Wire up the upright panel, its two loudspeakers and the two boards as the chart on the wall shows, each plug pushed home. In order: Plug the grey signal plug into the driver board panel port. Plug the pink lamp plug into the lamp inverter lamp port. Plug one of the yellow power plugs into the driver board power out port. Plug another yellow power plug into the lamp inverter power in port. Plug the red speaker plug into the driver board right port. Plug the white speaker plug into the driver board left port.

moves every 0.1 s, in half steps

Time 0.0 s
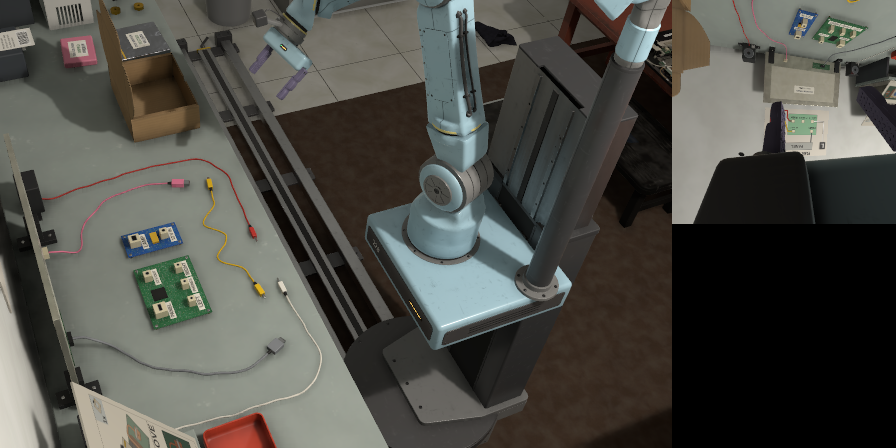C548 R474758585439568458570521432072e554679558

hold
B500496500
B500484500
B500469500
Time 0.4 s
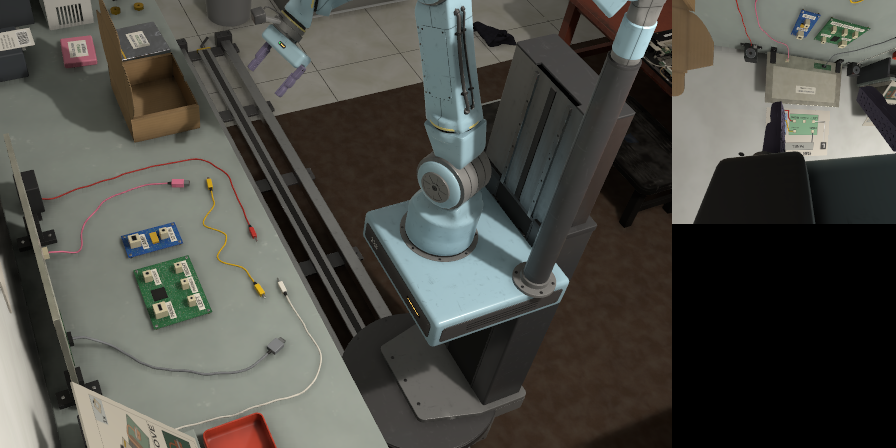C548 R473758588439568459570522432072e553679561

B500456500
B500448500
B501445500
B501448500
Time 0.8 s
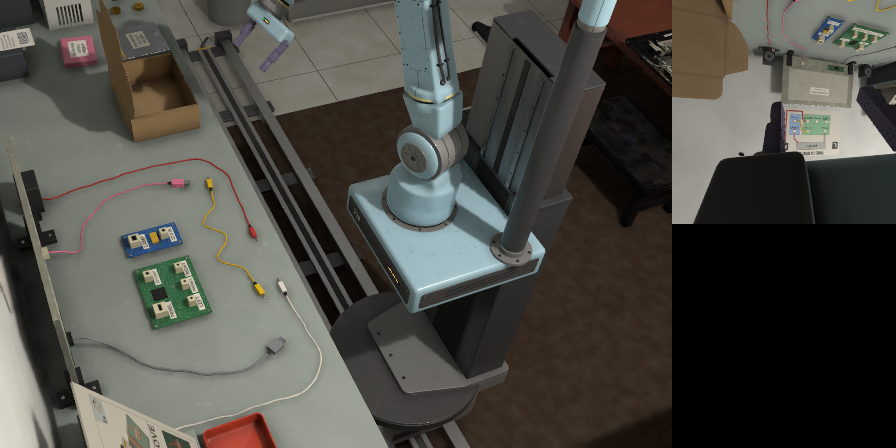C548 R463758609439568458570521432072e544679580

B500456500
B500468500
B500483500
hold
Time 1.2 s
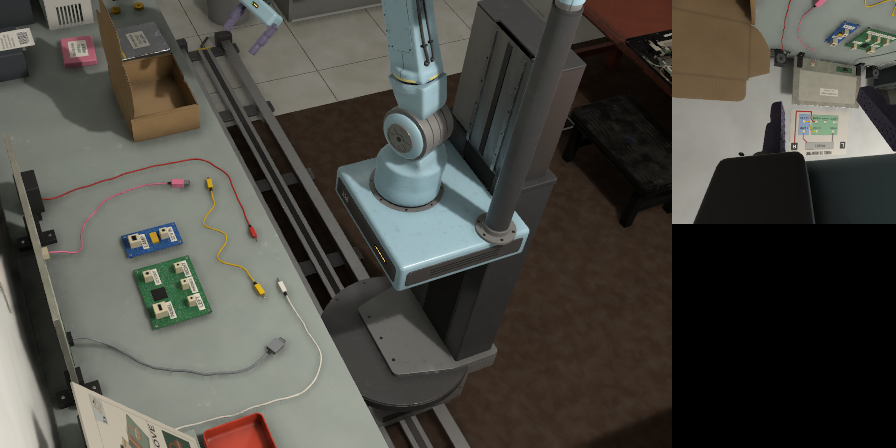C548 R458758621439568458570521432072e538679594

hold
hold
hold
hold
hold
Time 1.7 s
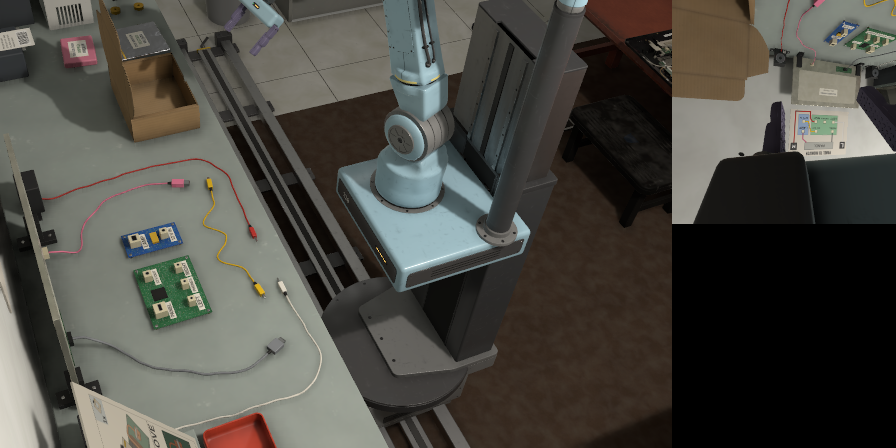C548 R458758620439568458570521432072e538679593

R504500480499490498460
R507502454498478496460
R513504421497460493460
R520508395495444489500
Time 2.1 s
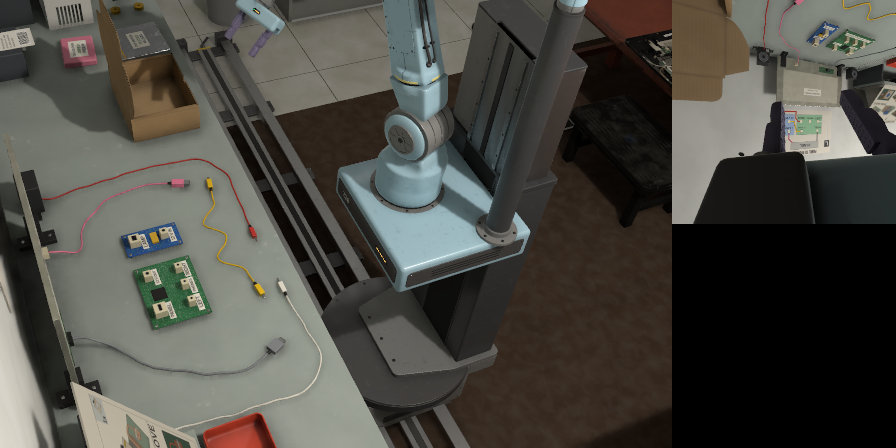C548 R460758610449569448581518445049e538679592

R523510382494434487500
R523512378491430486500
R524514384491428486500
R526516388493426486500
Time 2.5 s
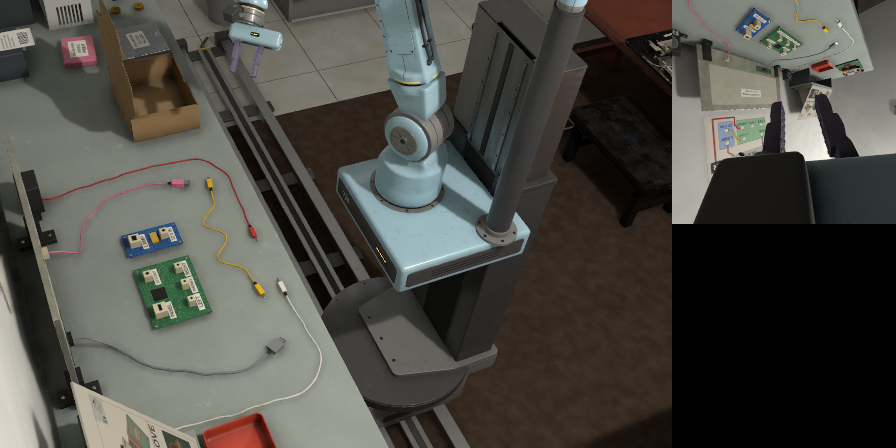C548 R465761585488569428599508491031e532681591

R525516392494426487500
R525518395495426489500
R523520400497426493500
R520520404497428495500e440526491
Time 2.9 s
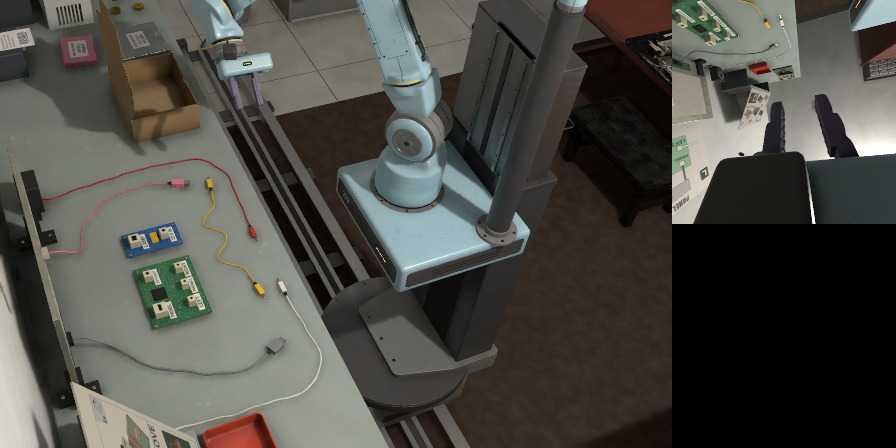C548 R471765562534566433589500546031e520685590

R521522405498428496500
R519524406499426498500
R518524409497428499500
R517526412497428499500
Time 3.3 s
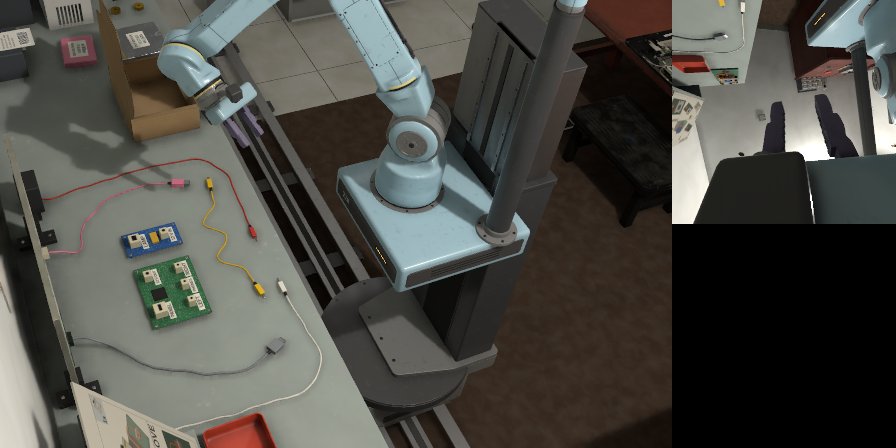C548 R475770541566564461552500586031e506692584

R516528410499428498500
R515530408499428498500
R514532409499428498500
R512534410500428500500
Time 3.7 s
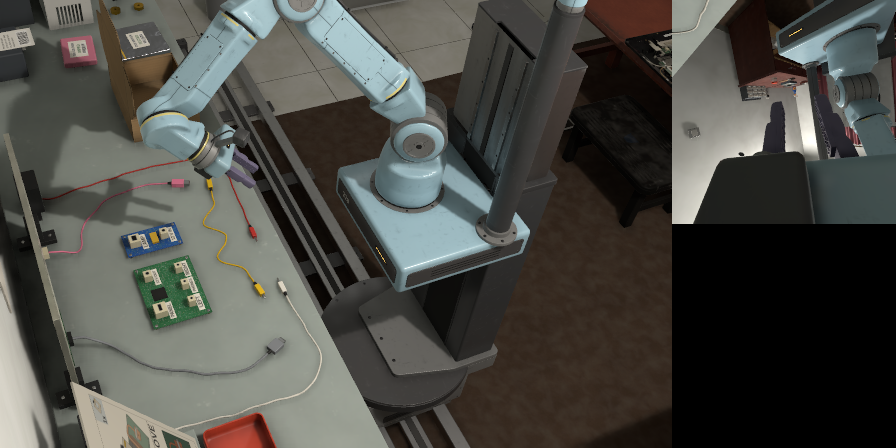C548 R479777522578563501498500600031e490703569

R511536408500428500500
R511540404500426500500
R509544400500430500500
R510548397500434500500
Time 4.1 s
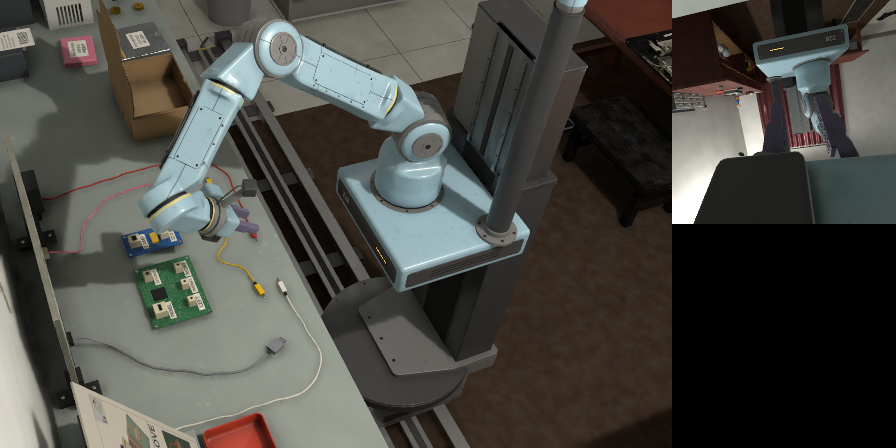C548 R481785501566563541447500585031e483718544

R510552393500442500500
R509556391500456500500
R512564392500474500500
R514570396500490500500e526596398
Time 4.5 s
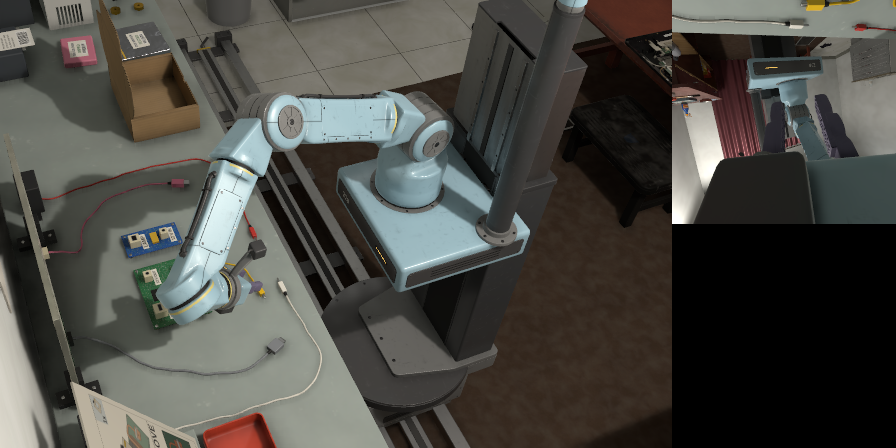C548 R484797476548563561421500562031e487735515

R515574406500496500500e529600413
R514576420
R511570446
R507560468
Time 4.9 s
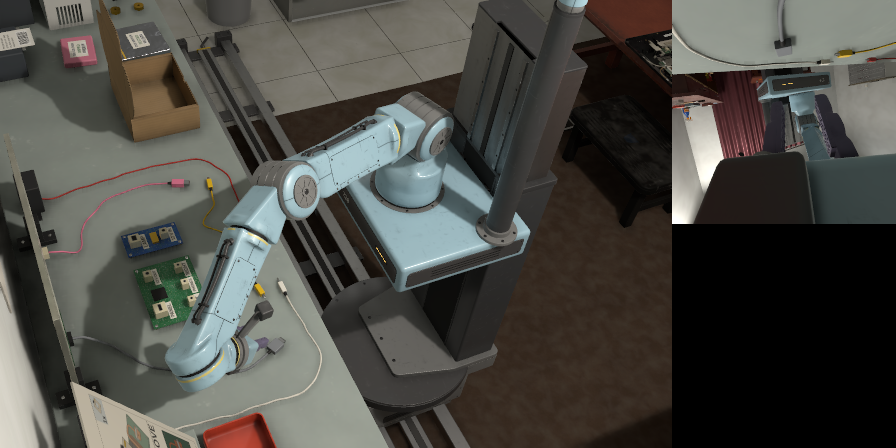C548 R488813459547562563420500560031e494756498

R502542486
R502524495
R501510497
hold
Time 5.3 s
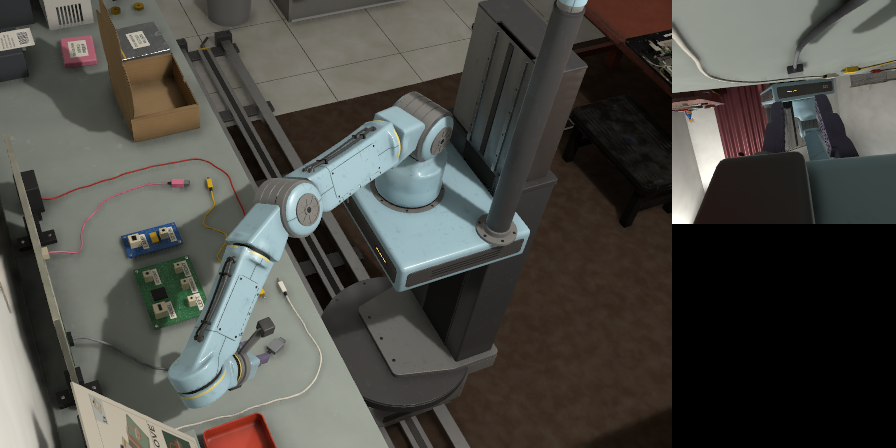C548 R488820457547562562420500561031e496762496

R498500501
hold
R502502504
R509512514500502500500
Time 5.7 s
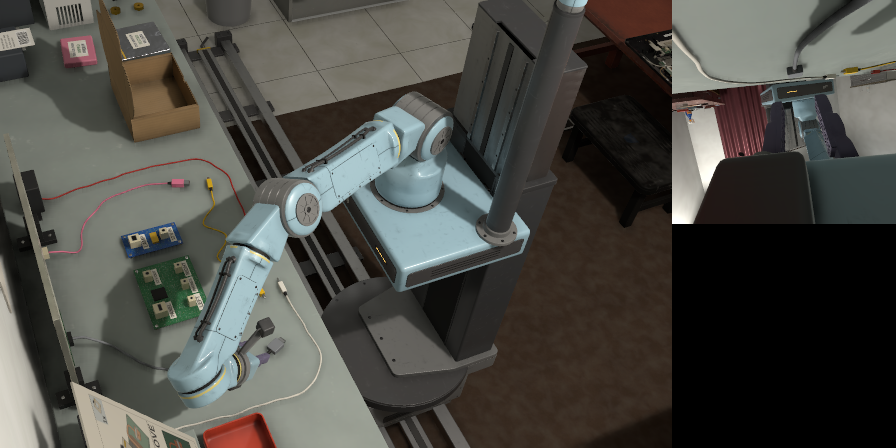C548 R488820457547562562420500561031e495761496

R515522526
R522534541500502500500
R528540544500504500500e455494549
R526534536e464500540
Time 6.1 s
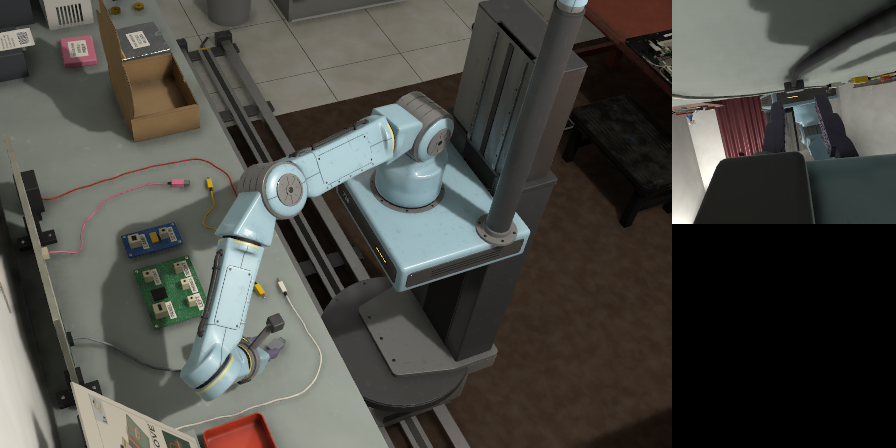C548 R493827465549562561422500562031e487759504

R518524524
R512516512
R503510505
R501504502
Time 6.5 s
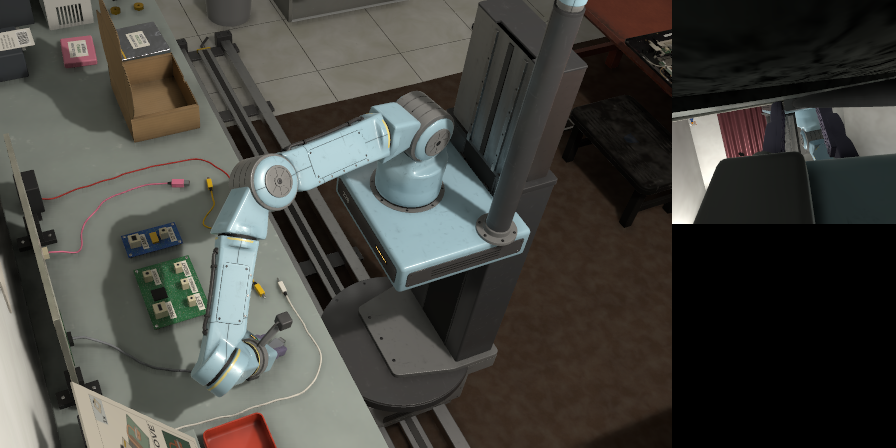C548 R496831468549562561422500563031e484759507

R501504502500500500469
hold
hold
hold
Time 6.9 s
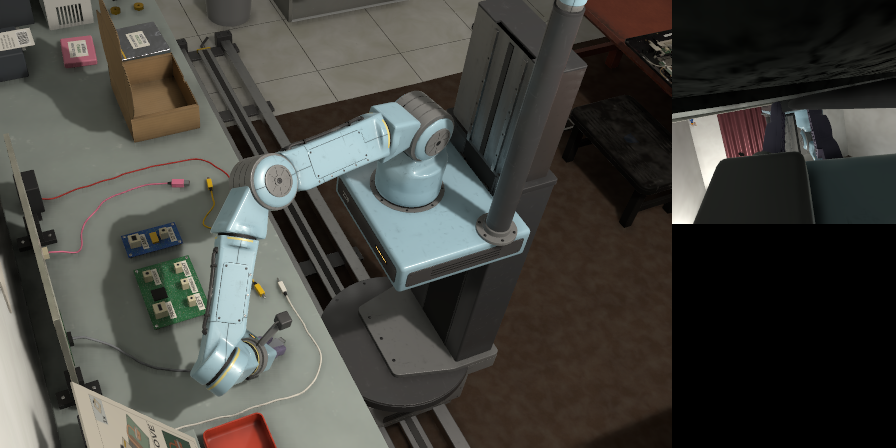C548 R495831469548562561422499562021e484759507

hold
hold
hold
hold
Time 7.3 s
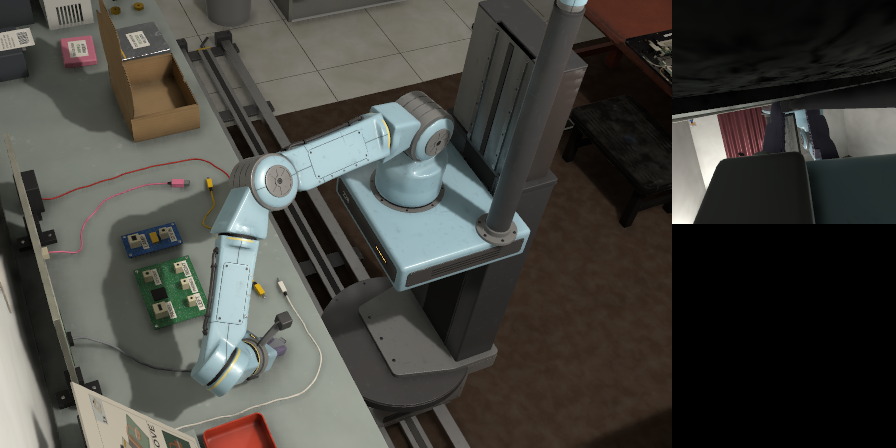C548 R496831469549562561422499562020e484759507

R496490502496500502500
R490474503495502507500
R472454507488504521500
R454442511481506538500
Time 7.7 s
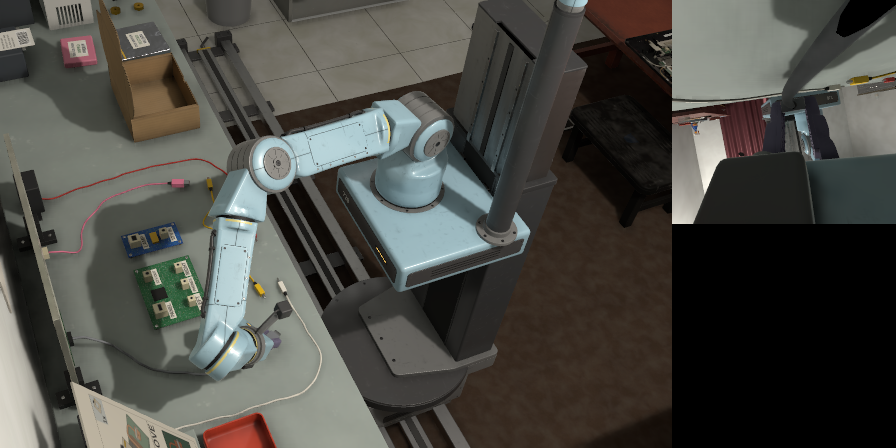C548 R491824470542572556423495564020e483752511

R438442519473510551500e486404571
R424452521469512560500e488406581
R416462523466512563500e495412582
R416468523464512564500e501420580
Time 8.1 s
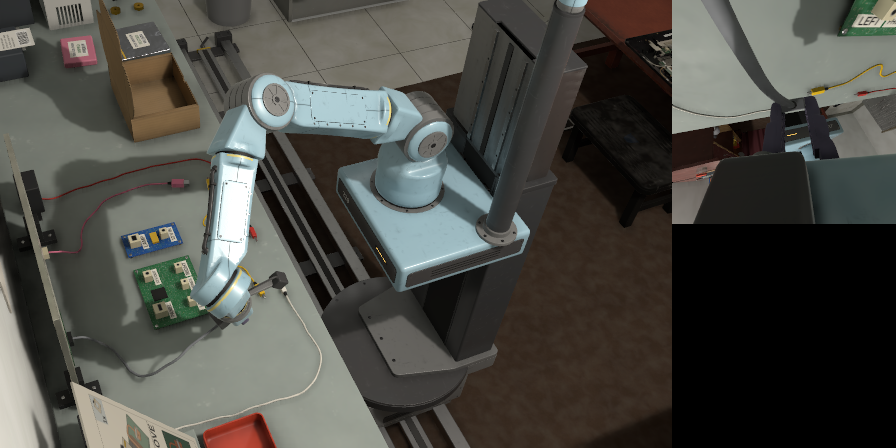C548 R475814474508594533435480573020e481732528

R413476522460512559500e502432581
R410482521455512555500e502444581
R415486521453512550500e500456578
R419490521452512548500e499466572
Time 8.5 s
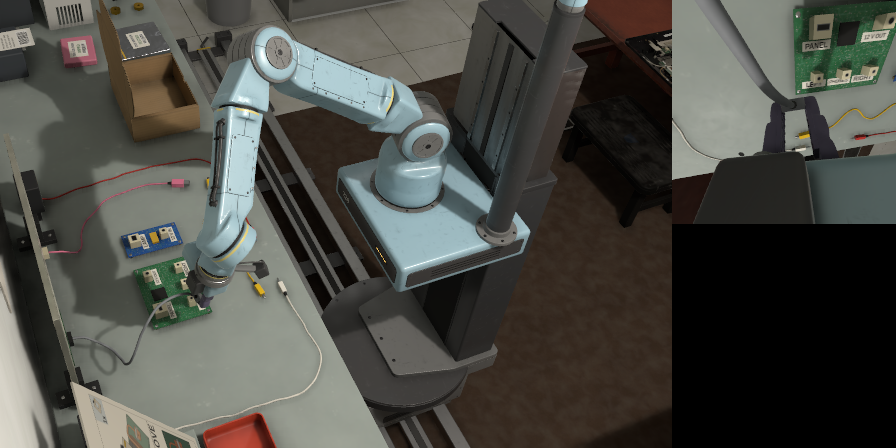C548 R456810479471596501450484585020e481719545

R427498520456510541500
R435506516461508534500
R441512515467508529500
R448522516474506524500
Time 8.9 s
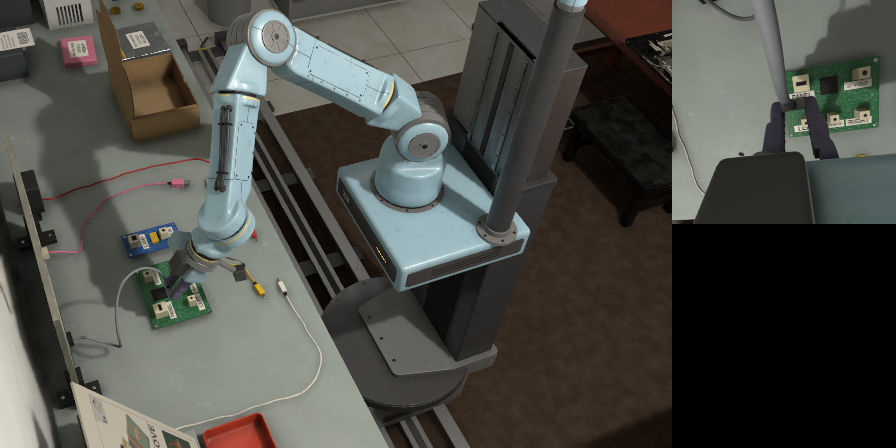C548 R442811482448583478458497591020e480717555

R460528513484504517500
R475526508491502509500
R488518503
hold
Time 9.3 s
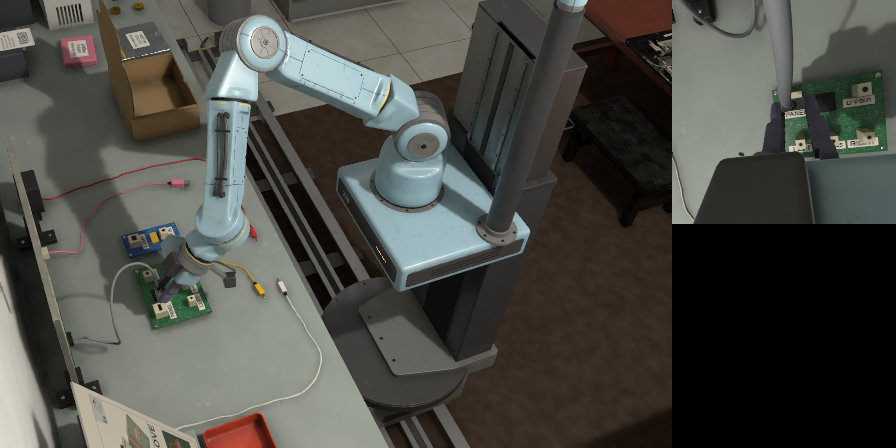C548 R437816484443578474459500591020e476722558

hold
hold
R499508498500502500500
R498516496
R498520496
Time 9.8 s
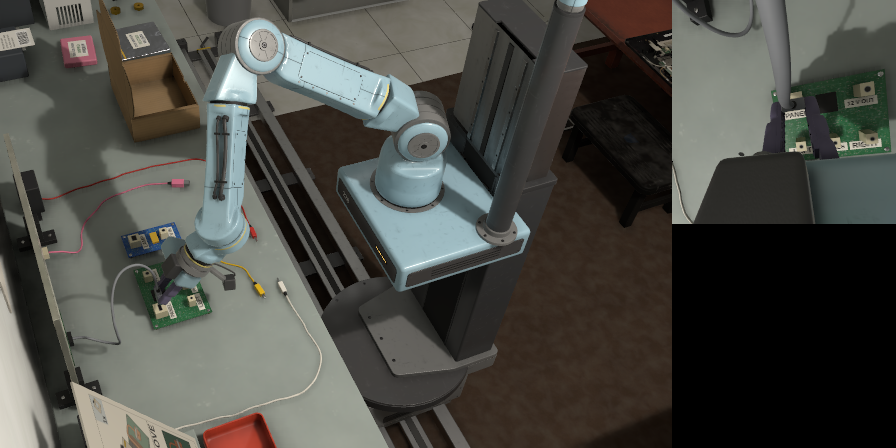C548 R437818484443578475460500591020e475723557

R499520498
R500518500
R500514500
R500510500
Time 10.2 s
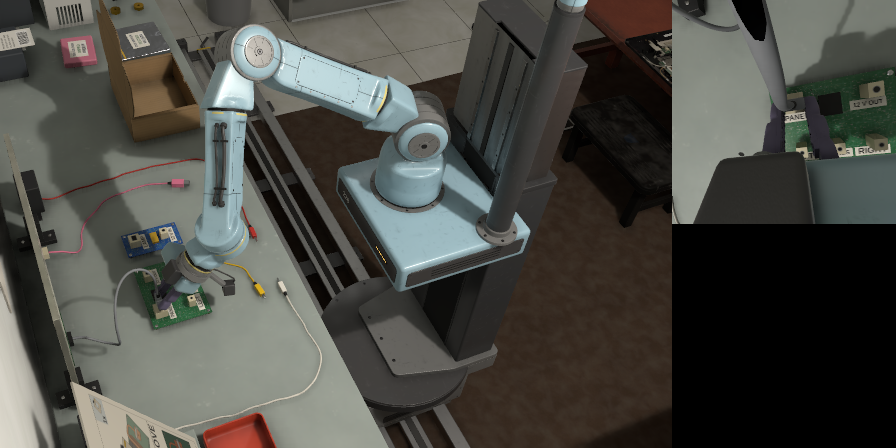C548 R437821483443578474459500591020e474726556

hold
hold
R500512500
R500520500
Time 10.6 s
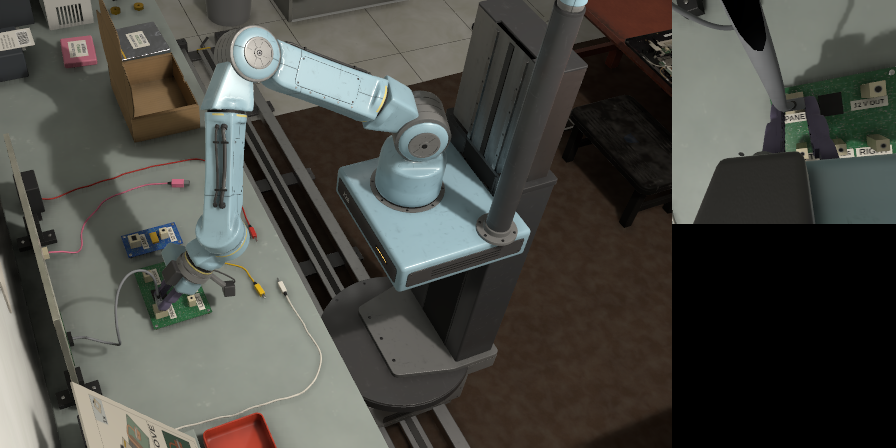C548 R437822483442577474459500591020e473727556

R500524500
R498526501
R498520501
hold
hold
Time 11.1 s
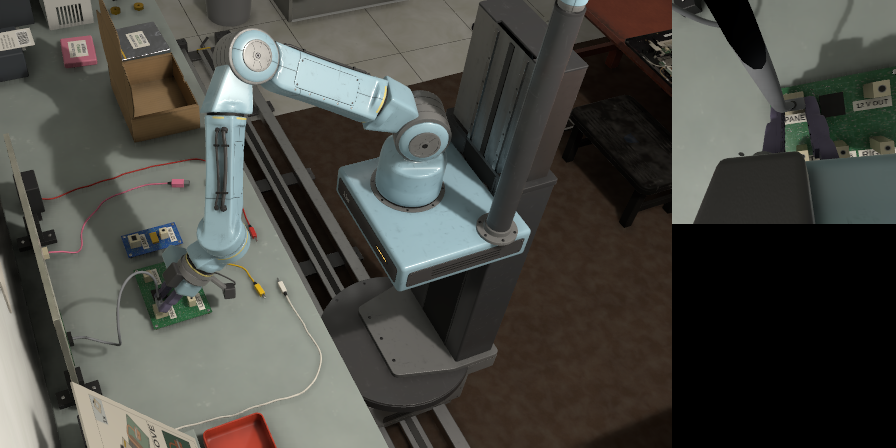C548 R437823483441577474459500591020e473728555

R498514501
R498510501
R498504501
R500498500
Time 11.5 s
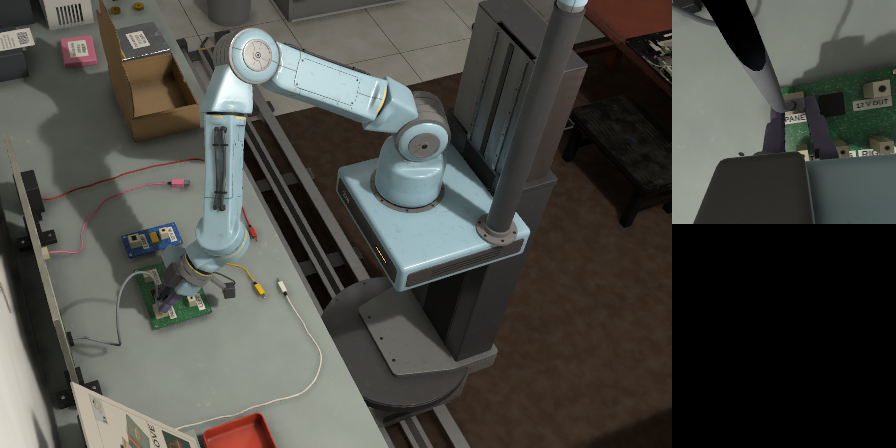C548 R437823483443578474459500591020e473728556

hold
hold
R500498500500502500515
hold
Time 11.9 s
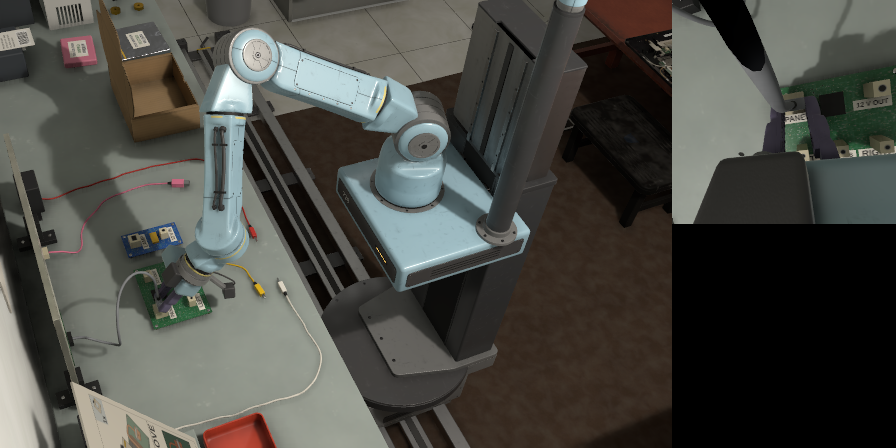C548 R437823483443578475460500592024e473727556

hold
hold
hold
R504496500
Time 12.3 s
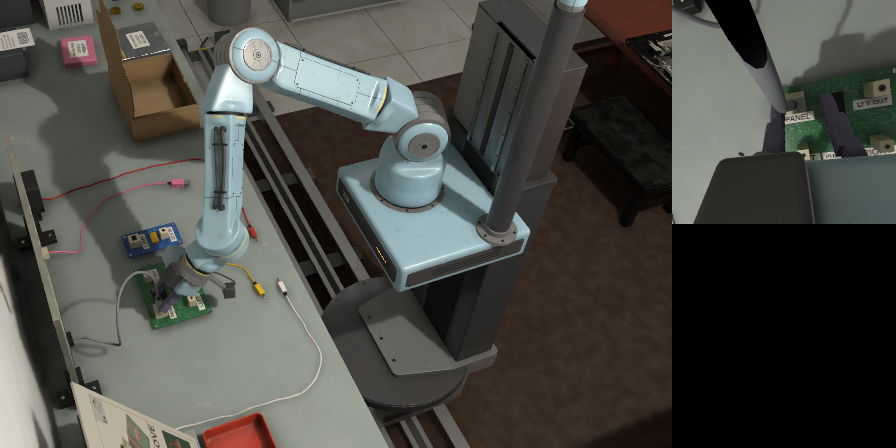C548 R437822483443578475460500592036e473727555

R509488500
R520472508501500497500
R527458523503500492500
R518456547506502479500e515466559
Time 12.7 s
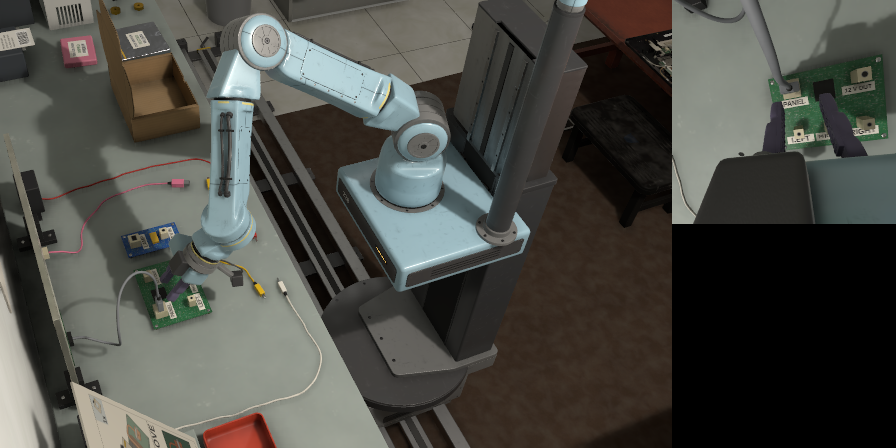C548 R442815487446581476461500592036e476721558

R506462568508506467500e502486590
R496472580509506460489e495502596
R489482583509506455500e494510588
R481492585509506455500e492518575
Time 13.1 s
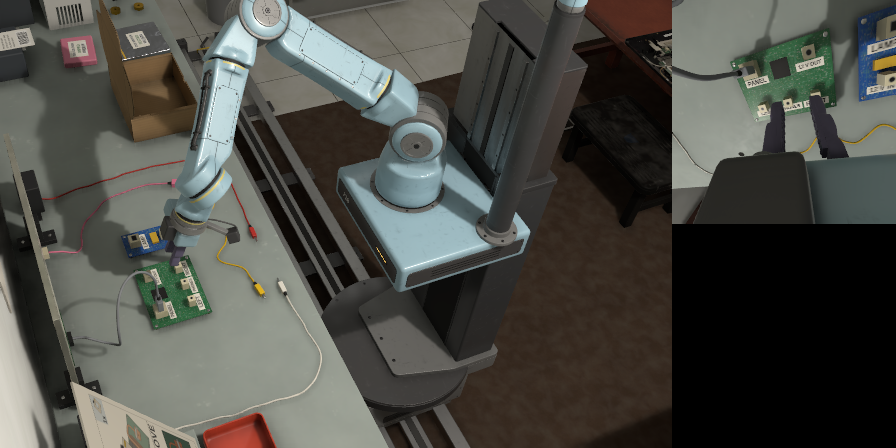C548 R440810504472595486466504594025e476720577

R476498596510508453500e489528570
R472502607512508447500e486538562
R469506615512508443500e482546551
R465508617514508442500e479550535
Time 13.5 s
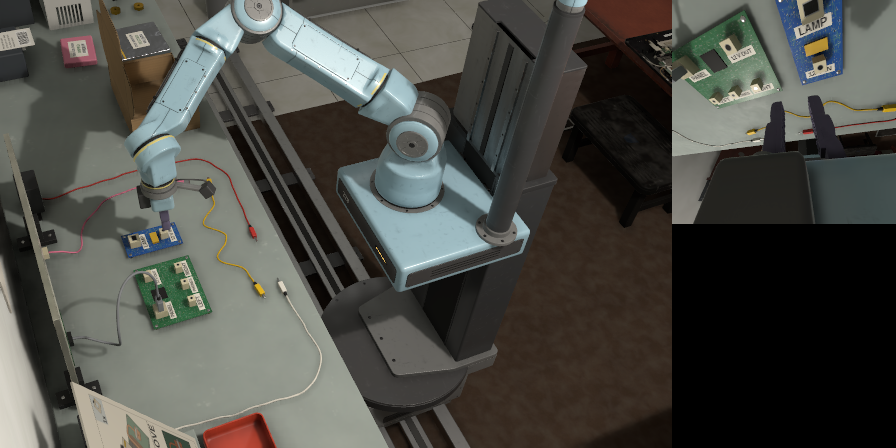C548 R434811528510599496475507597025e473727590

R465510617515508444500e476552514
R465516617515508444500e472556498
R469520606514506447500e471560481
R476520592512506452500e468564471
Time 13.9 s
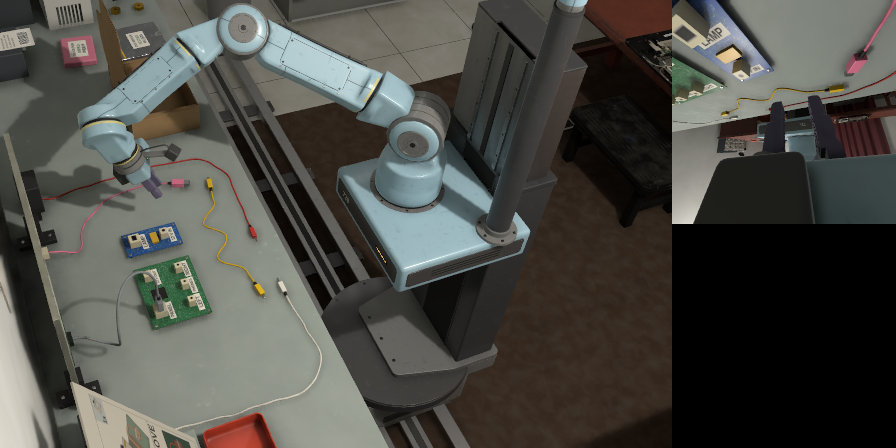C548 R427813552548588504483505598025e468739591

R479520581511506455500
R482522573511506459500
R489526556510504466500
R494526547509504469500
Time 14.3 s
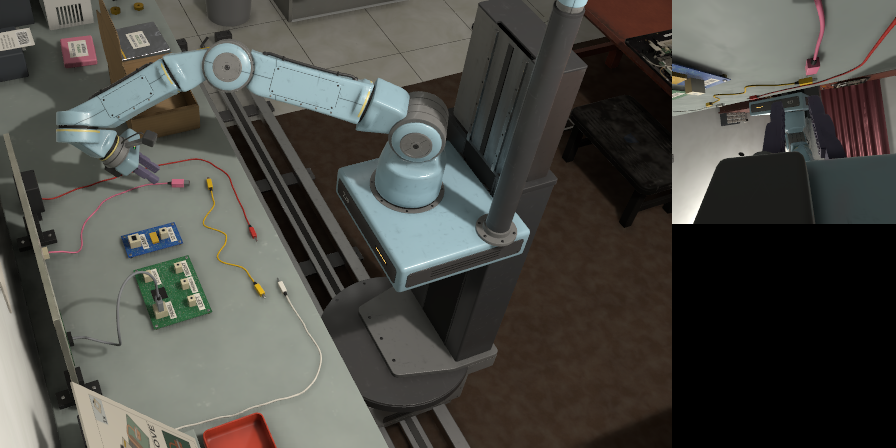C548 R423818566571570507488502599025e462753583

R498524537507504474500
R499522521506502484500
R503518512
hold
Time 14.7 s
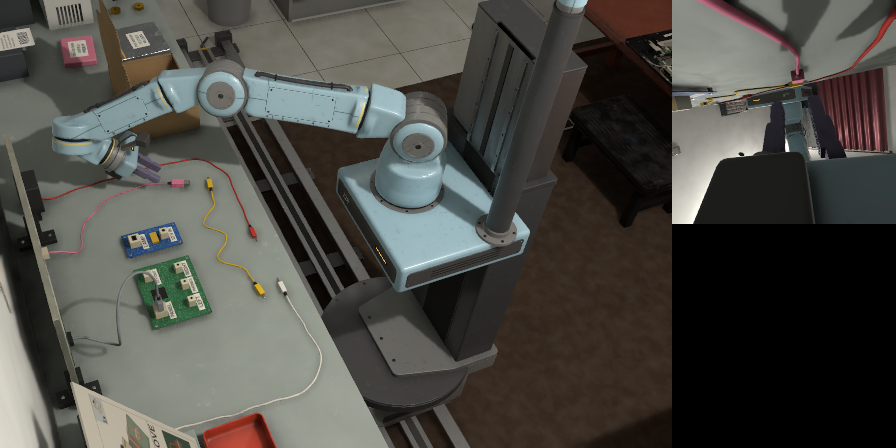C548 R423822570578563508490500599025e460763578

hold
hold
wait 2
R510510506
R523520511499502498500
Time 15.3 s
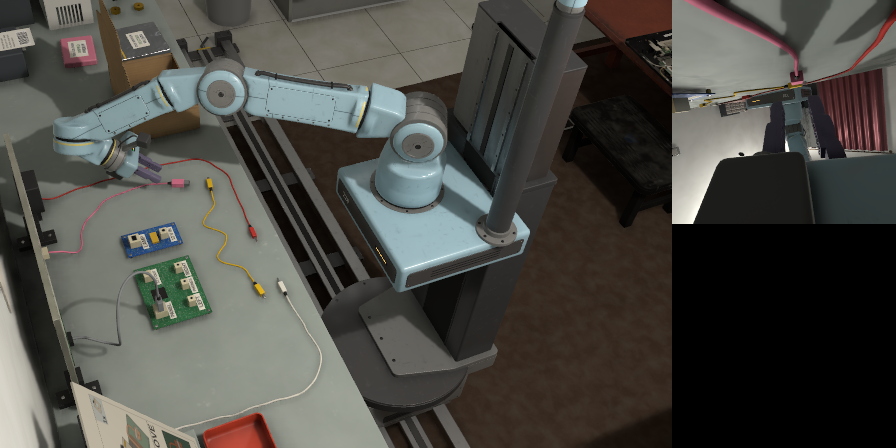C548 R424823571578563508490500599025e460763579

R534528515
R539532512500502500500e509486556
R535528508e509490547
R521520503e504500527
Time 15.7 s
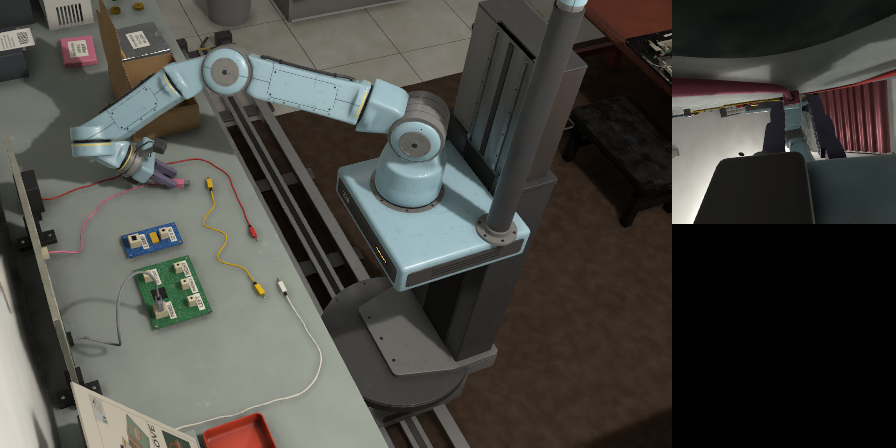C548 R432829574578562507491500600025e462760590

R511512499
R504506500
R503506501500502500500
R503506501500502500475
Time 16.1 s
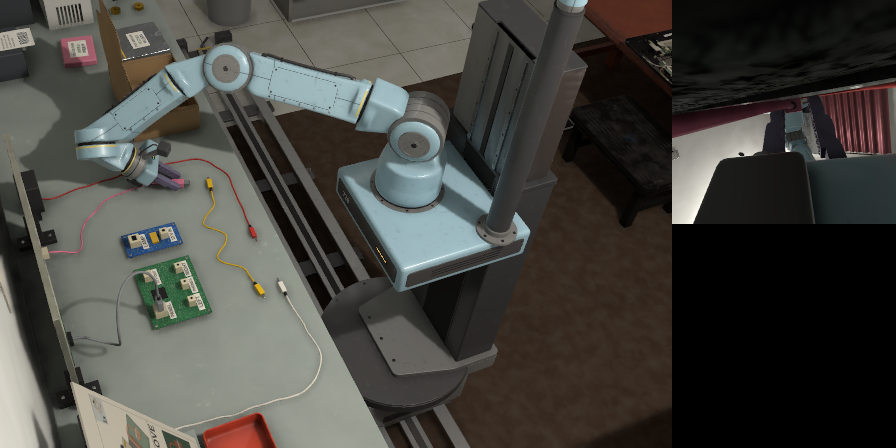C548 R433830573578562507491500600025e462760591

hold
hold
hold
hold
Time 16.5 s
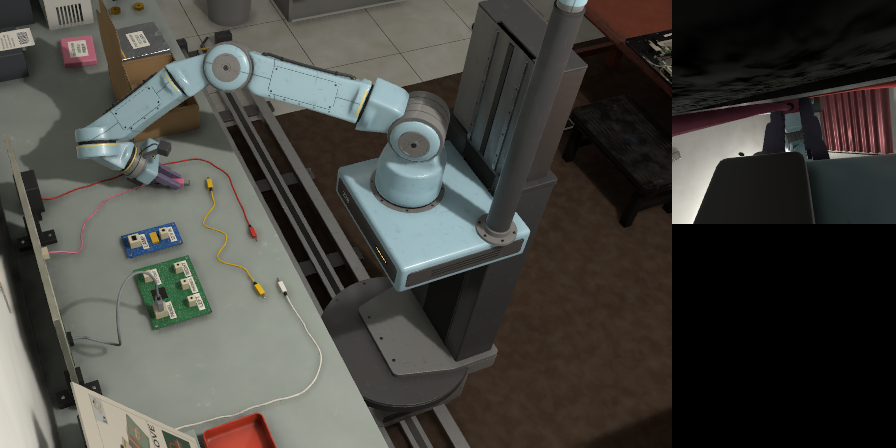C548 R433831574578562507492499600015e462760591

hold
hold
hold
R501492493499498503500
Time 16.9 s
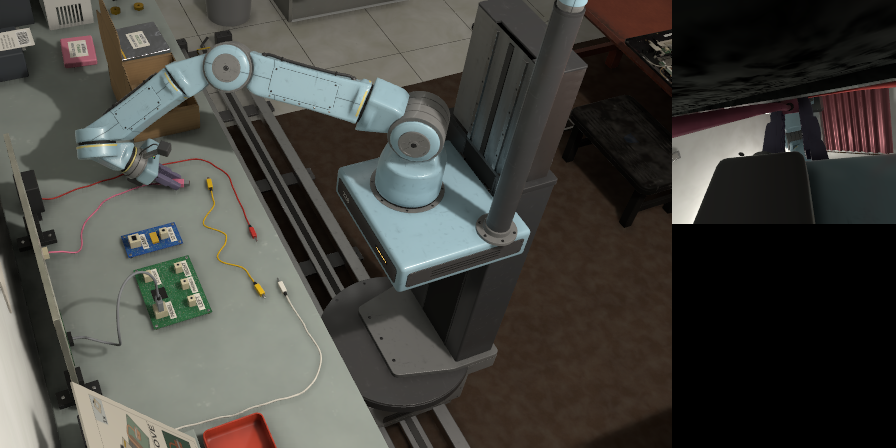C548 R433830574578562507492499600015e462760591

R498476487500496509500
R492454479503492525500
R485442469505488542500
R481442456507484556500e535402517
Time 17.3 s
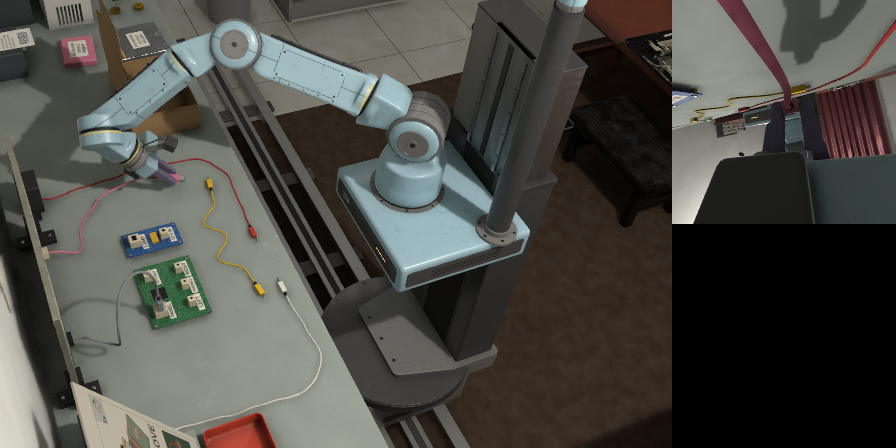C548 R431821568561578514485494599016e465748593

R477452449508480567500e537406513
R475462443507478570500e538416506
R473470440503480570500e537430502
R471476436491482569500e533444513
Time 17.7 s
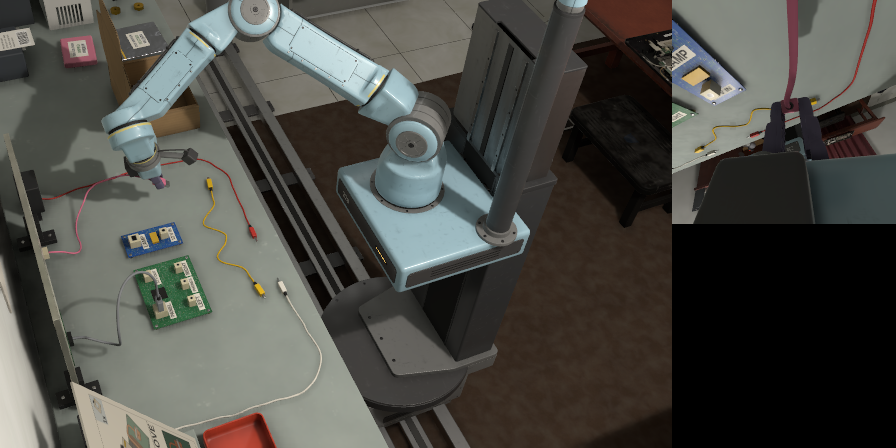C548 R426813555511597523476481595015e473730594

R473480431479480566500e530458525
R474486428468480562500e525476537
R474492428462480559500e517494540
R478498435463482551500e510506535
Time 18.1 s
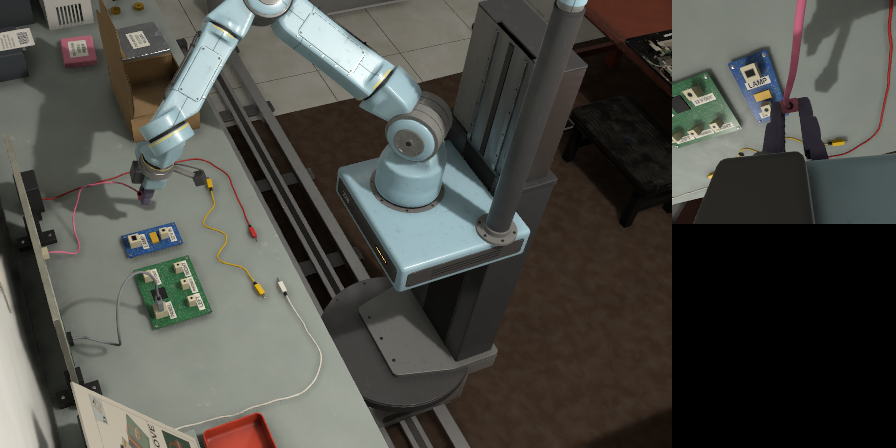C548 R420810540465594497468491594014e478724600

R481504443466484545500
R484514448472486538500e493516508
R488526457478490528500e482526500
R490530469486494518500e479534499
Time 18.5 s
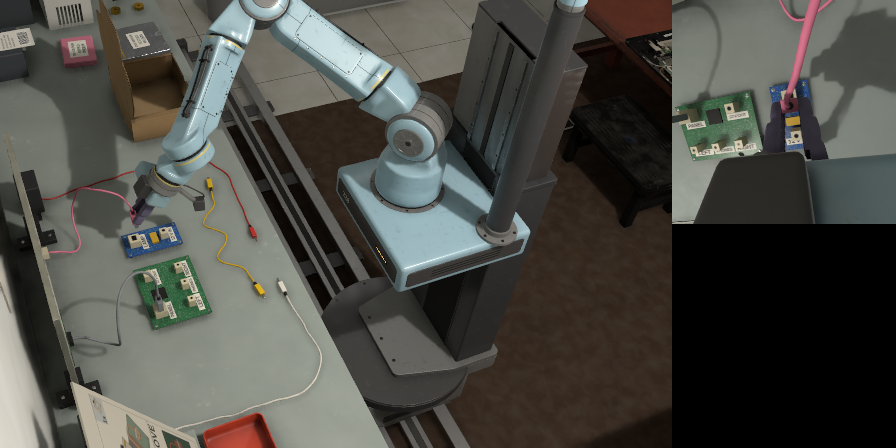C548 R418813528445580476460500592014e477727603

R493524486
R496514495499500503500
hold
hold
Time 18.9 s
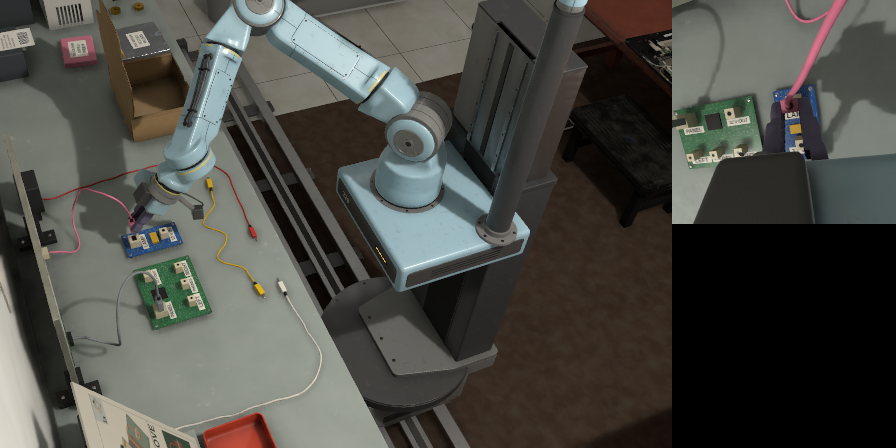C548 R417816527443578474460500591014e475731602

hold
R500502500
R500504500
R498510501501500502500
R499514503
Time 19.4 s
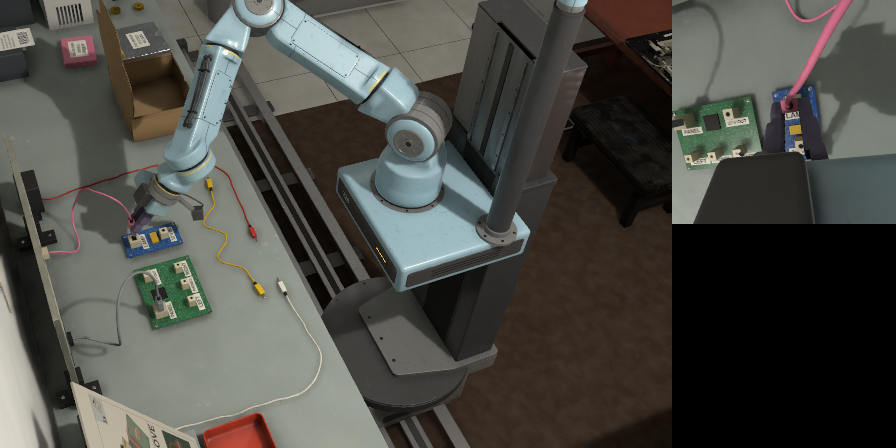C548 R417817527442578475460500592014e474732602

R499518503
R499518503
R498514501
R500508500
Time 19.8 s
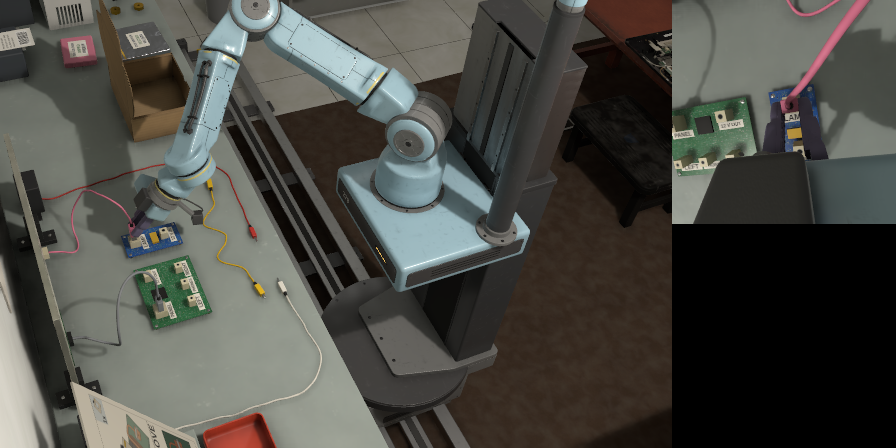C548 R417820528442578475460500591014e473735603

hold
hold
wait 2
R500510500
R500514500
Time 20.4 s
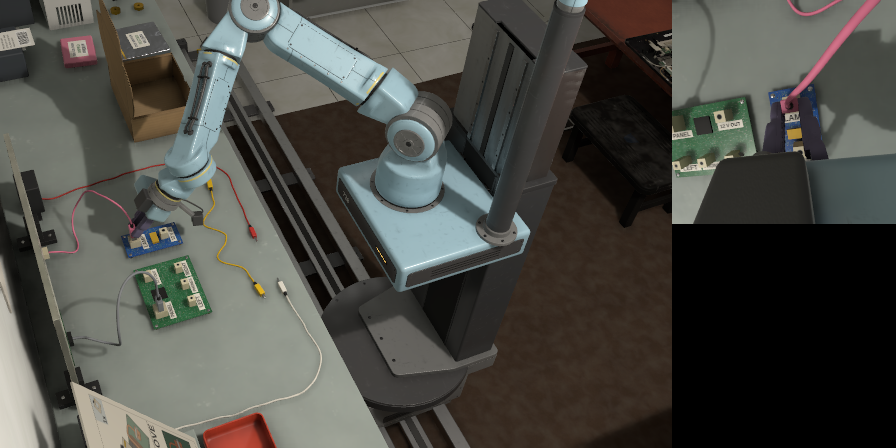C548 R417821528442577475460499591014e472735603

R500518500
R501522502
R501526502
R500524500
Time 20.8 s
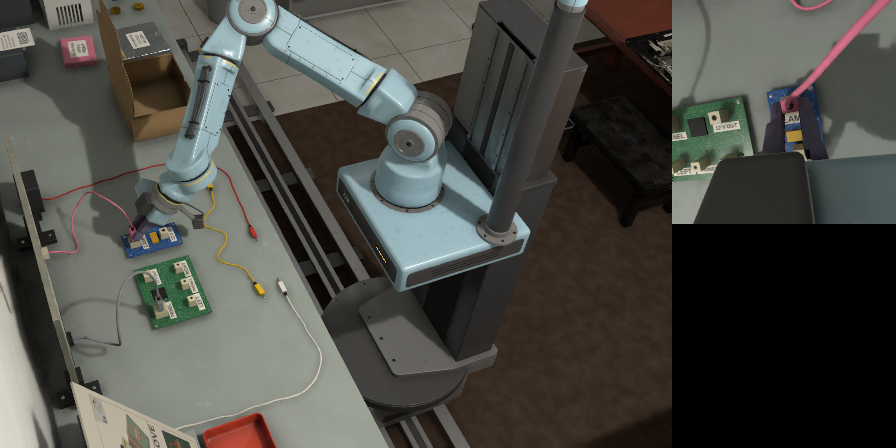C548 R417823528441577475460499591014e472737603

hold
hold
hold
hold
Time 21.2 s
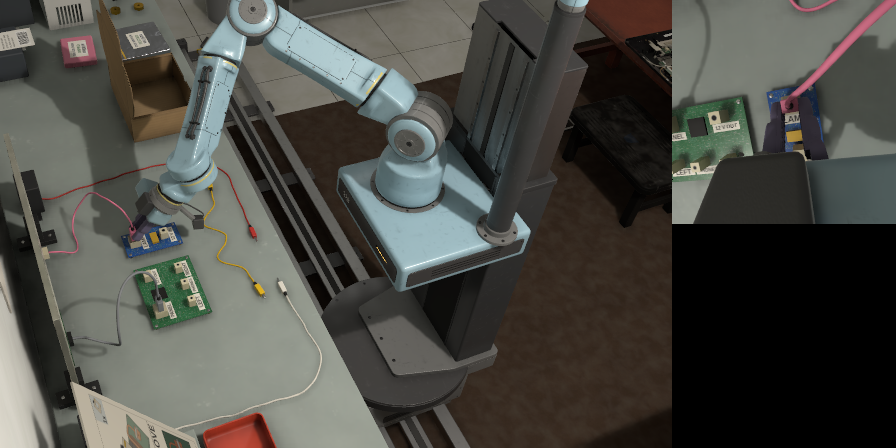C548 R417823528441576475460499591014e472738603

R500516500
R500510500
R500504500
R500500500
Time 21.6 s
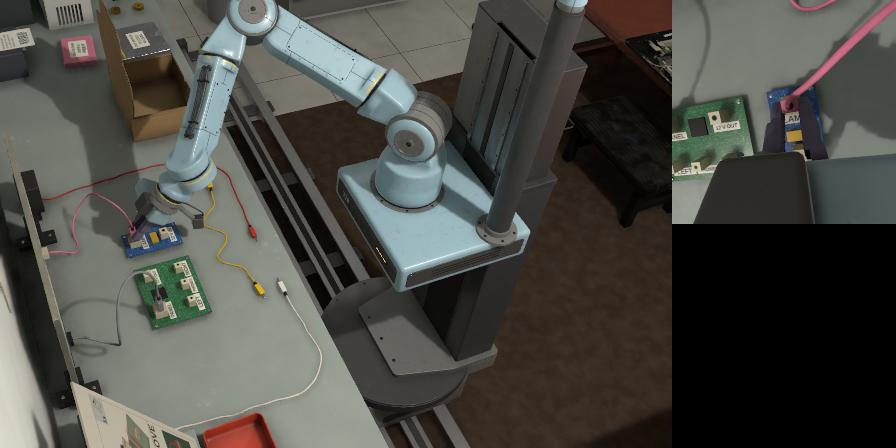C548 R417823528442577475460500592014e472737603

R500498500
hold
hold
R500498500500500500515
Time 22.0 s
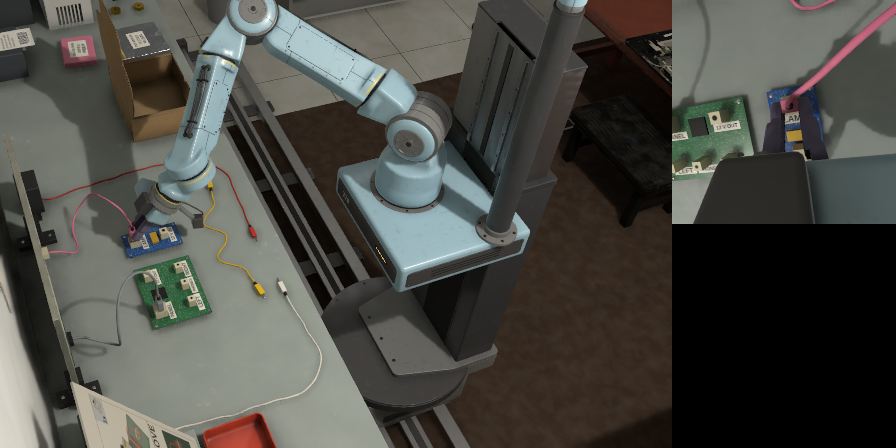C548 R417823528442578475460500592014e472737603

hold
hold
hold
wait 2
R503498501
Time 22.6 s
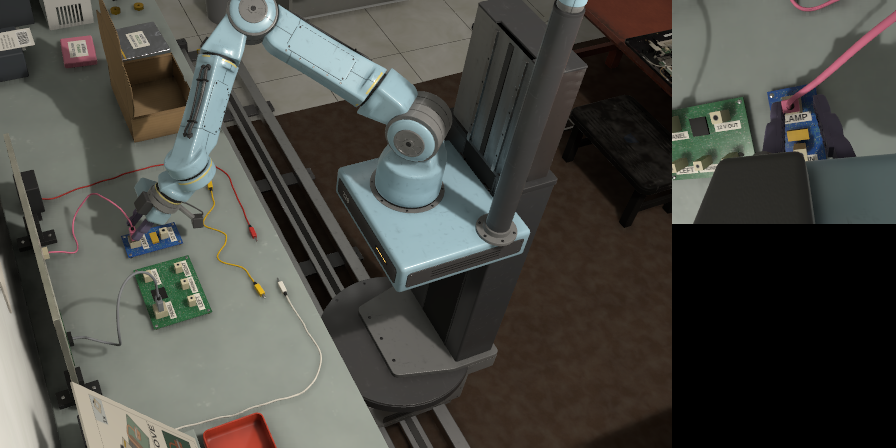C548 R417822527442578475460500591030e472737603

R508494498
R520480499501500497500
R533462504499502494500
R547452506497510484500e528456513
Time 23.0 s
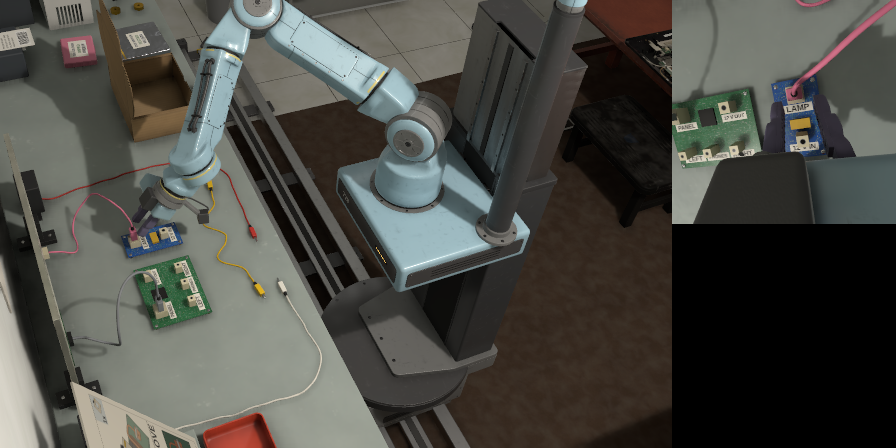C548 R421818528444579475460501592030e475731603

R556458502492520470500e526462512
R560466495491528458490e521468506
R564478489488532448500
R567488483486534443500
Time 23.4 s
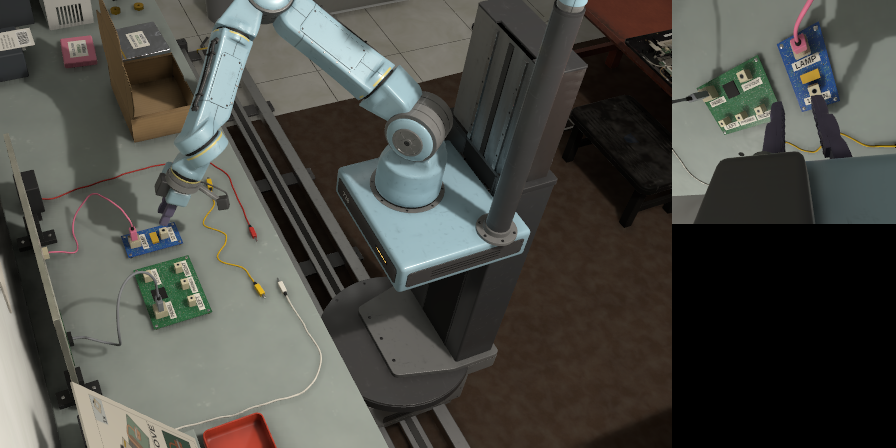C548 R434810527464591478481516597023e479725605

R566494477484536439500
R569500473485538436500
R568506471485538436500e476554514
R567508470486538438500e475564517
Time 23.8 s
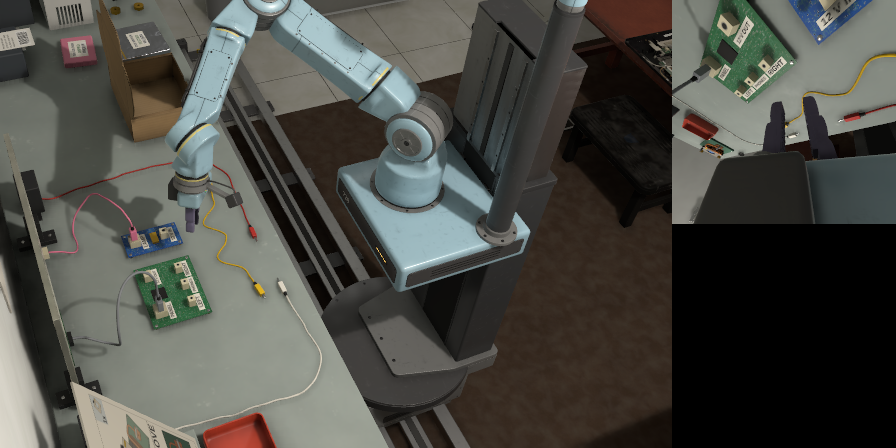C548 R449810522500596473519527594020e476732608

R567512468486538438500e475570517
R566516466485538436500e476578518
R561520466483538437500e476588520
R556526464484536439500e479596521
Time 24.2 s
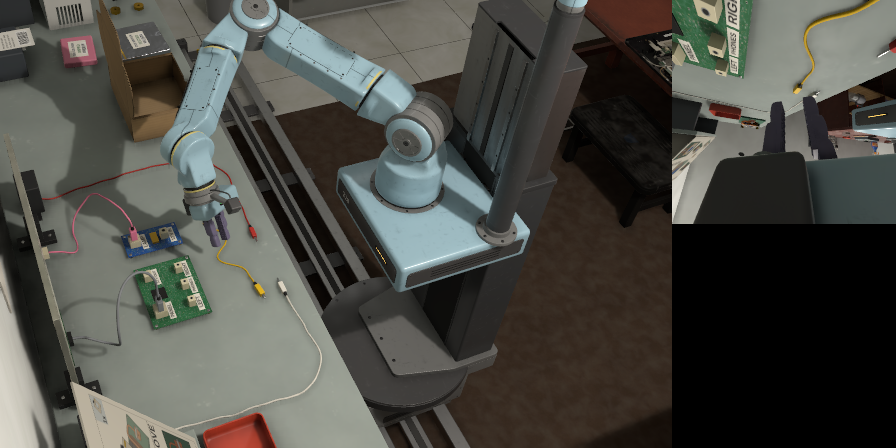C548 R463813515533584458556519581020e471747612

R551534464486534443500e483602519
R544536467487530451500e489598519
R532530478491520469500
R518524487497510484500
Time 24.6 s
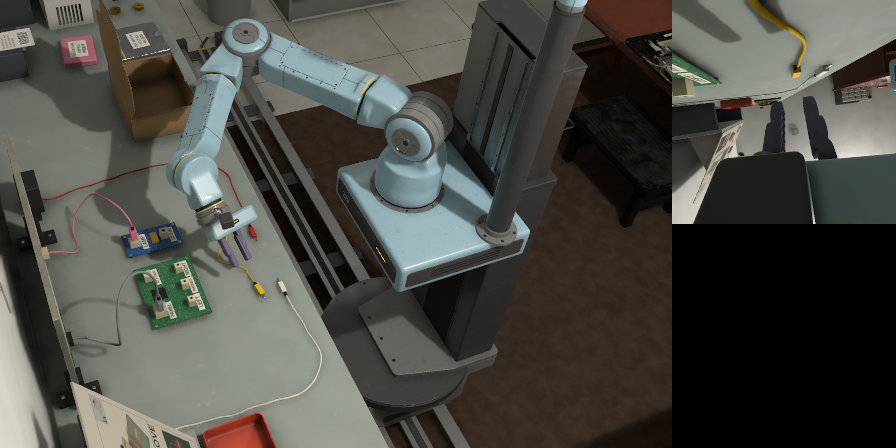C548 R472820509548566442576502565020e469766615

hold
hold
R500500500
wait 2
R502502499
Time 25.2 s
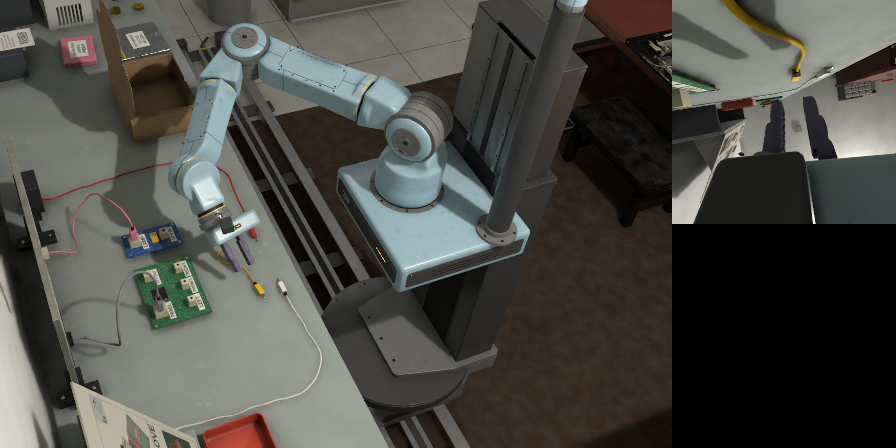C548 R473822508549564441577500564020e468768615

R510510493500506500500
R521522488500514500500
R531532481500518500500
R535536476500518500500
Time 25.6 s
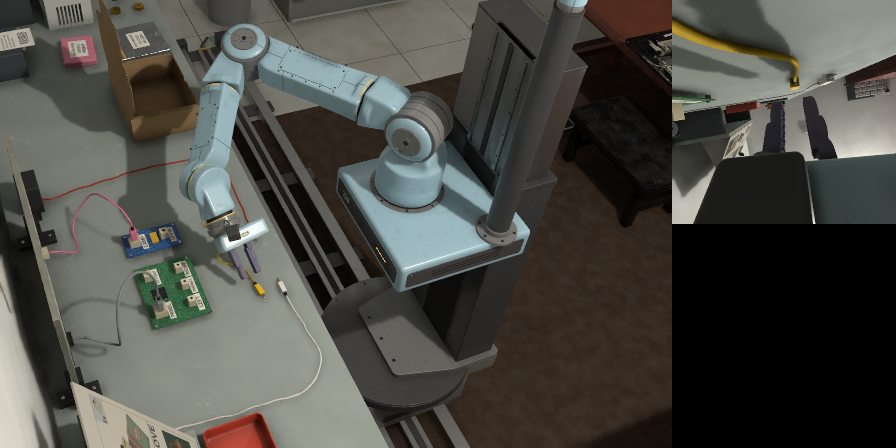C548 R477826506544564437582500558020e468768614

R527532478500512500500e493510486
R516522483e492510484
R506514490e495508489
R502508495
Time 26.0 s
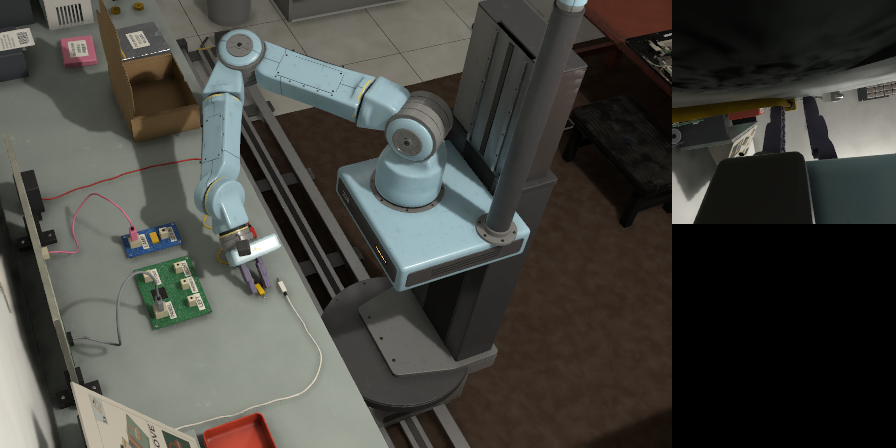C548 R481831502541564435585500553020e467769611

R501506497500500500480
hold
hold
hold
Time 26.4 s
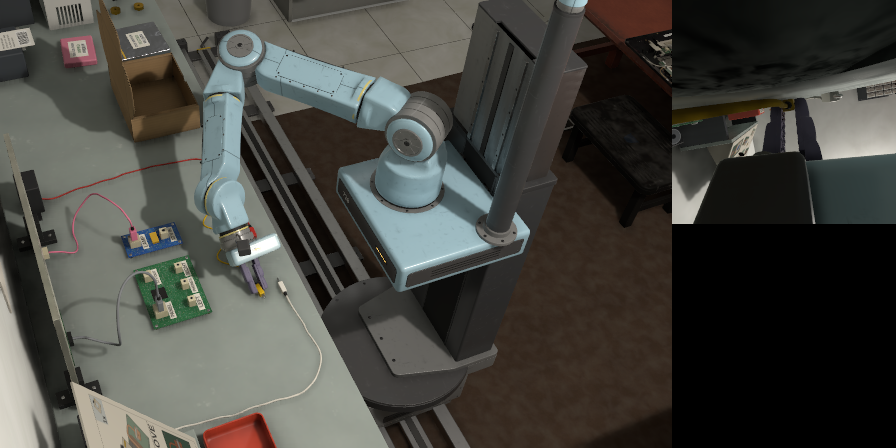C548 R482831502541564435585500553010e467769611

hold
hold
hold
hold
R495496498501500502500
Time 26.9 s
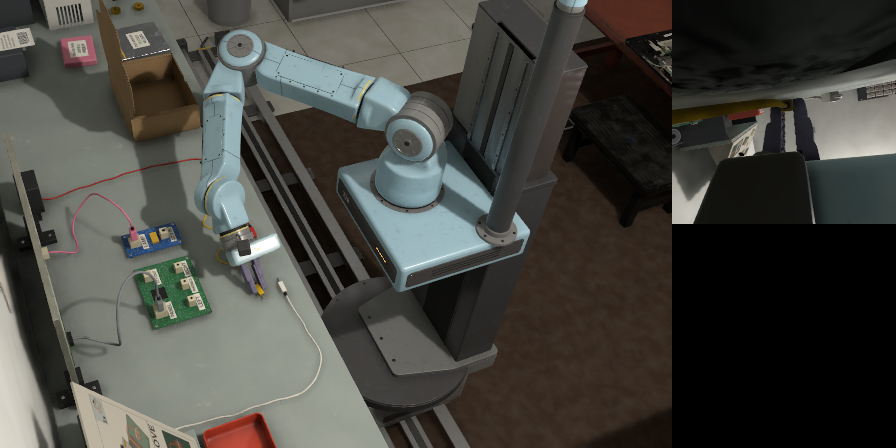C548 R482831502541564435585500553009e467769611

R490482498503498507500
R480460501511492517500
R467448505518484529500
R452450506526478541500
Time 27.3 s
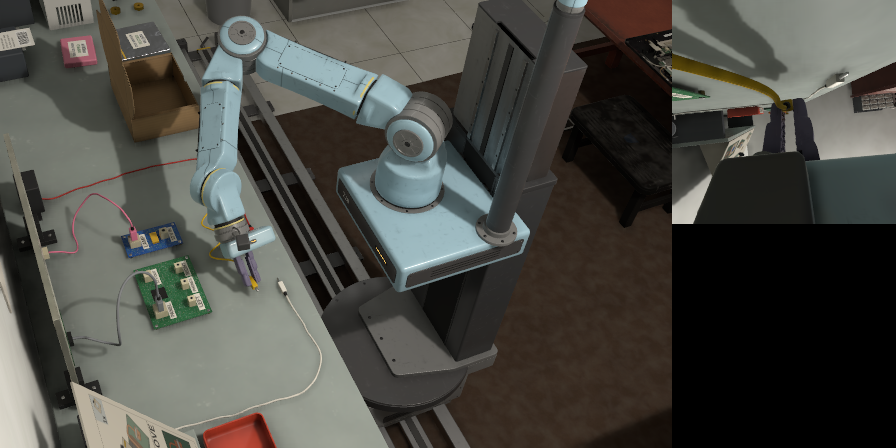C548 R477824502536574443581506559009e467755607

R441456506531474550500e516376432
R436462506532472553500e522386427
R430470507534472552500
R427478506535472554500
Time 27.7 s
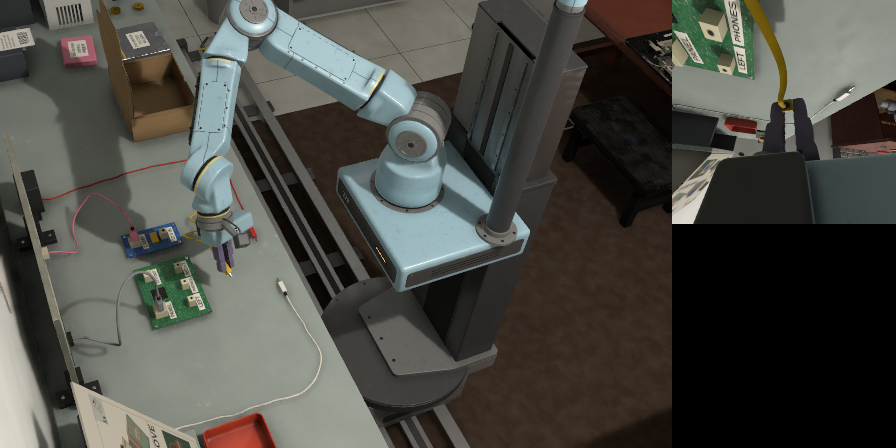C548 R463815503513594468562518576009e472731592

R426480507533472555500
R426484507533474555500e530436421
R426488507533474555500
R425494505535472554500
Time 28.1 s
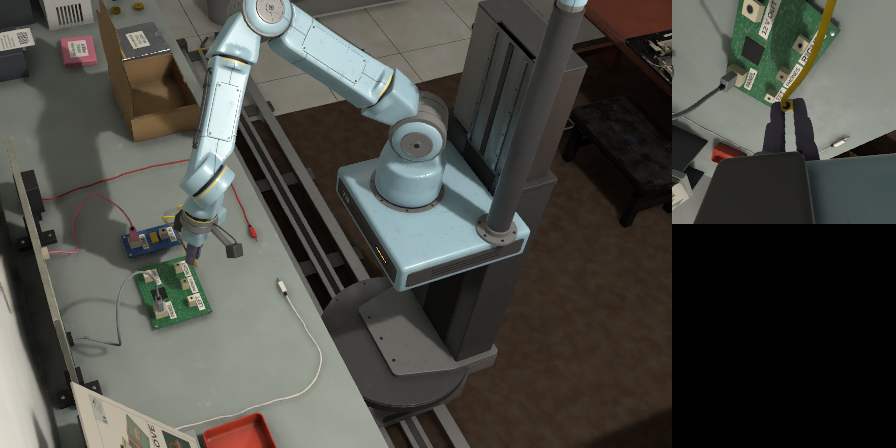C548 R447812505477597490536518591009e478716574

R425496505534472552500
R427504504531474550500e510496433
R431514505526478545500e499512443
R446524504520484532500e490522456
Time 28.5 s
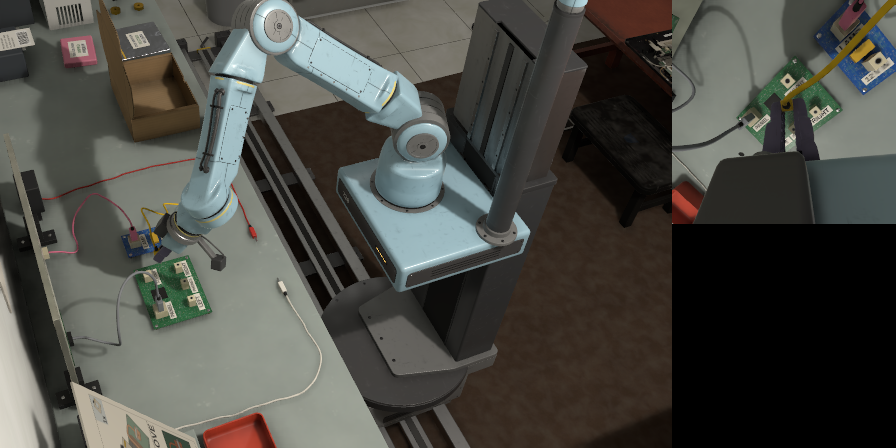C548 R431812505444583503513505599009e481714560

R463530502512490521500
R479526503507496510500
R492520502
hold
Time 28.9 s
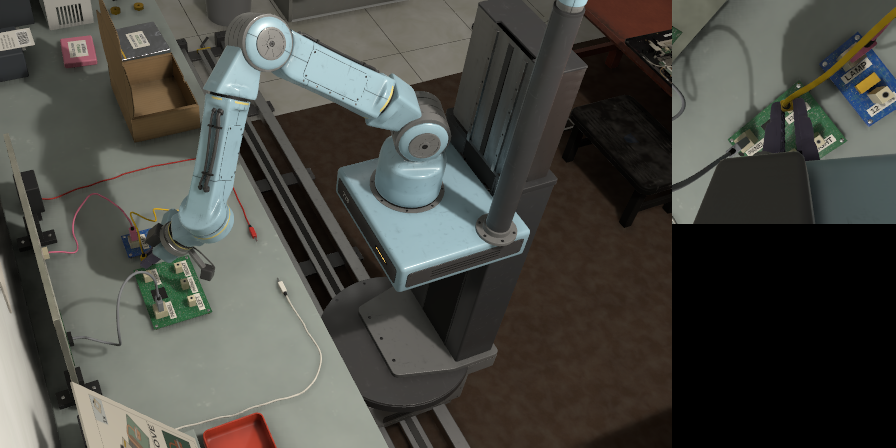C548 R426817505436577505509500600009e479719555

hold
hold
hold
hold
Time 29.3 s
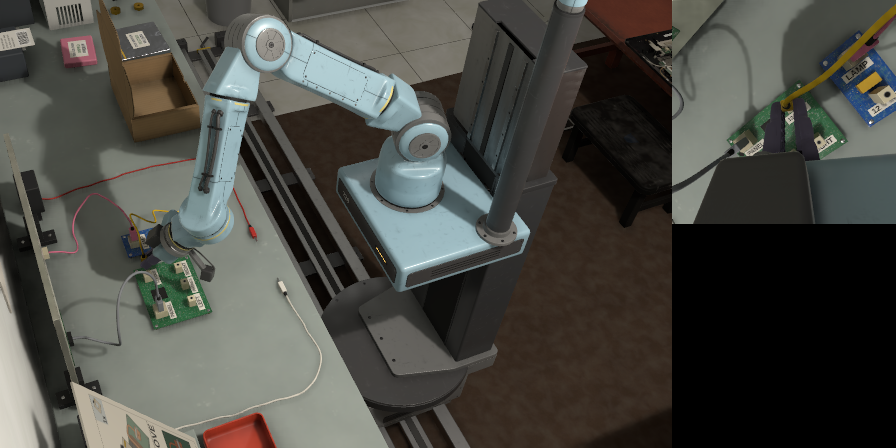C548 R426817505436577505509500600009e478719555

R500506500498498501500
R502512499
R504516498
R502516499501500502500
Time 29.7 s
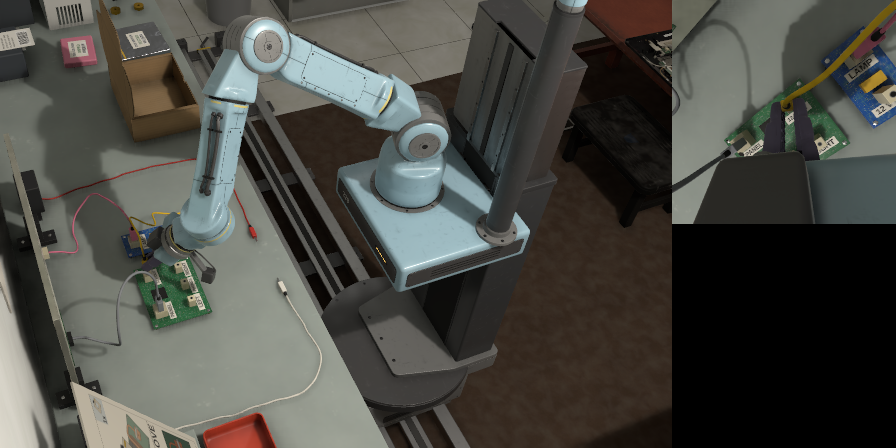C548 R426819505436577504508501600009e478720555

R500514500
R500512500
hold
hold
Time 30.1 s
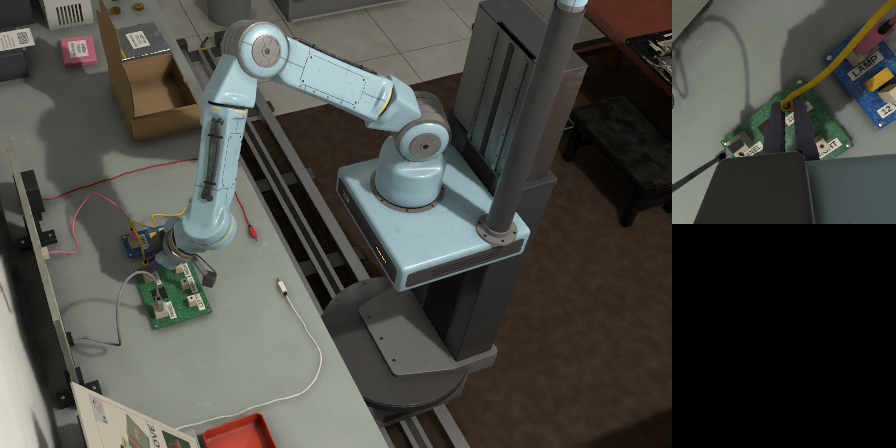C548 R427821505435576504508501600009e477721554

hold
R500512500
R500518500
R500524500499500498500
R500526500
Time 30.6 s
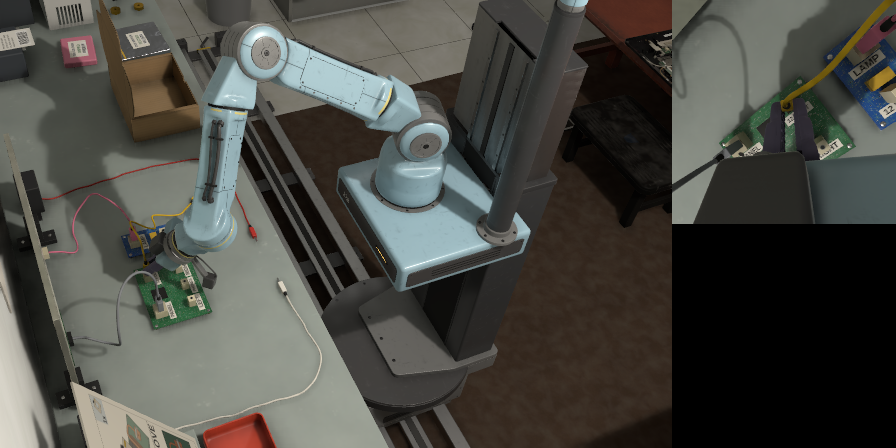C548 R427822505434575505508501600009e476723554

R500522500
hold
hold
R500514500
R500508500
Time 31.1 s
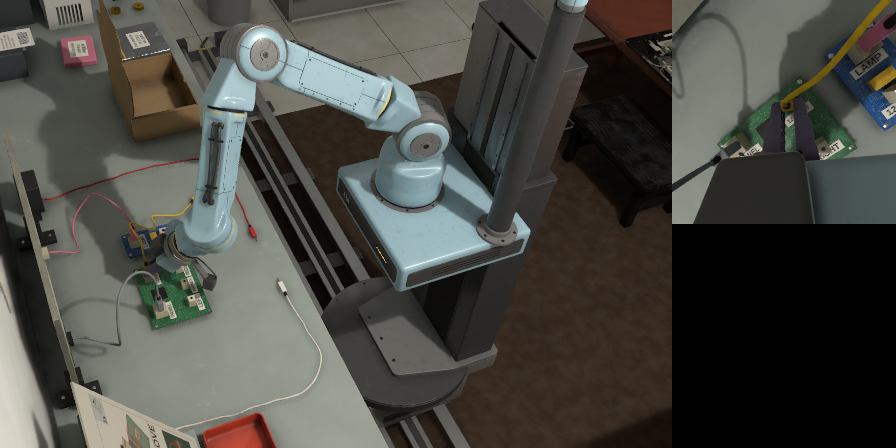C548 R427823505434575505508501600009e476723553

R500504500
R500498500
hold
hold
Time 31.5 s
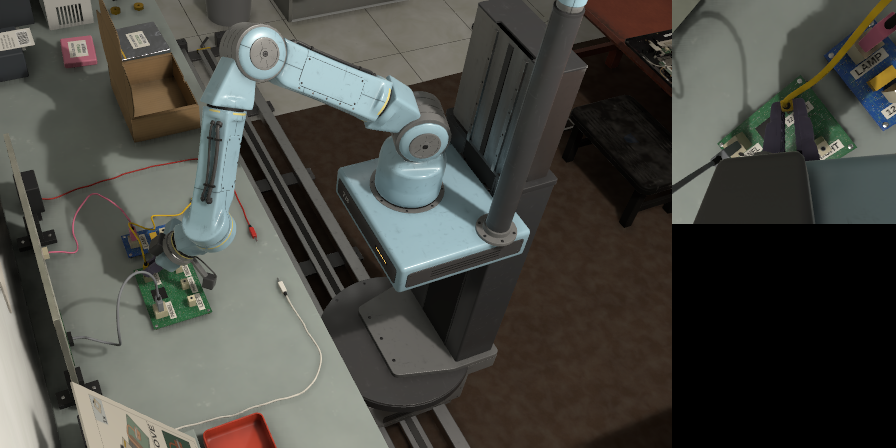C548 R426823505435576504508501600009e476723554

R500498500500500500515
hold
hold
hold
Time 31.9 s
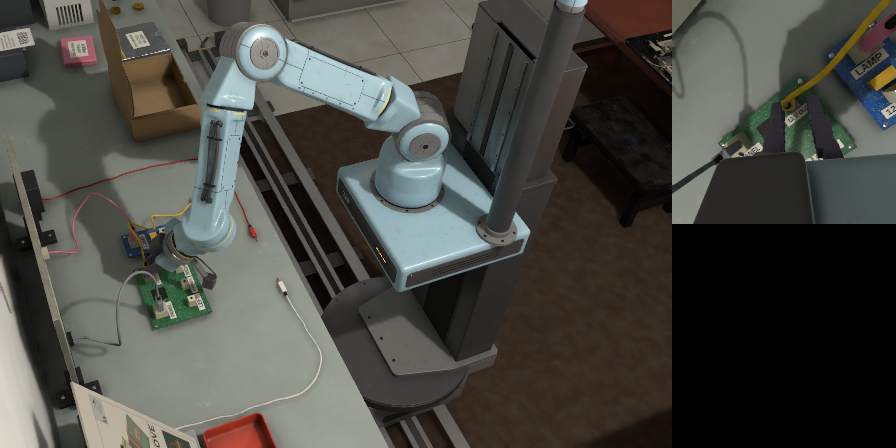C548 R427822505435576504508501600025e476722554

hold
R504494498
R511486495
R526470494503496496500
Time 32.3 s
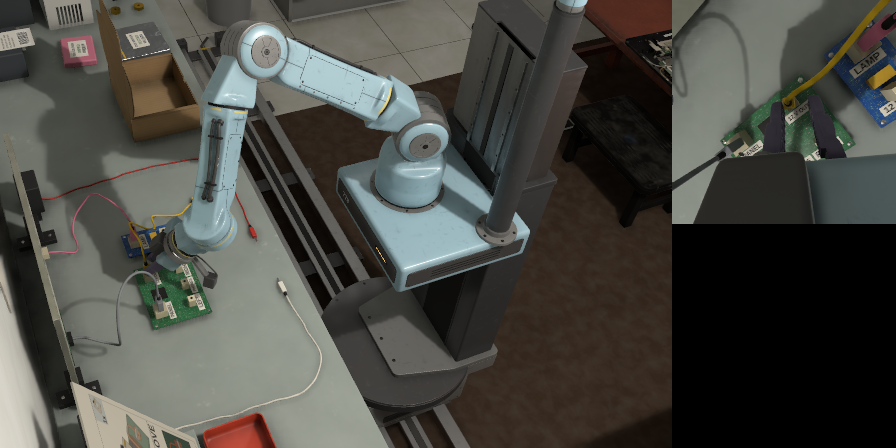C548 R428821504435576504508501600025e477721554

R536458500506494490500
R536456516513486480500
R531464527518478469500
R526474536522474463495
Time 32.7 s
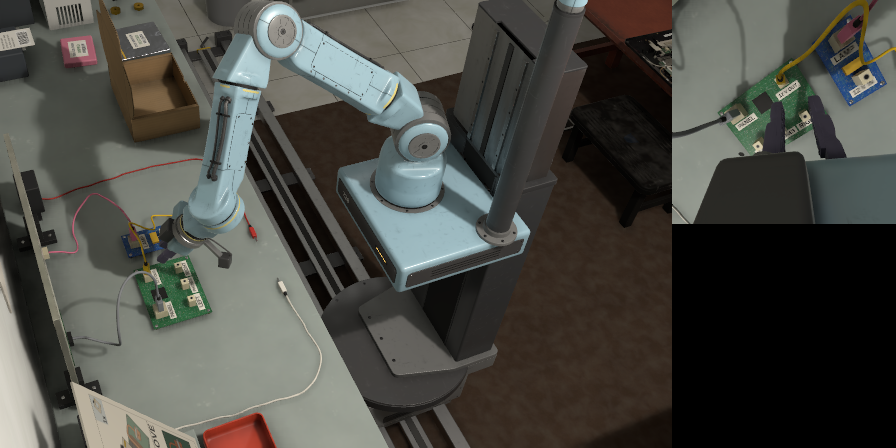C548 R435812507446584506497491600025e483712558

R520486537524474462500e516478523
R515492540522474463500
R511496541522472463500
R512500548524472462500
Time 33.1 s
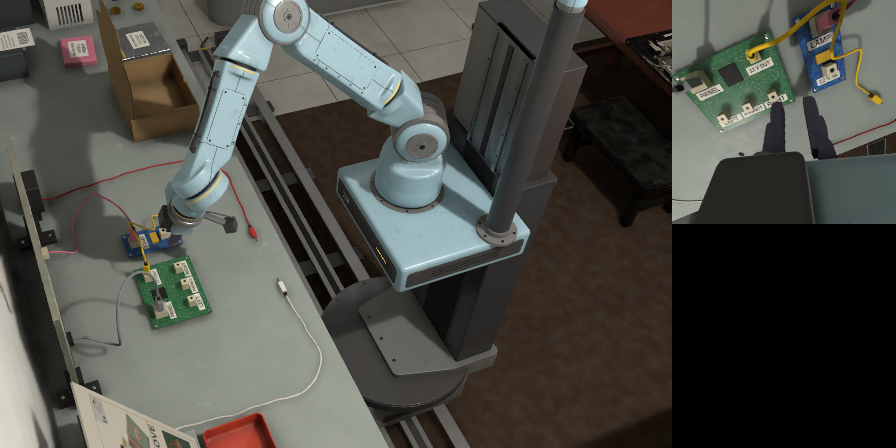C548 R439810516469594513473478594020e485709564

R511502550527472460500
R509504556528468457500
R510508562530466452500
R508512567531464449500e473532500
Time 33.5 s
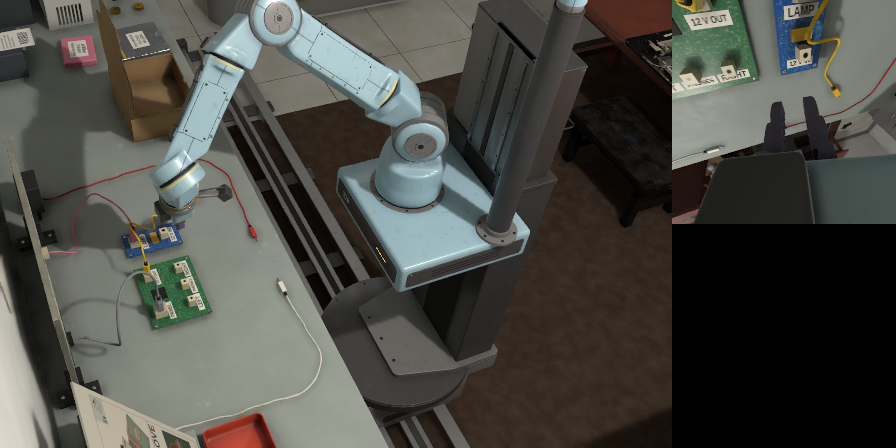C548 R441811528495595530445473579020e481713566

R508512572533462449500e471536492
R507518574535462448500e473540480
R506524573536460445500
R505530569535462448500
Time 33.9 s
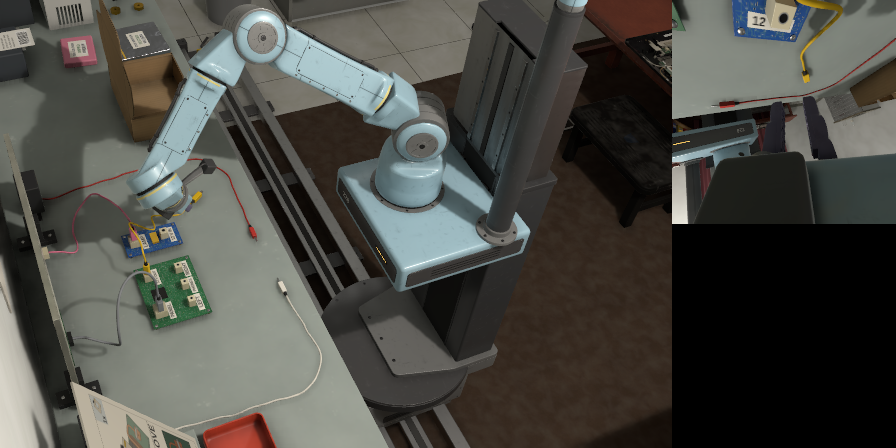C548 R442815544519581555417484553020e475722563

R505534564531466454500
R504532549523474465500
R503526530513484480500
R503516514505492493500
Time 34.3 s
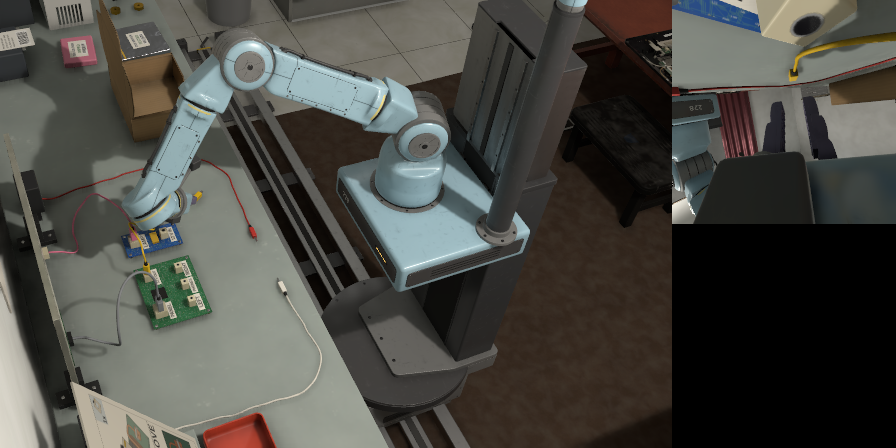C548 R443821555527564572406500535020e471730557

hold
hold
hold
hold
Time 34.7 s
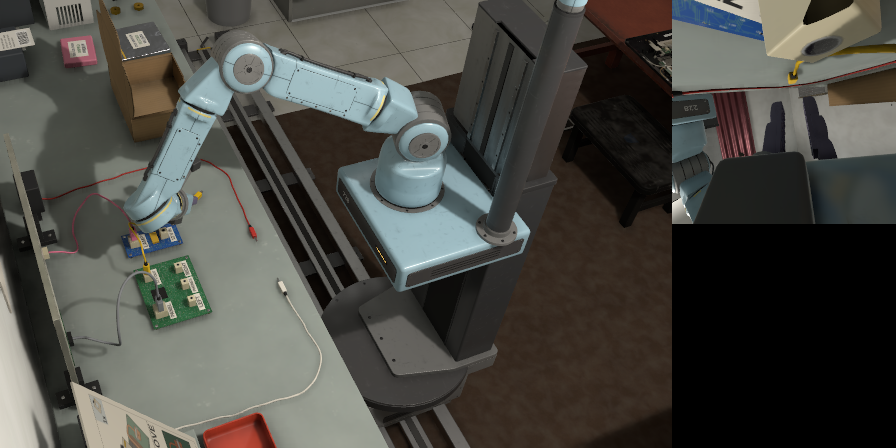C548 R443822556526563573406500533020e471731557

R502510513500508500500
R503520525500516500500
R505530538500520500500
R508534540500520500500e483526539
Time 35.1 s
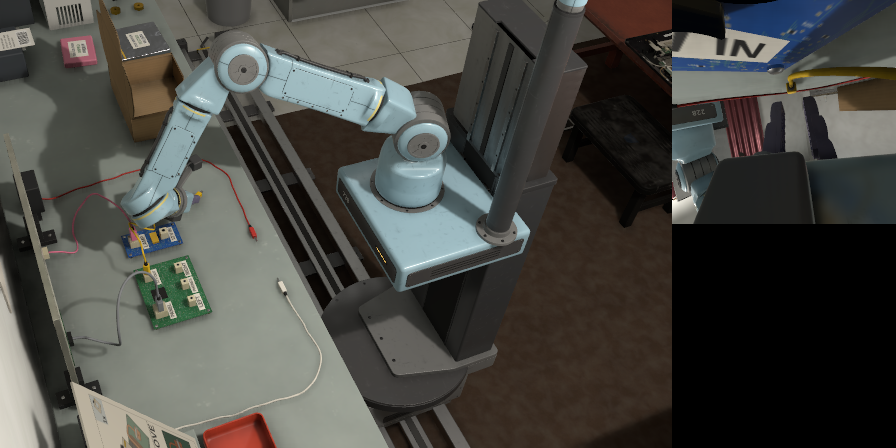C548 R444827562534563569410500544020e469734560

R511530532500514500500
R508520521
R506512508
R503508505
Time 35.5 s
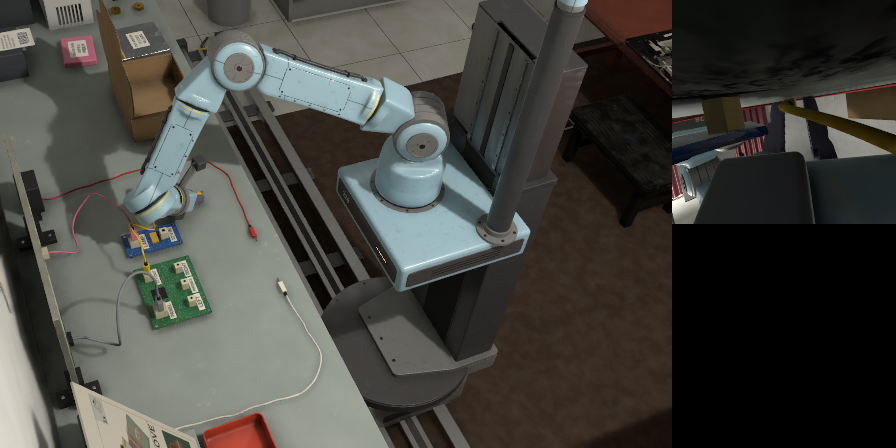C548 R446830565537563568412500548020e467737565

hold
R502506504499500498480
hold
hold
hold
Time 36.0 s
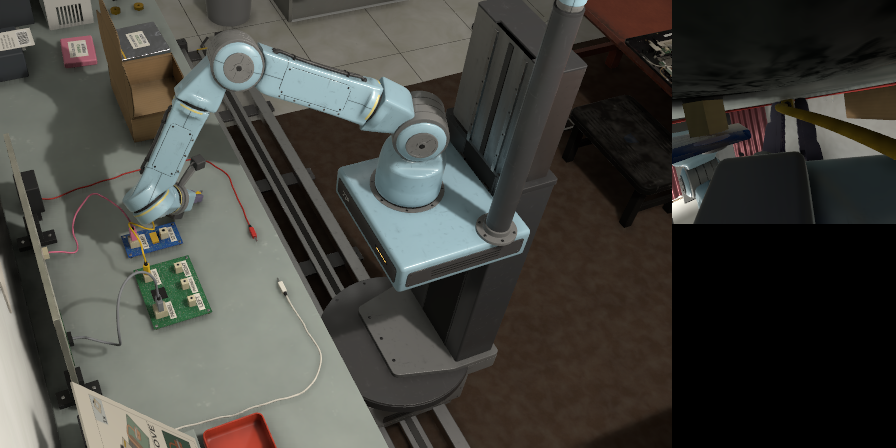C548 R445831566536563568412499548010e467736565

hold
hold
hold
hold
R505494497497500499500
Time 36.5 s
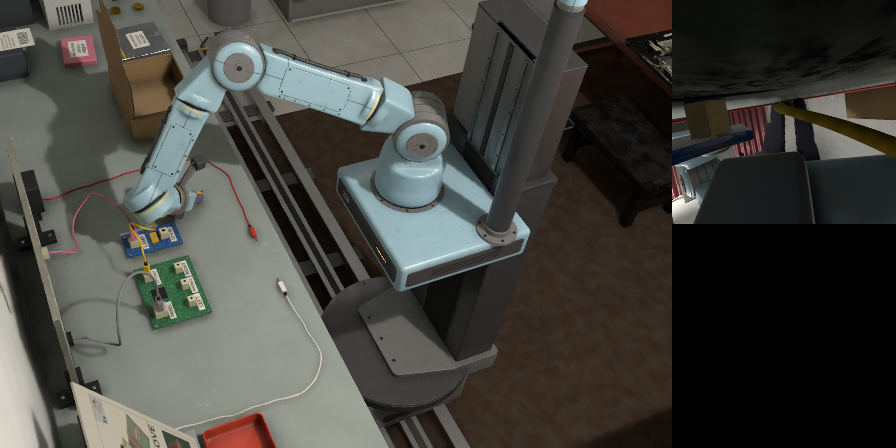C548 R445831566537563568412499548010e467737565

R503478492491502500500
R495456485476506505500
R490444476459510511500
R489446468445512515500e534442588
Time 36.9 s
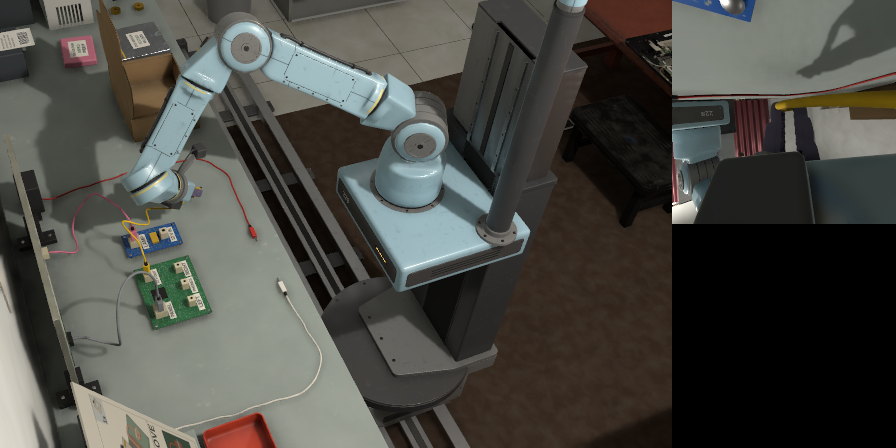C548 R445823562536575555414505551010e471728572

R484452459435514516500e535456603
R483462455432516520500e534470606
R481468451434516523500
R479476452437514531500
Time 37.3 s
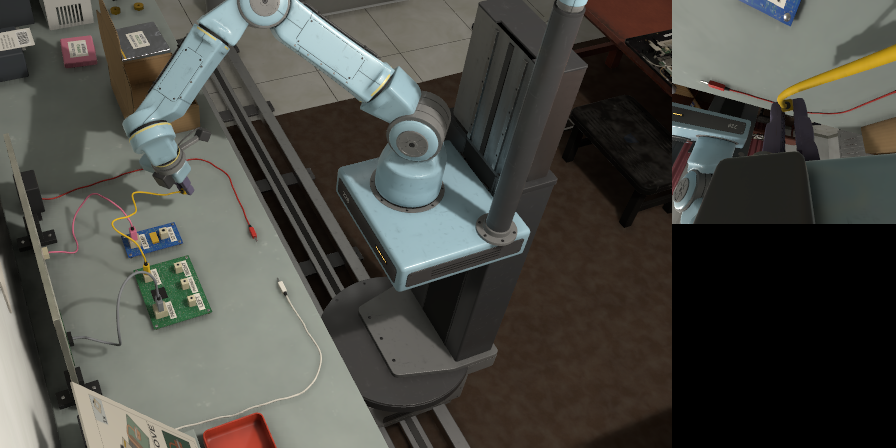C548 R441814553527596509417518553009e478720594

R476482454441514540500e536494592
R475486459451514546500e533500582
R477490462460514546500e530500561
R481494465465512542500
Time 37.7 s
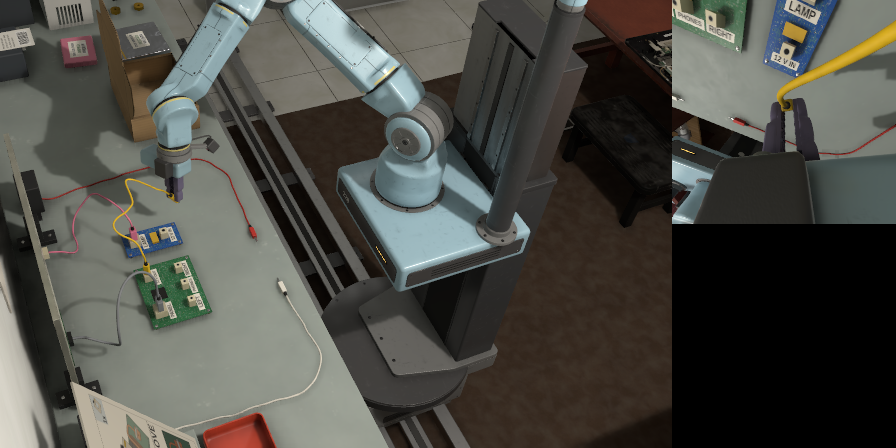C548 R436811544496596472417512555009e485719610

R483500470471510536500
R483506475475508532500
R486508476478508528500
R490514480482506522500
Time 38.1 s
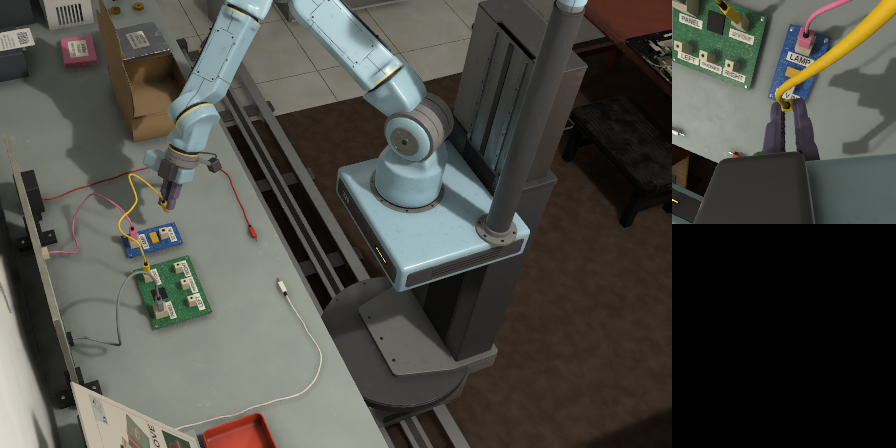C548 R433812538471585455419503559009e487716609

R493522481486504518500
R493524486489504514500
R494516492
R496512500
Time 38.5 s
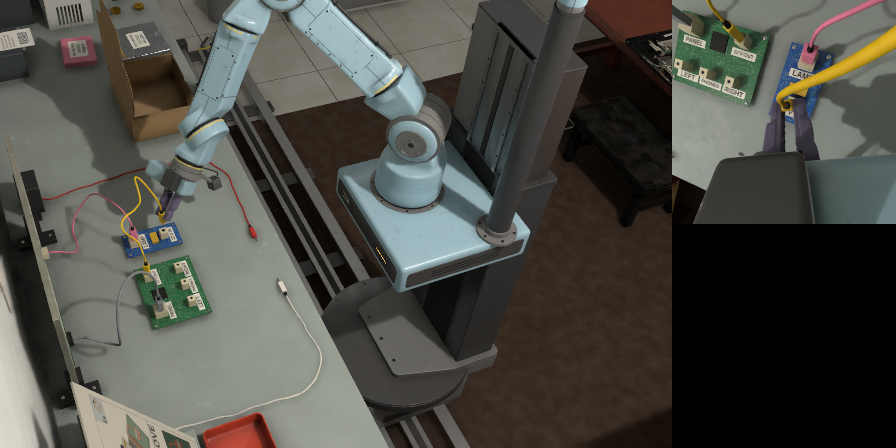C548 R432816535462578449420500560009e486710593

hold
R501502497501500502500
hold
hold
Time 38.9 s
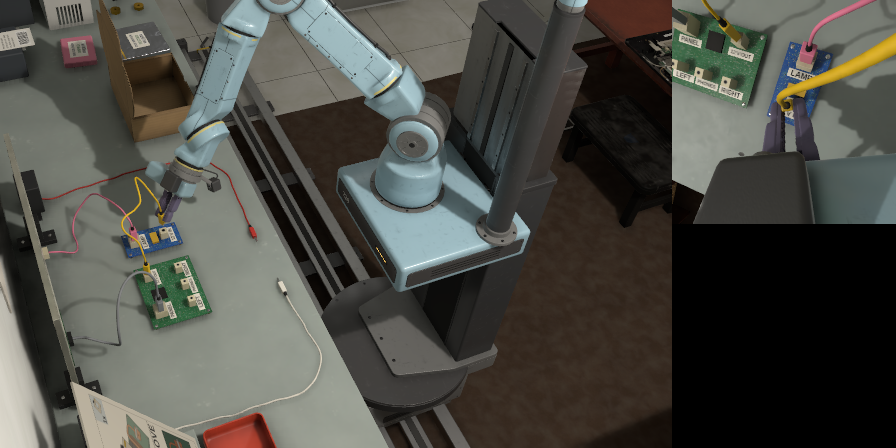C548 R431817535462577450420500560009e486710590

hold
R499506503
R499514503
R500518500
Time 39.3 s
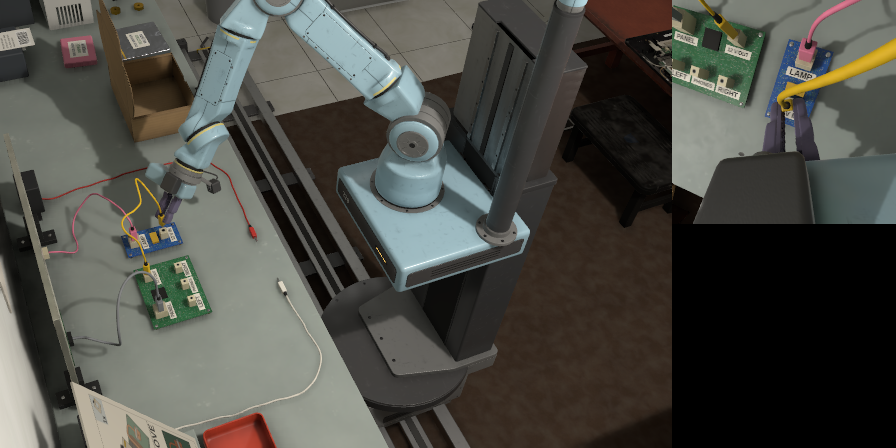C548 R431819535462577450420500560009e485711590

R500518500502500499500
R500516500
R500512500
hold
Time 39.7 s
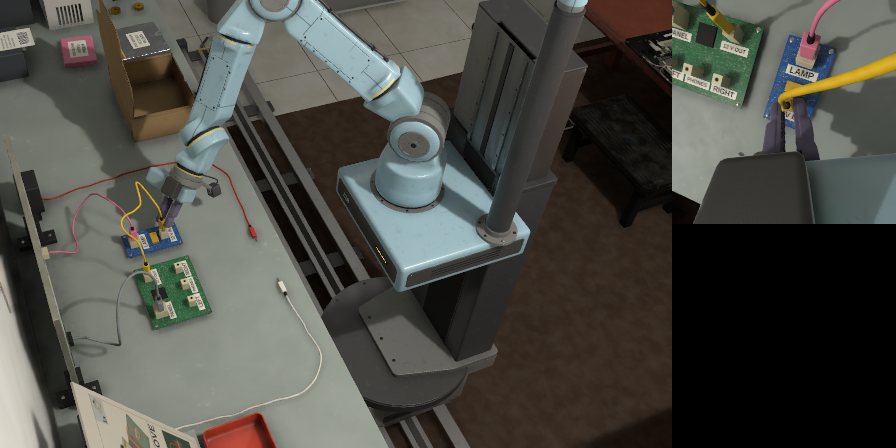C548 R431821535462578450420499560009e483712588

hold
R499512503
R500520500
R500524500
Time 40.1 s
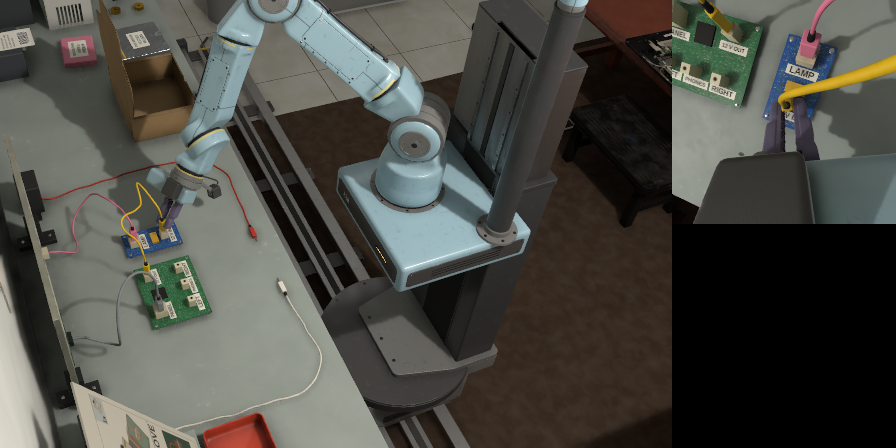C548 R431822535461577450420499560009e483712587

R500526500
R500520500
hold
hold
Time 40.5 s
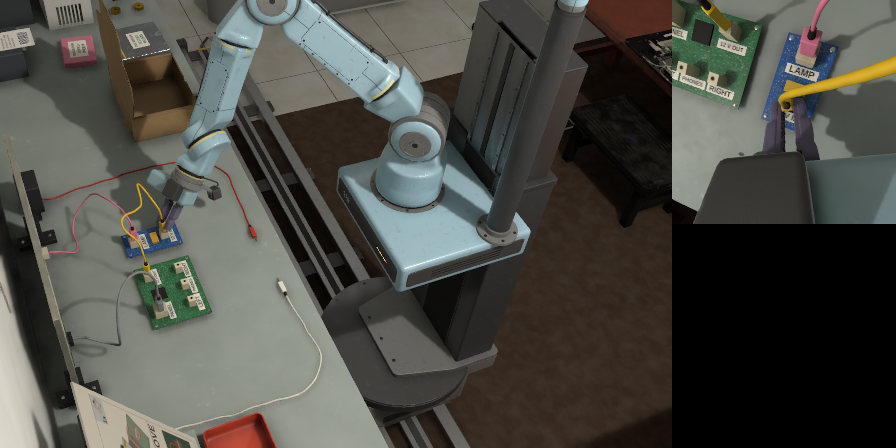C548 R431823535461577449420499560009e482713586

R500514500
R500510500
R500504500
R500498500
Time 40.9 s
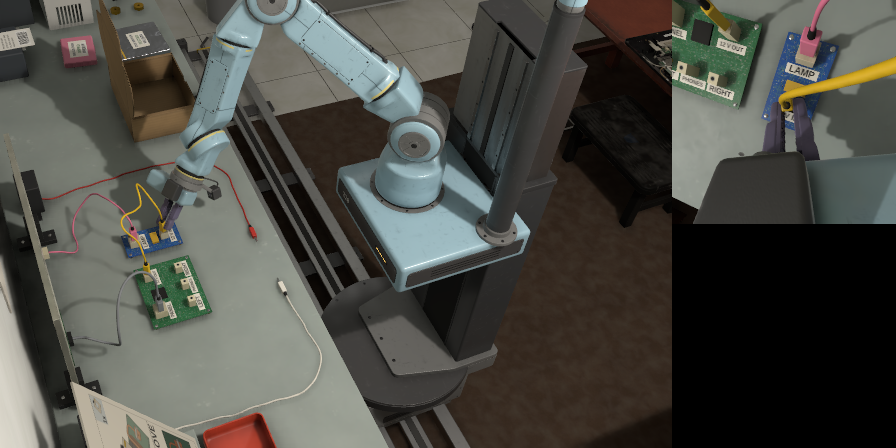C548 R431823535462578450420499560009e482713586

hold
hold
R500498500500500500515
hold
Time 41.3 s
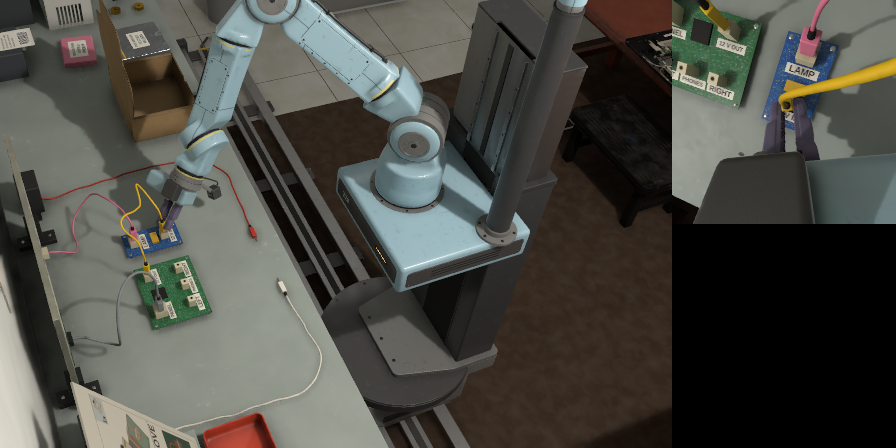C548 R431823535462578450420500560012e483713587

hold
hold
hold
R505494502
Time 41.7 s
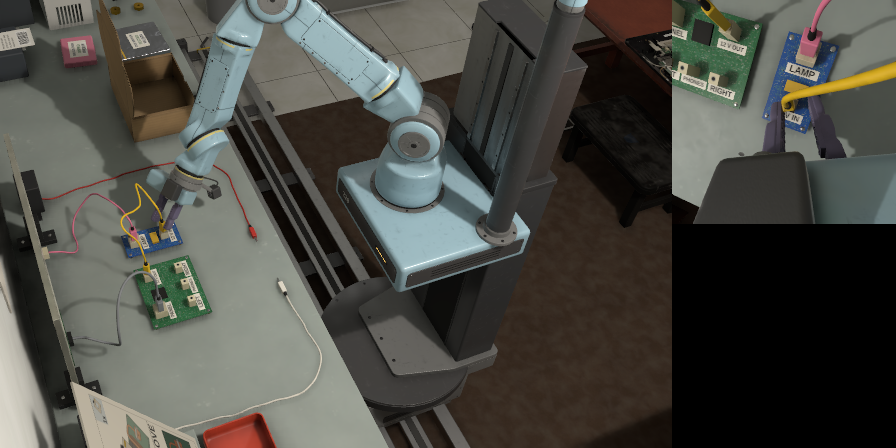C548 R432822535462578450420500560025e483713587

R512486506
R521470516501504497500
R528456526504510494500
R534454534511526481500
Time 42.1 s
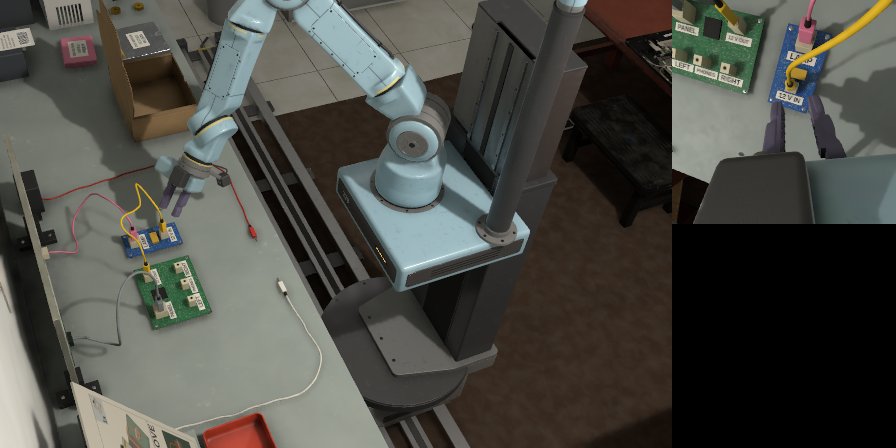C548 R437815539462581454424501565025e489707590

R535464536517542472494
R535476532521554465500
R536486529524558462500
R535492527523558460500
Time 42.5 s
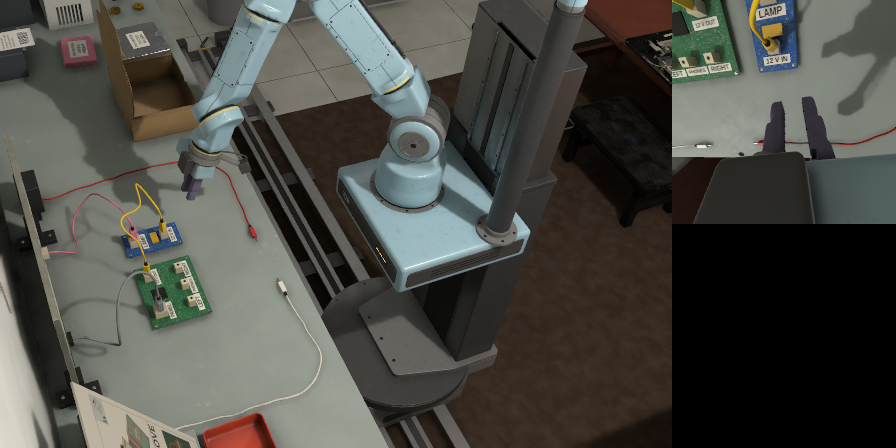C548 R444810547472594482457504590019e498697584

R538496524519560457500e506494479
R538500519512558456500e491506500
R539502517504558454500
R538504515499558452500
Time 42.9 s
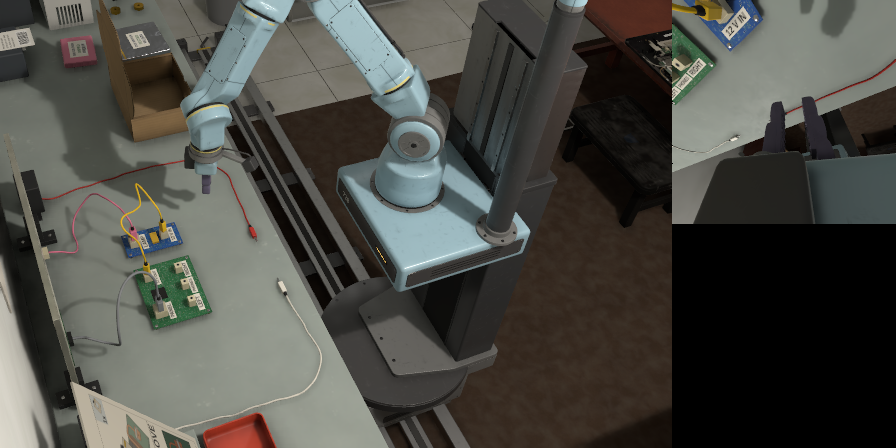C548 R453810551500600495502505600019e498697583

R538508510495558453500
R537510507492558455500
R536510505489558454500
R534512501482560458500
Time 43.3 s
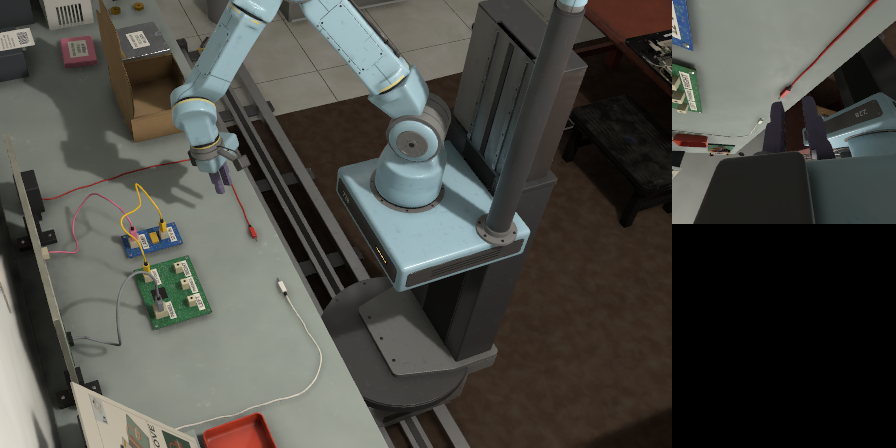C548 R461812552529594482546503589019e493702589

R532516498473560462500
R530518497468558467500
R526522494467558469500e492550593
R522528491468558471500
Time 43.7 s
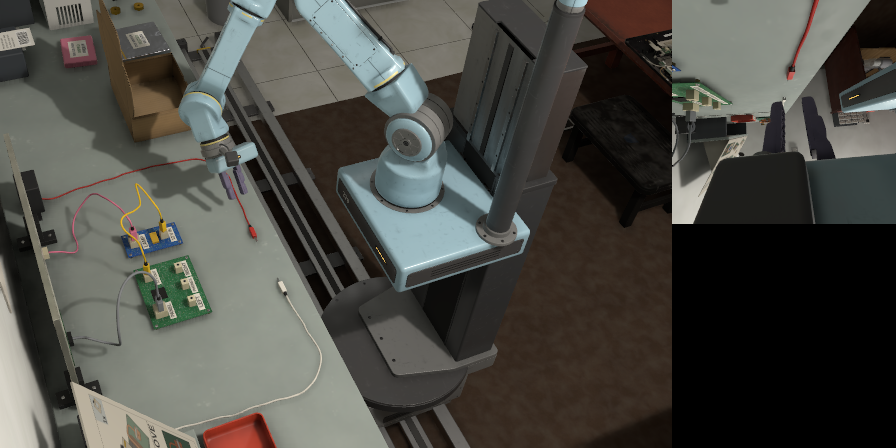C548 R467816551535578448581504559019e490710605

R519532489470552475500
R514530489478536482500
R507522492488518490500
R505512496496508495500
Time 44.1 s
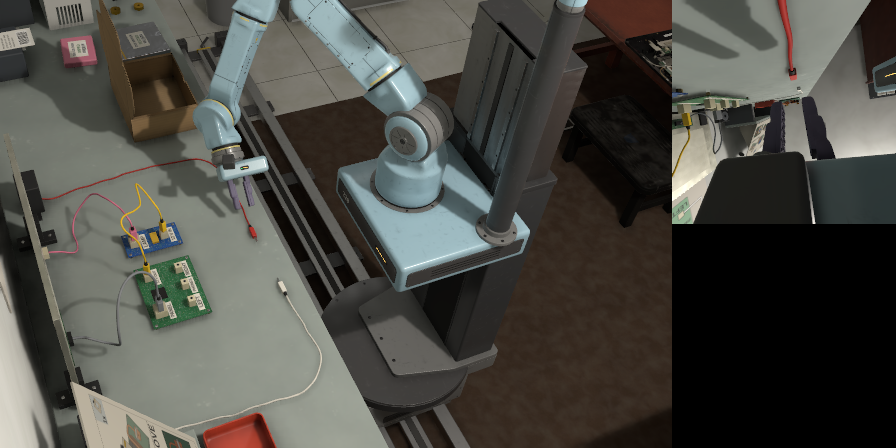C548 R470821549529566431592500539019e489721618

hold
R500502500
hold
hold
hold
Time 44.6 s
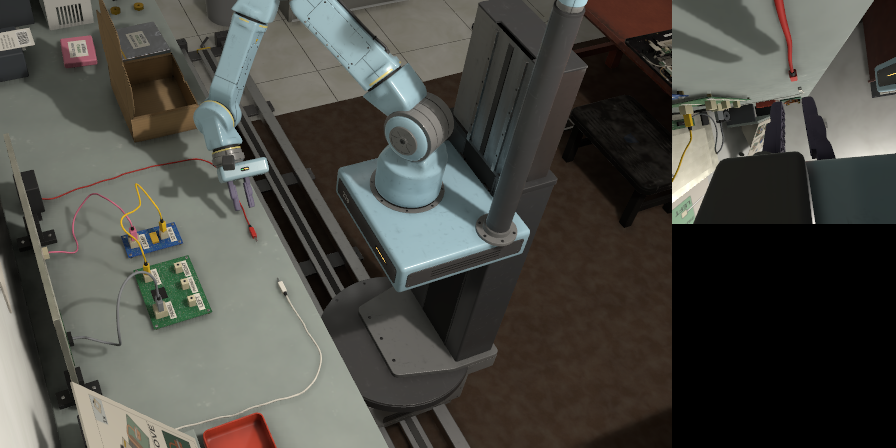C548 R470822549529566430592500538019e488722619

R506510490
R515522480
R519530471
R522534467500502500500
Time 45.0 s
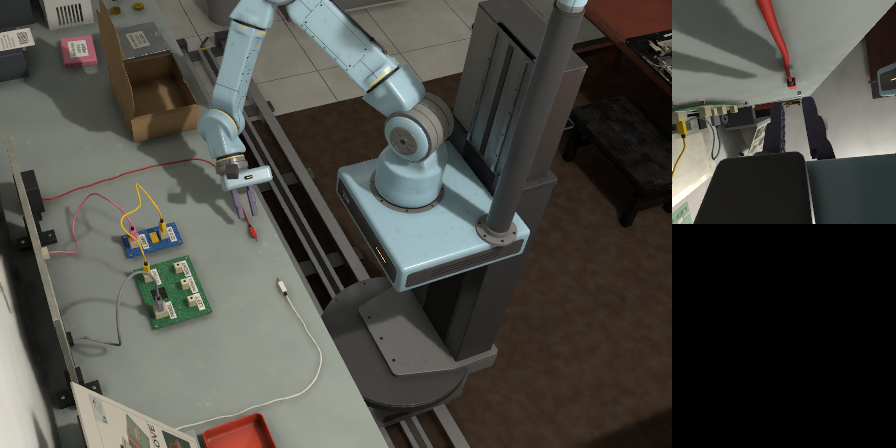C548 R473826545529566430592500538019e485725618

R516530470
R510520480
R505512491
R503506496
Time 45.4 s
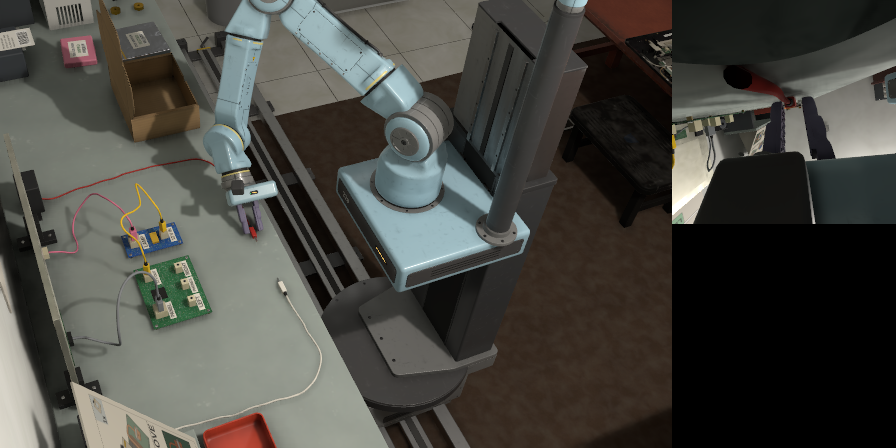C548 R475831541528566430593500538019e482730617

hold
R500502500
R500502500500500500481
hold
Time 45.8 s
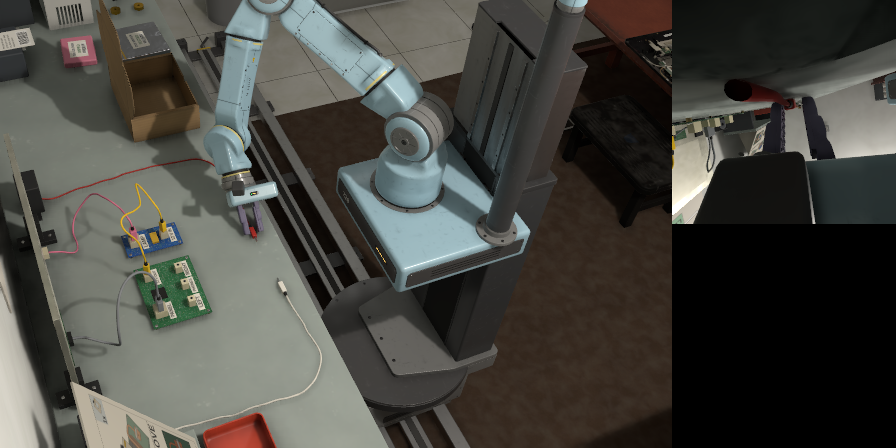C548 R475831541529565430593500538017e482730617

hold
hold
hold
hold
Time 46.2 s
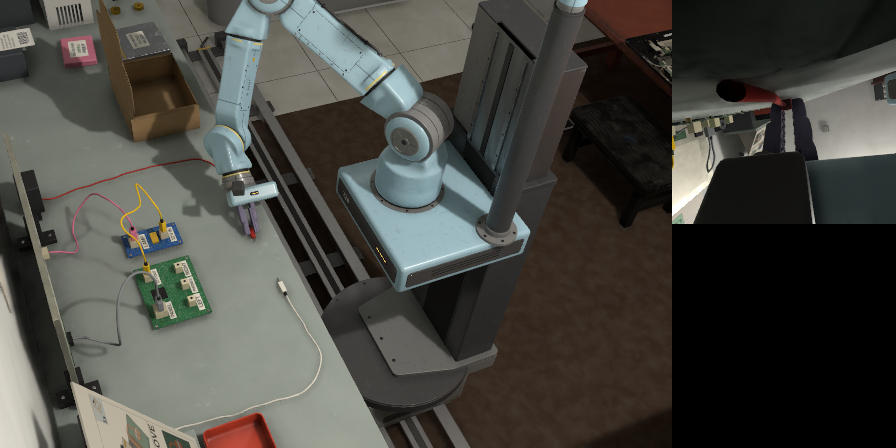C548 R475831541529566430593500538009e482730617

hold
hold
R496490497502498504500
R493476495503494507500
R488460490509486518500
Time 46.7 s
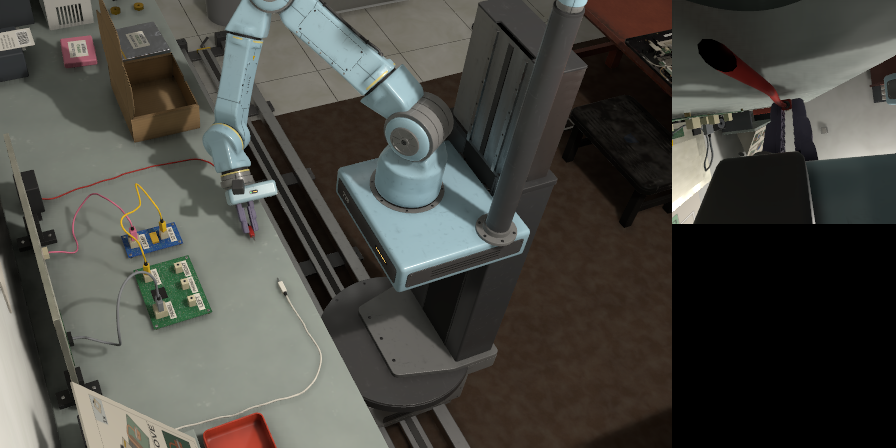C548 R475829540528567431592502540008e483727615

R482448486512476530500
R477450480516468541500
R471458476519462549500
R467466474521460552500
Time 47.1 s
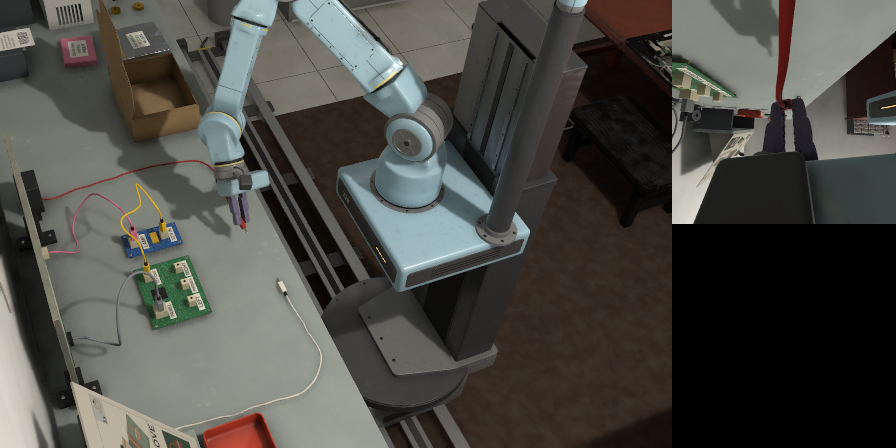C548 R470818536520581445577521560008e489711602

R465472473523460553500
R463478474523460551500
R462480472521460552500
R461482470522460554500
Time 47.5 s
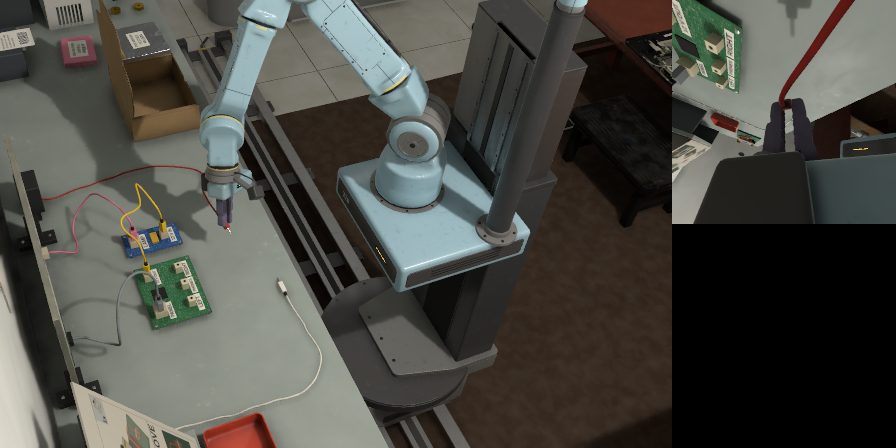C548 R462813530499593463542534584008e495699584

R461486470521460552500
R465490473521464548500
R466494476519468544500
R470494475517470540500
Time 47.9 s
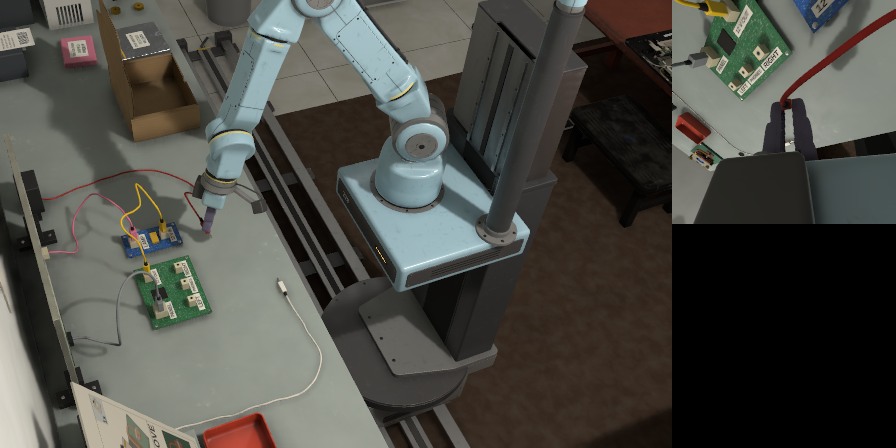C548 R454810523474593473504529595008e501694565

R471498476517472539500
R471498476514472538500
R468502475515470540500
R465510475518470542500
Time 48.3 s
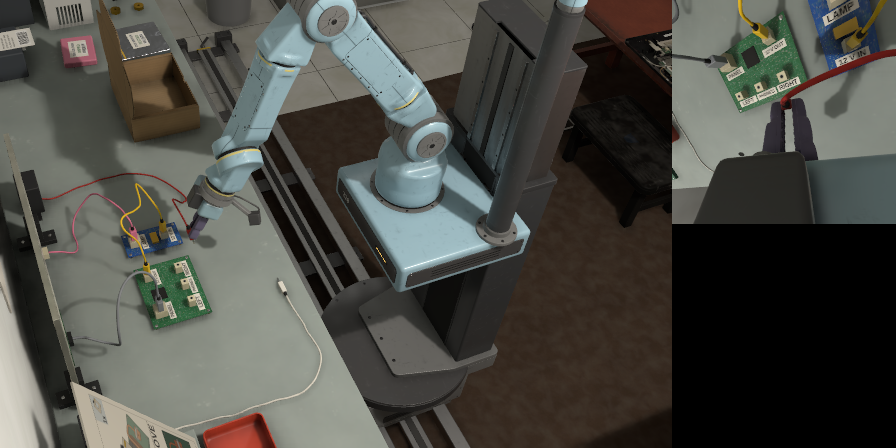C548 R447810518454585474475516596008e506695547

R469520473517474539500
R476528478511480528500
R483528488507490514500
R490522494503498507500
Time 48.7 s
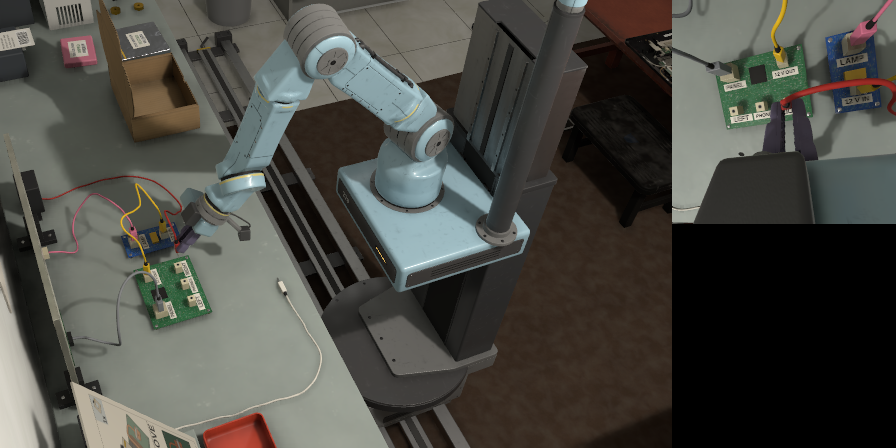C548 R442814512441576473459501591008e505701532

R496514497501500502500
R498506501
hold
hold
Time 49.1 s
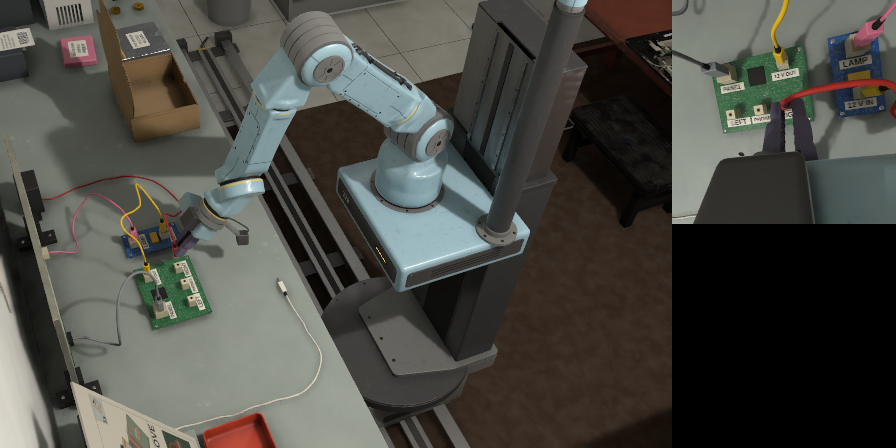C548 R441816512440576473459500591008e504703531

R502506499
R501512497
R501516497
R501518497
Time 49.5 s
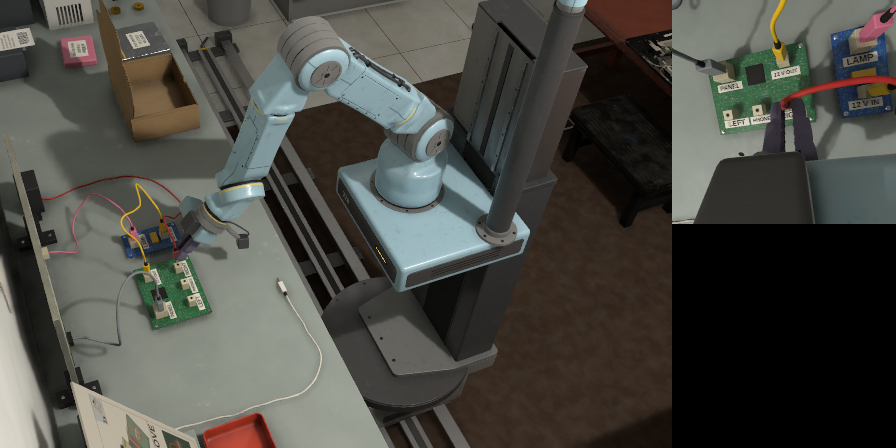C548 R442819512441576473459500591008e503704530

R502514499
R500510500
R500508500
hold
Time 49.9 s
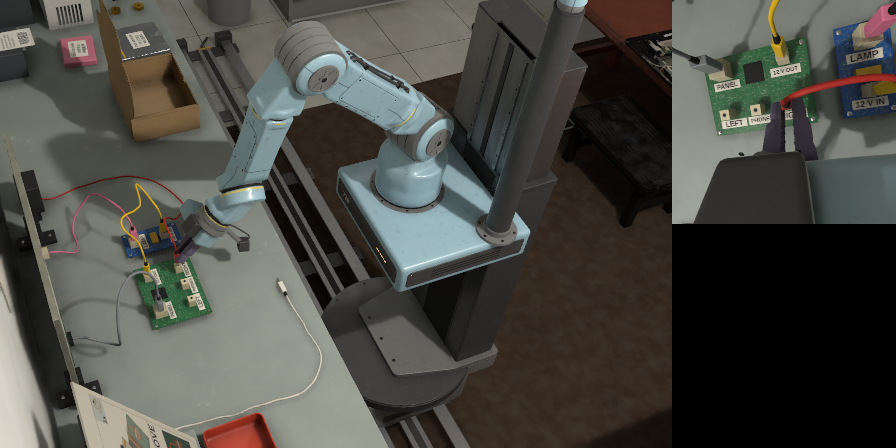C548 R442820511440575473459500591008e502706529

hold
R500508500
R500514500
R500518500
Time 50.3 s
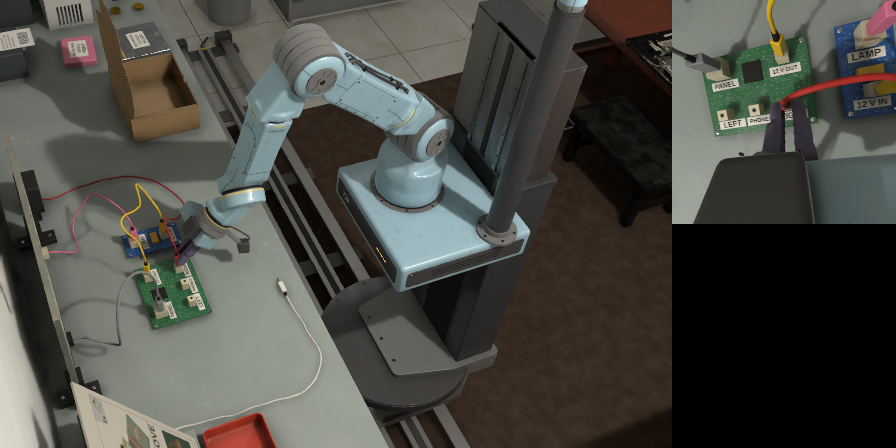C548 R442822511440575473459500591008e501707528

R500520500
R500524500
R500524500
R500518500
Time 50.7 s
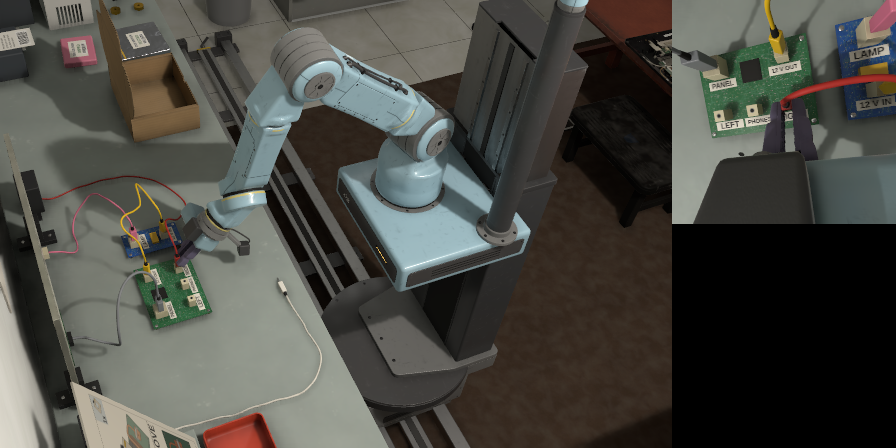C548 R442823511439574472458500591008e500709527

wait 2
R500514500
R500508500
R500504500
R500500500
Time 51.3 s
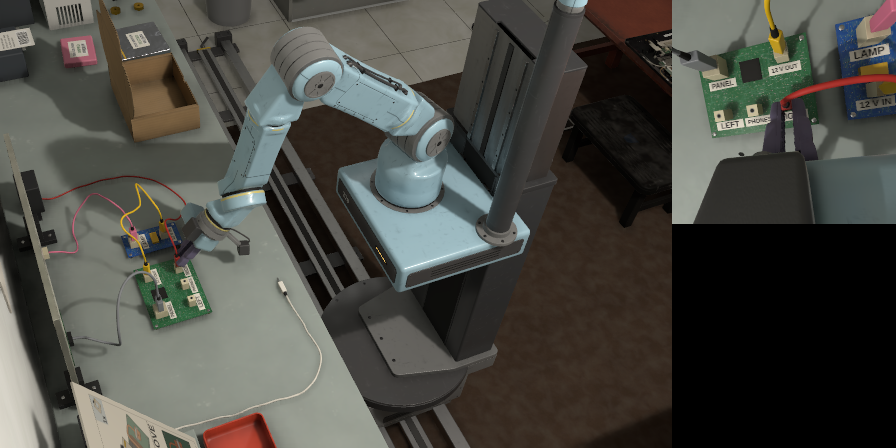C548 R442823511440575473459500591008e500708527

R500498500
hold
hold
R500498500500500500515
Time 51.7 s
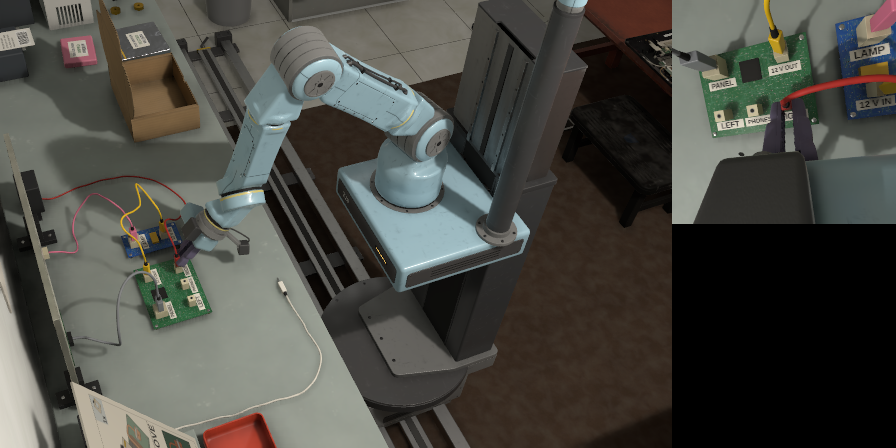C548 R442823511441576473459500591009e500708528

hold
hold
hold
R503498501
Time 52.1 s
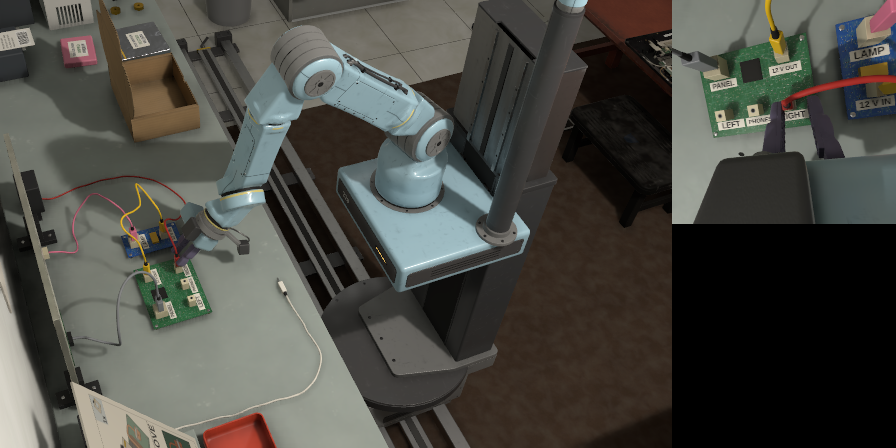C548 R442823511441576473459500591024e500708528

R508494498
R518482500
R533466504504498500500
R549456505513490496500
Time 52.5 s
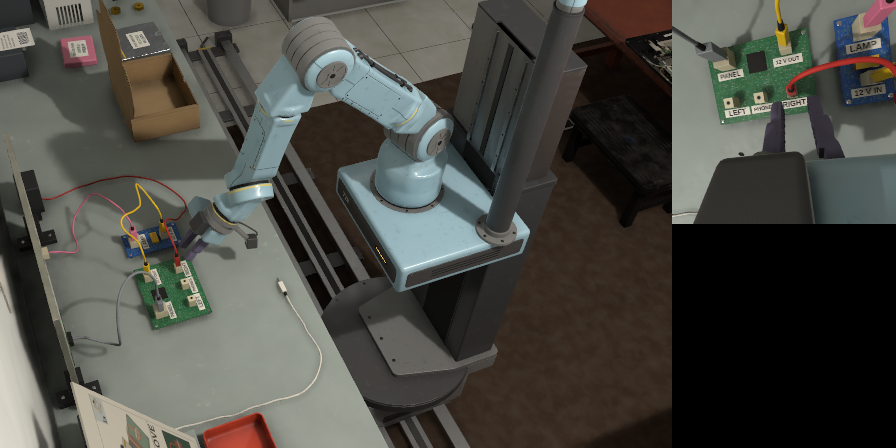C548 R447817512441576474457498590024e505704528

R561456497528478489500
R567464492540468483495
R571476486549462481500
R570488479554460478500
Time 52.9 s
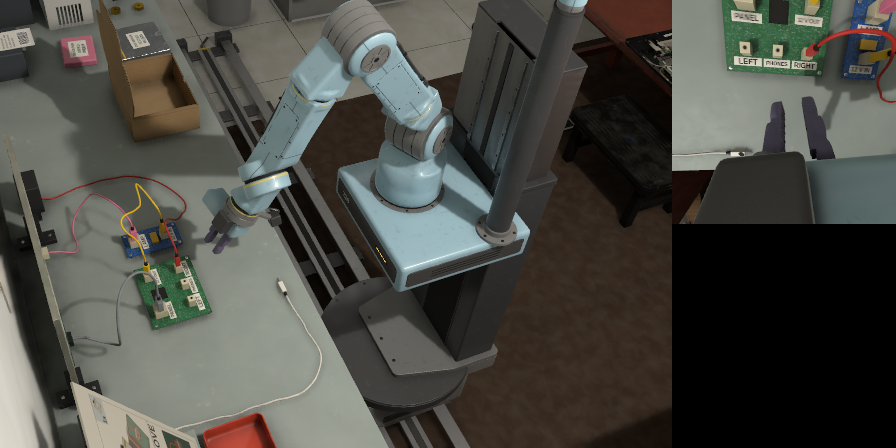C548 R462810510456589487435478573019e521694528

R570494475554460478500
R568498476554460478500
R568502476554460478500
R566506475554460478500
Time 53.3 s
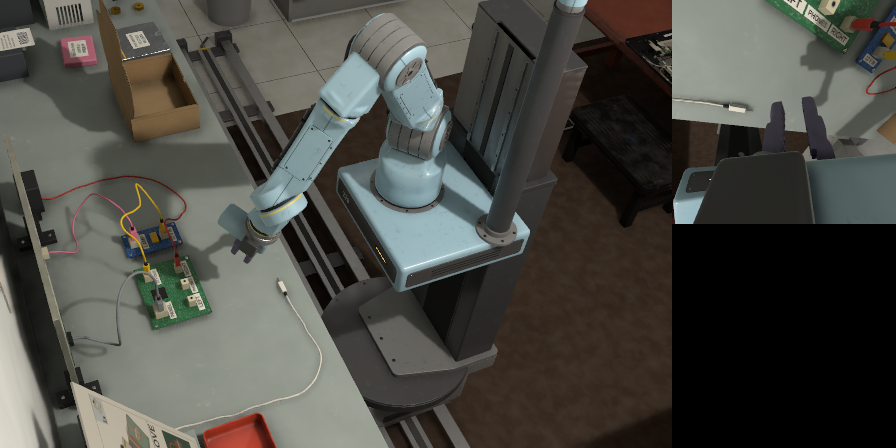C548 R477810505470594514414467539019e532694520

R564508476554460478500
R562512477554458478500
R558514477554458478500
R554516478555460480500
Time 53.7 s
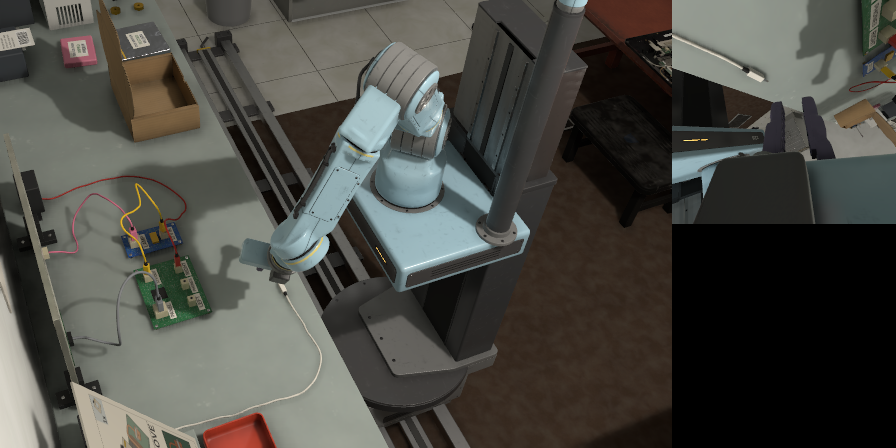C548 R490812500475587543404474497019e538700509

R551522482555460480500
R545528487552462479500
R534532492547466482500
R523532498537472484500
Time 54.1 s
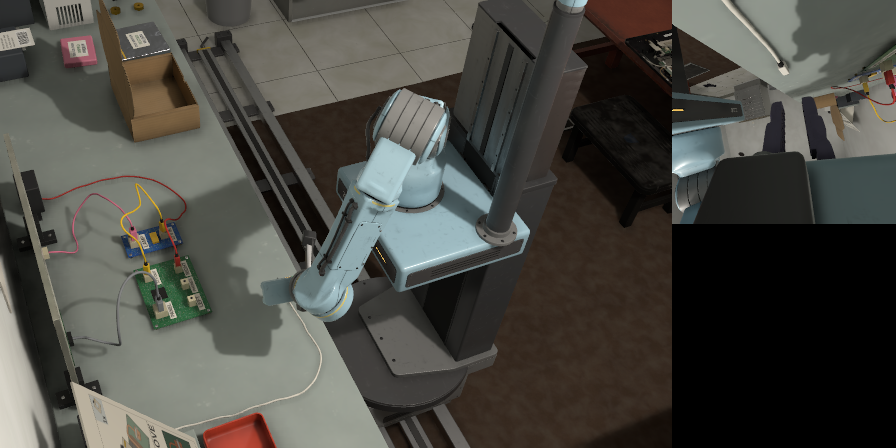C548 R499819498471569566407495464019e542712496

R512526501522484491500
R504518503509492496500
hold
R501502502500500500500
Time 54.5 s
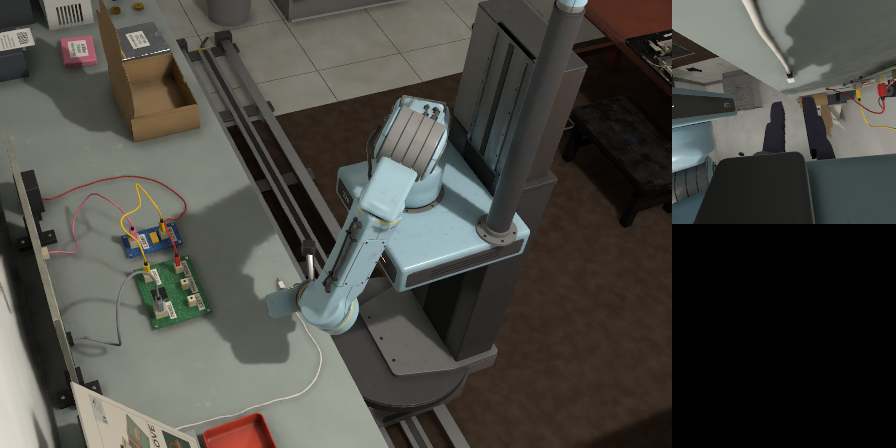C548 R500822498469566569409500459019e543717492

hold
R500500500
hold
hold
R499500498
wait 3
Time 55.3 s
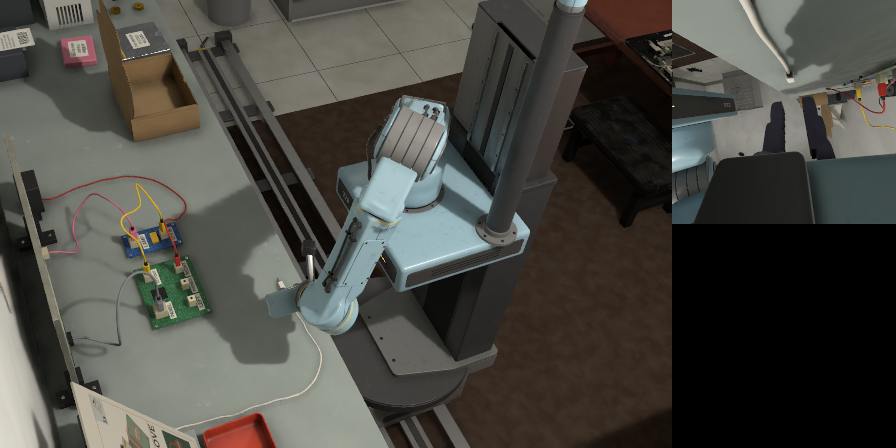C548 R500822498469566569409500459019e543717492

R495510509e504506494
R490520520
R484530530500498500500
R480534536
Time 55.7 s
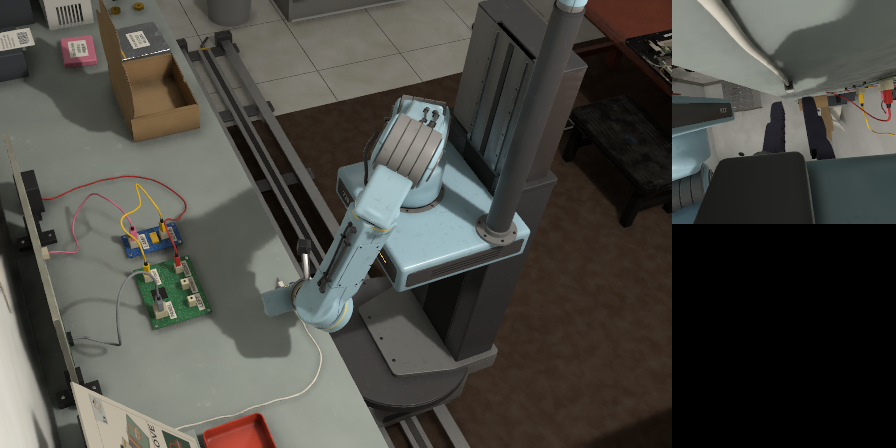C548 R498827503468566569409500458019e542720490

R485528529
R492520520
R496512511
R497508504
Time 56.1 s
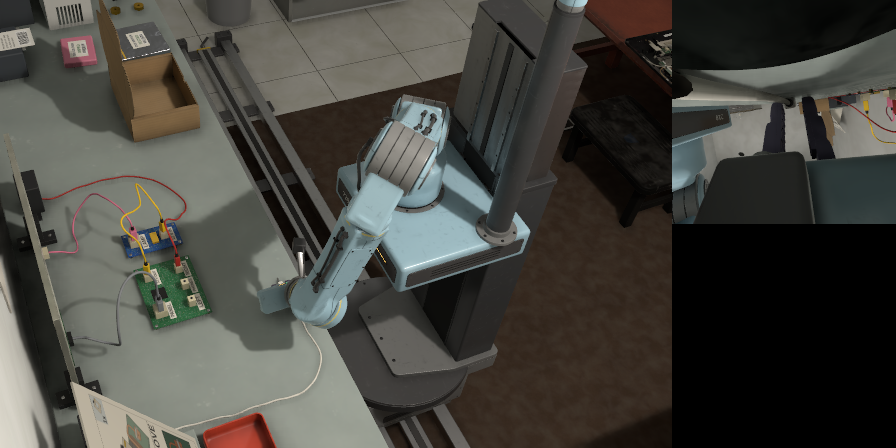C548 R496831507469566569409500458019e539723489

hold
R500502500500500500481
hold
hold
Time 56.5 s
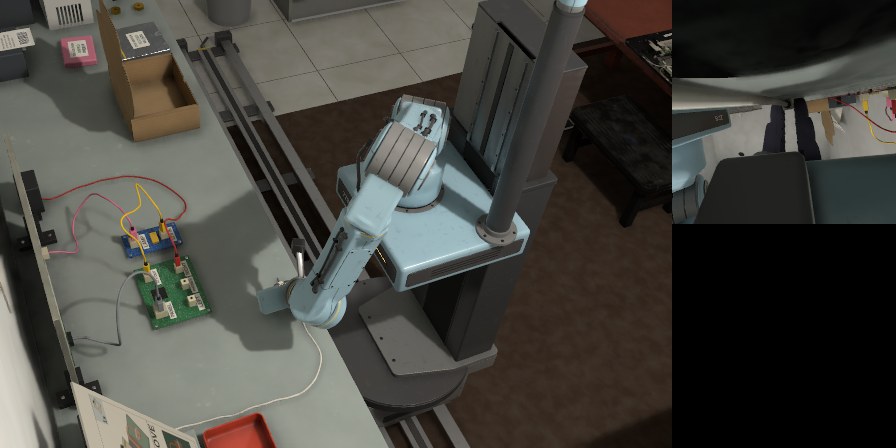C548 R495831506468565569409500458009e539723489

hold
hold
hold
hold
hold
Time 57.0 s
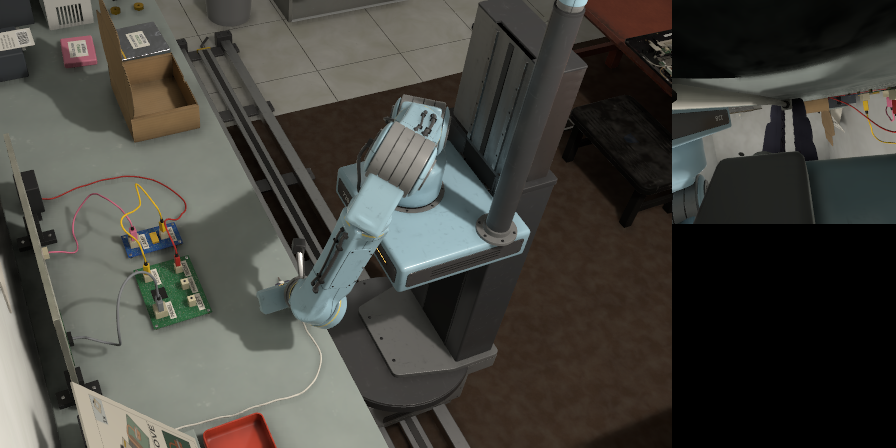C548 R496831507468565569409500458008e539723489

R497490499498502501500
R495476498494504501500
R485460496483514506500
R476450492470524512500
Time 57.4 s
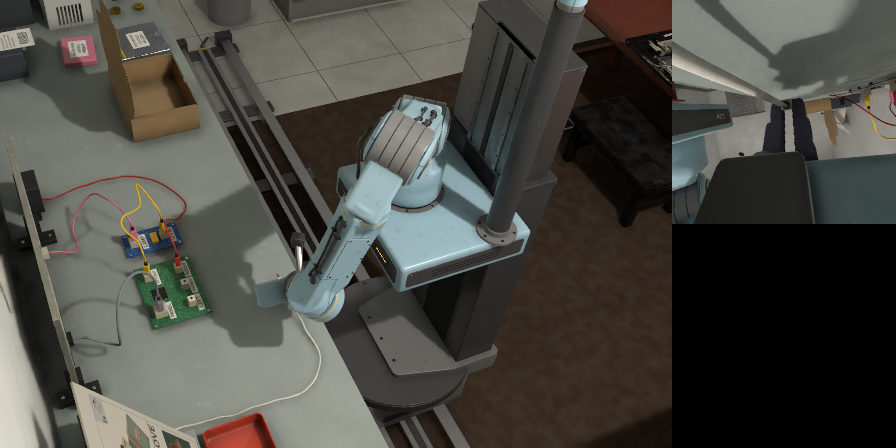C548 R494826506470569566407495463008e538717492

R468452489459532516500
R462456485451538519500
R458466482448540521500
R456472482446540522500
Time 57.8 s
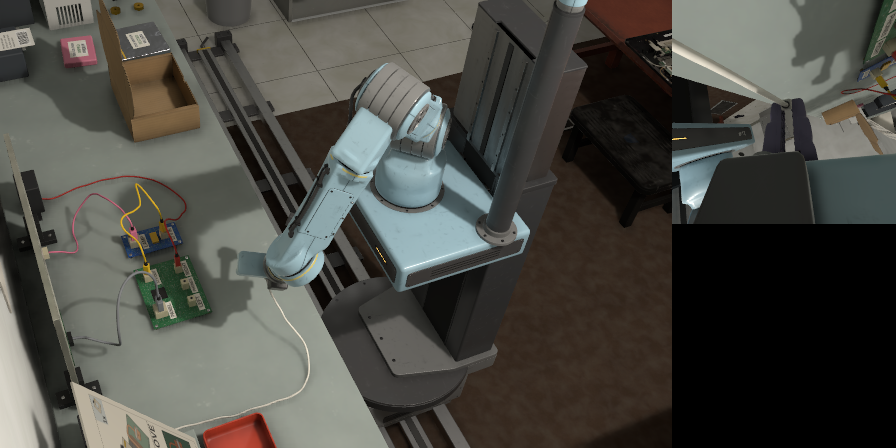C548 R486816503475585546403475494008e535705505

R454476482446540522500
R451480482447540519500
R451484482447540519500
R449486482448540521500
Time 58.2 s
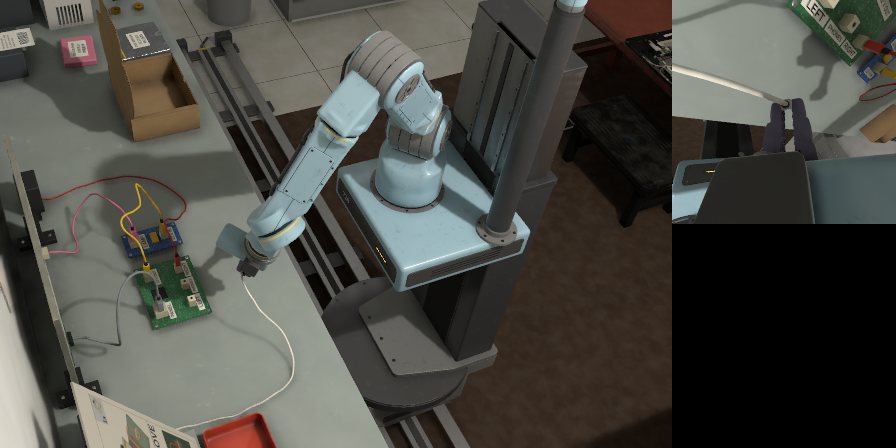C548 R476812499471594517412467536008e531698515

R448488481446540522500
R447490481446540522500
R446494484448540521500
R447498483450538520500
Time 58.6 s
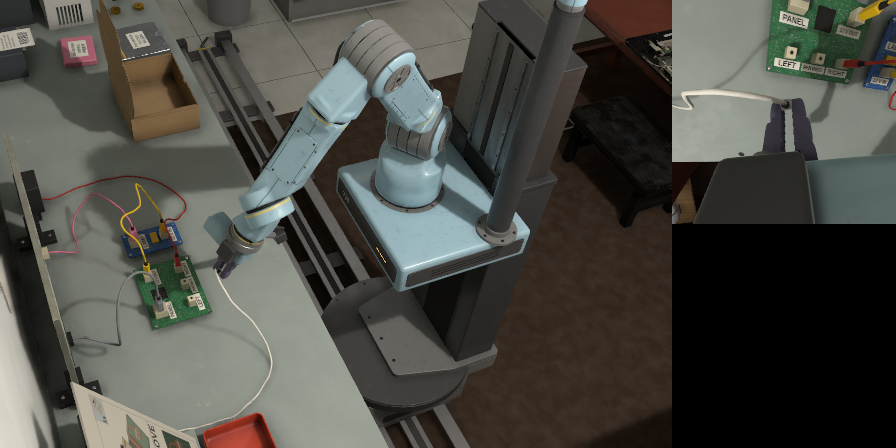C548 R464810495458590490434477571008e528697519

R447506483450538520500
R451514486456534519500
R462524490469524513500
R470528492479514508500
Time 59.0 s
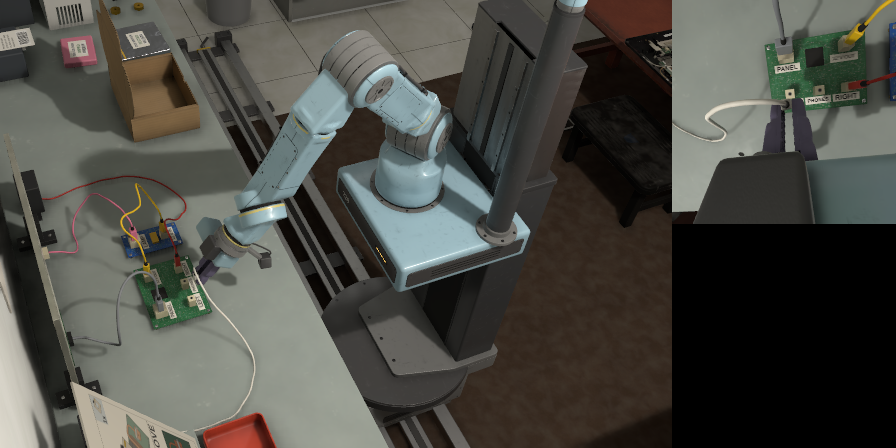C548 R454812492443578475456497590008e521702516

R482526495489506505500
R495518498
R499508498500500500500
hold
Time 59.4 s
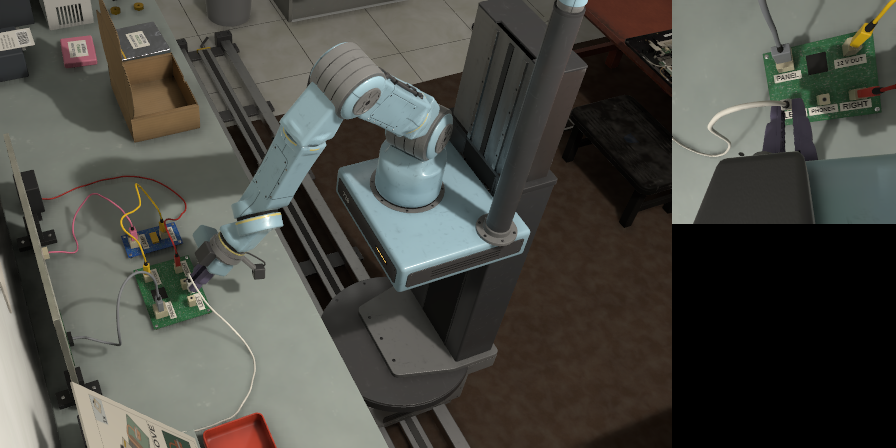C548 R451816491441576472458500591008e517705514

hold
hold
R501506502
R503512501499502498500
R503516501
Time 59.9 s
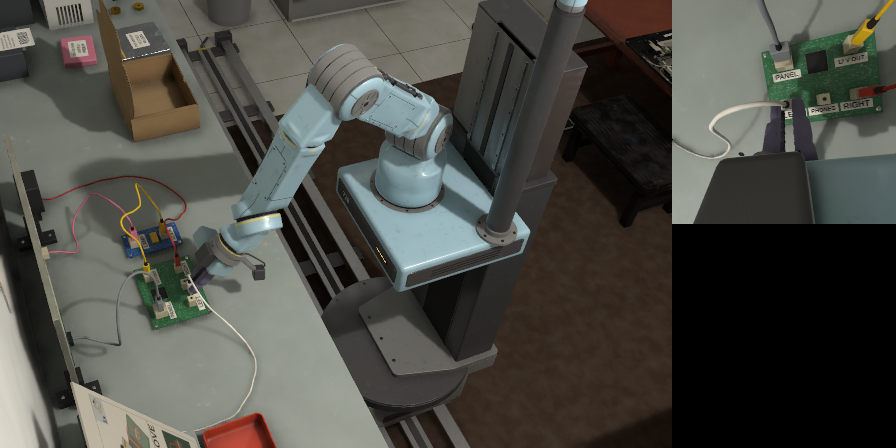C548 R451818491441576473459501591008e516706514

R500516500
R500514500
R500510500
hold
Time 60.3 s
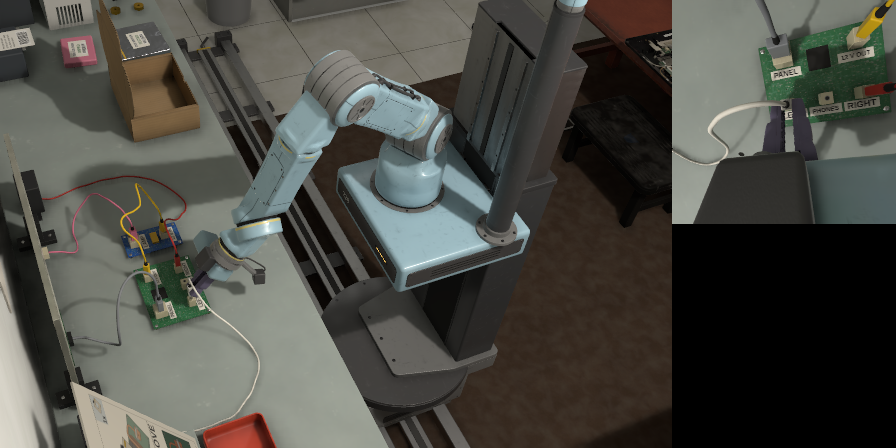C548 R451820491441576473459501591008e515708513

R500504500
hold
hold
R500508500
R500514500
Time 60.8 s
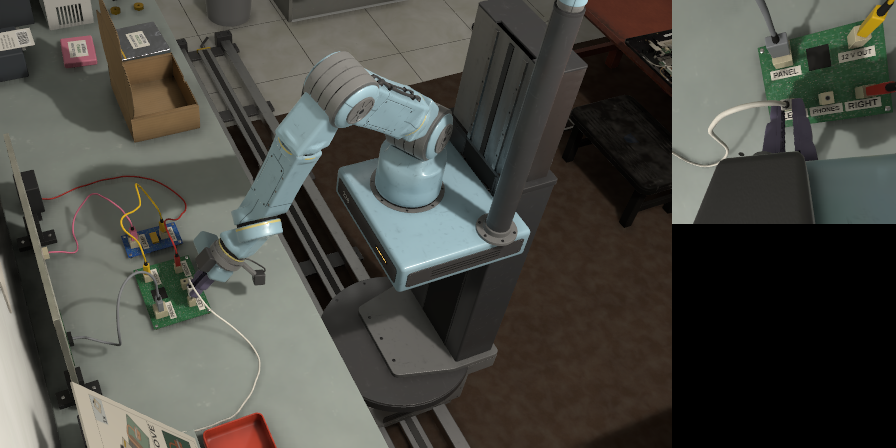C548 R451821491441576473459501591008e515708512

R502518499
R503520501
R503524501
R502526499
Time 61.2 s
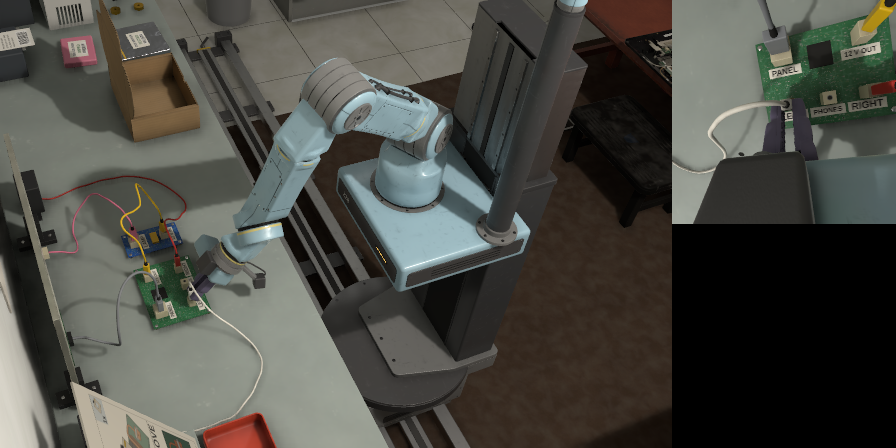C548 R451823491440575472459501591008e514710511

hold
hold
R503514501
R500508500
R502504499
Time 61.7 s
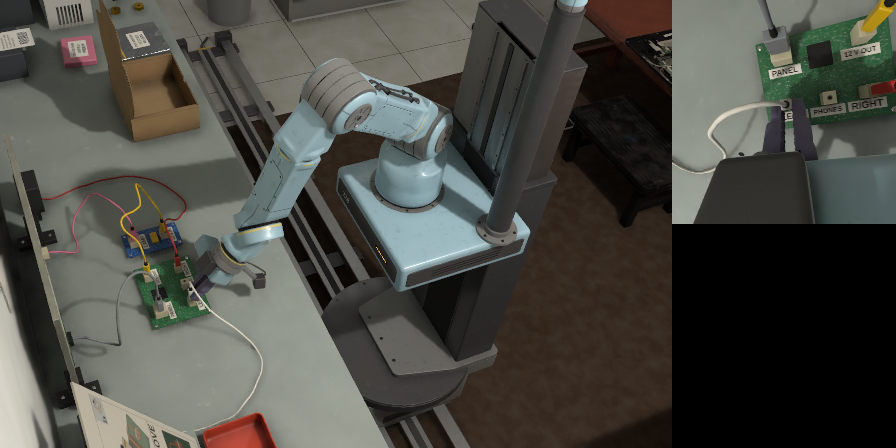C548 R451823491440575472459501591008e514710511

R502498499
hold
hold
R503498501502498499515
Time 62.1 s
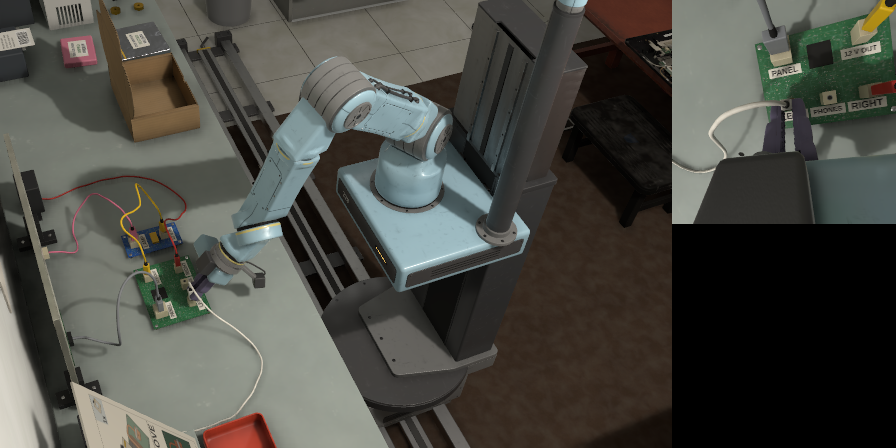C548 R451823491441576473459501591008e514710511

hold
R501498502499500498500
hold
R500500500
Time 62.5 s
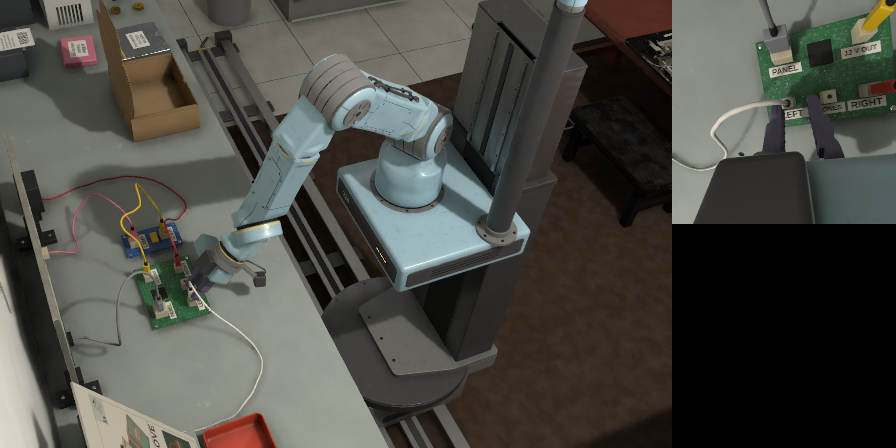C548 R452823491442576472458501591024e513709512

R504496498
R511488499
R526470503
R538450510501500502524
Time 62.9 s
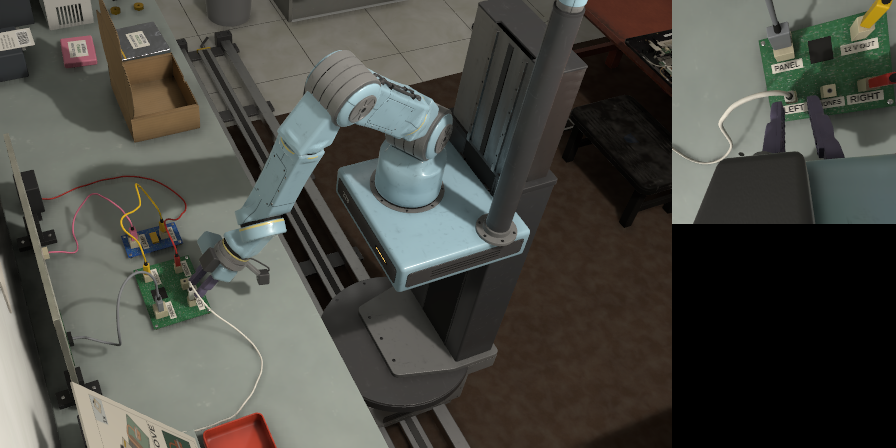C548 R454820491442576472459501591024e517706513

R546430518
R548422521
R539434517
R528454511
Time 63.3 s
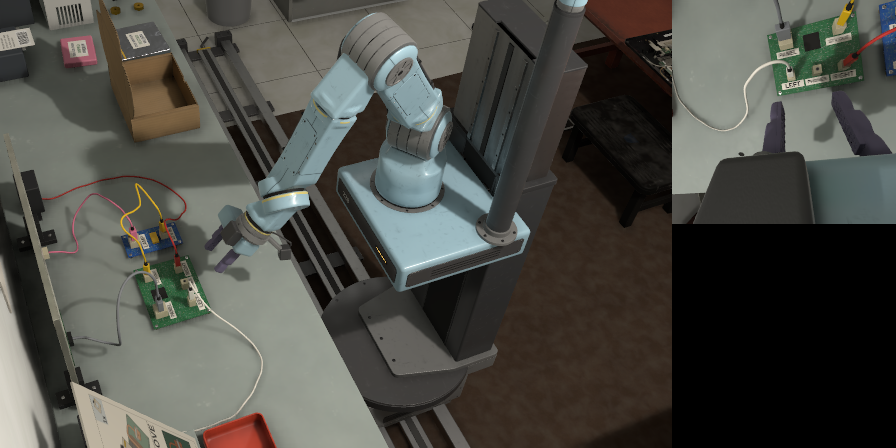C548 R464804495441576473459501591048e530694522

R512478506
hold
hold
hold
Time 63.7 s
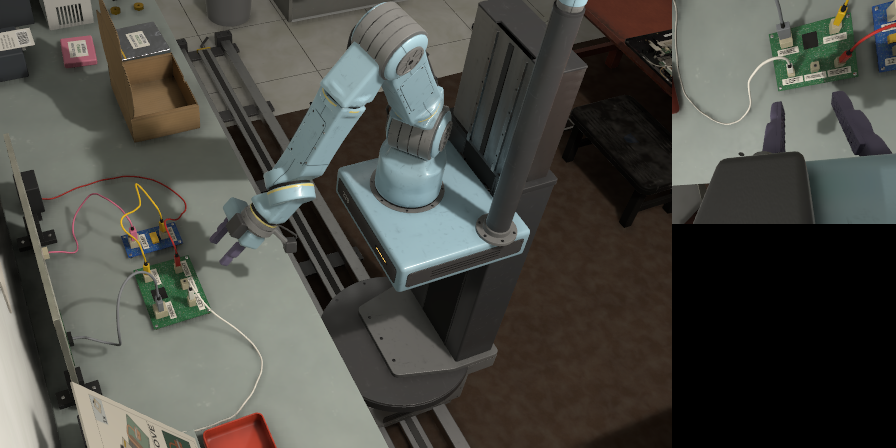C548 R466802496441576473459500591048e533692524

R500498500
hold
hold
hold
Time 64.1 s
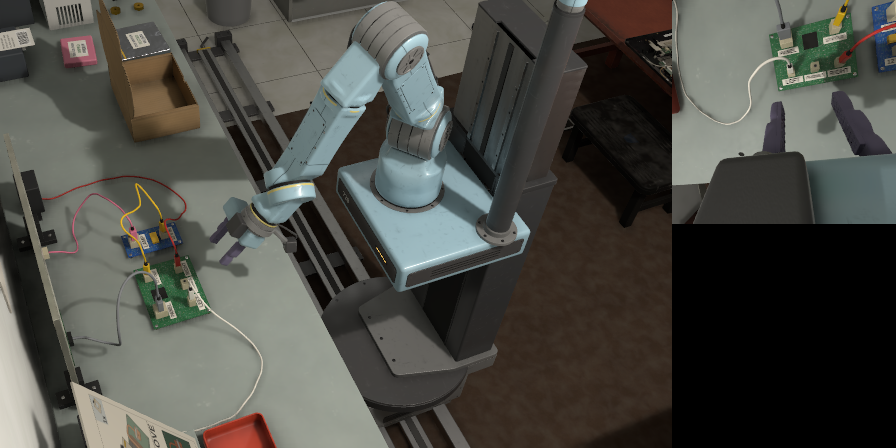C548 R466801496441576473459500591048e533691524

hold
hold
hold
hold
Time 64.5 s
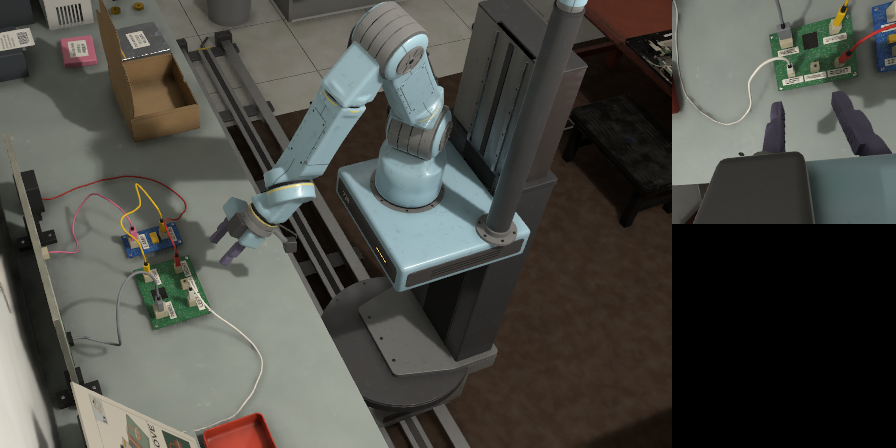C548 R466801496441576473459501591048e533691524

hold
hold
hold
hold
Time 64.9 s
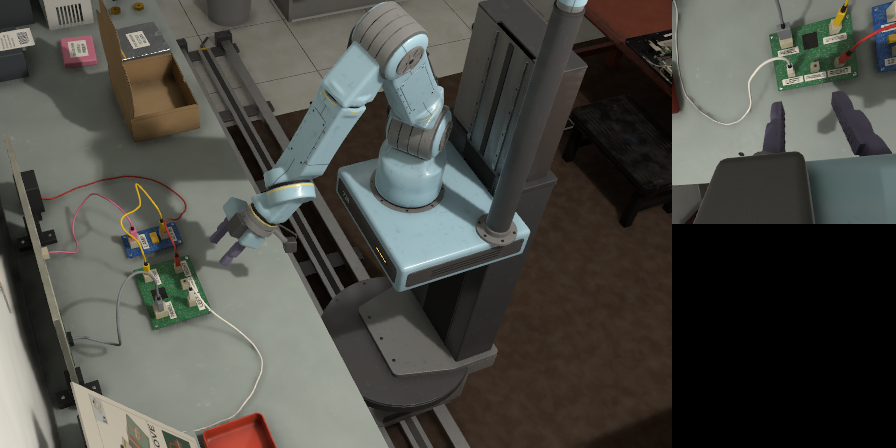C548 R466801496441576473459501591048e533691524

done
